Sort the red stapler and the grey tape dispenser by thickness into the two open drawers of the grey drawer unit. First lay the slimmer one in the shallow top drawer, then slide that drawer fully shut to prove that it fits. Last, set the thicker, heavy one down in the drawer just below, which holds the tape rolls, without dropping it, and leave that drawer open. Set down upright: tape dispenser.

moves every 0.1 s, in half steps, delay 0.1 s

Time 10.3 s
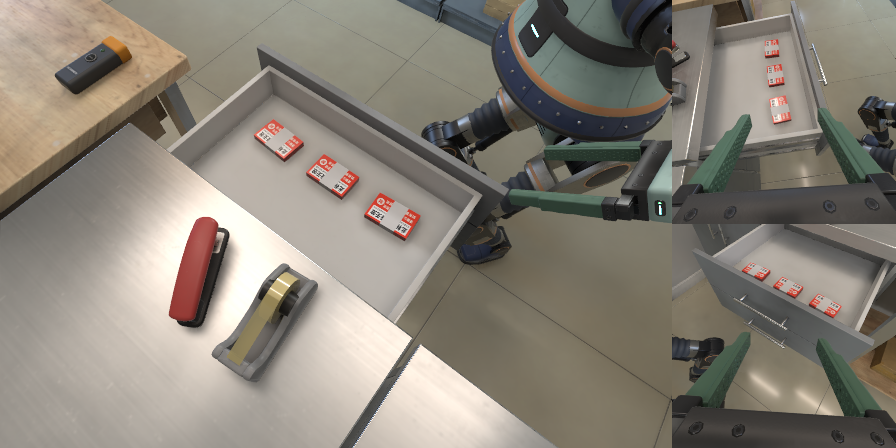C564 R510607438492562422401504514080e561612518 L558595317443566550568503573080e642606290

hold
R500494500 L500494500
R500480500e500482500 L500480500e500480500
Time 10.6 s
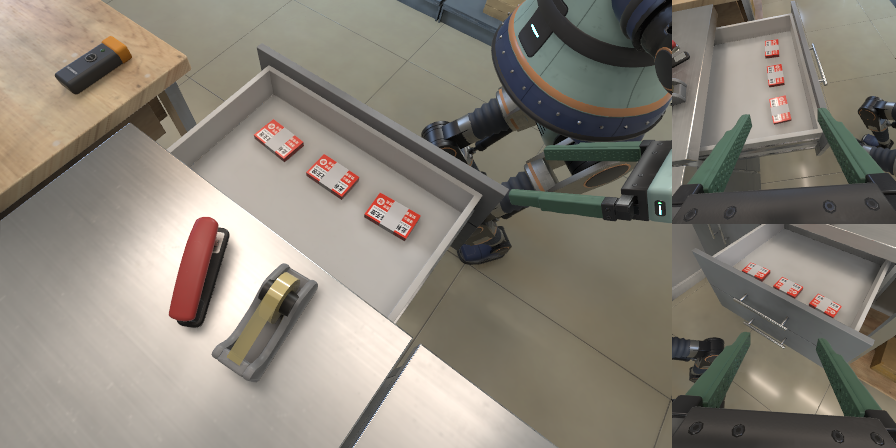C564 R510607438492562422401504514080e561612518 L558594317444566550568503573080e642606290

R500464500e500464500 L500464500e500464500
R500458500e500456500 L500458500e500458500
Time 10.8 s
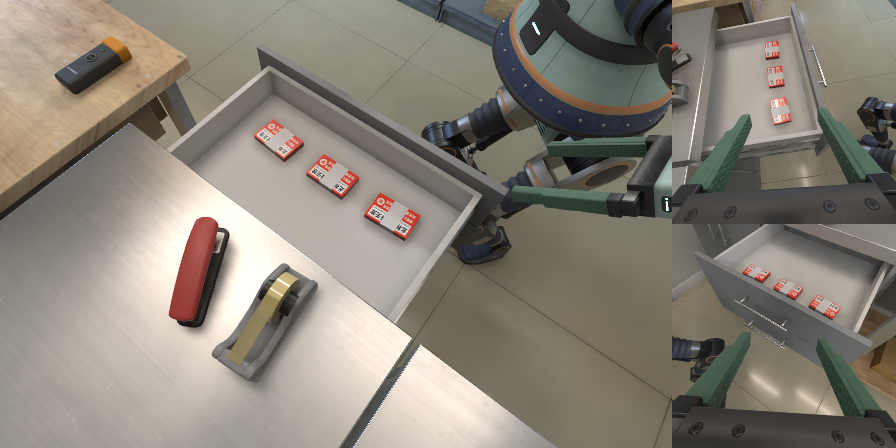C564 R510604438492562422401505514080e561611518 L558591317443566550568503573080e642604289

R500462500e501460502 L500462500e501462502
R500474500e503472501 L500474500e503472501
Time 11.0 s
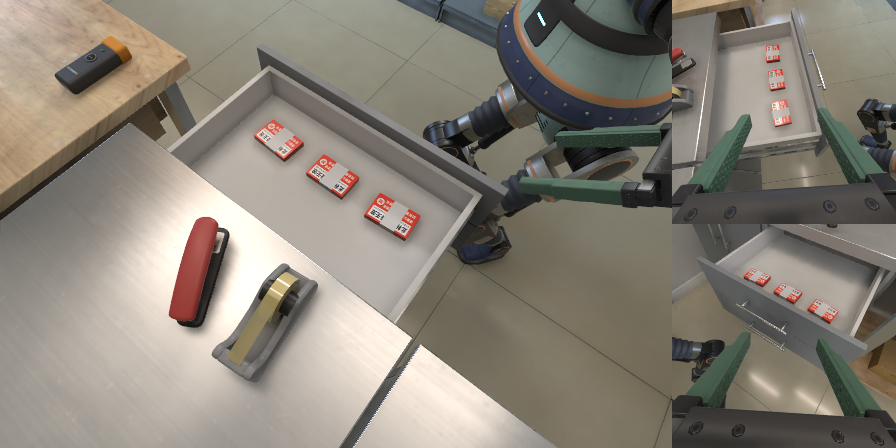C564 R510599438492562422401505514080e561606518 L558587317443566550568503573080e642599289

hold
hold
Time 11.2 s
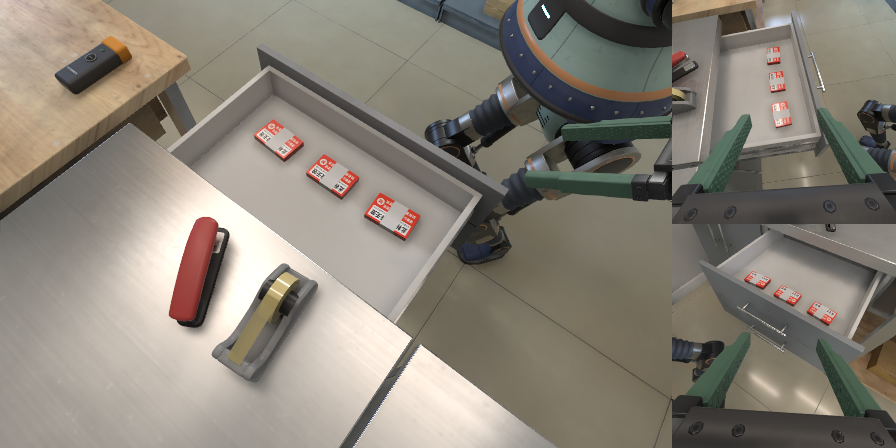C564 R511597438492562422401504514080e561602519 L558585318444566550568503573080e642595290

hold
hold
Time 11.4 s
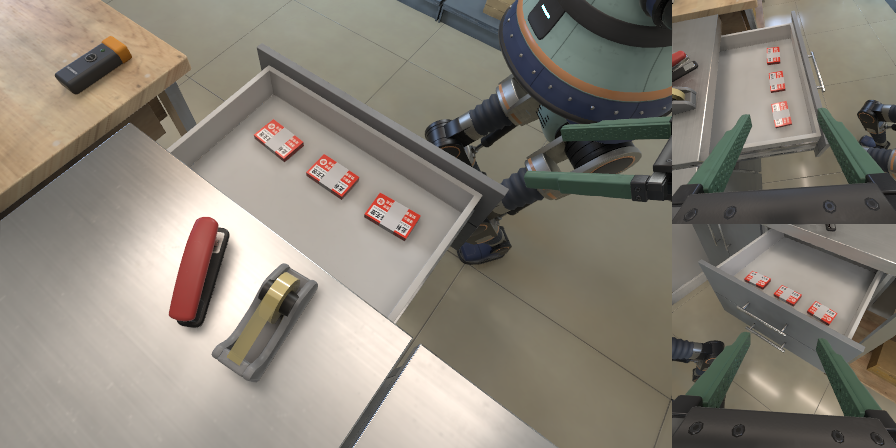C564 R510597438492562422401504514080e561602519 L558585318444566550568503573080e642596290

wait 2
L499498498
L498498496
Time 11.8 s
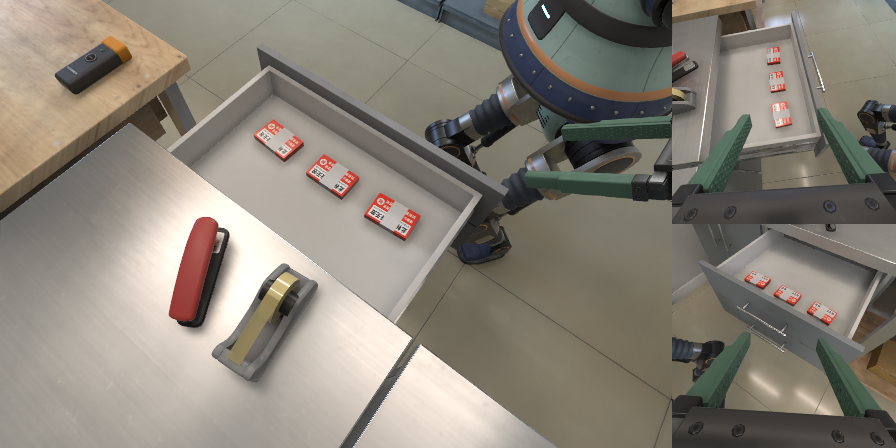C564 R510597438492562422401504514080e561602519 L558584317443566550568503573080e642595289

L495496494503498501500
L493494490504496500500e491504500
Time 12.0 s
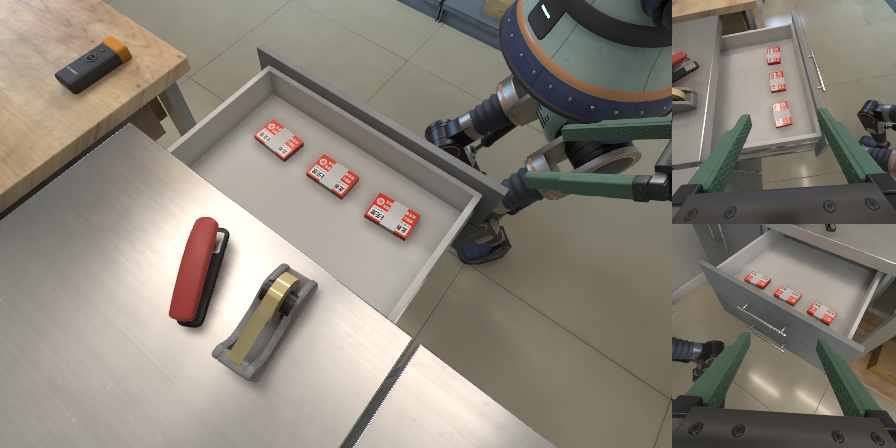C564 R510597438492562422401504514080e561602519 L558584317443566550568503573080e642595289

L491492487506496499500e486504498
L487492484507496501500e486504498
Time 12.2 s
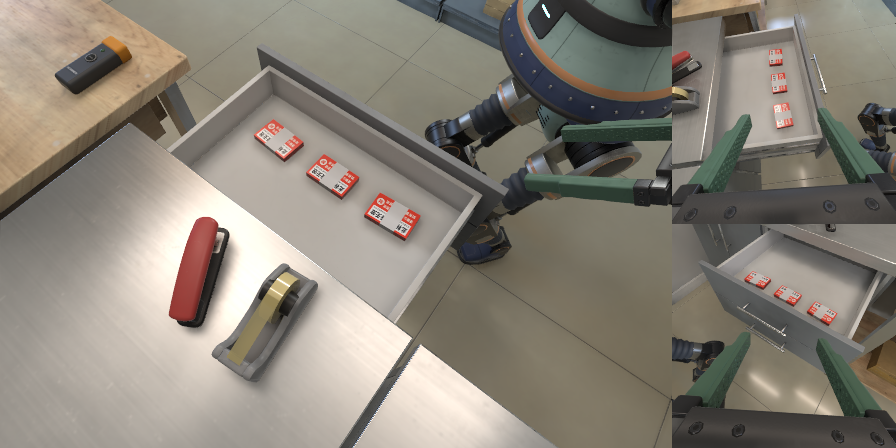C564 R510597438492562422401504514080e561602518 L557583315443565550567501575080e640596289

L486490480507494501500e486504498
L485488479507492501500e483502497
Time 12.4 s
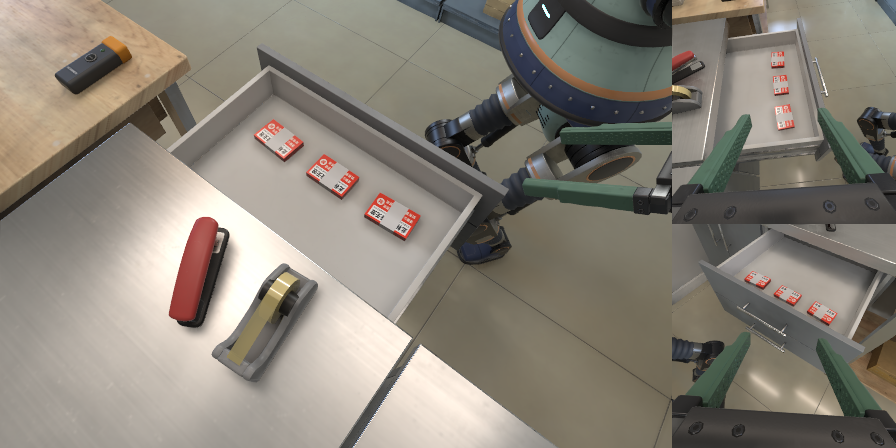C564 R510597438492562422401505514080e561602519 L555582313441563551565499576080e639596289

L483486475509492500500e480502497
L480486474511492499500e478500496
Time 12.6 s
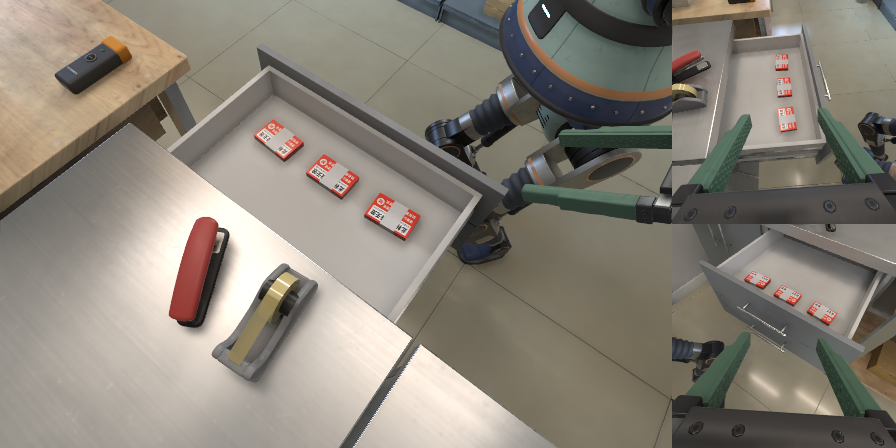C564 R511597438492562422401504514080e561602519 L554581311440562551563497577080e638596289

L479484472511492499500e478498496
L480484470511490499500e476498497
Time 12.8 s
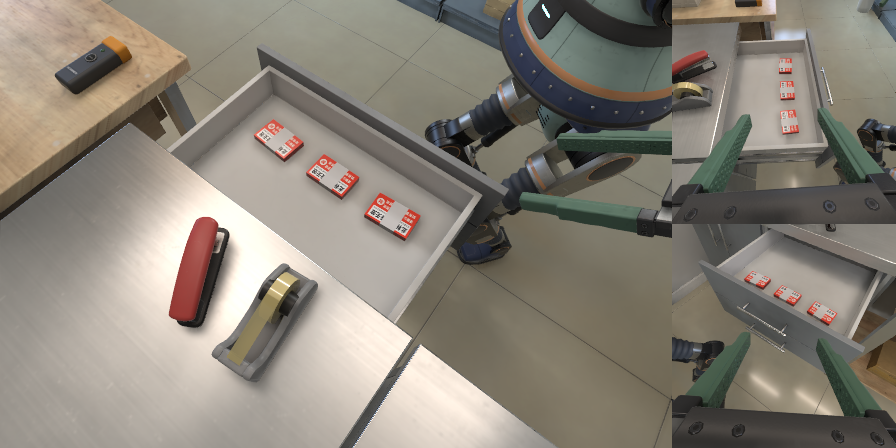C564 R510597438492562422401504514080e561602519 L552580309439560552561494579080e635596288

L478484466513490498500e473496496
L476482463513490498500e473496496
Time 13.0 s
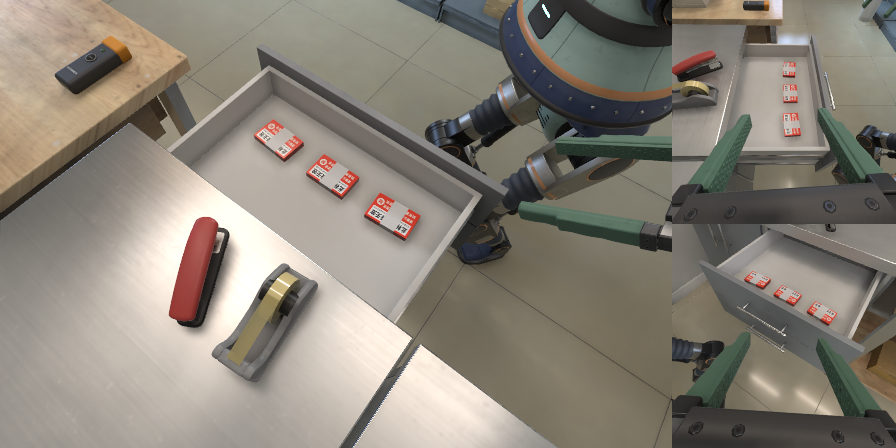C564 R510597438492562422401504514080e561602519 L549577304437557553558489581080e631596288

L476482463513490498500e473494496
L478480462514488497500e471494497
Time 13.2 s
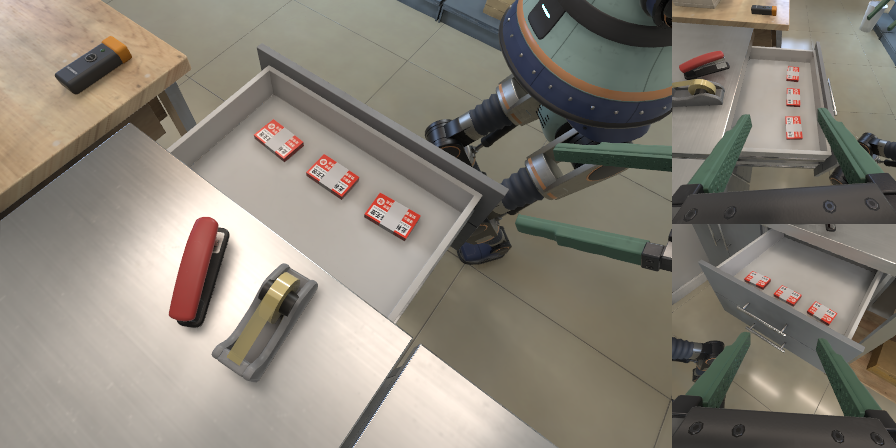C564 R510597438492562422401504514080e561602519 L546575300436555553555484582080e628595287

L477480460514488497500e471490497
L478478457516488496500e473486496
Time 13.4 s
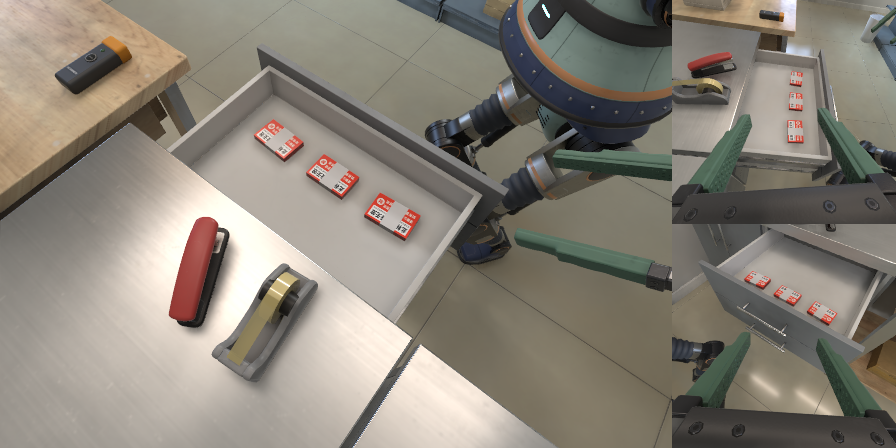C564 R510597438492562422401504514080e561602519 L544574297434554553552480583080e627595287

L478480457515486495500e473484496
L476492456516484492500e470490498
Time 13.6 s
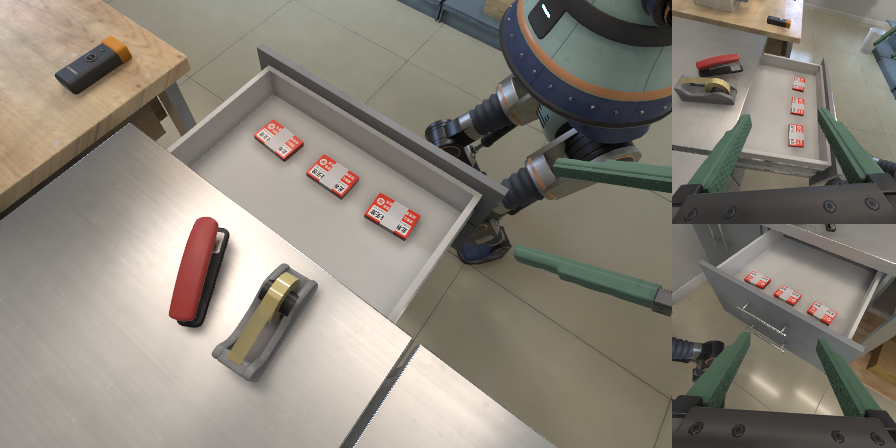C564 R510597438492562422401504514080e561602519 L542571292433551554548474584080e624593286

L460526462516478483500e462506504
L433572474516470469500e444526513
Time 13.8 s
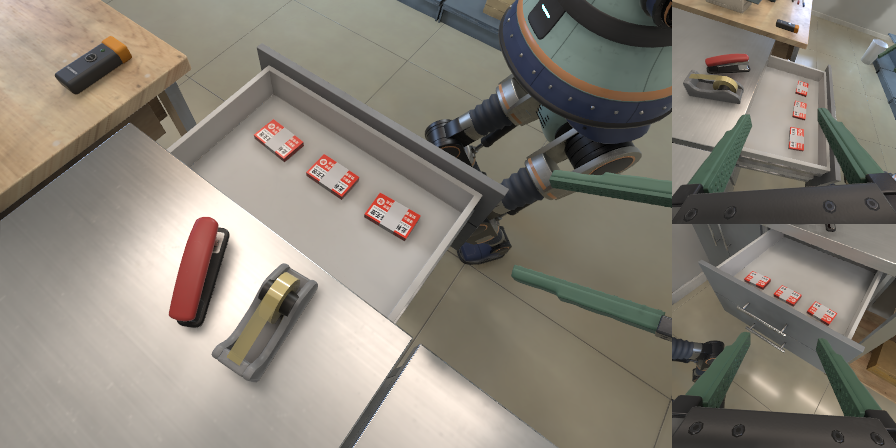C564 R511597438492562422401504514080e561602519 L538573287432552552538465586080e618592286

L410598492512468462500e428534521
L398600512510468461500e416534529
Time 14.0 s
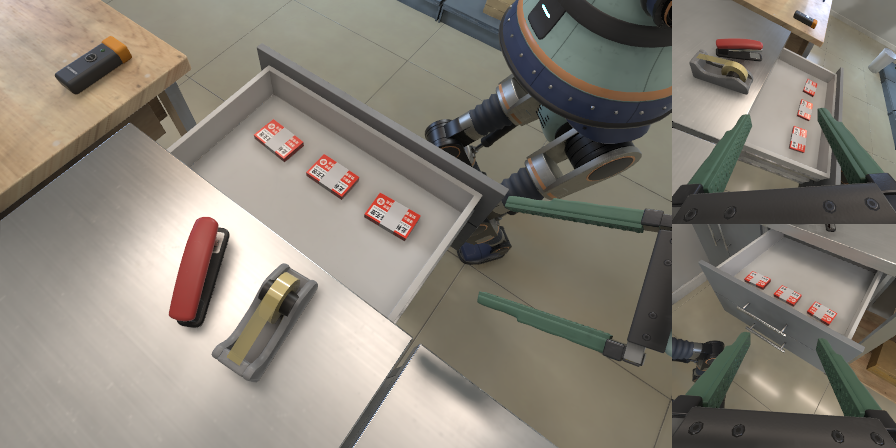C564 R511597438492562422401504514080e561602519 L531580285433557548527458587080e615594287

L397584528501468463500e412524534
L397564539492470466500e407510538
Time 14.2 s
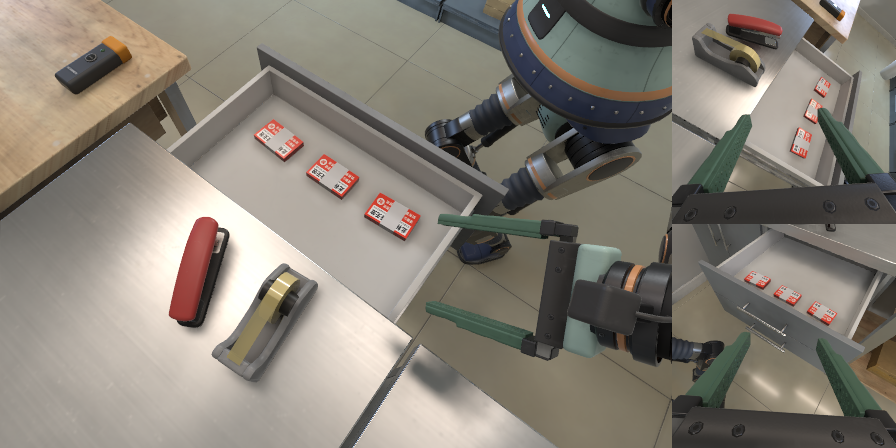C564 R510597438492562422401504514080e561602518 L520591287437565543511453588080e606597290

L395544549485470470500e403496543
L398518554477470478500e406482545
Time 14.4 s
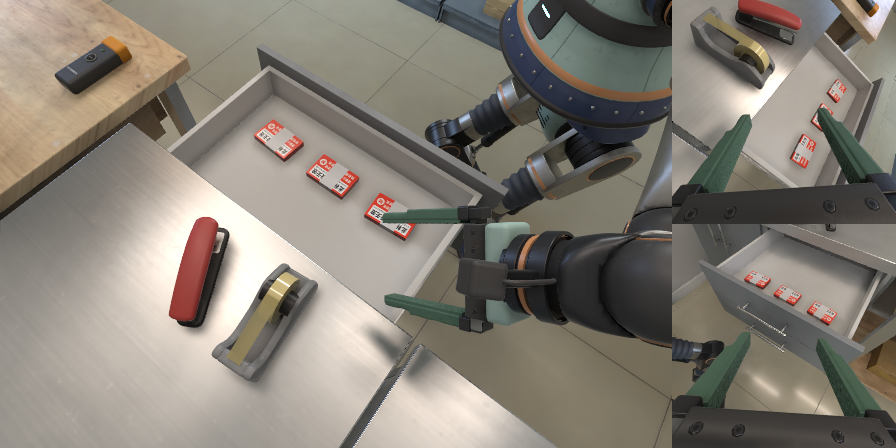C564 R510597438492562422401504514080e561602519 L506598293443576531492458590080e590597296

L401498562474470484500
L414490564476474488500
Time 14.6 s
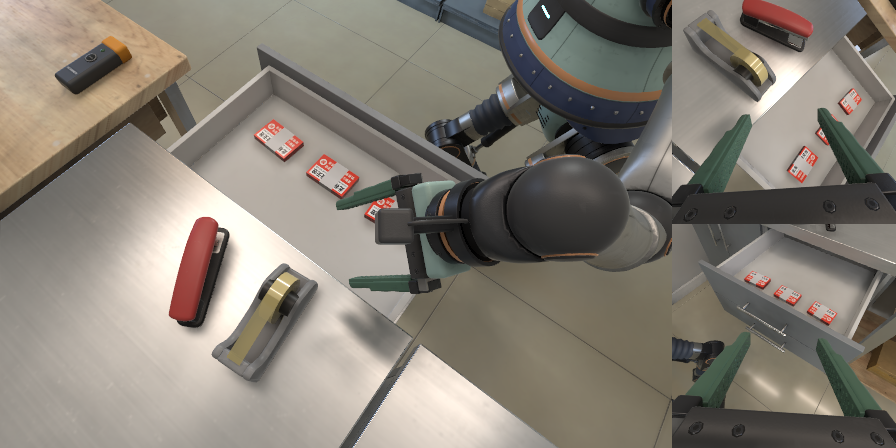C564 R510597438492562422401504514080e561602518 L498598298445581521482465592080e585596299

L425492568477476489500e436464546
L433490566477476494500e446462543
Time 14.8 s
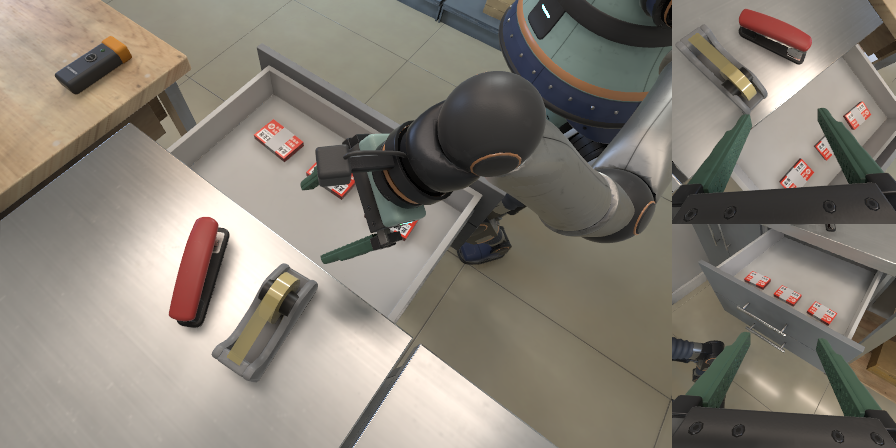C564 R510597438492562422401504514080e561602518 L489597305448585508472474592080e576592304

L441482560474476498500e450456543
L446472552472476503500e457454542
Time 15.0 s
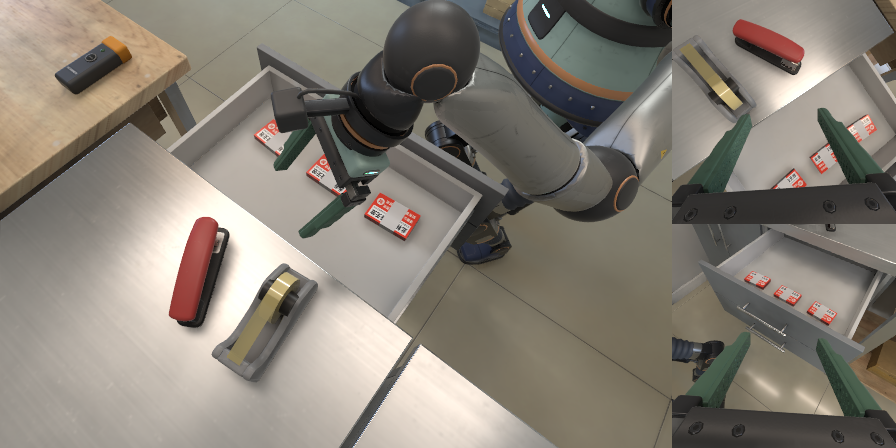C564 R510597438492562422401504514080e561602519 L480595314450587492461486591080e567585311

L451460545471478508500e459450543
L456452541470478511500e465448545
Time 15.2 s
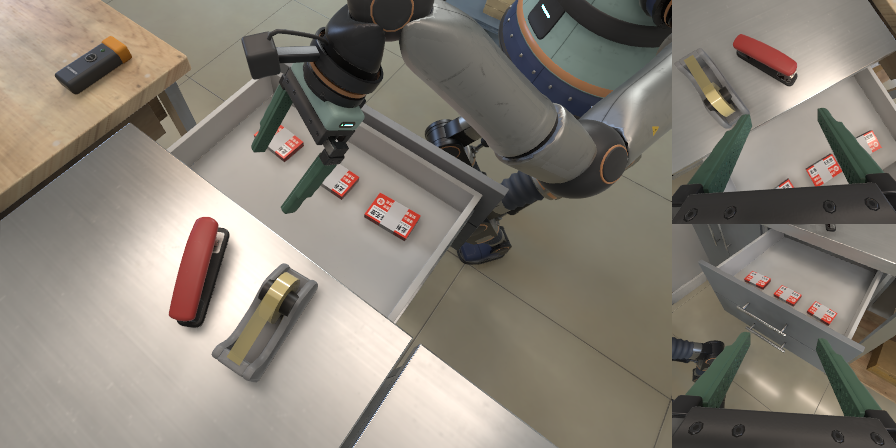C564 R510597438492562422401505514080e561602519 L476592318450585482455492589080e565582314

L460442536468478516500e470448542
L466438531468478521500e476454541
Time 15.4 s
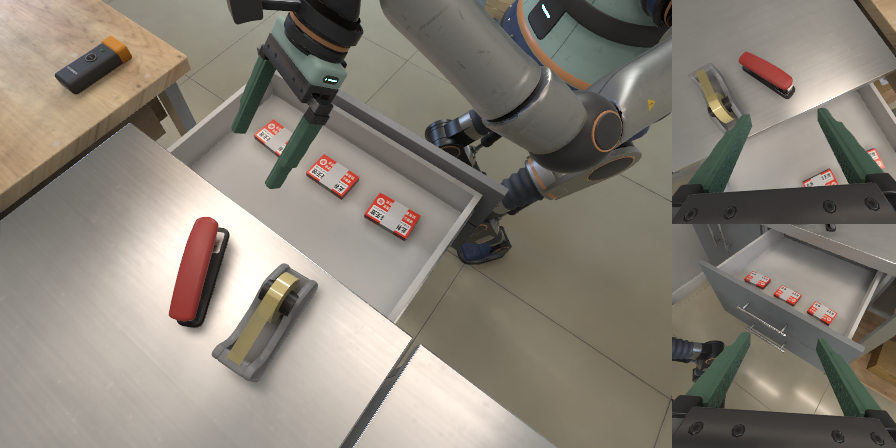C564 R510597438492562422401505514080e561602518 L470585323448577464446502584080e560574321

L473452523474480520500e481456534
L479478515483482515500e487466527
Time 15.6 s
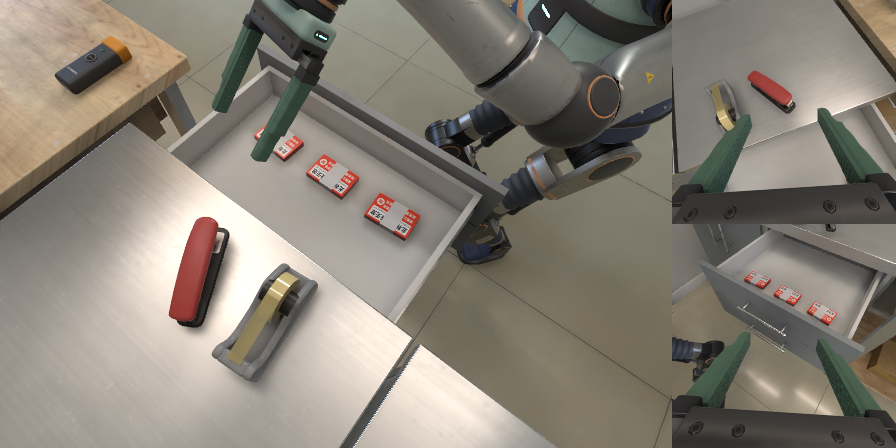C564 R511597438492562422401504514080e561602518 L468580325446571455441506581080e559572323

L484500504491484509500e492476520
L487510497495482507500e494478519
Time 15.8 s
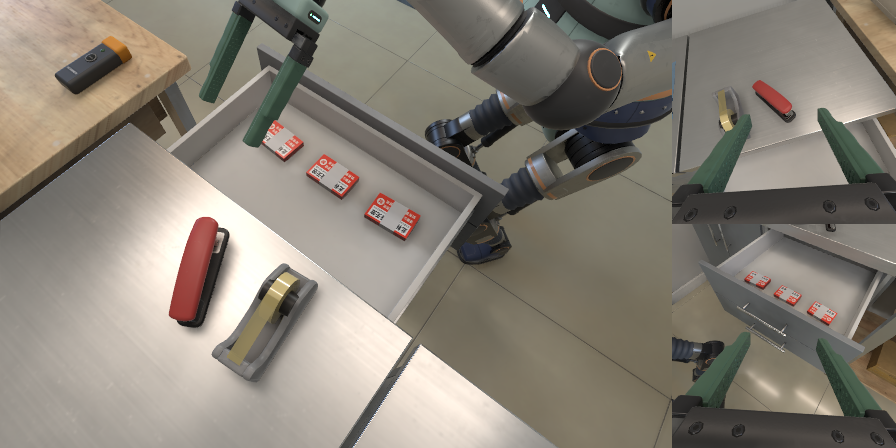C564 R510597438492562422401504514080e561602518 L466579326446566448436507576080e557568326

L490510494496482509500e499478512
L490506489497484511500e498482510
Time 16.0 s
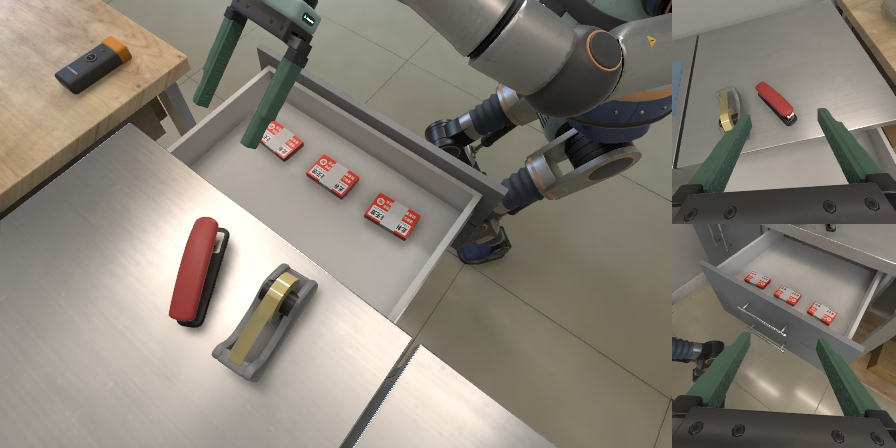C564 R510597438492562422401504514080e561602519 L465580326448563443430507571080e556565328

L493504486496486509500e498484510
L495500487496486509500e500488509
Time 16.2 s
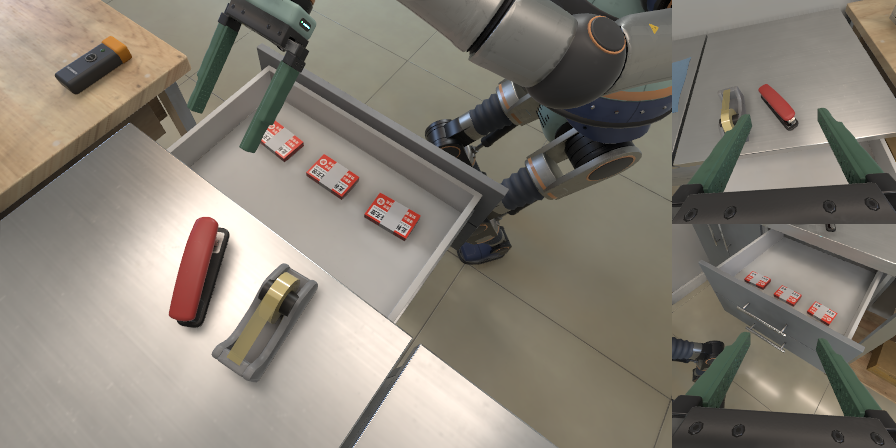C564 R510597438492562422401504514080e561602519 L464581324449561439426505567080e556563329

L497498486497488508500e499488507
L496496484497490508500e497484508
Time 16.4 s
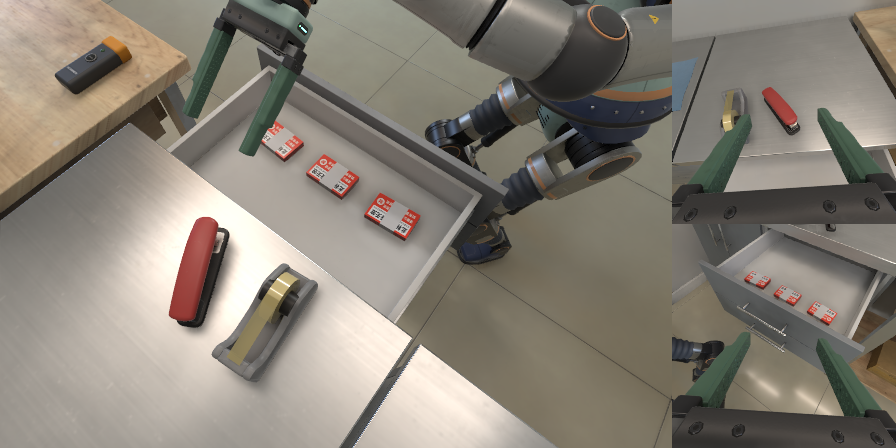C564 R510597438492562422401504514080e561602519 L463581323450558435422504563080e556562331

L497496486497490508500e499488507
L497496490496492506500e499492507
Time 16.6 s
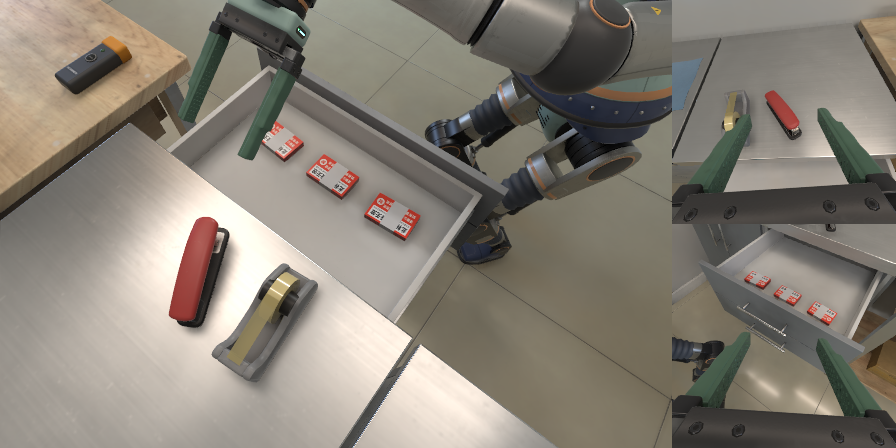C564 R511597438492562422401504514080e561602519 L463580321451556433420502560080e556560331

L498496492497494504500e499494507
L499498494499496503500
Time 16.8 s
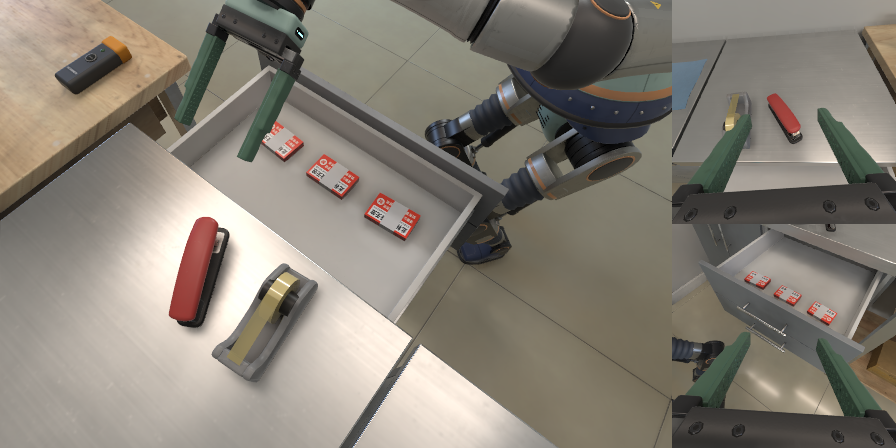C564 R510597438492562422401505514080e561602519 L462580320452554431418501558080e556559332

L500498496499498503500
hold
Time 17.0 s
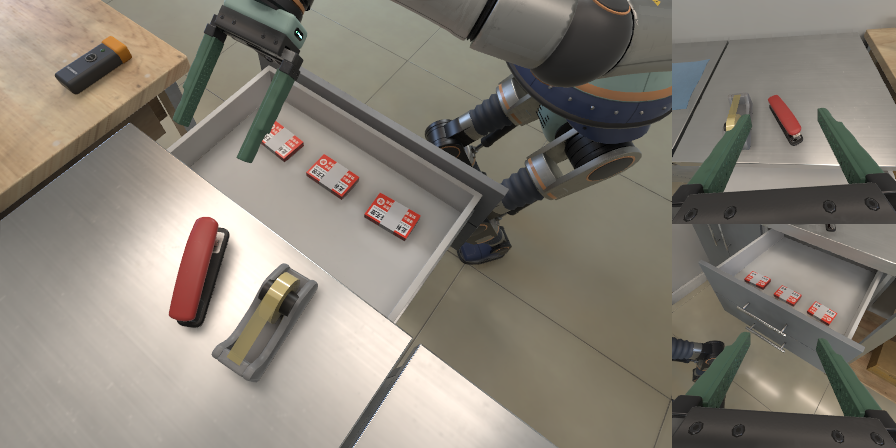C564 R510597438492562422401505514080e561602518 L462580319452553430418500557080e556559333

hold
hold
L497524499
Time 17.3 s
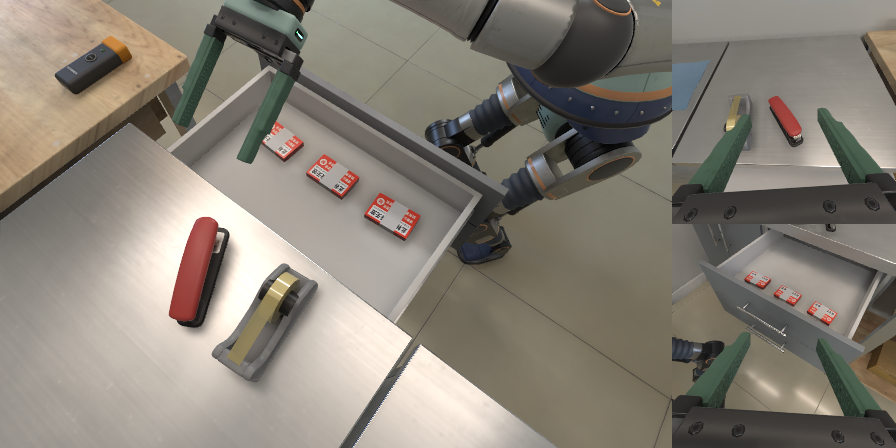C564 R510597438492562422401505514080e561602518 L462580319452553430417500556080e556559333

L494552496
L491574491
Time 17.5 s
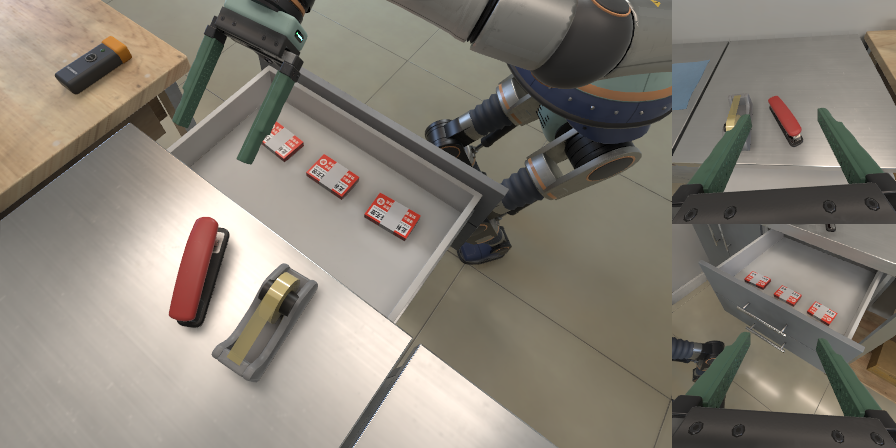C564 R511597438492562422401504514080e561602518 L462581319452553430417500556080e556560332

L486584487
L482584478
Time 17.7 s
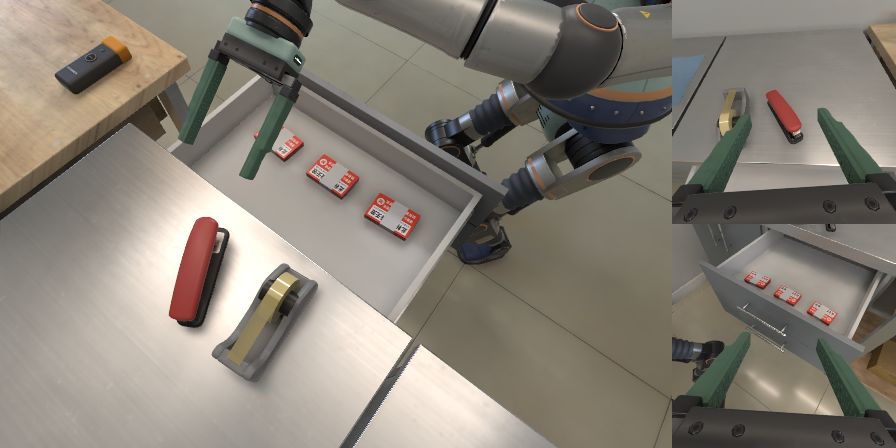C564 R510597438492562422401505514080e561602518 L461589318452553430417500556080e555563332

L477574472
L477564469
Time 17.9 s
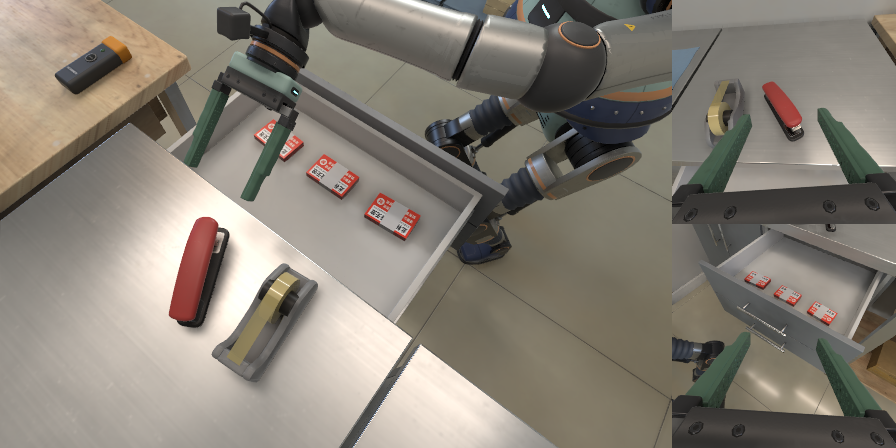C564 R510597438492562422401505514080e561602518 L459598316452553430417500556080e555568332

L480554470
L481546472500502500500
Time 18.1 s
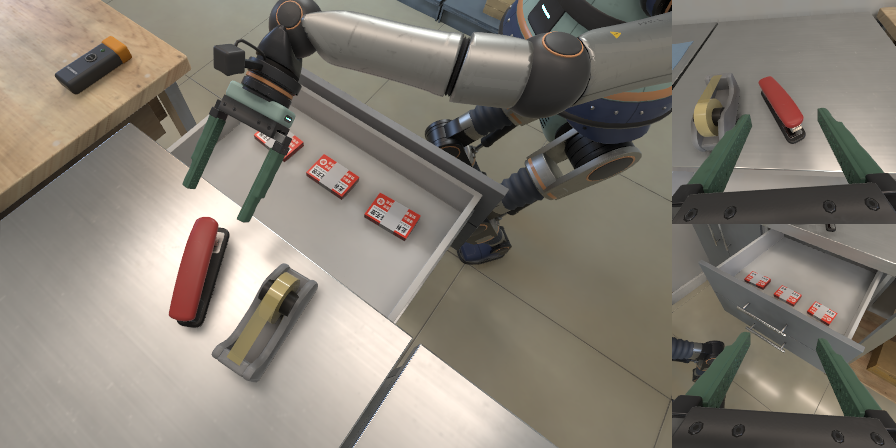C564 R510597438492562422401504514080e561602518 L456607312452553430417500556080e554573335

L485540476
L503528485
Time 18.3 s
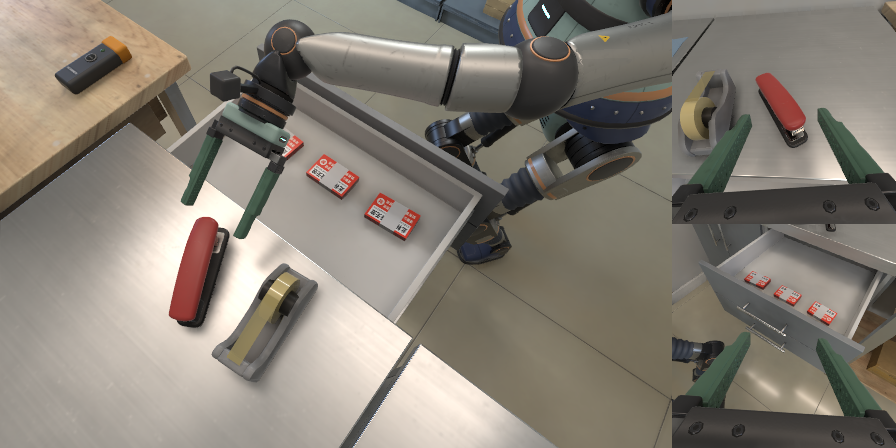C564 R510597438492562422401504514080e561602518 L454612309452553430418500557080e553576337

L521516494
L533506494
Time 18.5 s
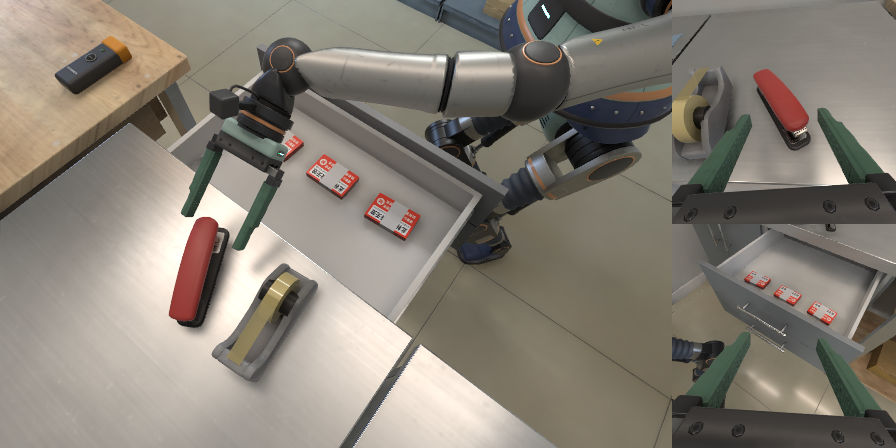C564 R510597438492562422401505514080e561602518 L455614308452553430418500557080e554576335

L537502497
L538500494
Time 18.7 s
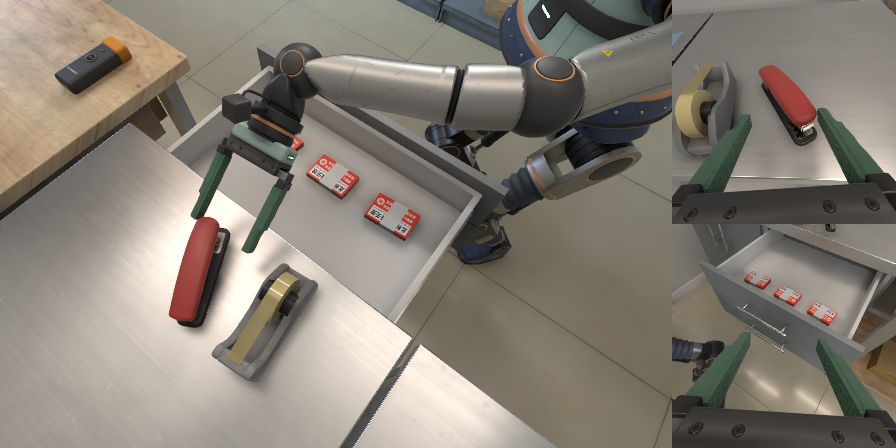C564 R510597438492562422401504514080e561602518 L458615307451553430418500557080e556576329

L538498492
L537500488
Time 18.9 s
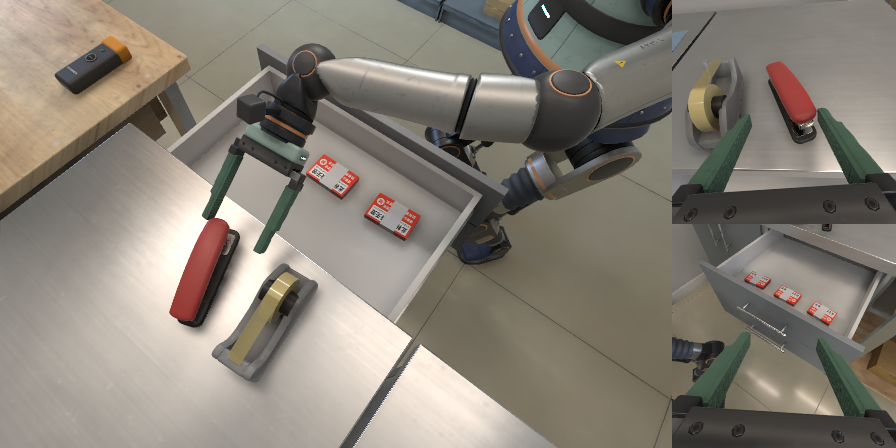C564 R510597438492562422401505514080e561602518 L462615307451553431418500557080e558576324

L536500486
L534502483
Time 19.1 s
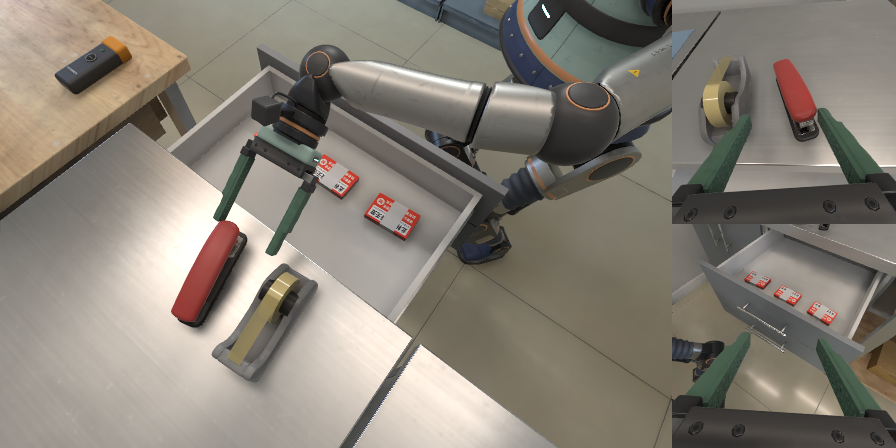C564 R511597438492562422401505514080e561602518 L466615306451553431418500557080e561575319

L533500481
L529502483
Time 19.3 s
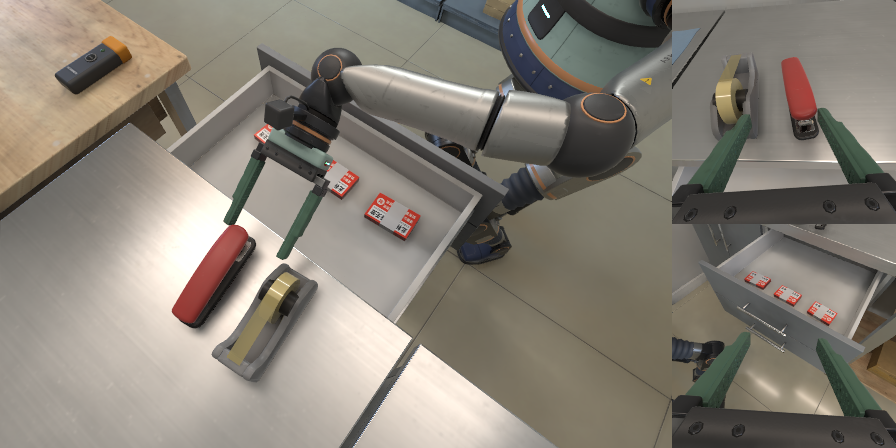C564 R510597438492562422401505514080e561602518 L471615304451553431418500557080e565575313

L524500485
L513502491
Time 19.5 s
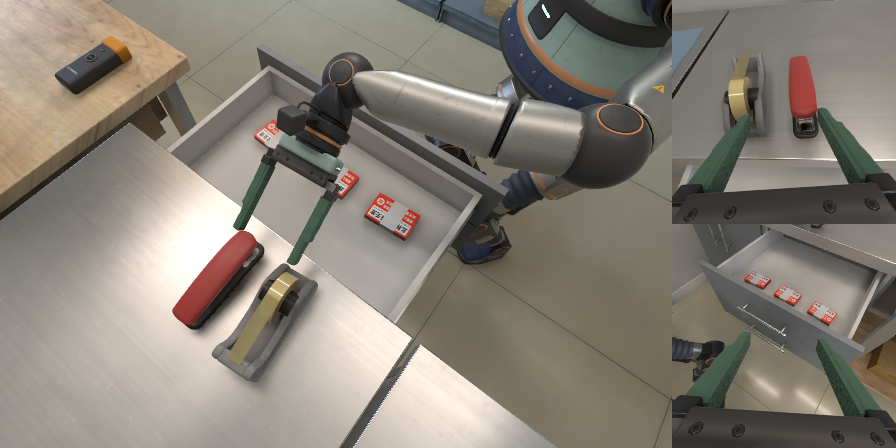C564 R511597438492562422401505514080e561602518 L473615303452553431418500557080e566575312

hold
hold
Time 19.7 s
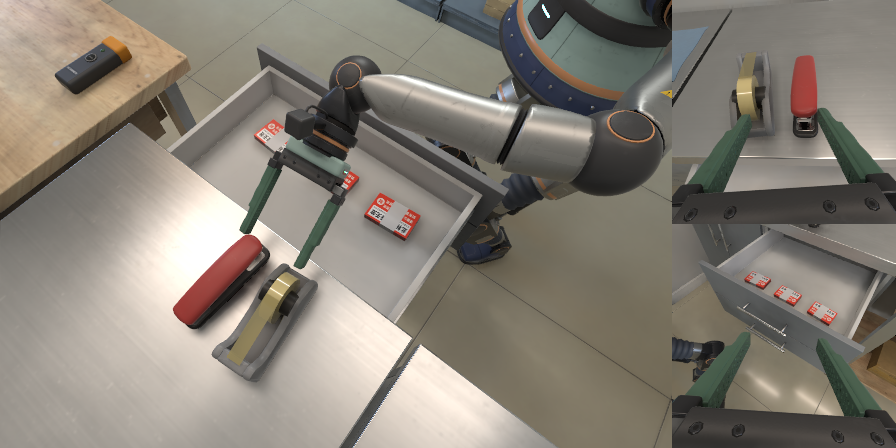C564 R511597438492562422401505514080e561602518 L475615301452553431418500557080e567575310

hold
L505482511
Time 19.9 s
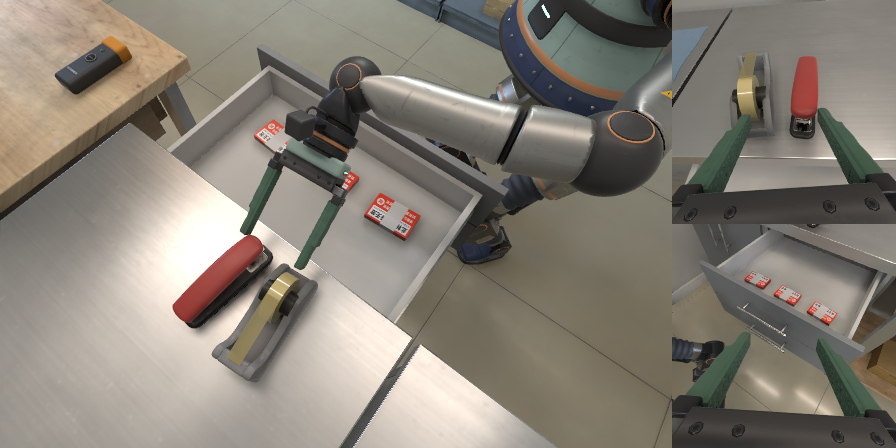C564 R510597438492562422401505514080e561602518 L475615301452553430418500557080e567575310

L513464520
L510448524502504499500
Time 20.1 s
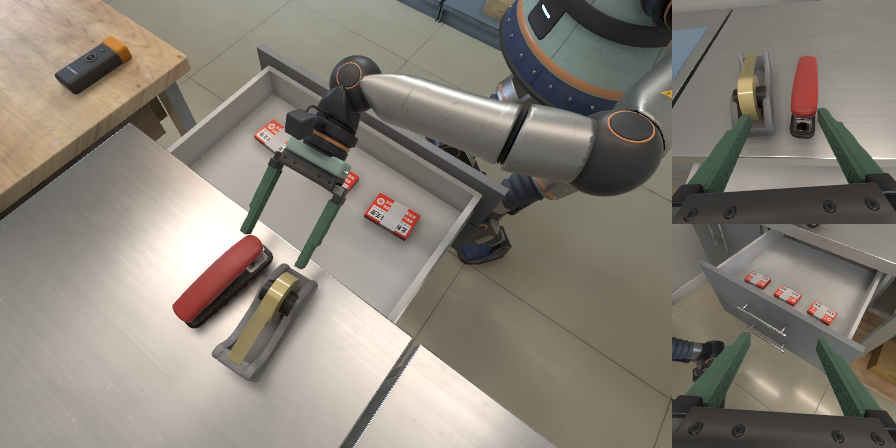C564 R510597438492562422401505514080e561602518 L476613303452553430418500557080e567573310

L499446516505508497500
L466472486510516493500
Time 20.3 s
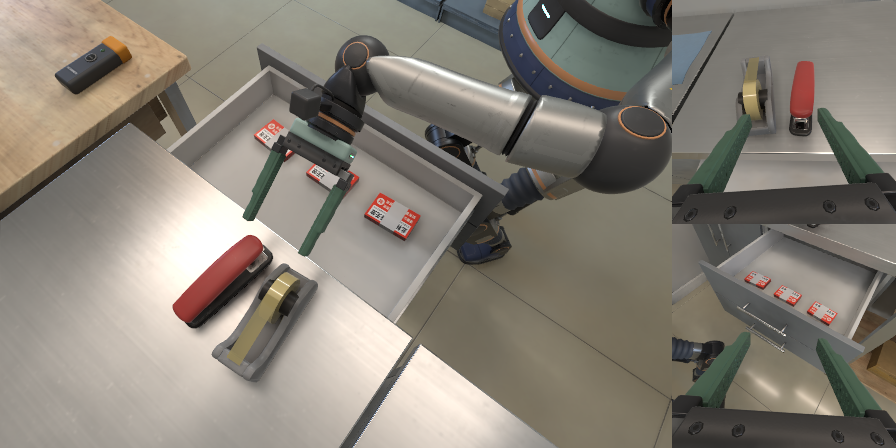C564 R510597438492562422401504514080e561602518 L477607305451554432419500559080e568571309

L436506454513522486500
L426522443513524486500
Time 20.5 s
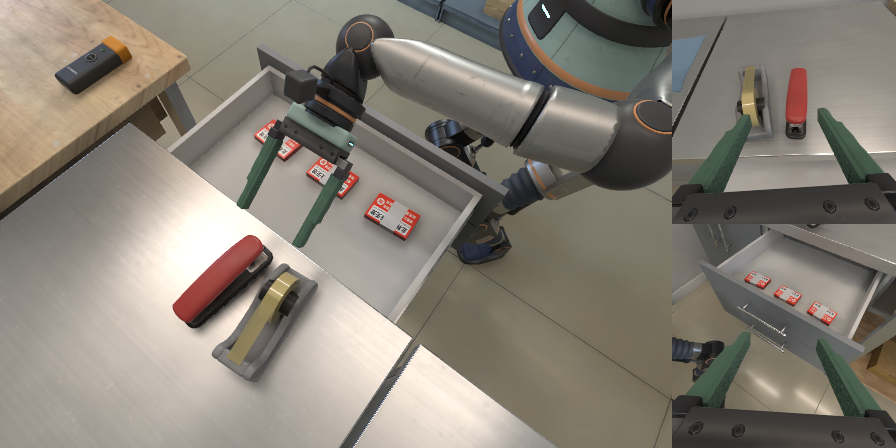C564 R511597438492562422401504514080e561602518 L474604304449557436422500562080e568570309

L432526450511524490484
L446530460508518494500
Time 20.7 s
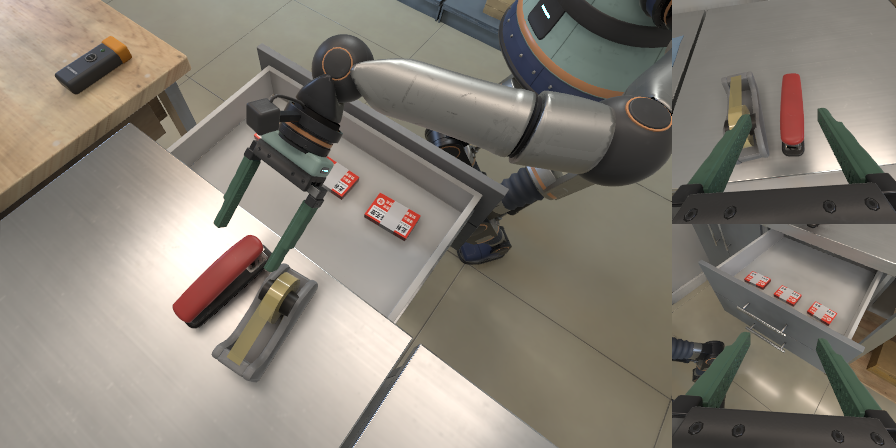C564 R510597438492562422401504514080e561602519 L466607298447563443427501569080e566571311

L462538470505510497481
L472544476
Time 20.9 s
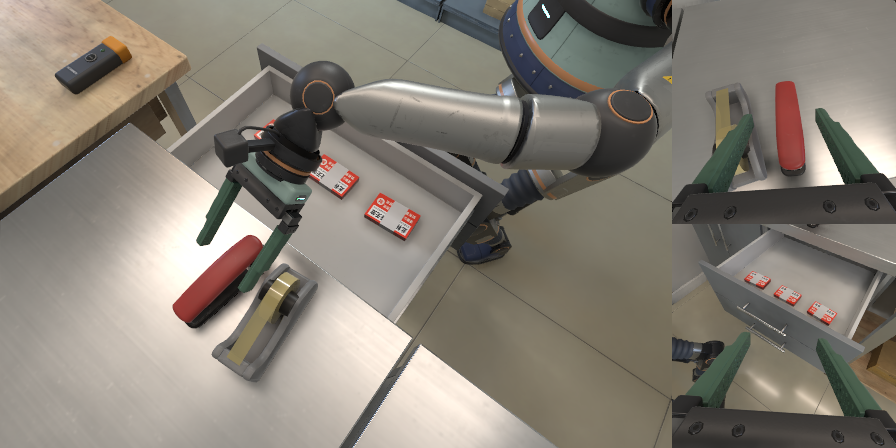C564 R511597438492562422401504514080e561602519 L460610293445566449432500573070e564572315

L477550481500502500500
L481542485
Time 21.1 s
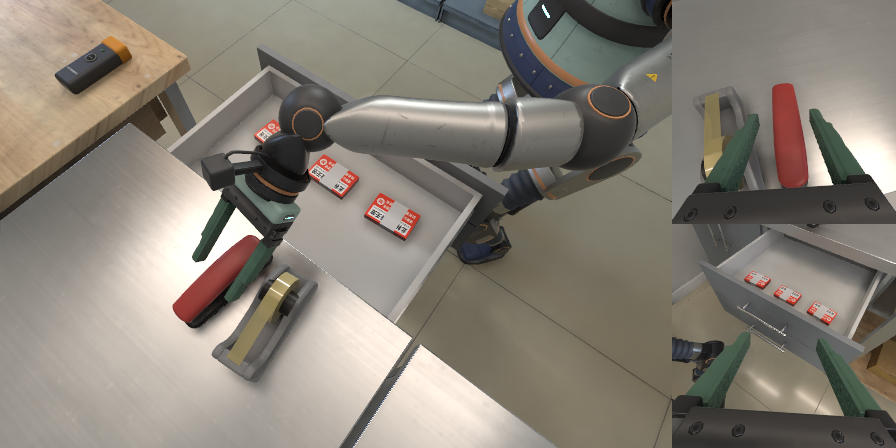C564 R511597438492562422401504514080e561602519 L457614291445567451433500575060e561574318

L487534488
L492518493
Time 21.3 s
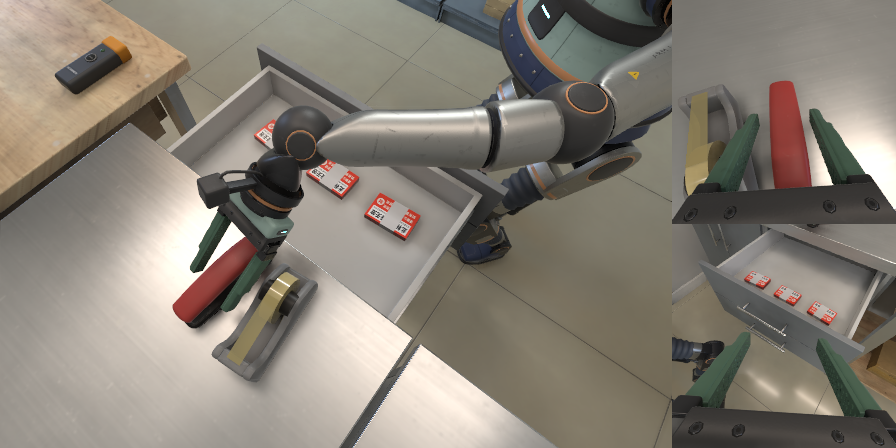C564 R510597438492562422401504514080e561602519 L455619289445567451434500575060e559576322

hold
L500500500
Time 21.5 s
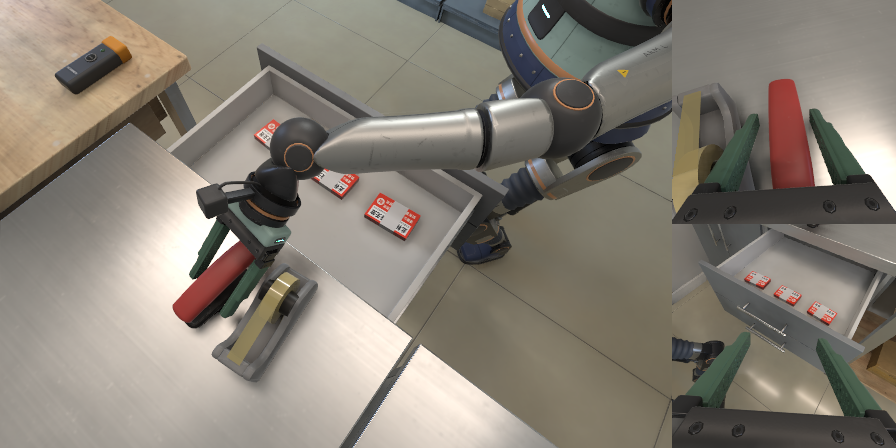C564 R510597438492562422401504514080e561602519 L454621288444567451434500575060e558577324

L500500500500500500460
L500500500500500500460
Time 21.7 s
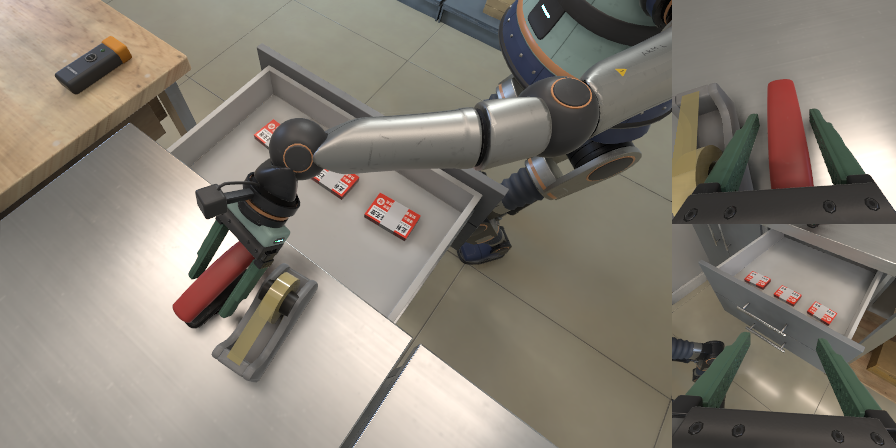C564 R510597438492562422401504514080e561602519 L454621288444567451434500575060e558578324

L500500500500500500460
L502500499500500500460
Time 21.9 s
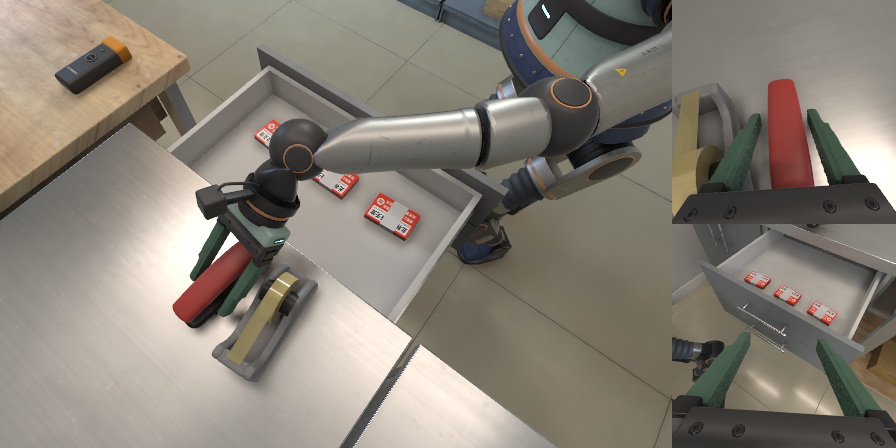C564 R510597438492562422401504514080e561602519 L453622288444567451434500575051e558578325

L500500500500500500460
L499500498500500500490
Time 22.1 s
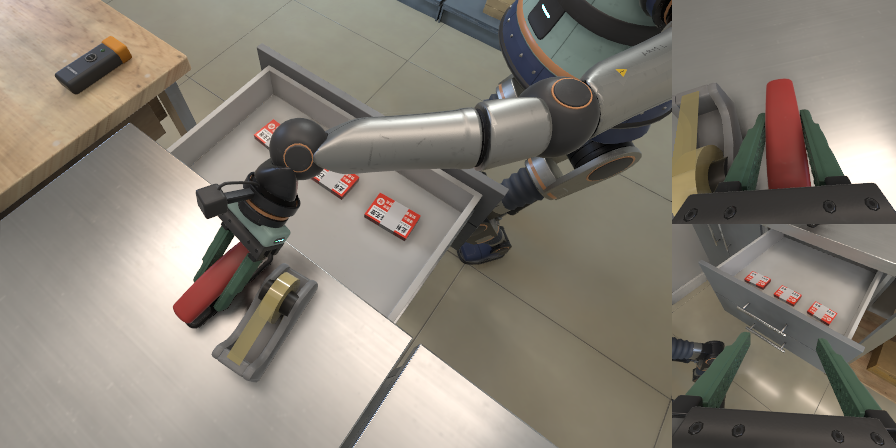C564 R510597438492562422401504514080e561602518 L454621288444567451434500575036e558578324

L500500500500500500490
L500500500500500500490
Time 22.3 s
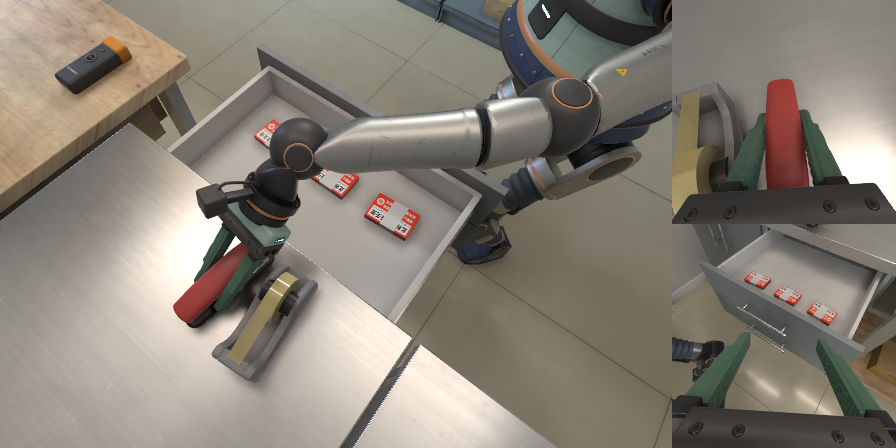C564 R511597438492562422401504514080e561602518 L454621288445567451434500575036e558578325

hold
hold
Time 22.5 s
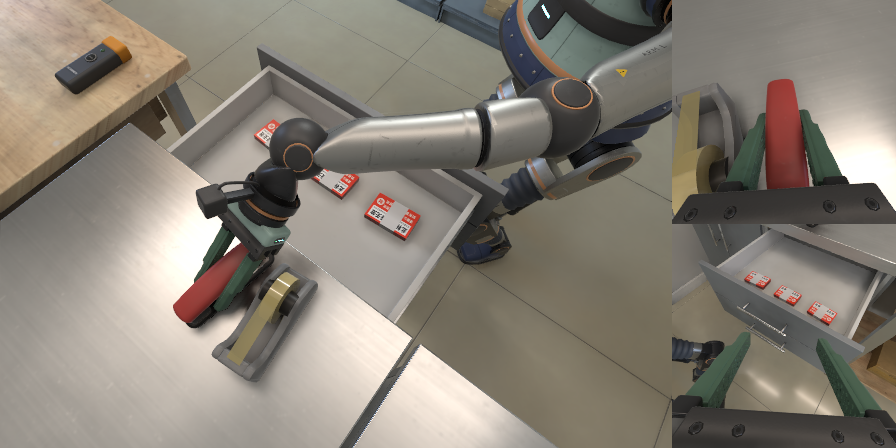C564 R510597438492562422401505514080e561602518 L454621288445567451434500575035e558577324

hold
hold
L507482510
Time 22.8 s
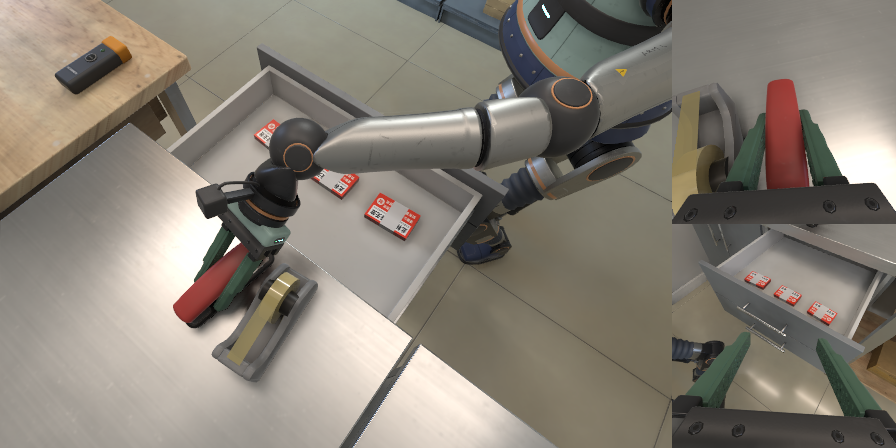C564 R510597438492562422401505514080e561602518 L454621288445567451434500575035e558577324

L516464523
L528452542501506502500
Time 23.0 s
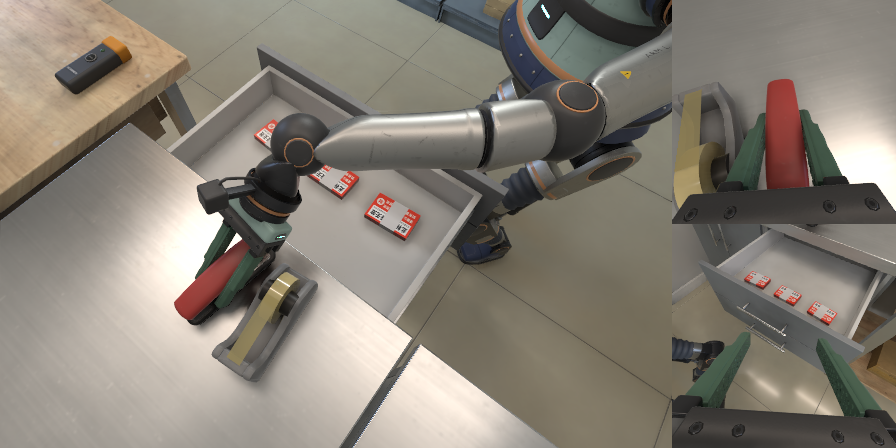C564 R510597438492562422401505514080e561602518 L455619290445567451434500575035e559577323

Re499500498 L540452561500512500500e542470436
L547466575500518500500e543478440
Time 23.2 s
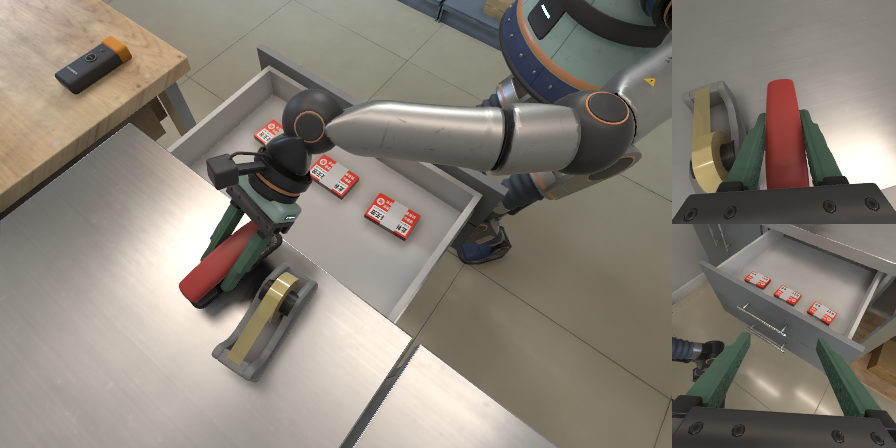C564 R510597438492562422401505514080e561602518 L458614295443567452436500577035e562575317

L554482592500526500500e546488445
L554494598500532500500e545494452
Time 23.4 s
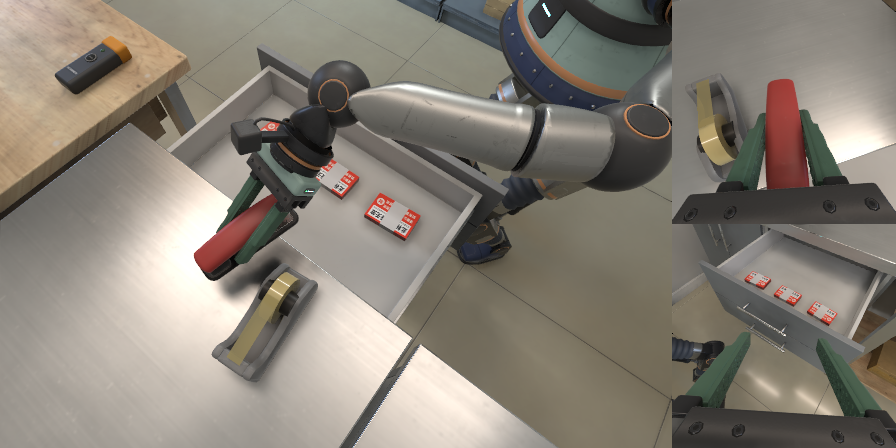C564 R510597438492562422401505514080e561602518 L464611304439567457442500581035e567572310

L556498602502532499500
L557502603502534499500
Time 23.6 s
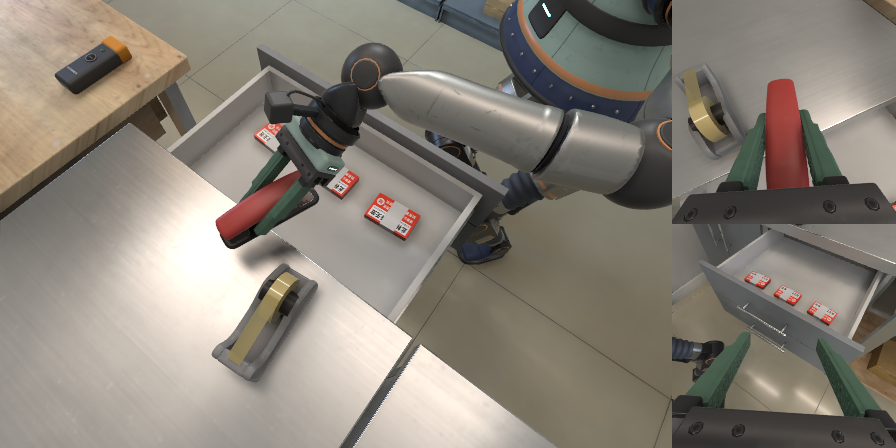C564 R510597438492562422401505514080e561602518 L470611314434567464452500588035e573571305

L556508602500536500500
L546532586499538498500
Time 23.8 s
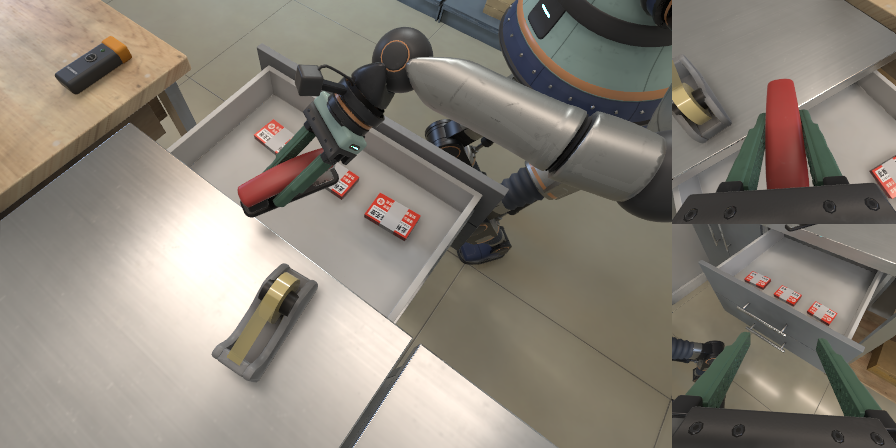C564 R510597438492562422401505514080e561602518 L476611325431567473464500593035e576571301

L534556570499538498500
L516584541500536500500e523528484
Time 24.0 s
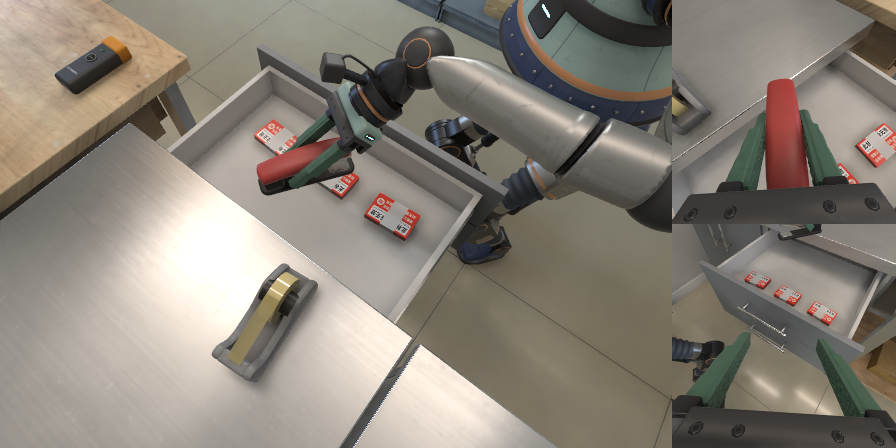C564 R510597438492562422401505514080e561602518 L482618336427567485480500598035e580574298

L500600513500530500500e519532488
L489604492500522500500e508538498
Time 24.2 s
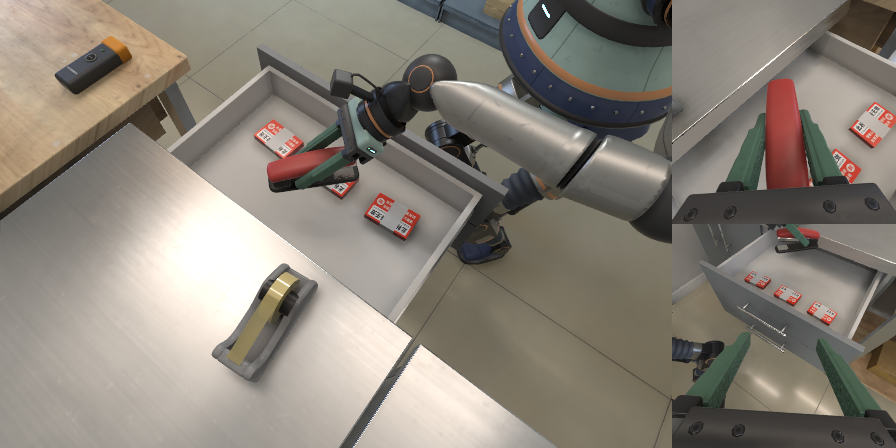C564 R511597438492562422401504514080e561603518 L482629337426567494492500600035e582578297

L484596481500514500500e500538504
L486576480e496528506
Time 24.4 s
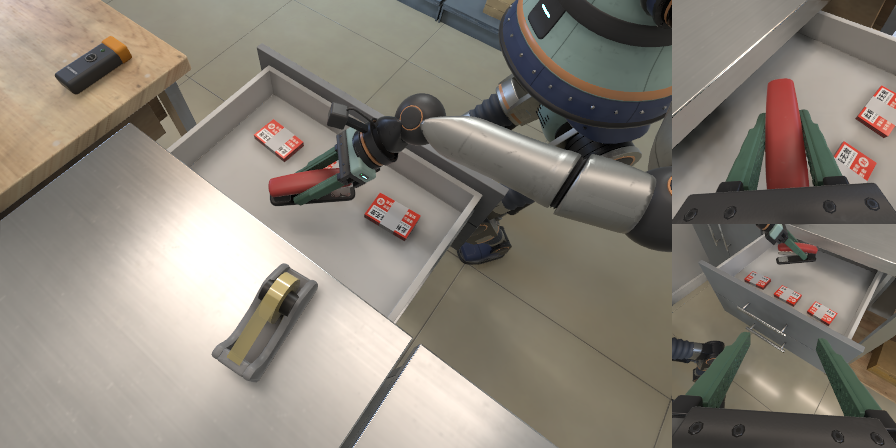C564 R510597438492562422401505514080e561602518 L481637336426567497496500600035e583580297

L486556482
L490528489
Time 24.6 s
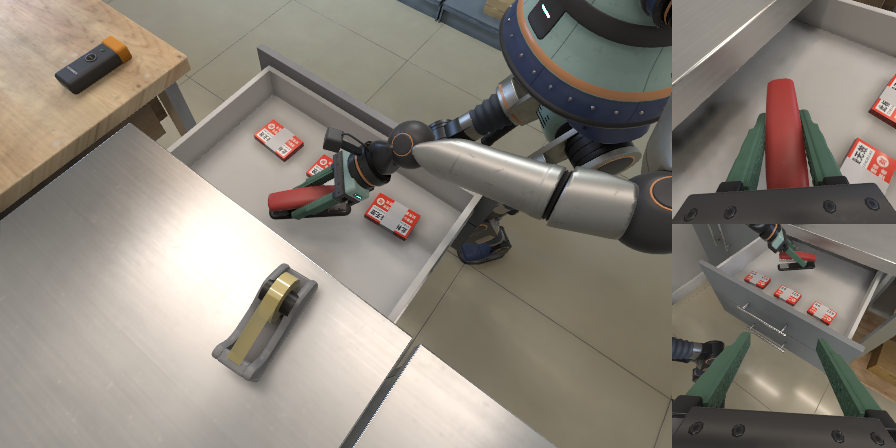C564 R510597438492562422401504514080e561602518 L480645334426567499498500600035e582583297

hold
hold
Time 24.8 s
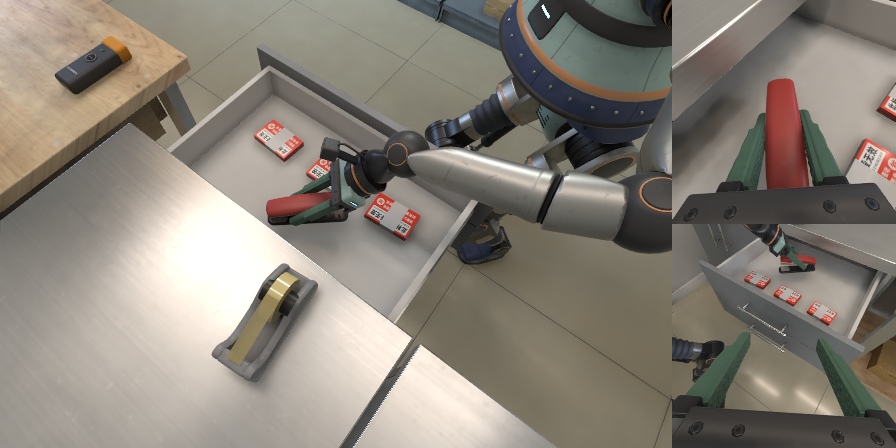C564 R510597438492562422401505514080e561602518 L479647333426567499498500600035e582585298

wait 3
L500496500
hold
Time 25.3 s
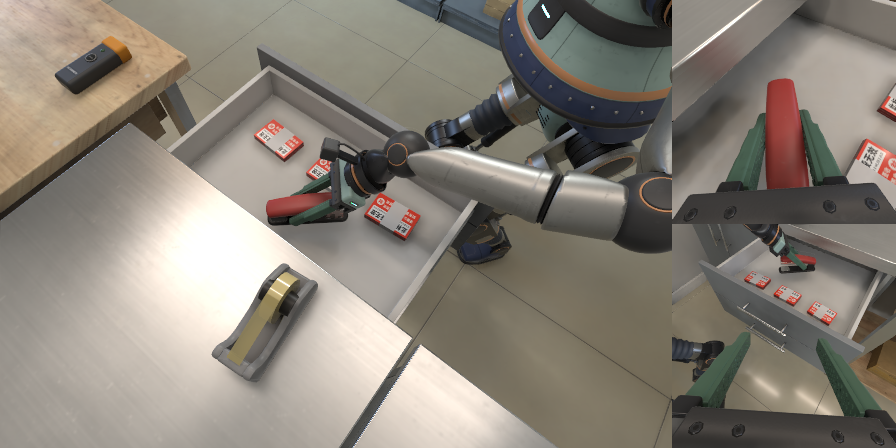C564 R510597438492562422401505514080e561602518 L479647333426567498498500600035e582585298

hold
hold
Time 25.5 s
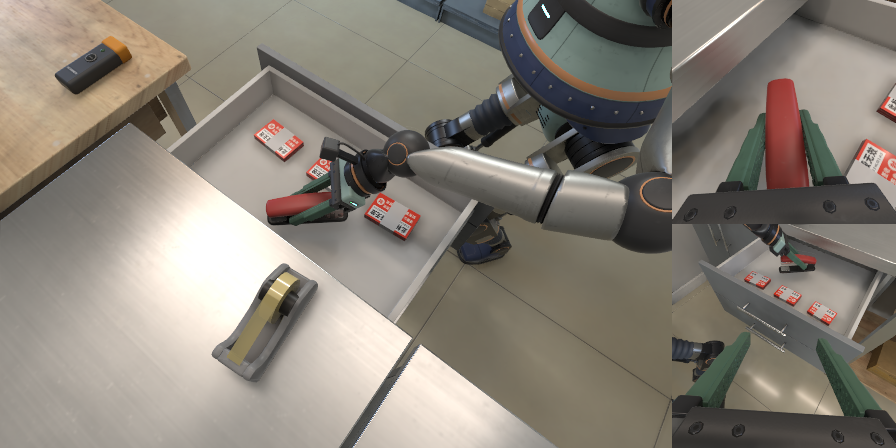C564 R510597438492562422401505514080e561602518 L479647333426567498498500600035e582585298

L499520498
L497540499
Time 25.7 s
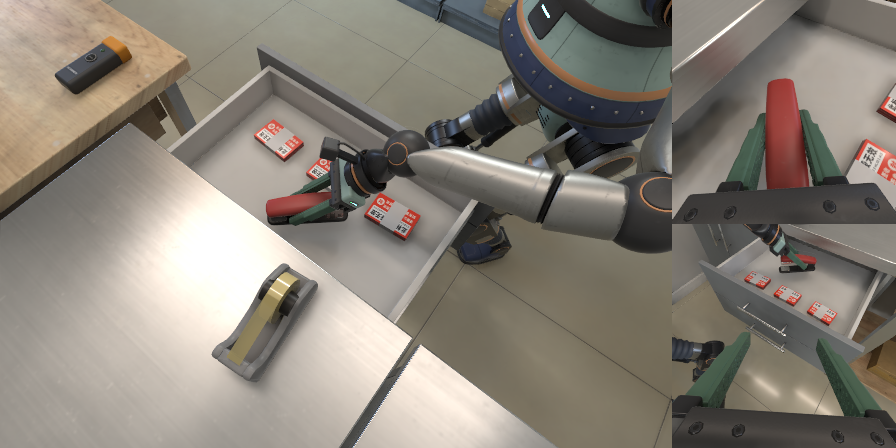C564 R510597438492562422401505514080e561602518 L479647333426567498498500600035e582585298

L498542501
L500530500
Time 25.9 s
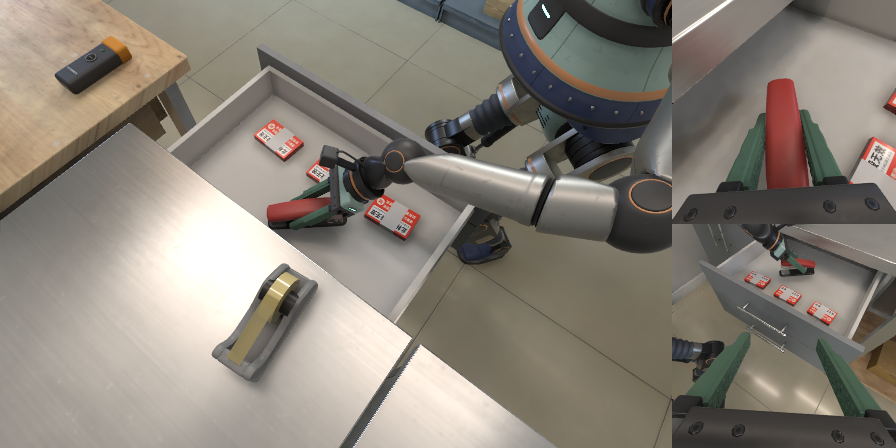C564 R510597438492562422401505514080e561602518 L478653333426567498498500600035e581588300

L501522497
L499518498500500500522
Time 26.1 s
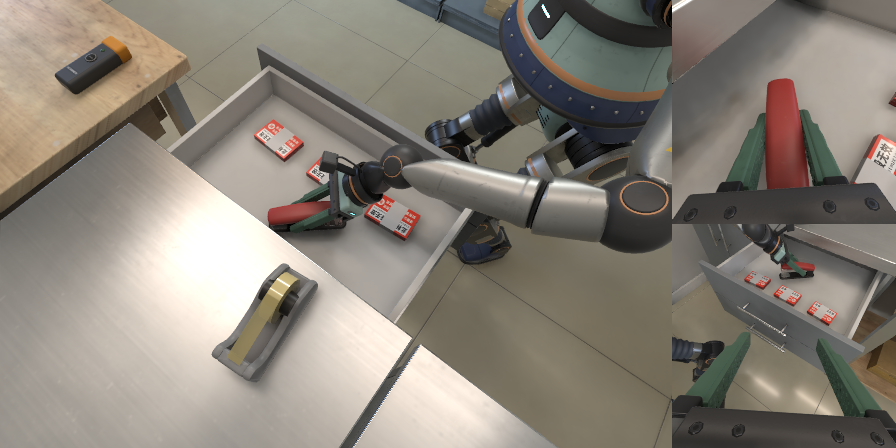C564 R510597438492562422401505514080e561602518 L478655333426567498498500600035e581589300

L500510500
hold
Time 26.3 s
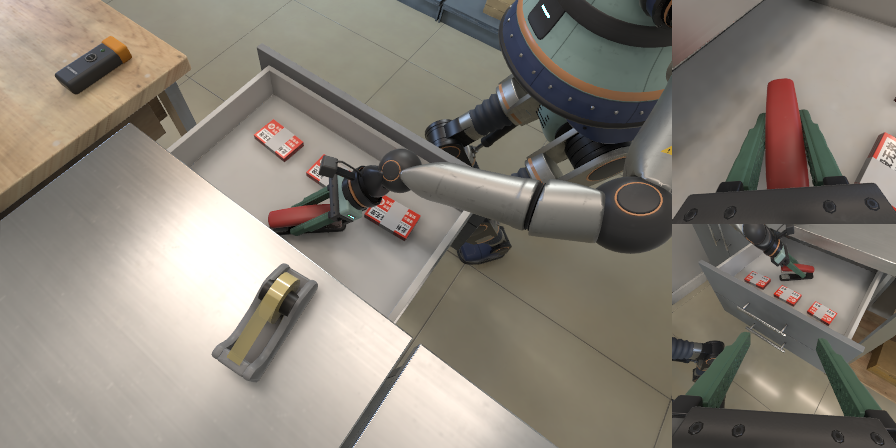C564 R510597438492562422401505514080e561602518 L478657333426567499498500600040e581590300

hold
hold
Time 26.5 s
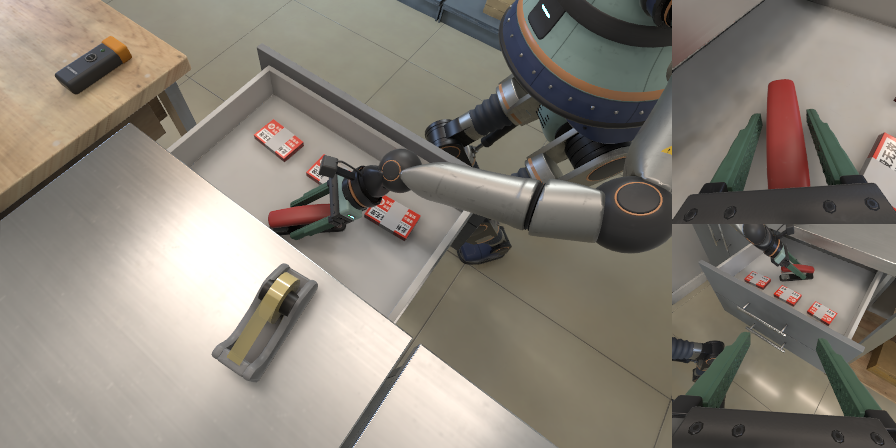C564 R511597438492562422401504514080e561602518 L478657333426567499498500600057e581590300

hold
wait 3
L506482504
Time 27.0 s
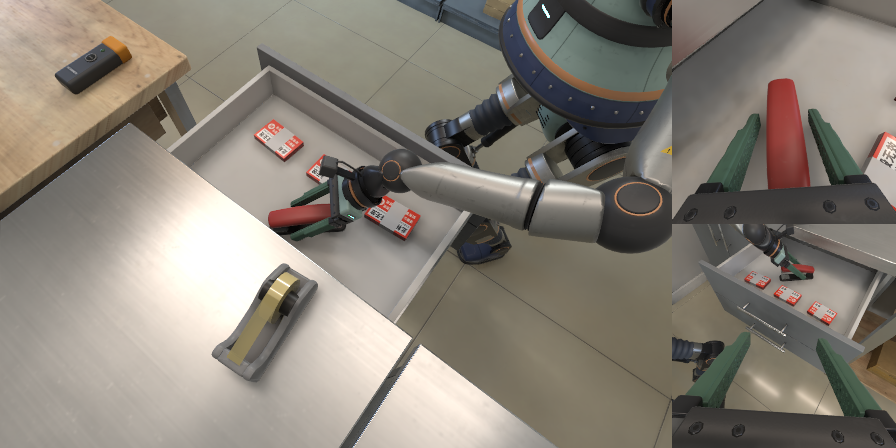C564 R510597438492562422401505514080e561602518 L478657333426567499498500600057e581590300

L514460506
L525438510e515466481
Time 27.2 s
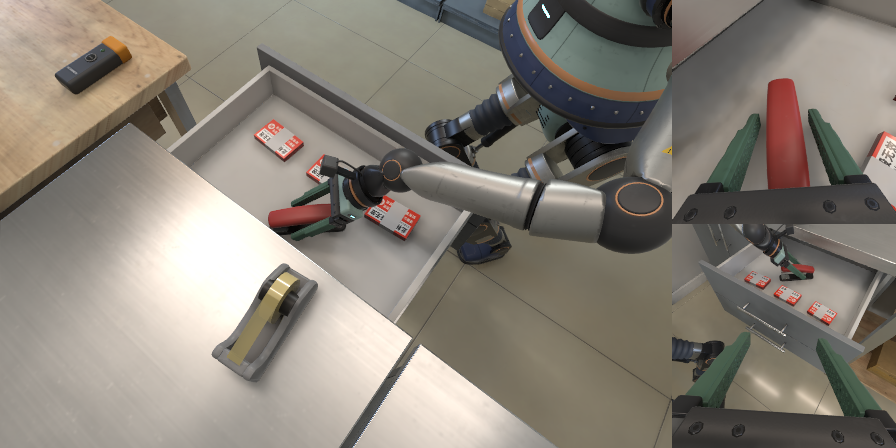C564 R510597438492562422401505514080e561602518 L479654333426567499498500600057e582589299

L535428516501500497484
L548428532501500493500
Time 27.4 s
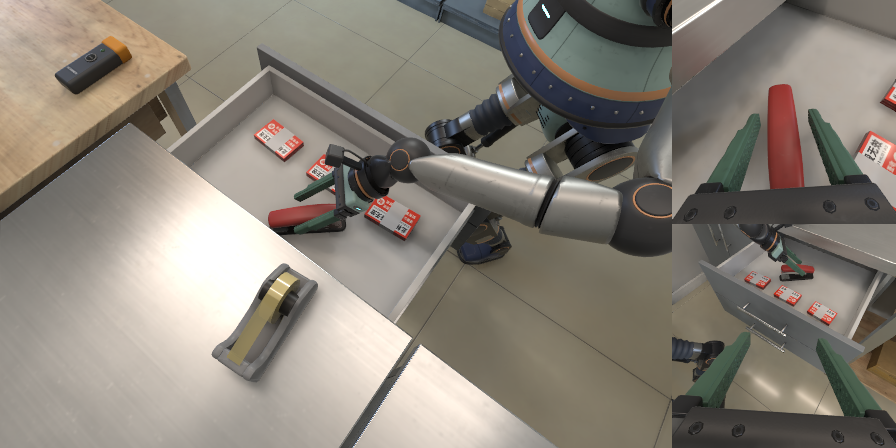C564 R510597438492562422401505514080e561602518 L481649334426567499498500600057e583586298

L558438551501500488472
L567454569501500484500
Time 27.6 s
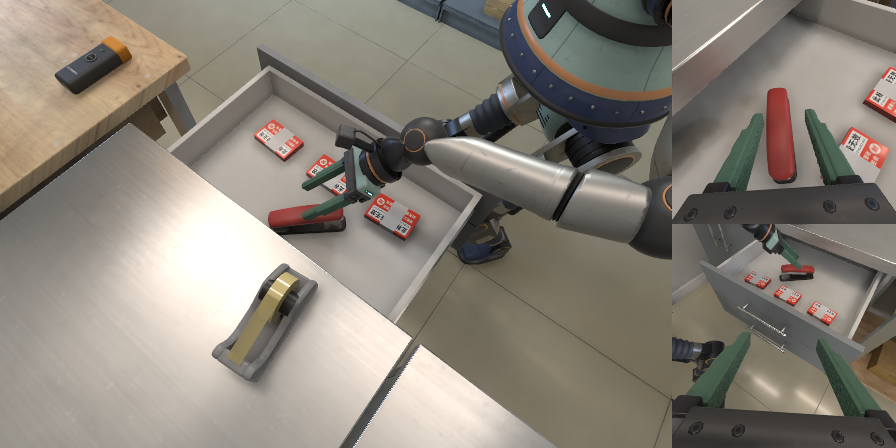C564 R511597438492562422401505514080e561602518 L486641337427568499498500600045e585583295

L569472577501500479474e480478510
L570480584501500479500e471480517
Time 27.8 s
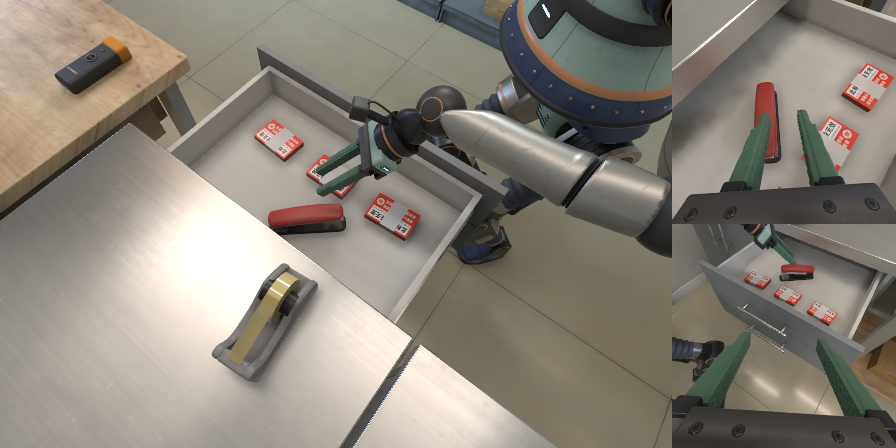C564 R511597438492562422401505514080e561602518 L495635346432573499498500600023e584579296

L570482584502500481482e468486521
L570484584501500484500e464488525
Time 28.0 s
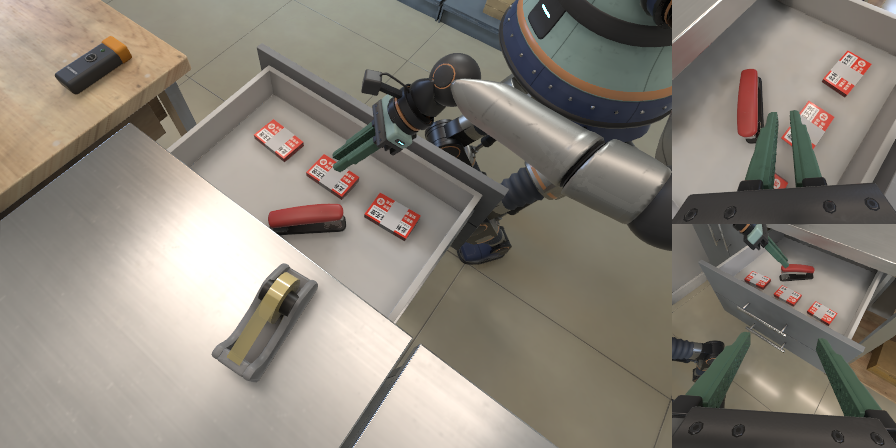C564 R510597438492562422401504514080e561602518 L501634353436577499498500600010e582578297

L570488584499500485500e456488533
L569492582500500487500e454494542
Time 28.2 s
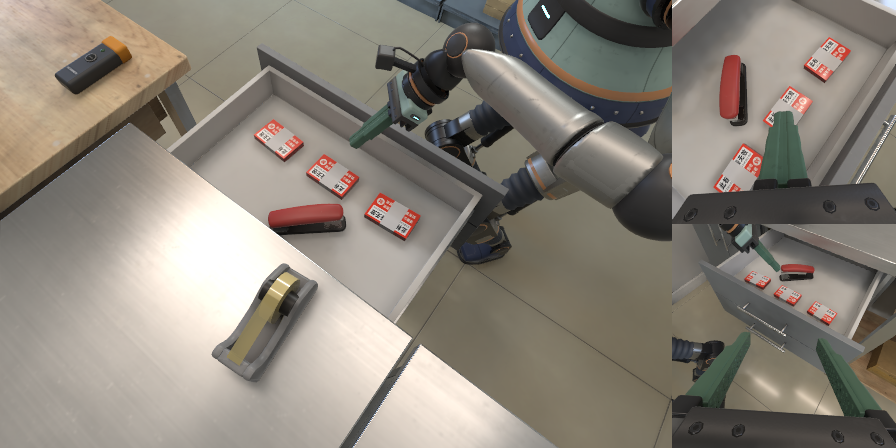C564 R511597438492562422401504514080e561603518 L509632362441581499498499600000e579577299

L570494584502500490500e451496550
L570498584501500493500
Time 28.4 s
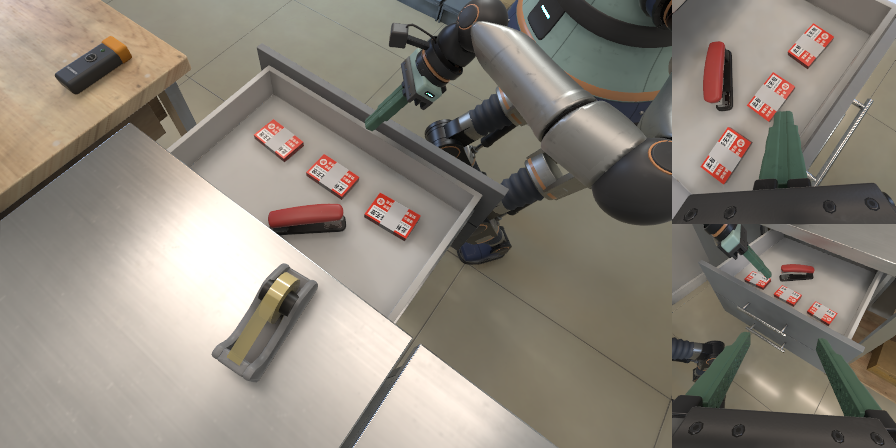C564 R510597438492562422401505514080e561602518 L516630370445584499498500600000e574576303

L567502583500500496500
L562516578500500496500
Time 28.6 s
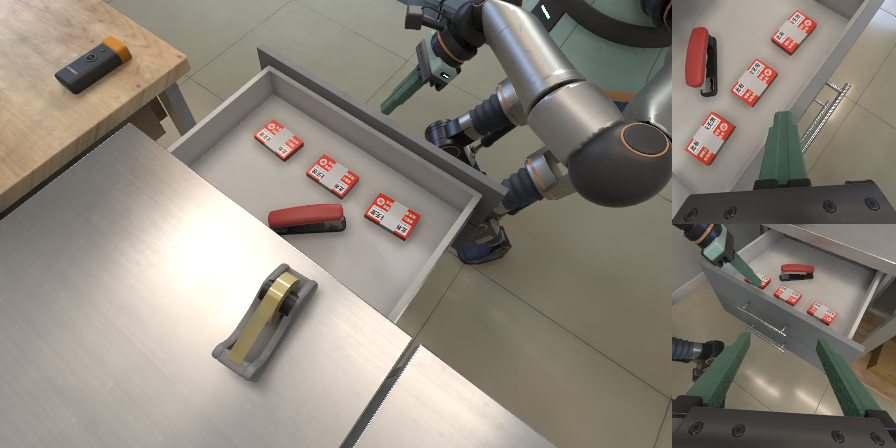C564 R511597438492562422401505514080e561603518 L524630379447585499498500600000e568576309

L559538571500500496500
L541566549
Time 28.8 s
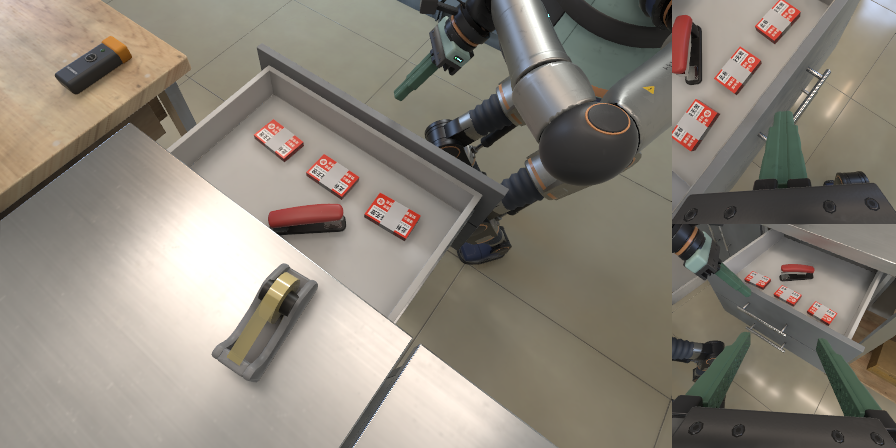C564 R511597438492562422401505514080e561603518 L532633389449586499498500600000e560579320

L522590525501500497500e491548531
L505596504e505546509
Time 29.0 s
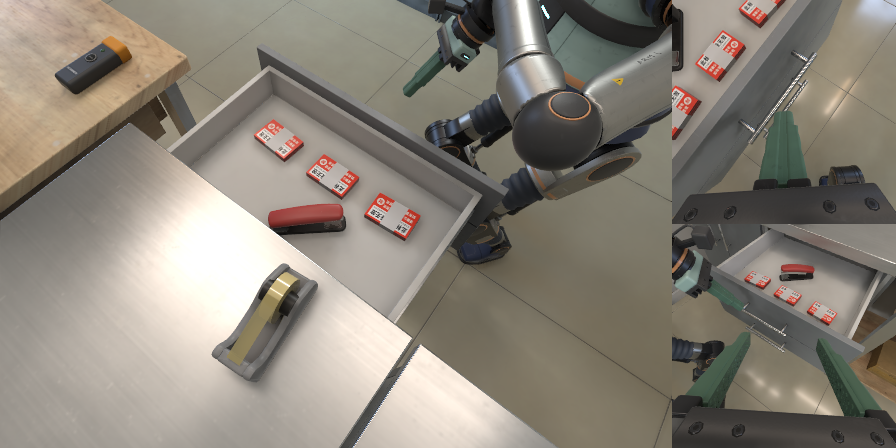C564 R510597438492562422401505514080e561602518 L536641394450586499498500600000e559584324

L498590496e510544502
L496570493
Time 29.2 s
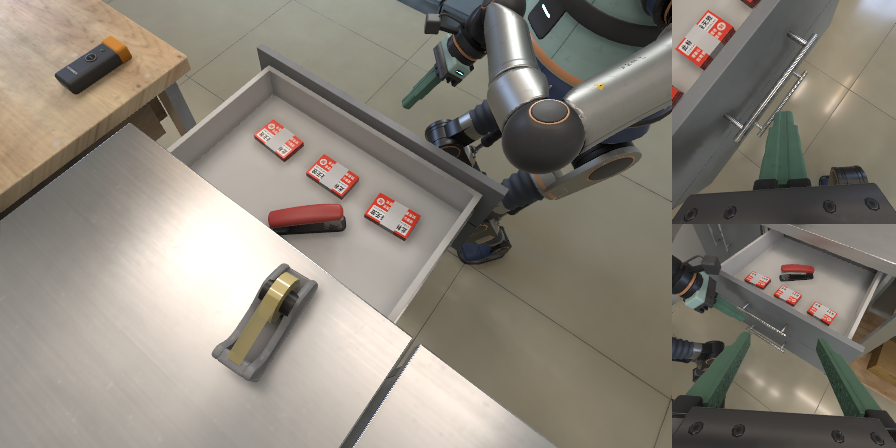C564 R510597438492562422401504514080e561602518 L536648394450587499498500600000e559587324

L497548495
L498526496
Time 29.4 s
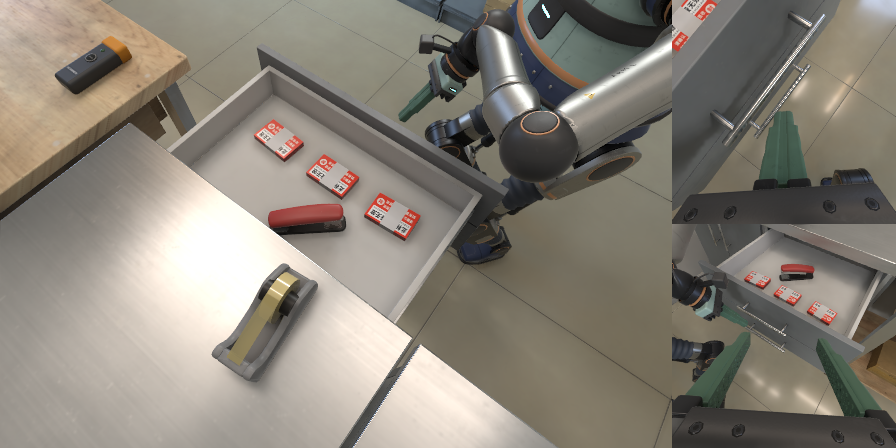C564 R510597438492562422401504514080e561602518 L536658394450587499498500600000e561592324

hold
hold
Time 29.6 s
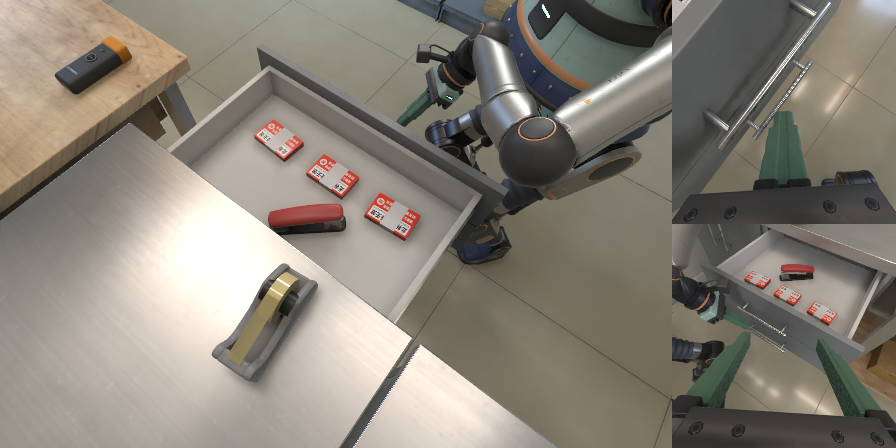C564 R510597438492562422401504514080e561602518 L536660393450587499498500600000e561593324

L500500500
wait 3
L501502502
hold
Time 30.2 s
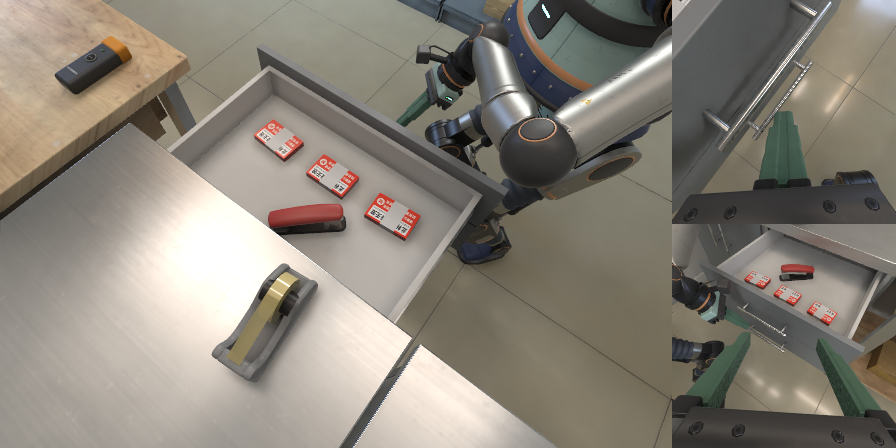C564 R510597438492562422401504514080e561602518 L536660393450587499498500600000e561593324

hold
hold
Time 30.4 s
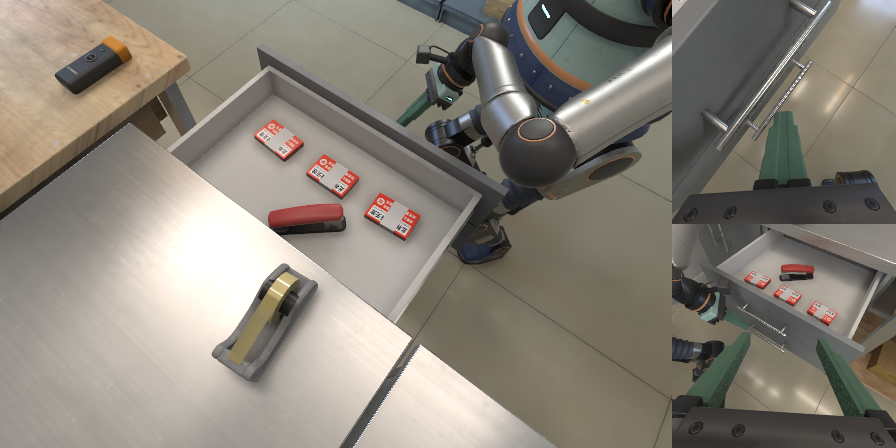C564 R510597438492562422401504514080e561602518 L536660393450587499498500600000e561593324

L490500485
L480500470
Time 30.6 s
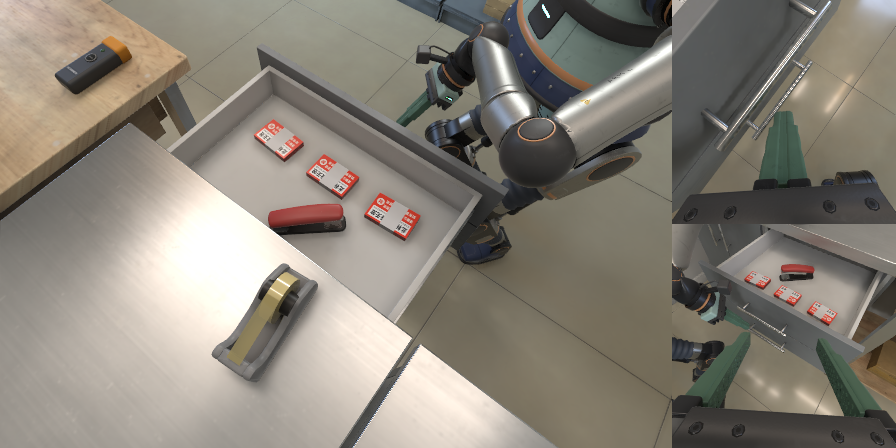C564 R510597438492562422401504514080e561602518 L536660393450587499498499600000e561593324

L474500462499498503500
L470498459
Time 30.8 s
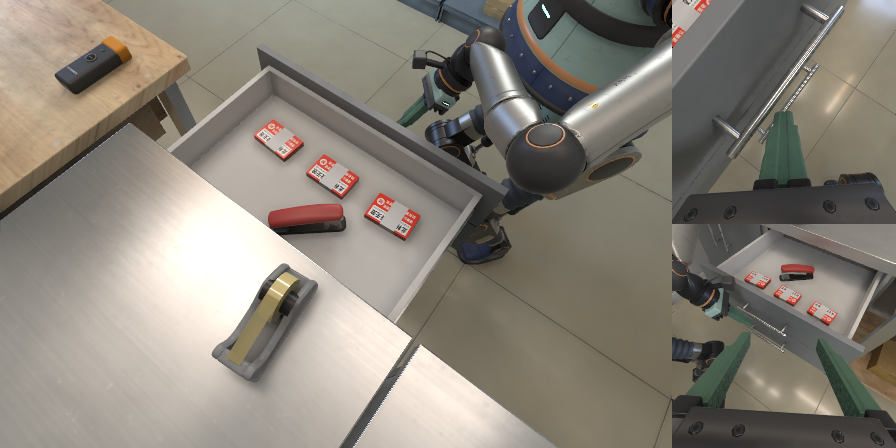C564 R510597438492562422401504514080e561602518 L533660389450587499498500600000e563592321

L459498447499496503500
L444498425497494504500e526476455
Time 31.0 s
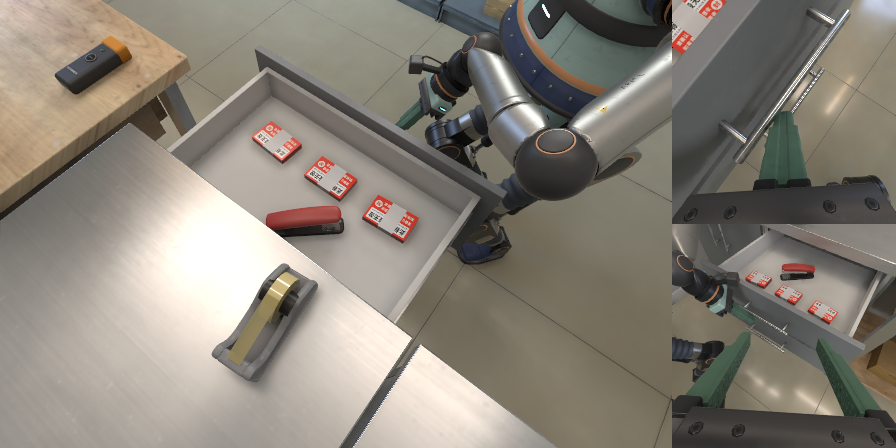C564 R511597438492562422401504514080e561602518 L529660384449586499497499600000e566590316

L437500416498492505500e530474453
L432500411498492505500
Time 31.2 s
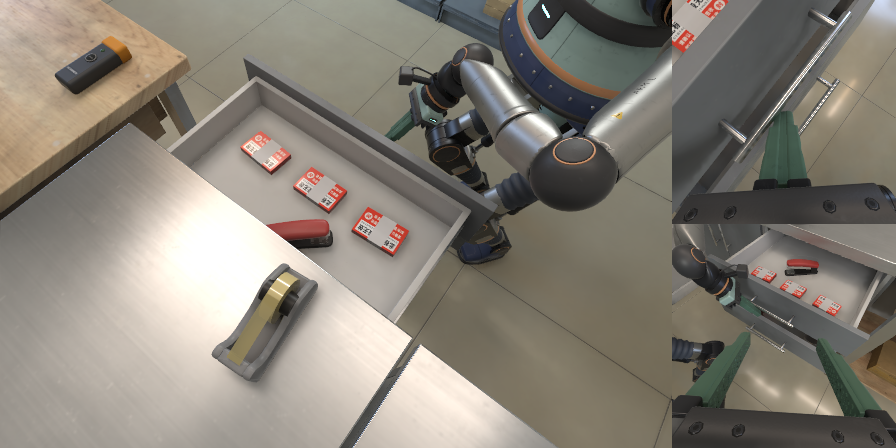C564 R510597438492562422401505514080e561602518 L524660379448586499496499600000e567589313

L430500408498492505500
L429498406496492506500
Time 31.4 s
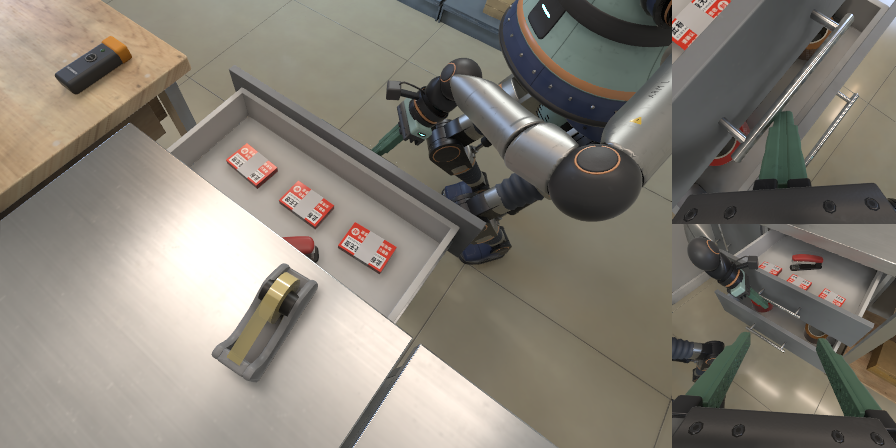C564 R511597438492562422401504514080e561602518 L517660370447585497494499600000e570587308

L431498405496490506500
L432498407498490505500e519484479
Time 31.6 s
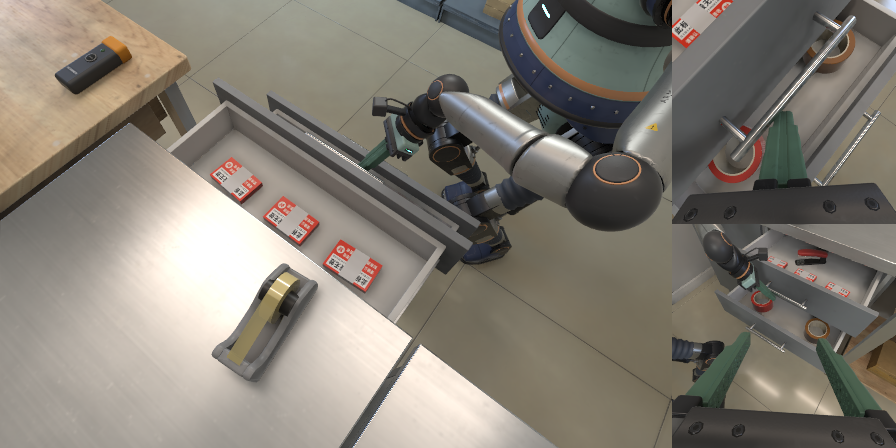C564 R510597438492562422401505514080e561602518 L508661359445583495490500600000e575585304

L432498407498492505500
L431498405498492505500
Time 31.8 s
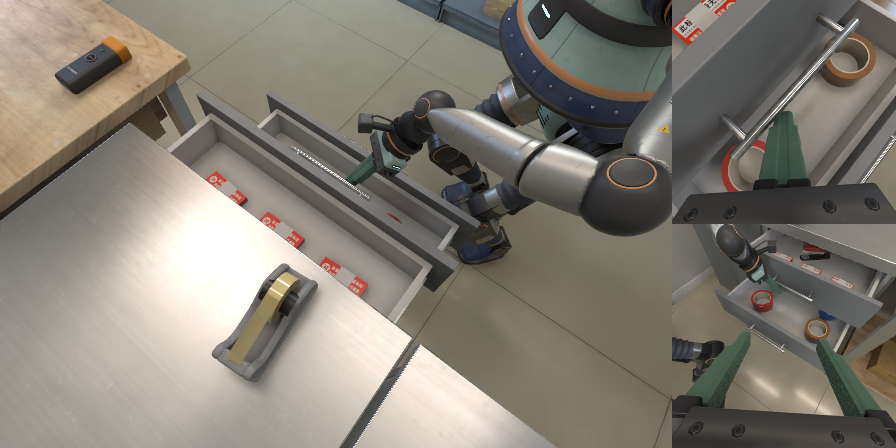C564 R511597438492562422401504514080e561602518 L502661352444583494489499599000e576584303

L433496404498492505500
L433496404496492506500
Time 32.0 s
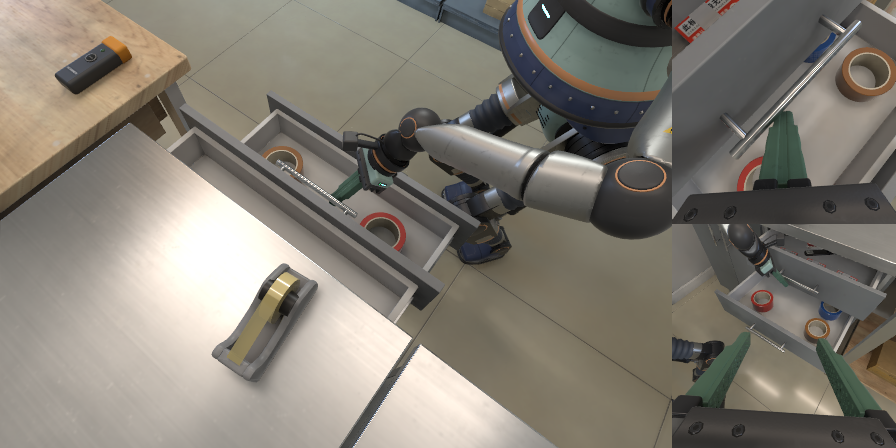C564 R511597438492562422401504514080e561602518 L495661343443582493487499599000e577583302

L439496412496492506500
L448496423498492505500
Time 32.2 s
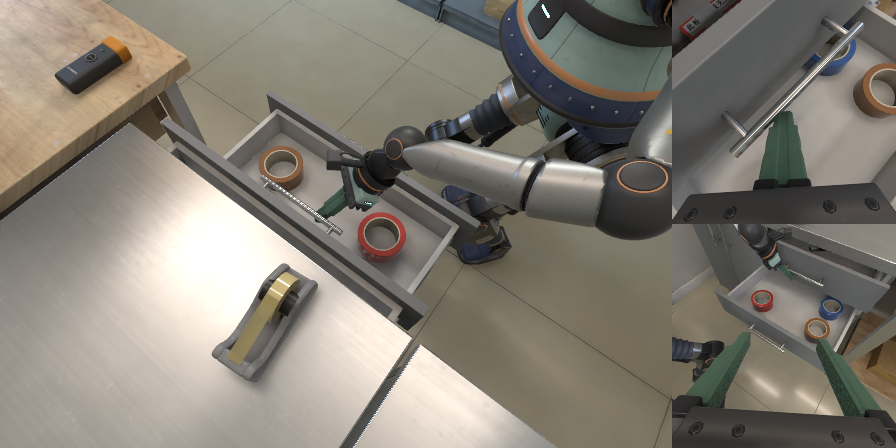C564 R510597438492562422401505514080e561602518 L488661334441581491484499599000e577583301

L459496442497494504500e490496507
L468496456497496504500e490494507
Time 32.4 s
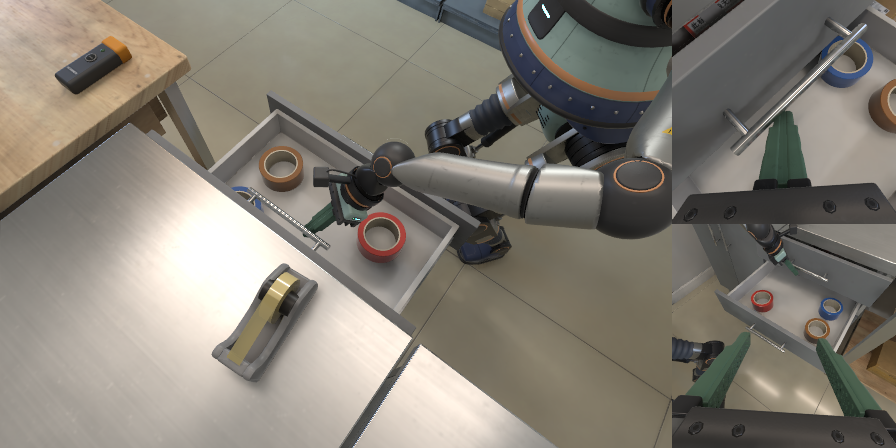C564 R510597438492562422401504514080e561602518 L483661327441580490482499598000e577584302

L475496464
L476496465
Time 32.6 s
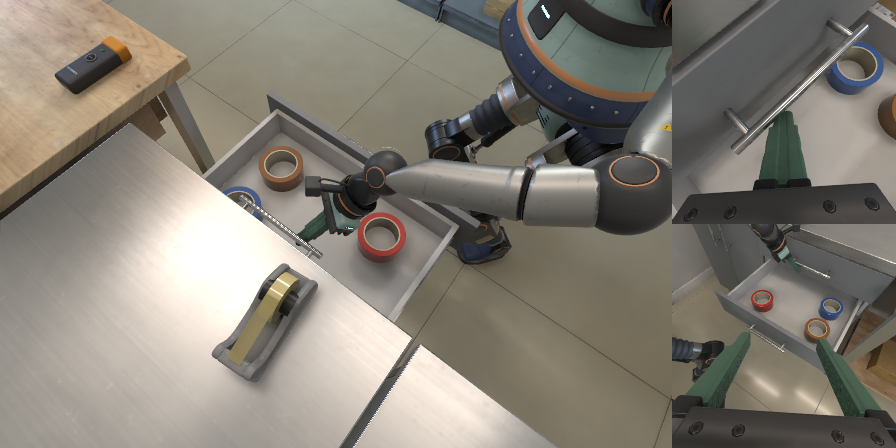C564 R510597438492562422401504514080e561602518 L479661323440579489482499598000e575583303

L478496466
L481496472
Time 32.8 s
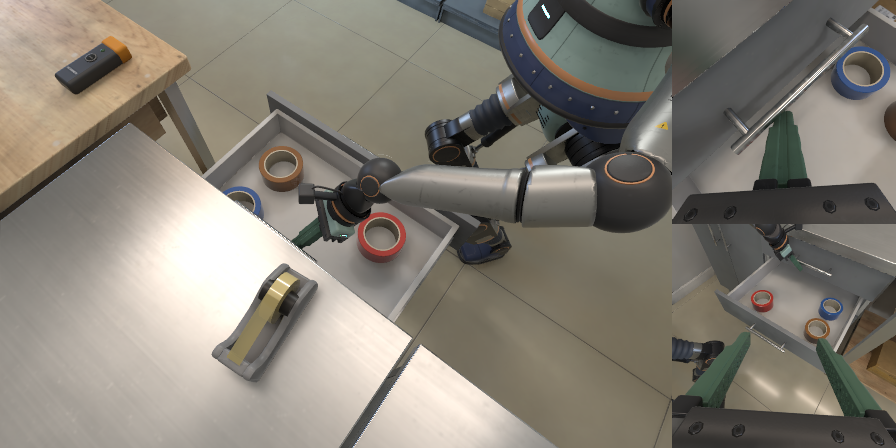C564 R510597438492562422401504514080e561602518 L477661320440579489482499598000e575583303

L489496483
hold
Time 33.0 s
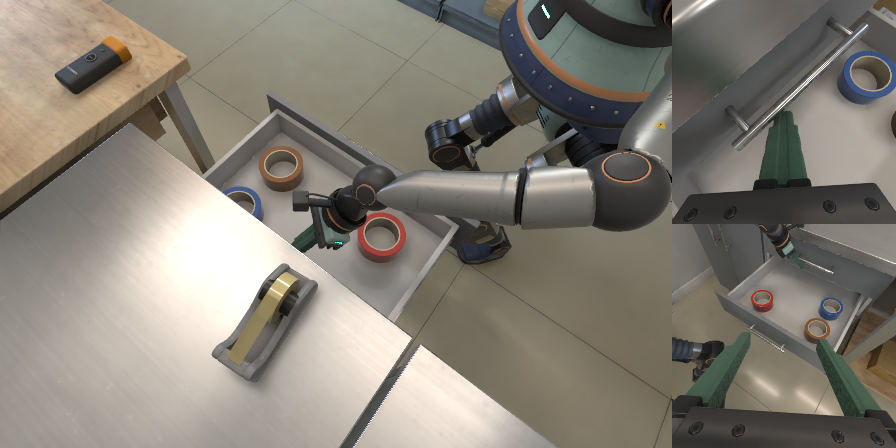C564 R511597438492562422401504514080e561602518 L476661317440579489481500598000e574583304

hold
L512492514500498500500
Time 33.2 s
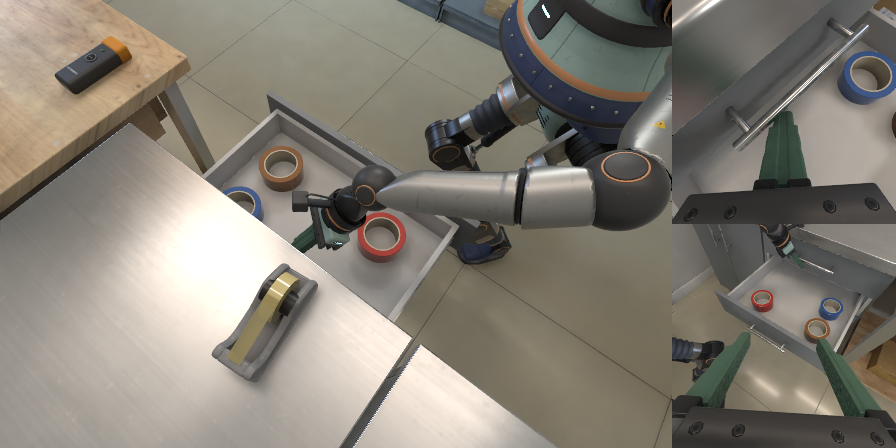C564 R510597438492562422401504514080e561602518 L476661317440579489481500598000e574583304

L524482530500496500516
L533464539500492500500
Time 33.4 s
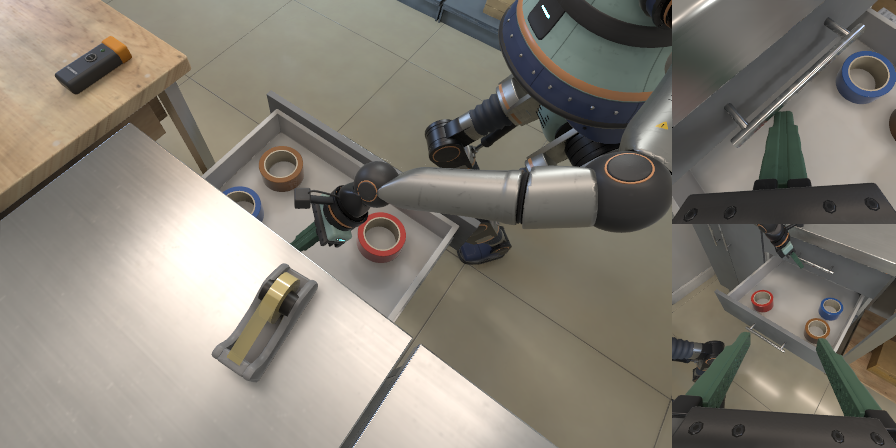C564 R510597438492562422401505514080e561602518 L477660319440579488480500598000e574583304

L537442537502488499532
L531418520503480496500
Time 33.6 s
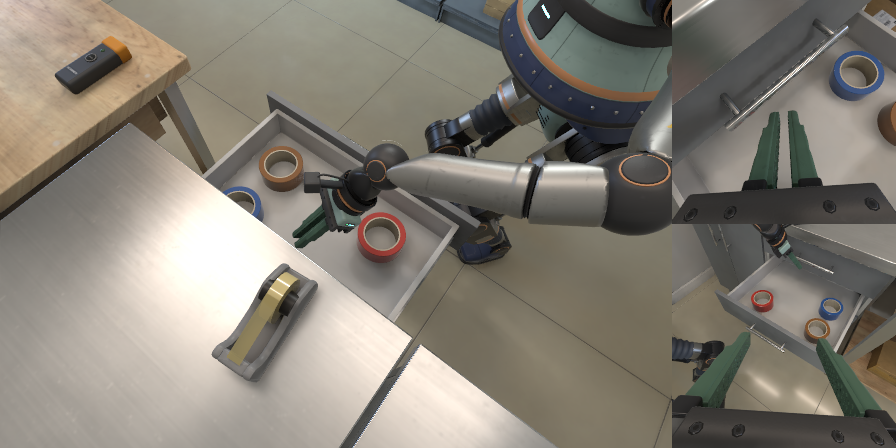C564 R510597438492562422401505514080e561602518 L481655323440579486477500597014e576581302

L520402503504474495530e502454495
Re500498500 L511396490504472494500e498450501
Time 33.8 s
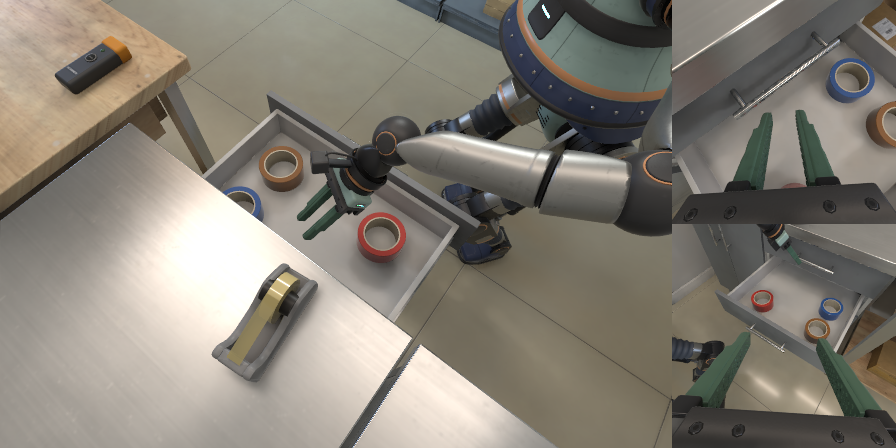C564 R510597438492562422401505514080e561602518 L484642325443580481466499594036e578575300

L509398482504470494528e496452505
L506400472504468494500
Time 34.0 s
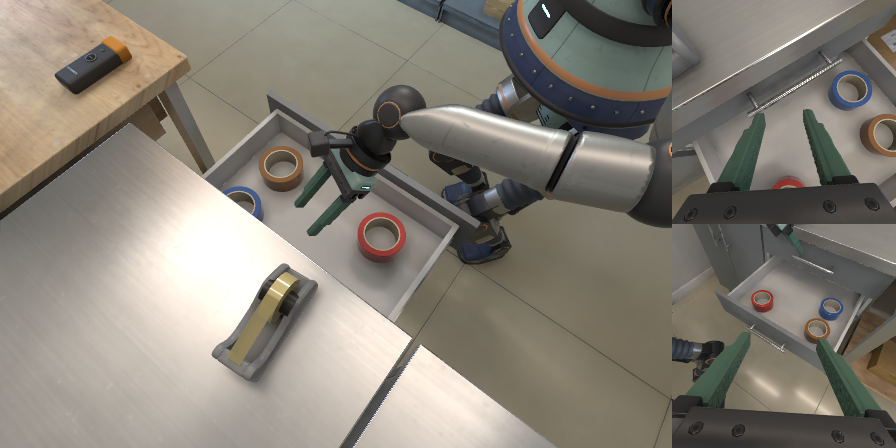C564 R510597438492562422401505514080e561602518 L485634323446581477459499591050e578573300

L501404459504466494526
L497412441504466494500
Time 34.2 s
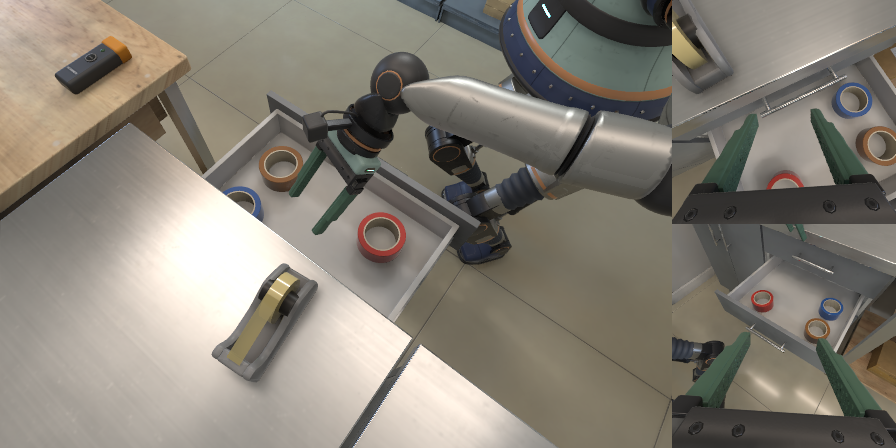C564 R511597438492562422401504514080e561602518 L486623320451583472448498585068e577568301

L493424429504468494500
L488432419503468496500
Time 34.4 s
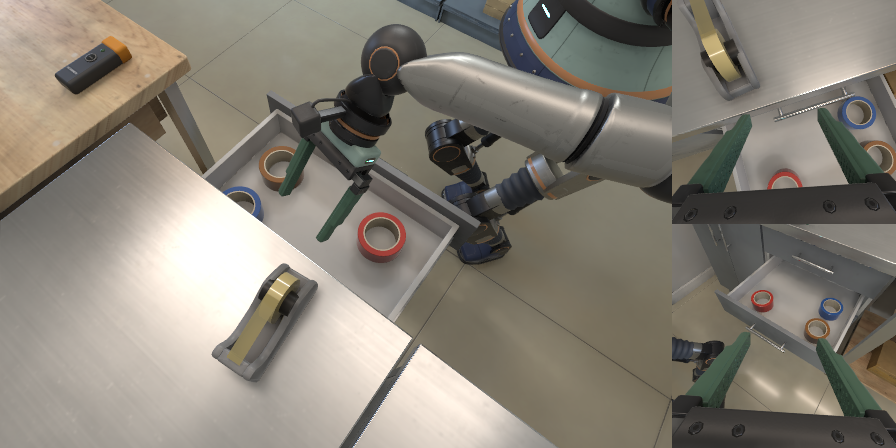C564 R511597438492562422401504514080e561602518 L485614313457584467438499578080e576564302

L485442413503468496500
L483454414503470496500
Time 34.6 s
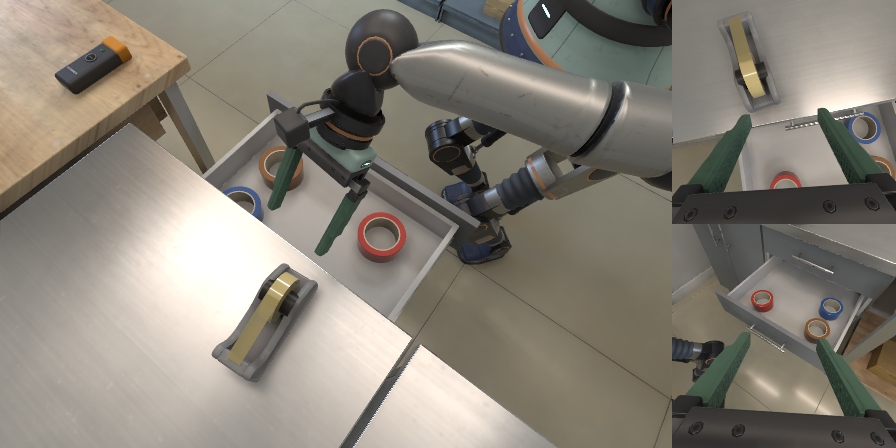C564 R511597438492562422401504514080e561602518 L483607304462585463429499570080e575562303

L484464421502474495500
L488474437501480497500
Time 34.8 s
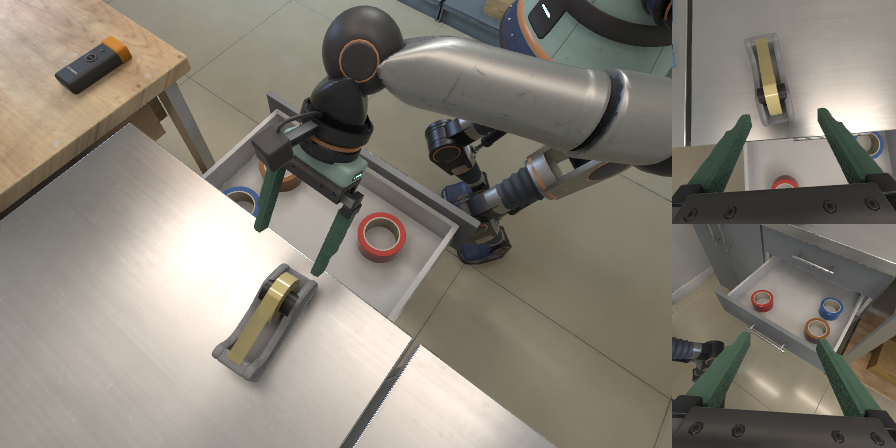C564 R510597438492562422401504514080e561602518 L482602295468586461422499562080e572560307

L490480454499486498500
L494488474
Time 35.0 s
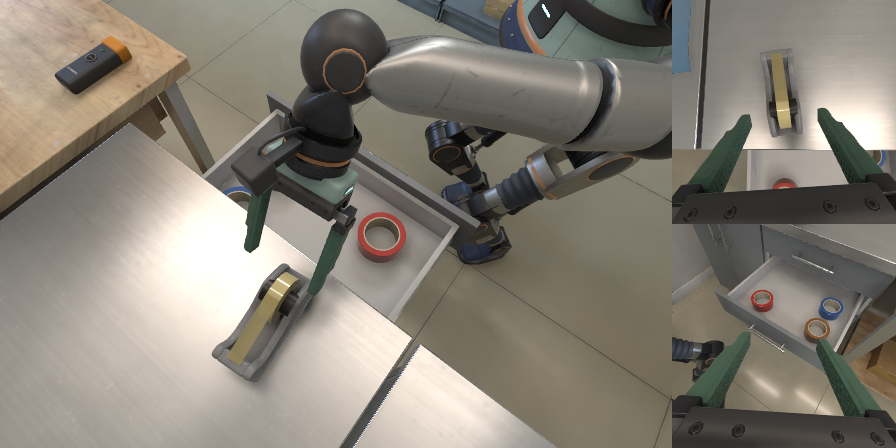C564 R510597438492562422401504514080e561602518 L480600288472587459418500557080e569559310

L498496492498498501500
hold
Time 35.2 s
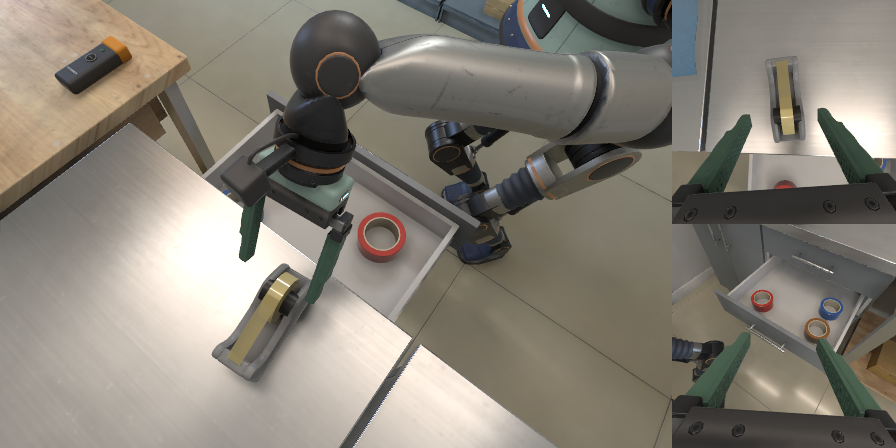C564 R510597438492562422401504514080e561602518 L480599287473587459417500555080e567558313

hold
L495522496
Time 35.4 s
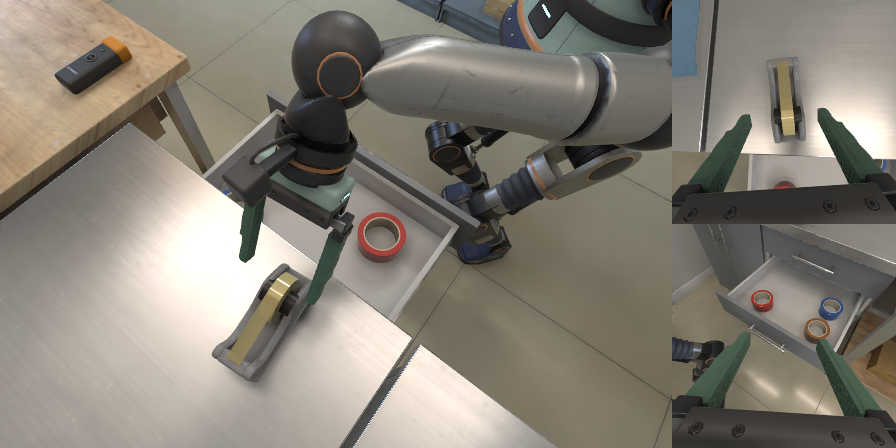C564 R511597438492562422401504514080e561602518 L480599286472587458417500555080e567558313

L490544489500498500500
L487562484500496500500
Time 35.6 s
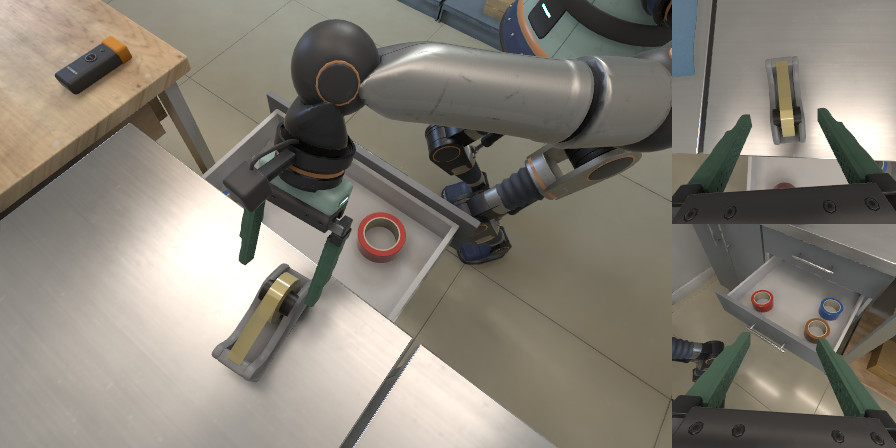C564 R511597438492562422401504514080e561602518 L479602286472587458416500555080e567559313

L486568485500496500500
L488566486
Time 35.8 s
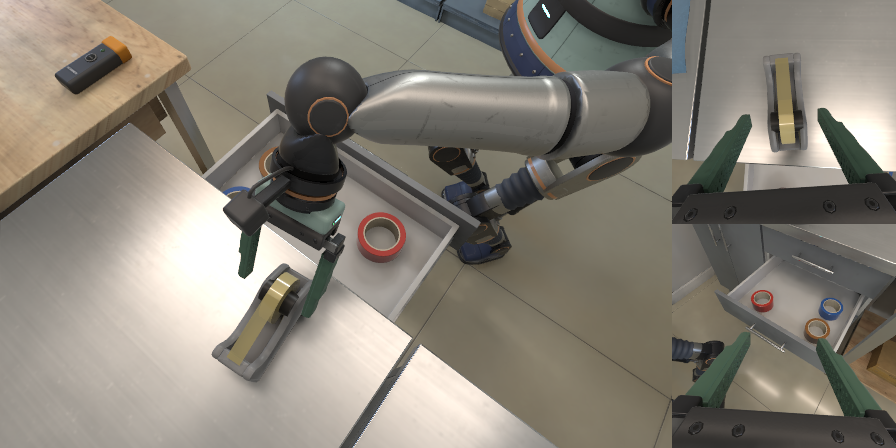C564 R510597438492562422401504514080e561602518 L478609284473587458416500554080e566562314

L488558486500498500500
L491548487
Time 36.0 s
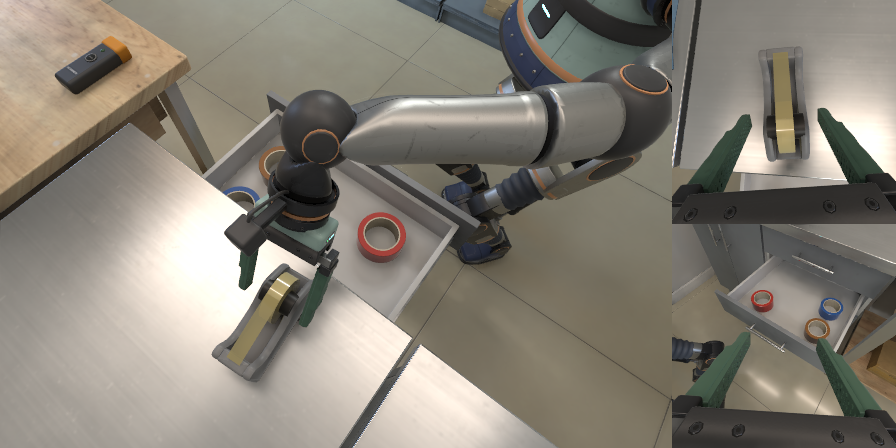C564 R510597438492562422401504514080e561602518 L476617282474587458415500553080e563567316

L493540490
L495532491
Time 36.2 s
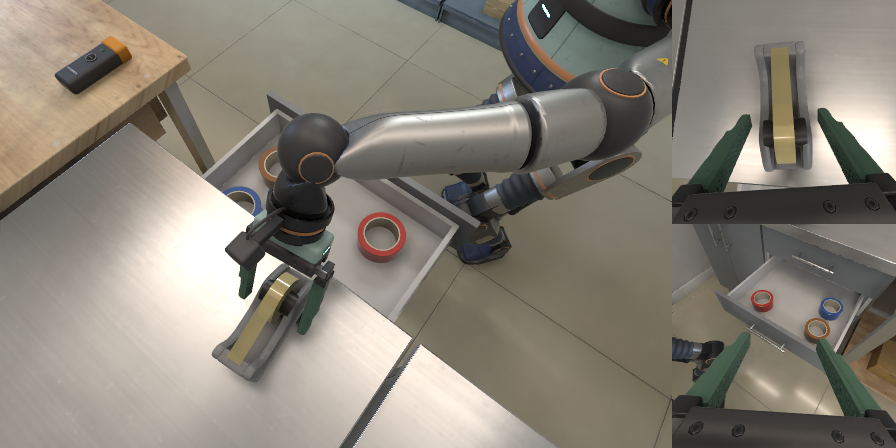C564 R510597438492562422401504514080e561602518 L476620281474587458415500552080e562568317

L496526493
L498514496
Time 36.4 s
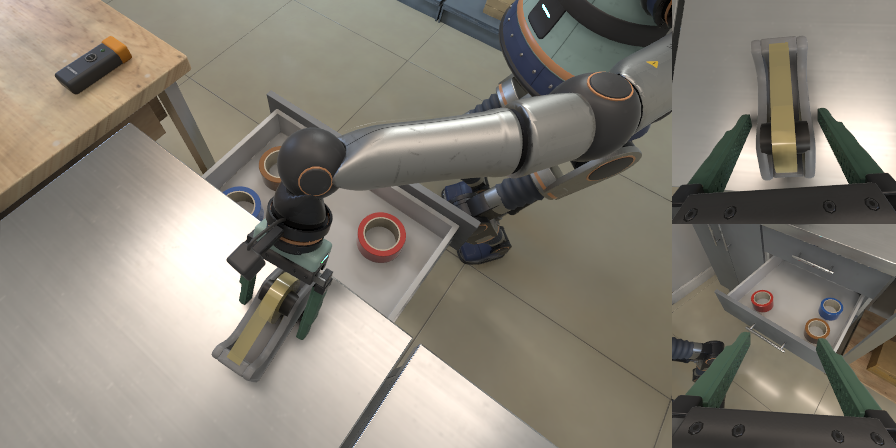C564 R510597438492562422401504514080e561602518 L475624280474587458415500552080e561570318

hold
hold
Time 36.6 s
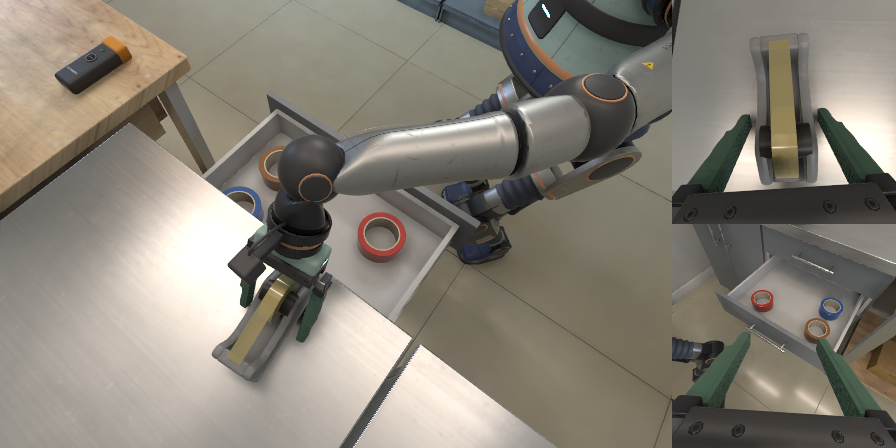C564 R510597438492562422401504514080e561602518 L475625280474587458415500552080e561571319

L500498500500500500460
L499500498500500500460
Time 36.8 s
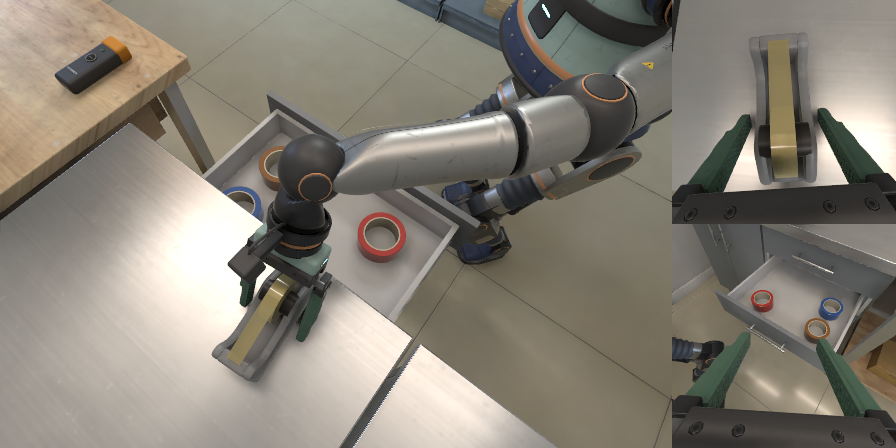C564 R510597438492562422401504514080e561602518 L475625280474587458415500553078e561571319

L500500500500500500460
L501500502500500500460
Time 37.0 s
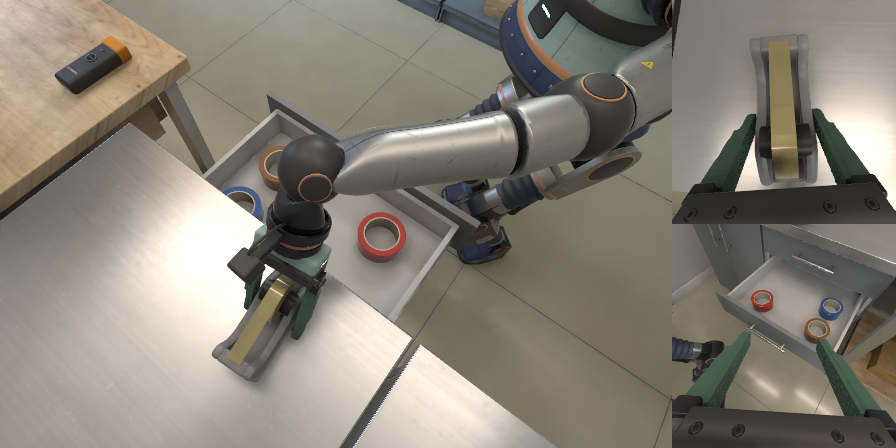C564 R510597438492562422401504514080e561602518 L475625280474587458415500553060e561571319

L502500499500500500460
L502500499500500500490
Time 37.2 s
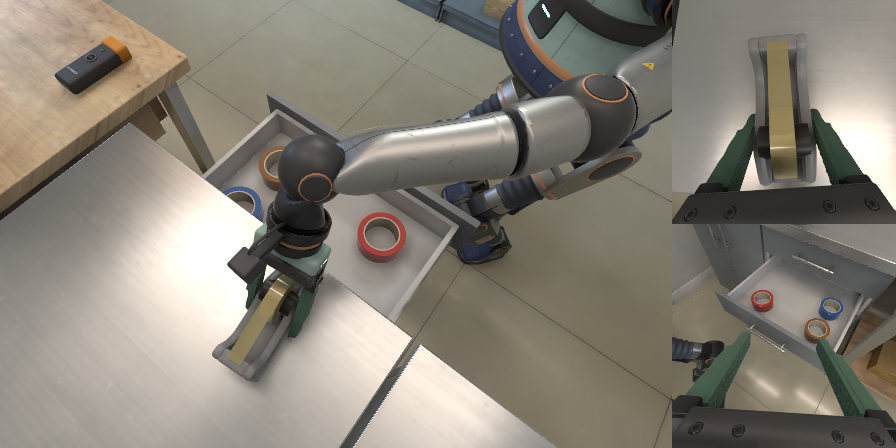C564 R510597438492562422401505514080e561602518 L475625280473587458415499553058e561571319

L502500499499500498490
L502500499499500498490
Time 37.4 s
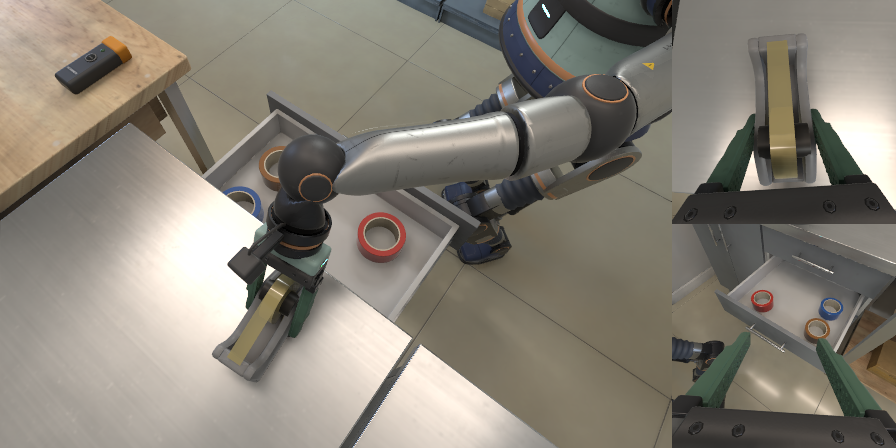C564 R510597438492562422401505514080e561602518 L475625280473587458415500553058e561571319

hold
hold
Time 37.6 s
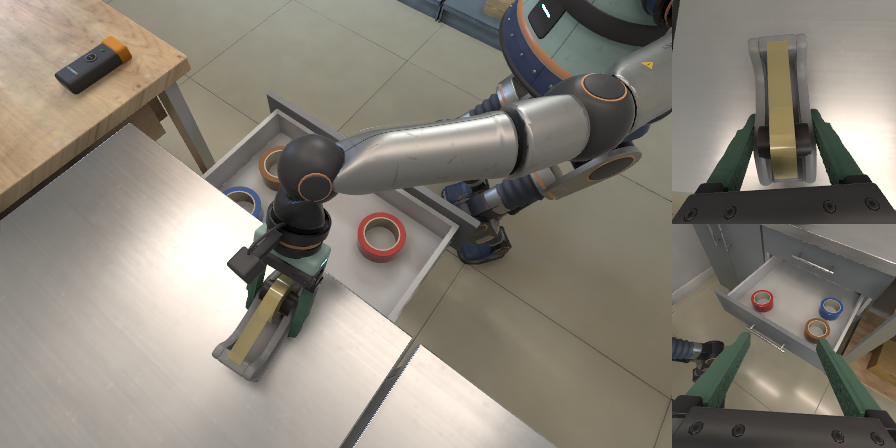C564 R510597438492562422401505514080e561602518 L475625280473587458415500553058e561571319

hold
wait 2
L507482510
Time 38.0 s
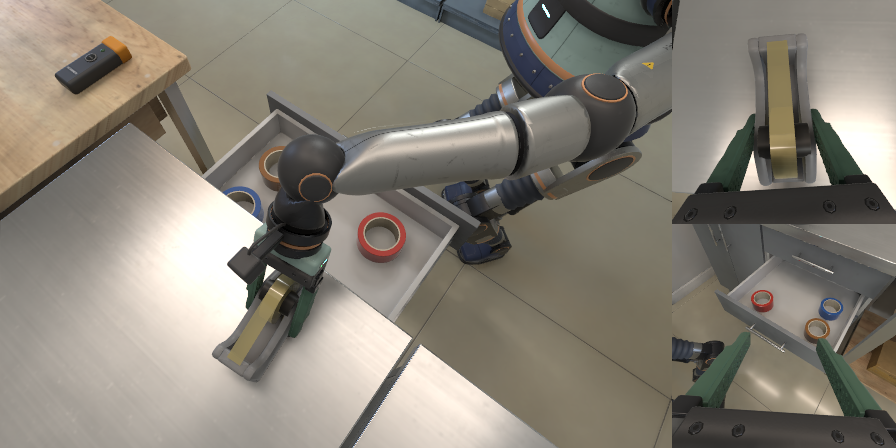C564 R510597438492562422401505514080e561602518 L475625280473587458415500553058e561571319

L516464523
L521446550499506503500
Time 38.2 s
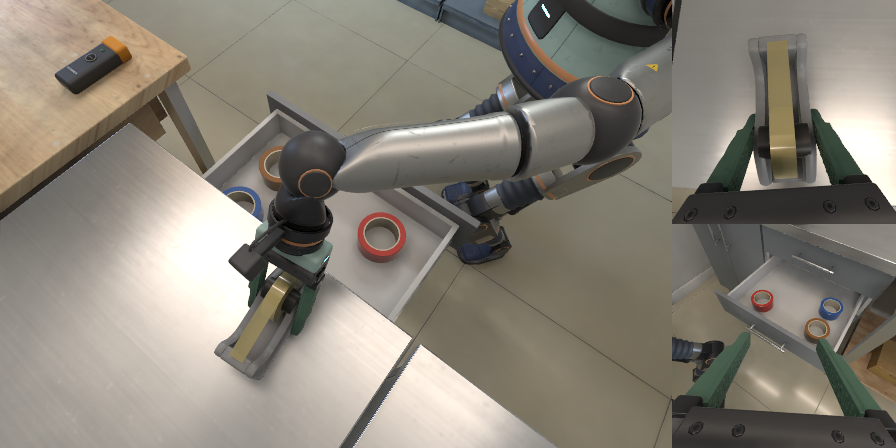C564 R510597438492562422401505514080e561602518 L476624281474587458415501553058e562571318

L525442575499514503500
L520458596500522500500
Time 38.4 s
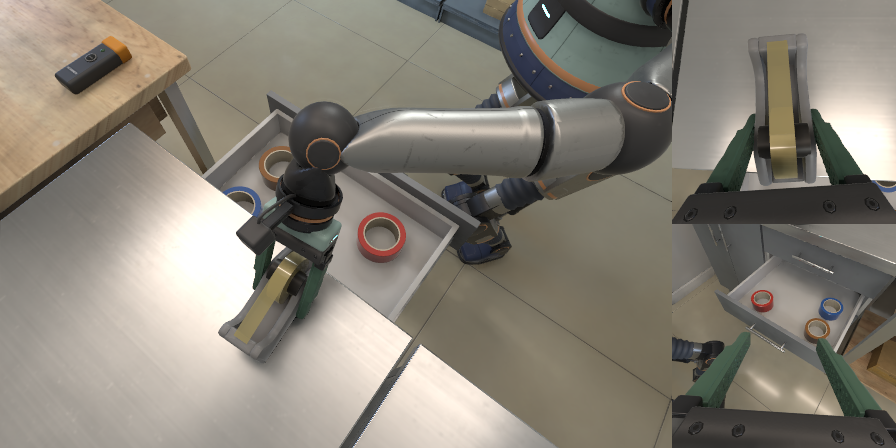C564 R510597438492562422401505514080e561602518 L479618287472587458417500555058e566568313

L512478608500528500500e518482482
L508490617501532502500e511484490
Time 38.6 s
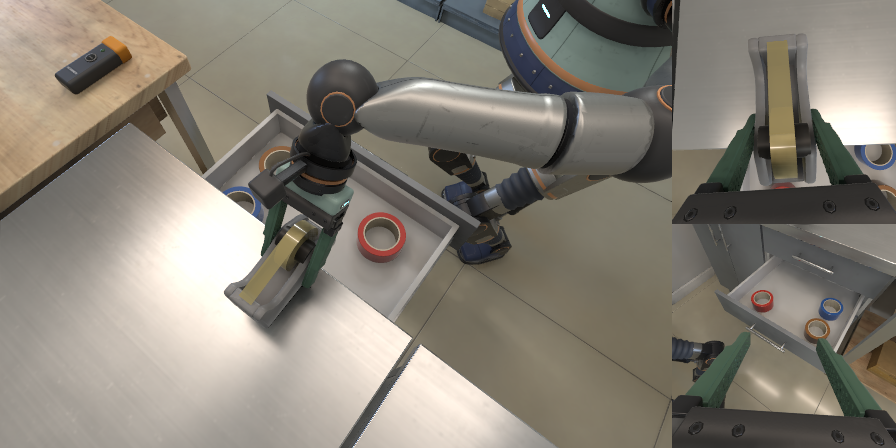C564 R510597438492562422401505514080e561602518 L481615298469587461422501562058e569565308

L507490620501534502500e504486498
L508494617500534500500e499494503
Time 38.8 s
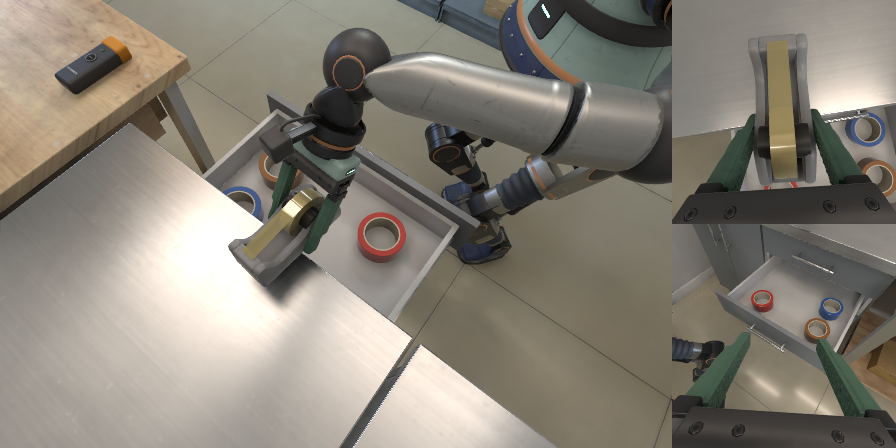C564 R510597438492562422401505514080e561602518 L482615310465587465430500571058e571564307

L508502617500536500500e493496508
L507522611501536502500
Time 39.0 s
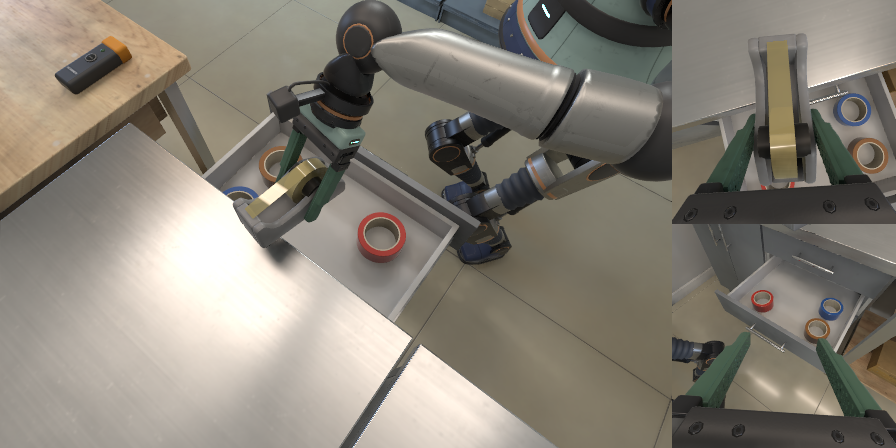C564 R510597438492562422401505514080e561602518 L483615322461587470439501580058e571563308

L506544600501536502500
L505572576500532500500
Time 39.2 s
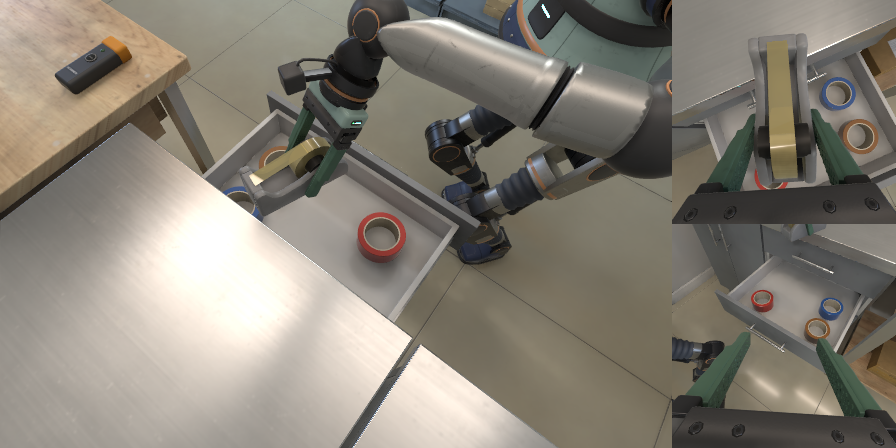C564 R510597438492562422401505514080e561602518 L484618334457587476451500587058e570563308

L504592547500528500500
L501602524500522500500
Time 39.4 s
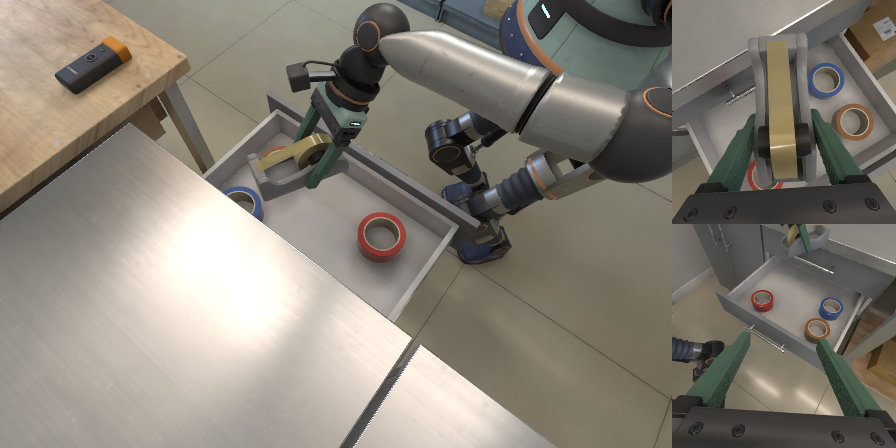C564 R510597438492562422401505514080e561602518 L484628341455587481461500592058e568567309

L500606509499518503500
L499606503499516503500e497544504
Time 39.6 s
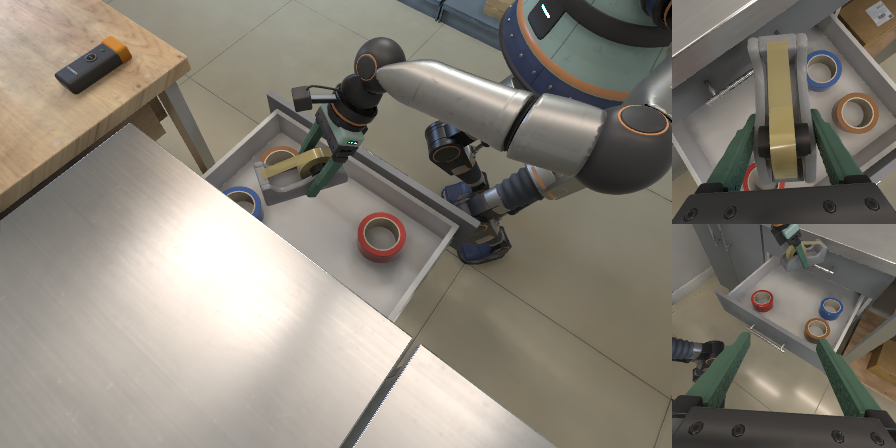C564 R510597438492562422401505514080e561602518 L484639344453587485469500595058e568572309

L500608500500514500500e496546509
L500606500500512500500e494552514
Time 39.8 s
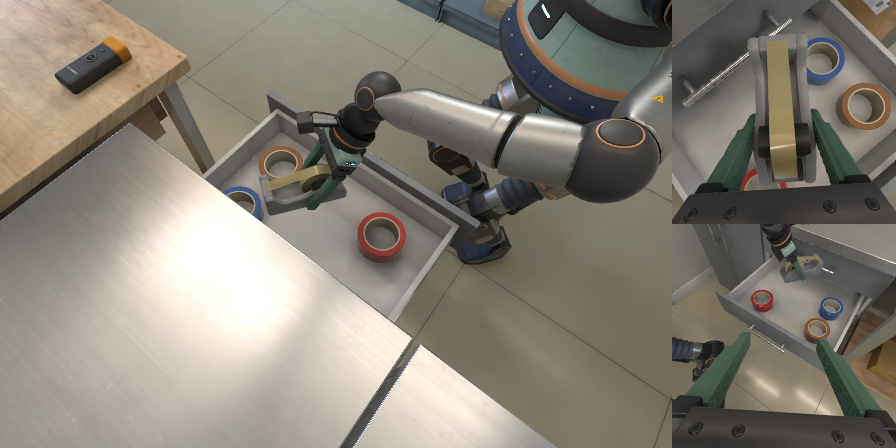C564 R510597438492562422401505514080e561602518 L484654344452587488476500597058e568580310

L502608499498508501500e494554519
L501602497499504503500e493552522
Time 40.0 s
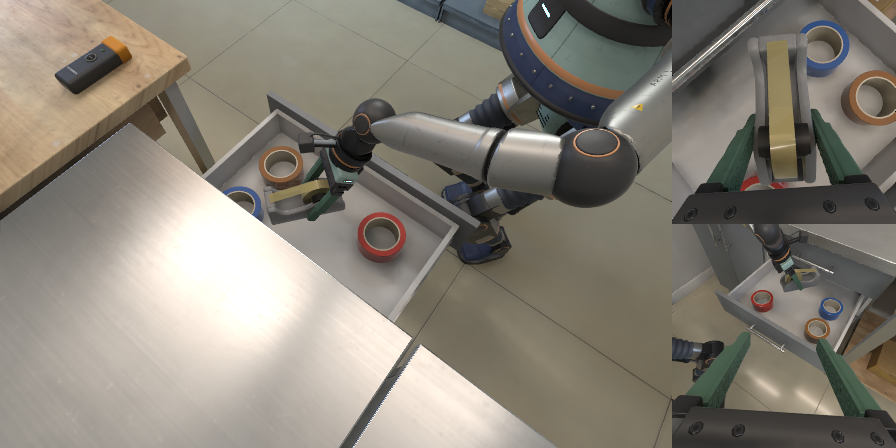C564 R510597438492562422401505514080e561602518 L484663344452587490478500598058e567583311

L499592498e491552527
L501572497e494542523
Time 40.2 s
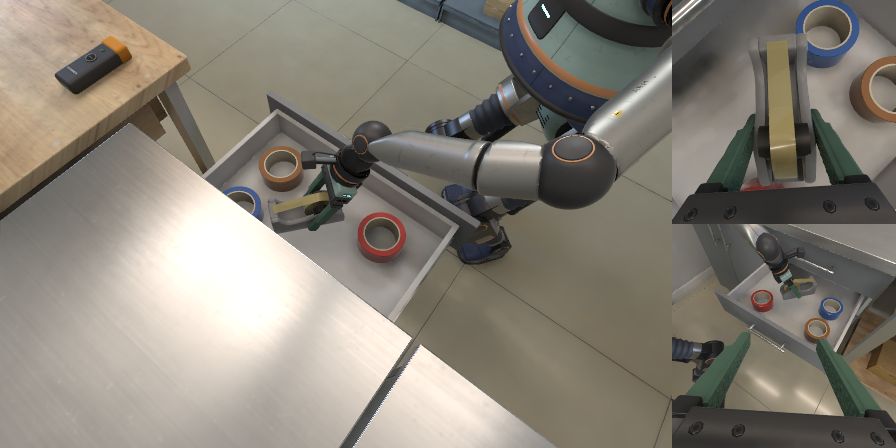C564 R510597438492562422401505514080e561602518 L484675344452587490480500598058e567588314

L499548498e496528518
L499522498
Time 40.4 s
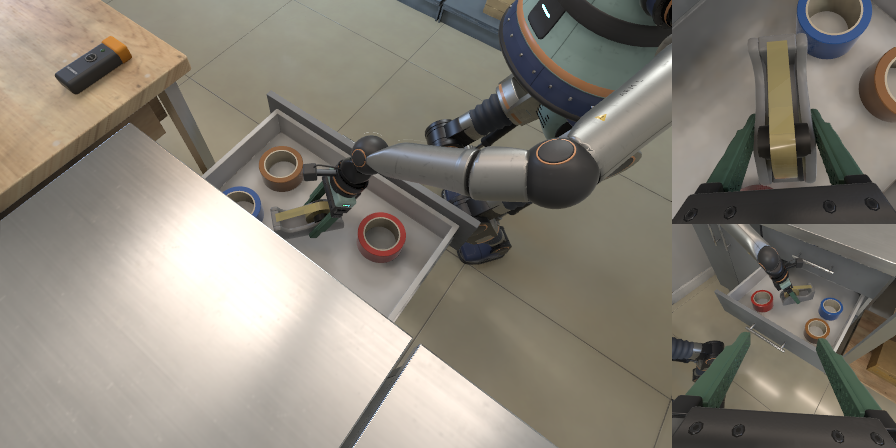C564 R510597438492562422401505514080e561602518 L485682344452587490479500598058e566593316

hold
hold
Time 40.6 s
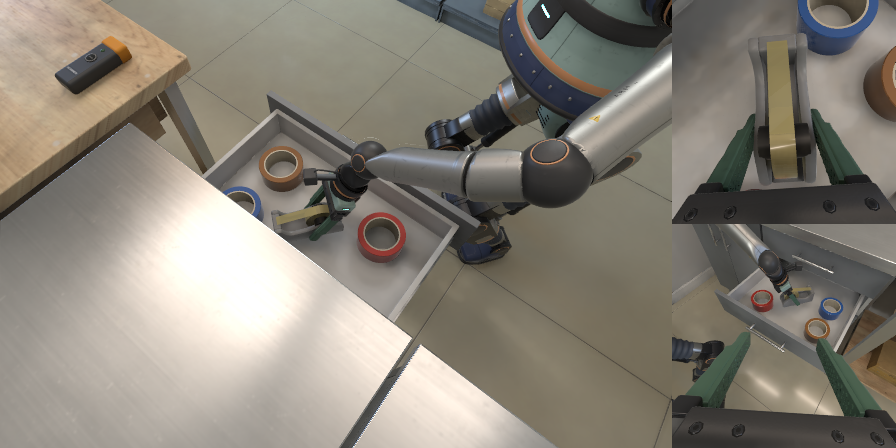C564 R510597438492562422401505514080e561602518 L484685344451587490479500598058e566595318

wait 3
L499494498
hold
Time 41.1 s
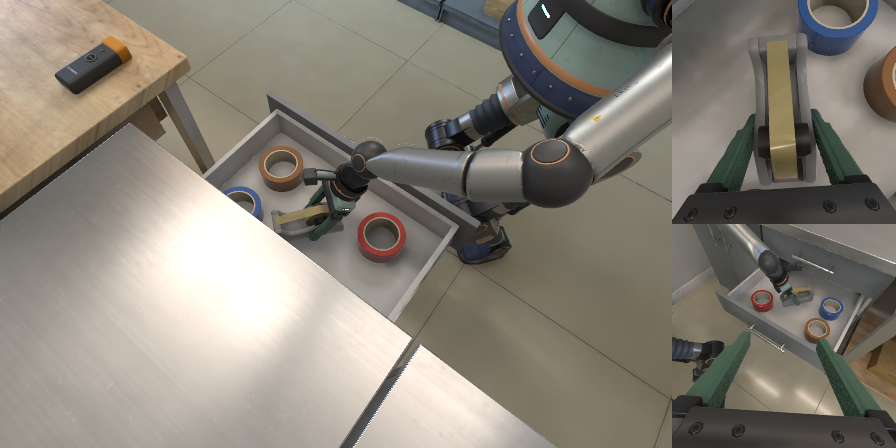C564 R510597438492562422401505514080e561602518 L484684344451587490479500598058e566595317

hold
hold
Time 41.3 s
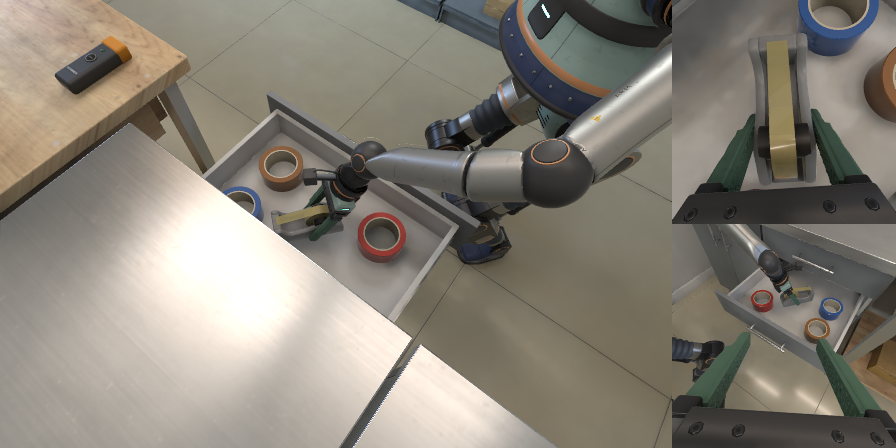C564 R510597438492562422401505514080e561602518 L484684344451587490479500598058e566595317

L501512502
L503528501
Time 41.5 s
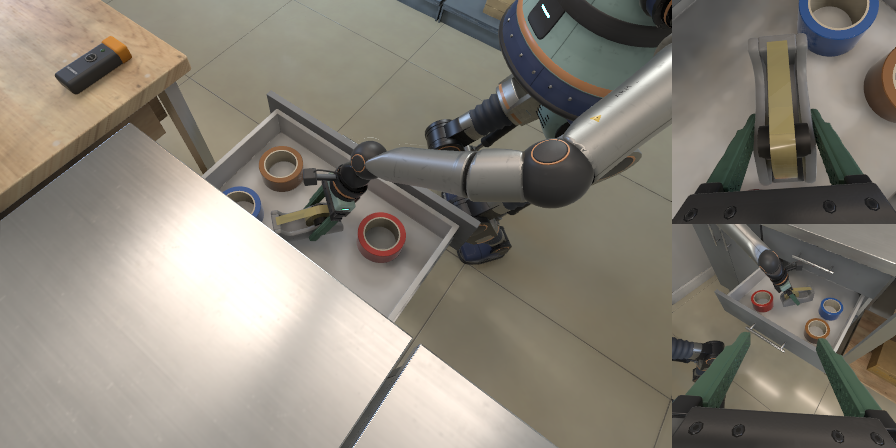C564 R510597438492562422401505514080e561602518 L484684344451587490479500598058e566595317

L504536503498502501500
L503530501
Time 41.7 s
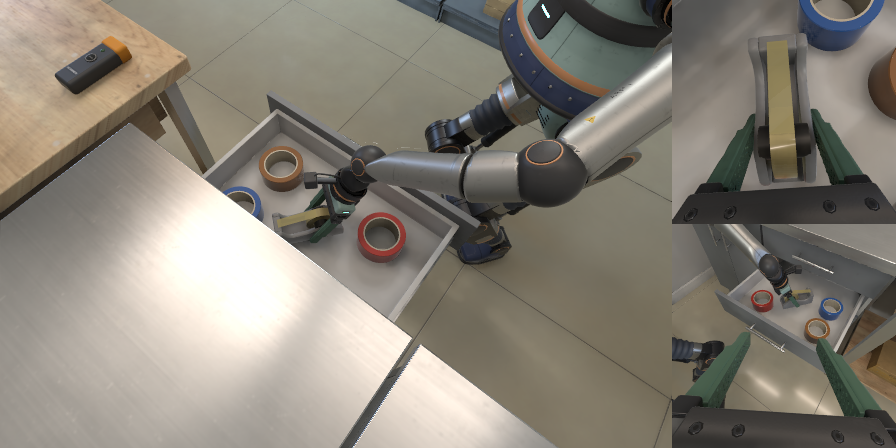C564 R510597438492562422401505514080e561602518 L484689344451587490479500598058e566597319

L501520502
L502512499
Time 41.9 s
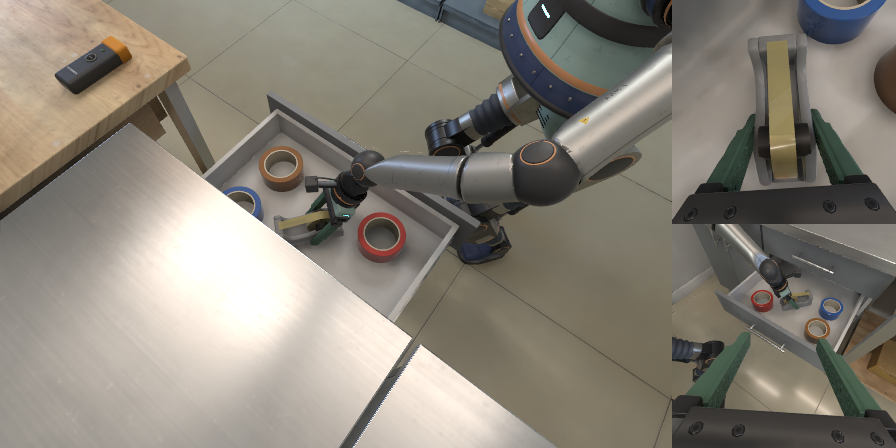C564 R510597438492562422401505514080e561602518 L485692344451587490480500598058e566599320

L500508500
L501508502
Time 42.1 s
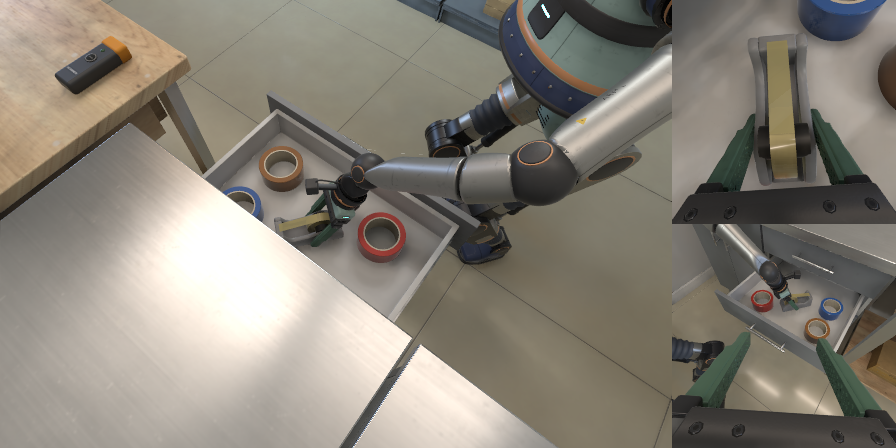C564 R510597438492562422401505514080e561602518 L485694344451587490480500598058e566600321

L500504500
hold
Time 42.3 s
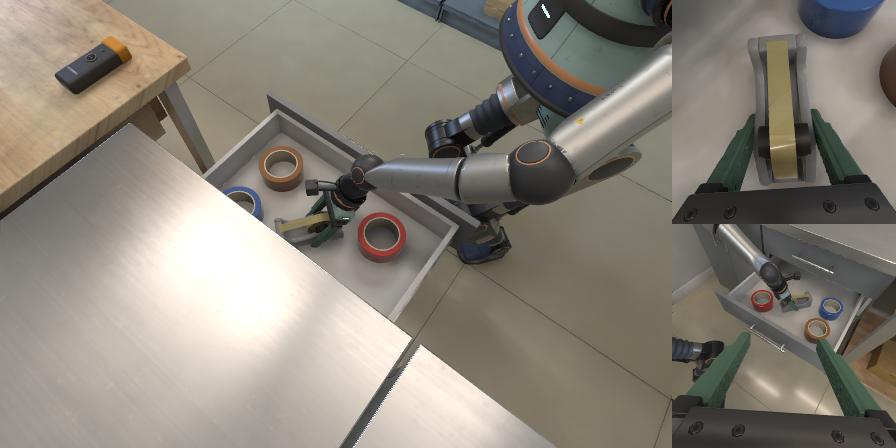C564 R510597438492562422401504514080e561602518 L485694344451587490480500598058e566601322

hold
L500504500500500500522
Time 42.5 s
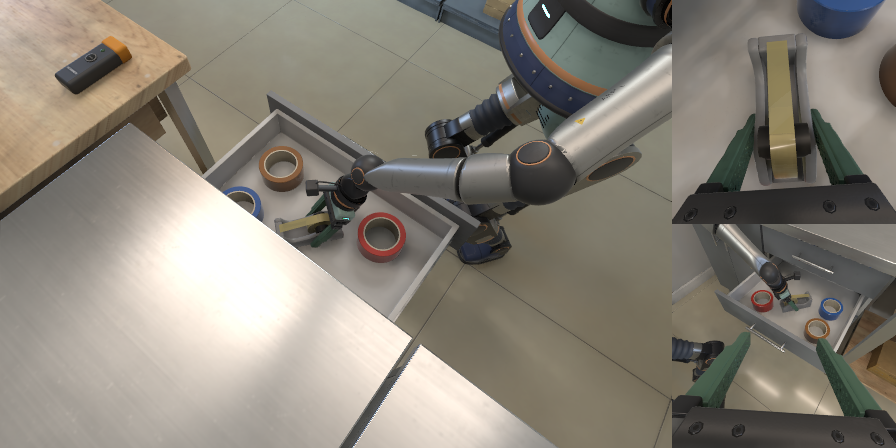C564 R510597438492562422401504514080e561602518 L485694344451587490480500598058e566601322

hold
hold
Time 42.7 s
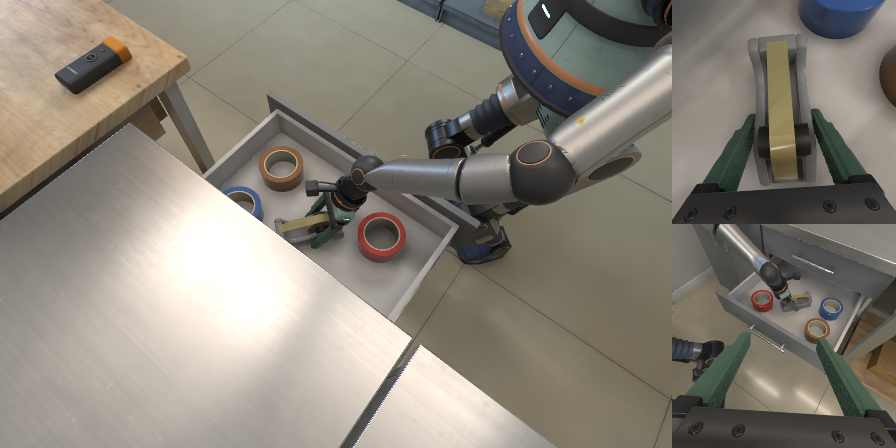C564 R511597438492562422401504514080e561602518 L485695344451587491480499598067e566601322

hold
hold
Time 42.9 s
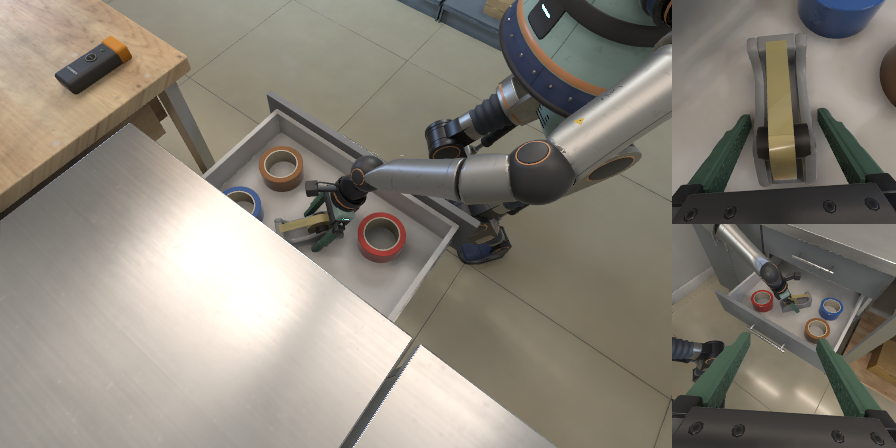C564 R510597438492562422401505514080e561602518 L485695344451587491480499598080e566601322

hold
L502490499
L503472501
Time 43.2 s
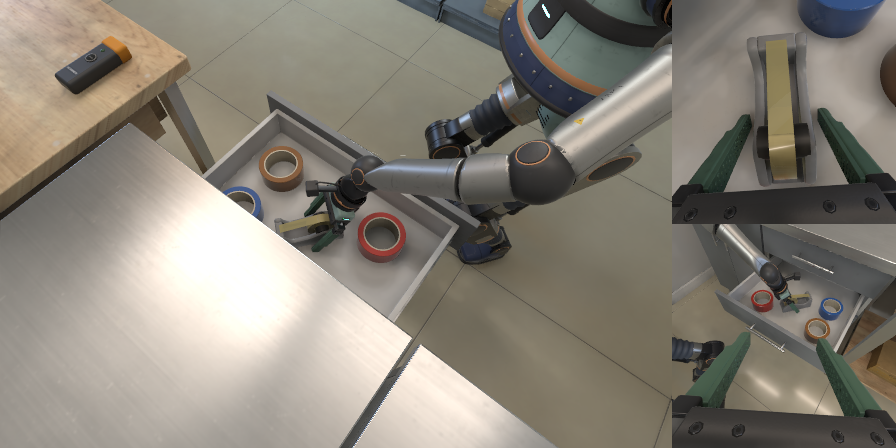C564 R510597438492562422401505514080e561602518 L485695344451587490480500598080e566602322

L503446501
L505426502
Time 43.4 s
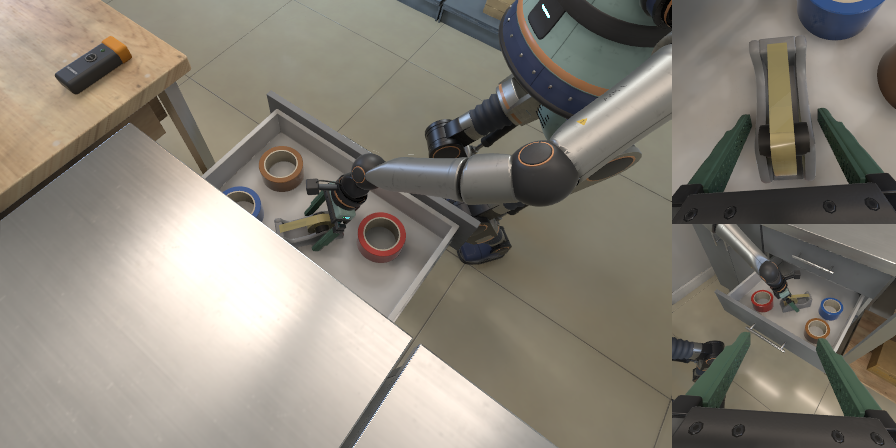C564 R510597438492562422401505514080e561602518 L485692344451587490480500598080e566600320

L508412503e506446463
L511404503500498500500e507442465
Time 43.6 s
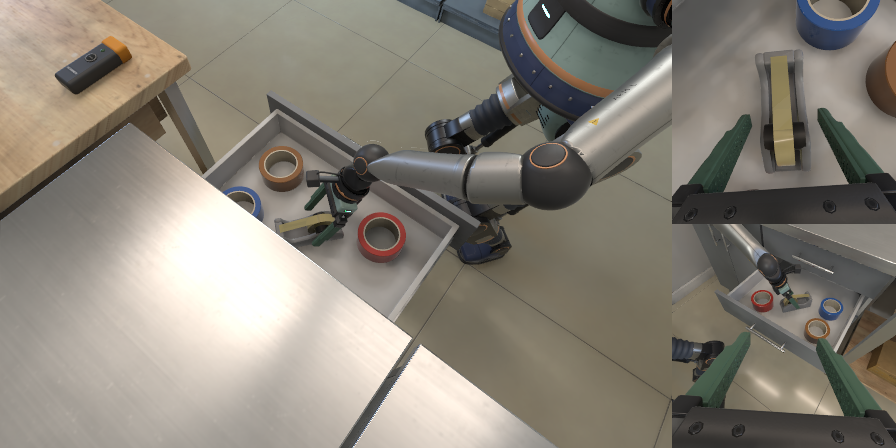C564 R510597438492562422401505514080e561602518 L486684344451587490480500598080e567596317

L513400503e513440464
L515398503
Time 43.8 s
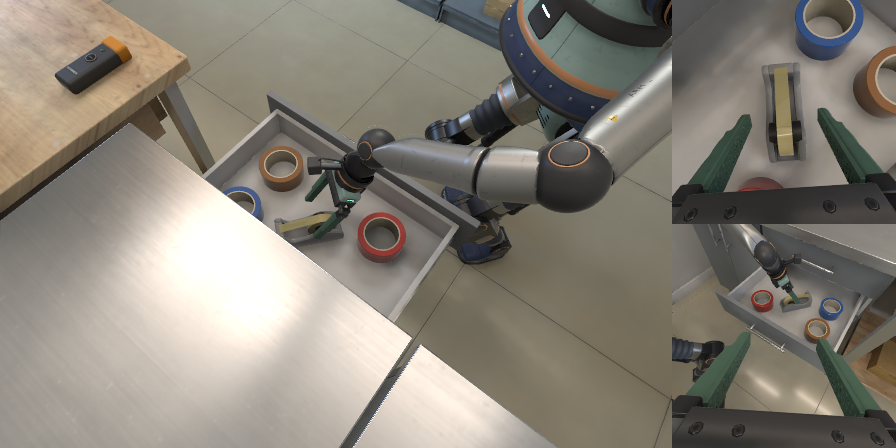C564 R510597438492562422401505514080e561602518 L487671345451586490480500598080e568586311

L514406502
L513416503
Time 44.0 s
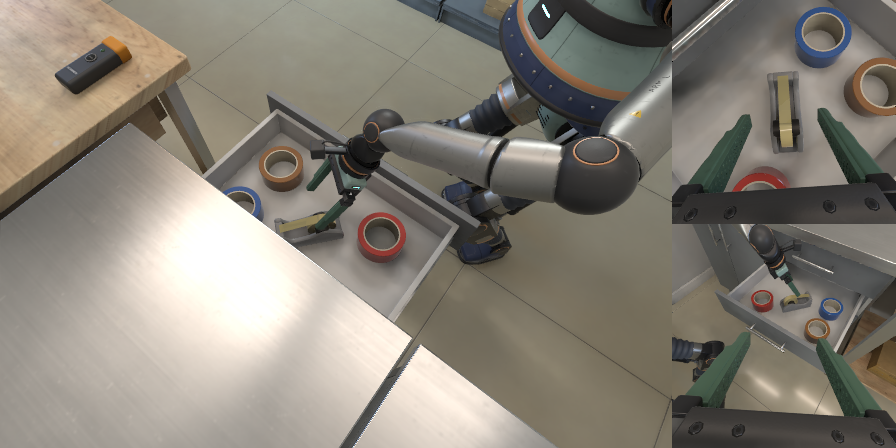C564 R510597438492562422401505514080e561602518 L489660345451586490479500598080e570581308

L511432503
L506452504
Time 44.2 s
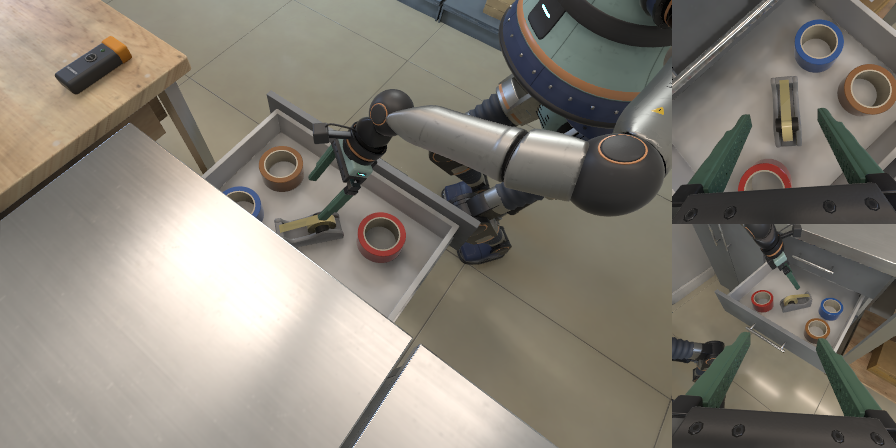C564 R510597438492562422401505514080e561602518 L490654345451586490480500598080e571579307

L503472501
L502488499
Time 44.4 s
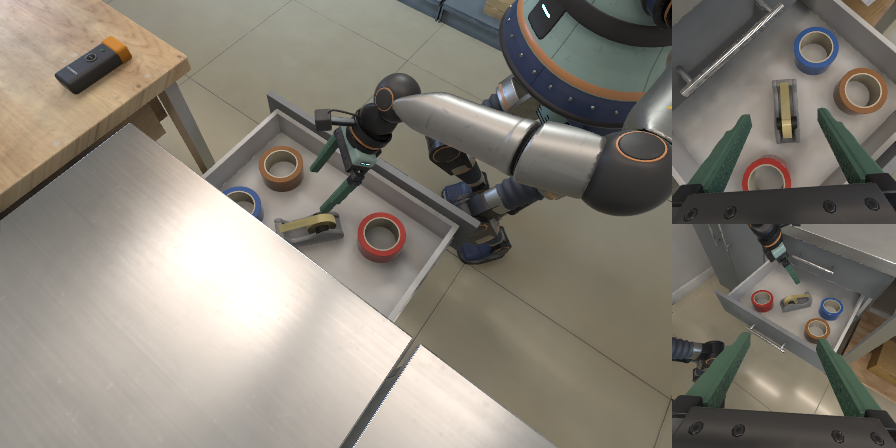C564 R511597438492562422401505514080e561602518 L491648345451587490480500598080e572577305

hold
hold
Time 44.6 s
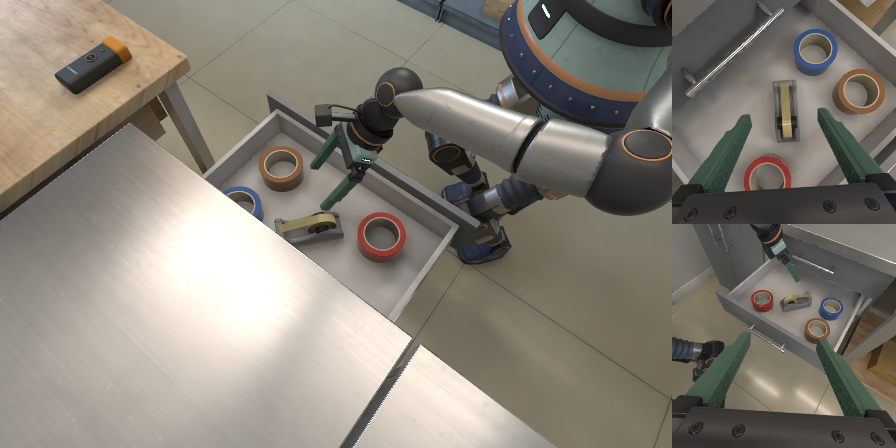C564 R510597438492562422401504514080e561602518 L491646345451587490480500598080e572576305

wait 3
L500502500
hold
hold
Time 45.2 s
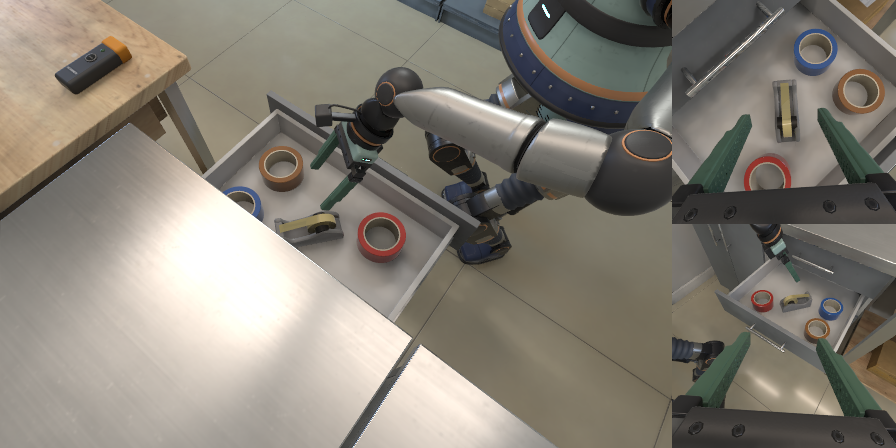C564 R510597438492562422401504514080e561602518 L491647345451587490480500598080e572576305

hold
hold
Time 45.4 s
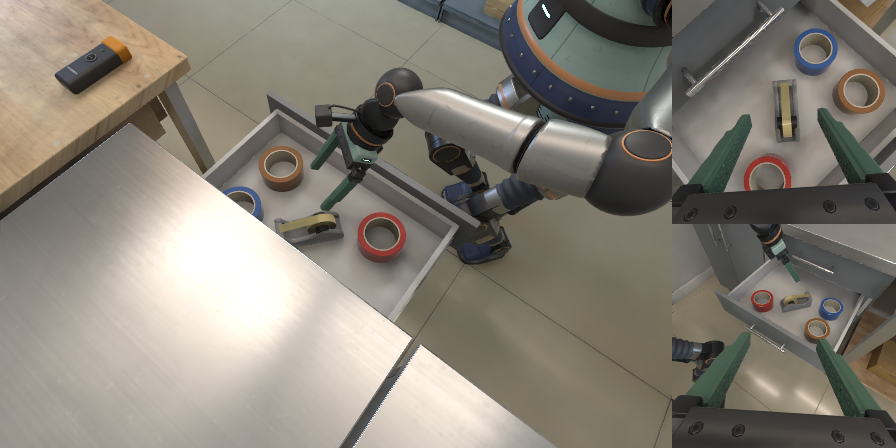C564 R510597438492562422401504514080e561602518 L491647345451587490480500598080e572576305

hold
hold
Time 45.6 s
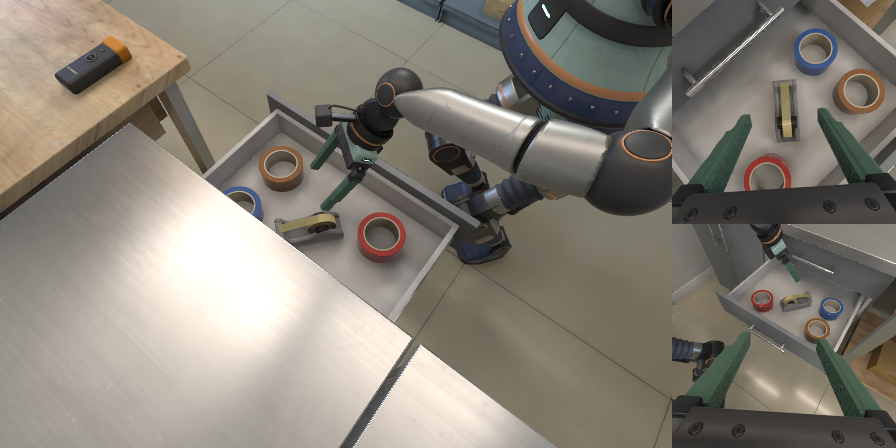C564 R510597438492562422401504514080e561602518 L491647345451587490480500598080e572576305

hold
hold
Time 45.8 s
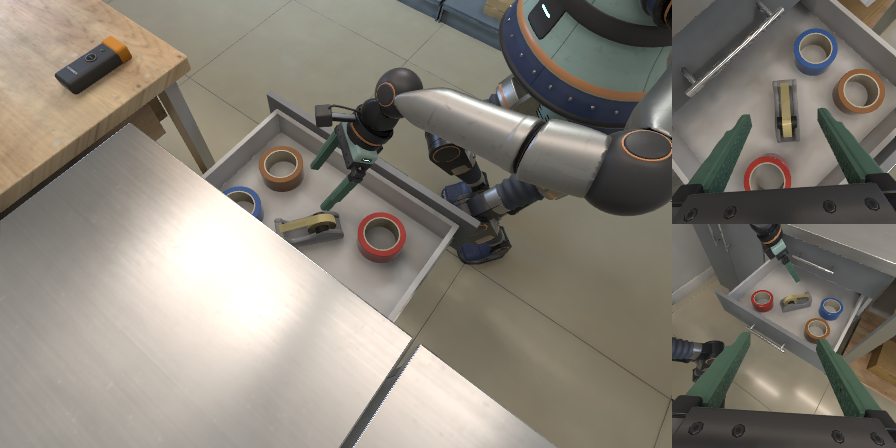C564 R510597438492562422401504514080e561602518 L491647345451587490480500598080e572576305

hold
hold
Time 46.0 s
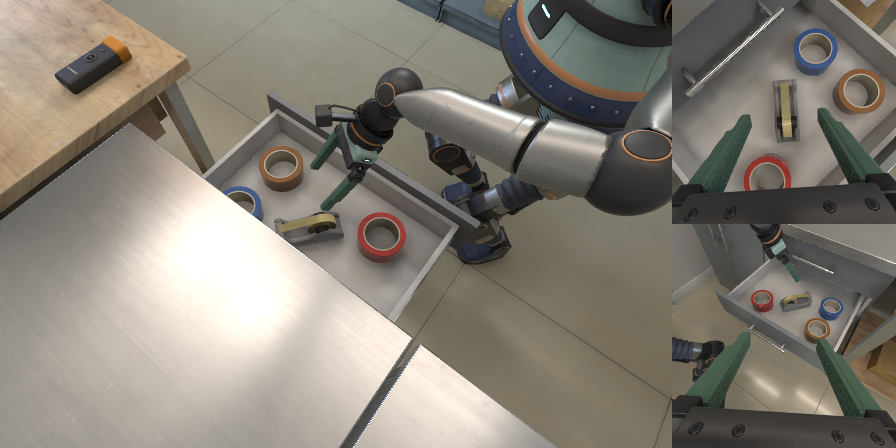C564 R510597438492562422401504514080e561602518 L491647345451587490480500598080e572576305

done
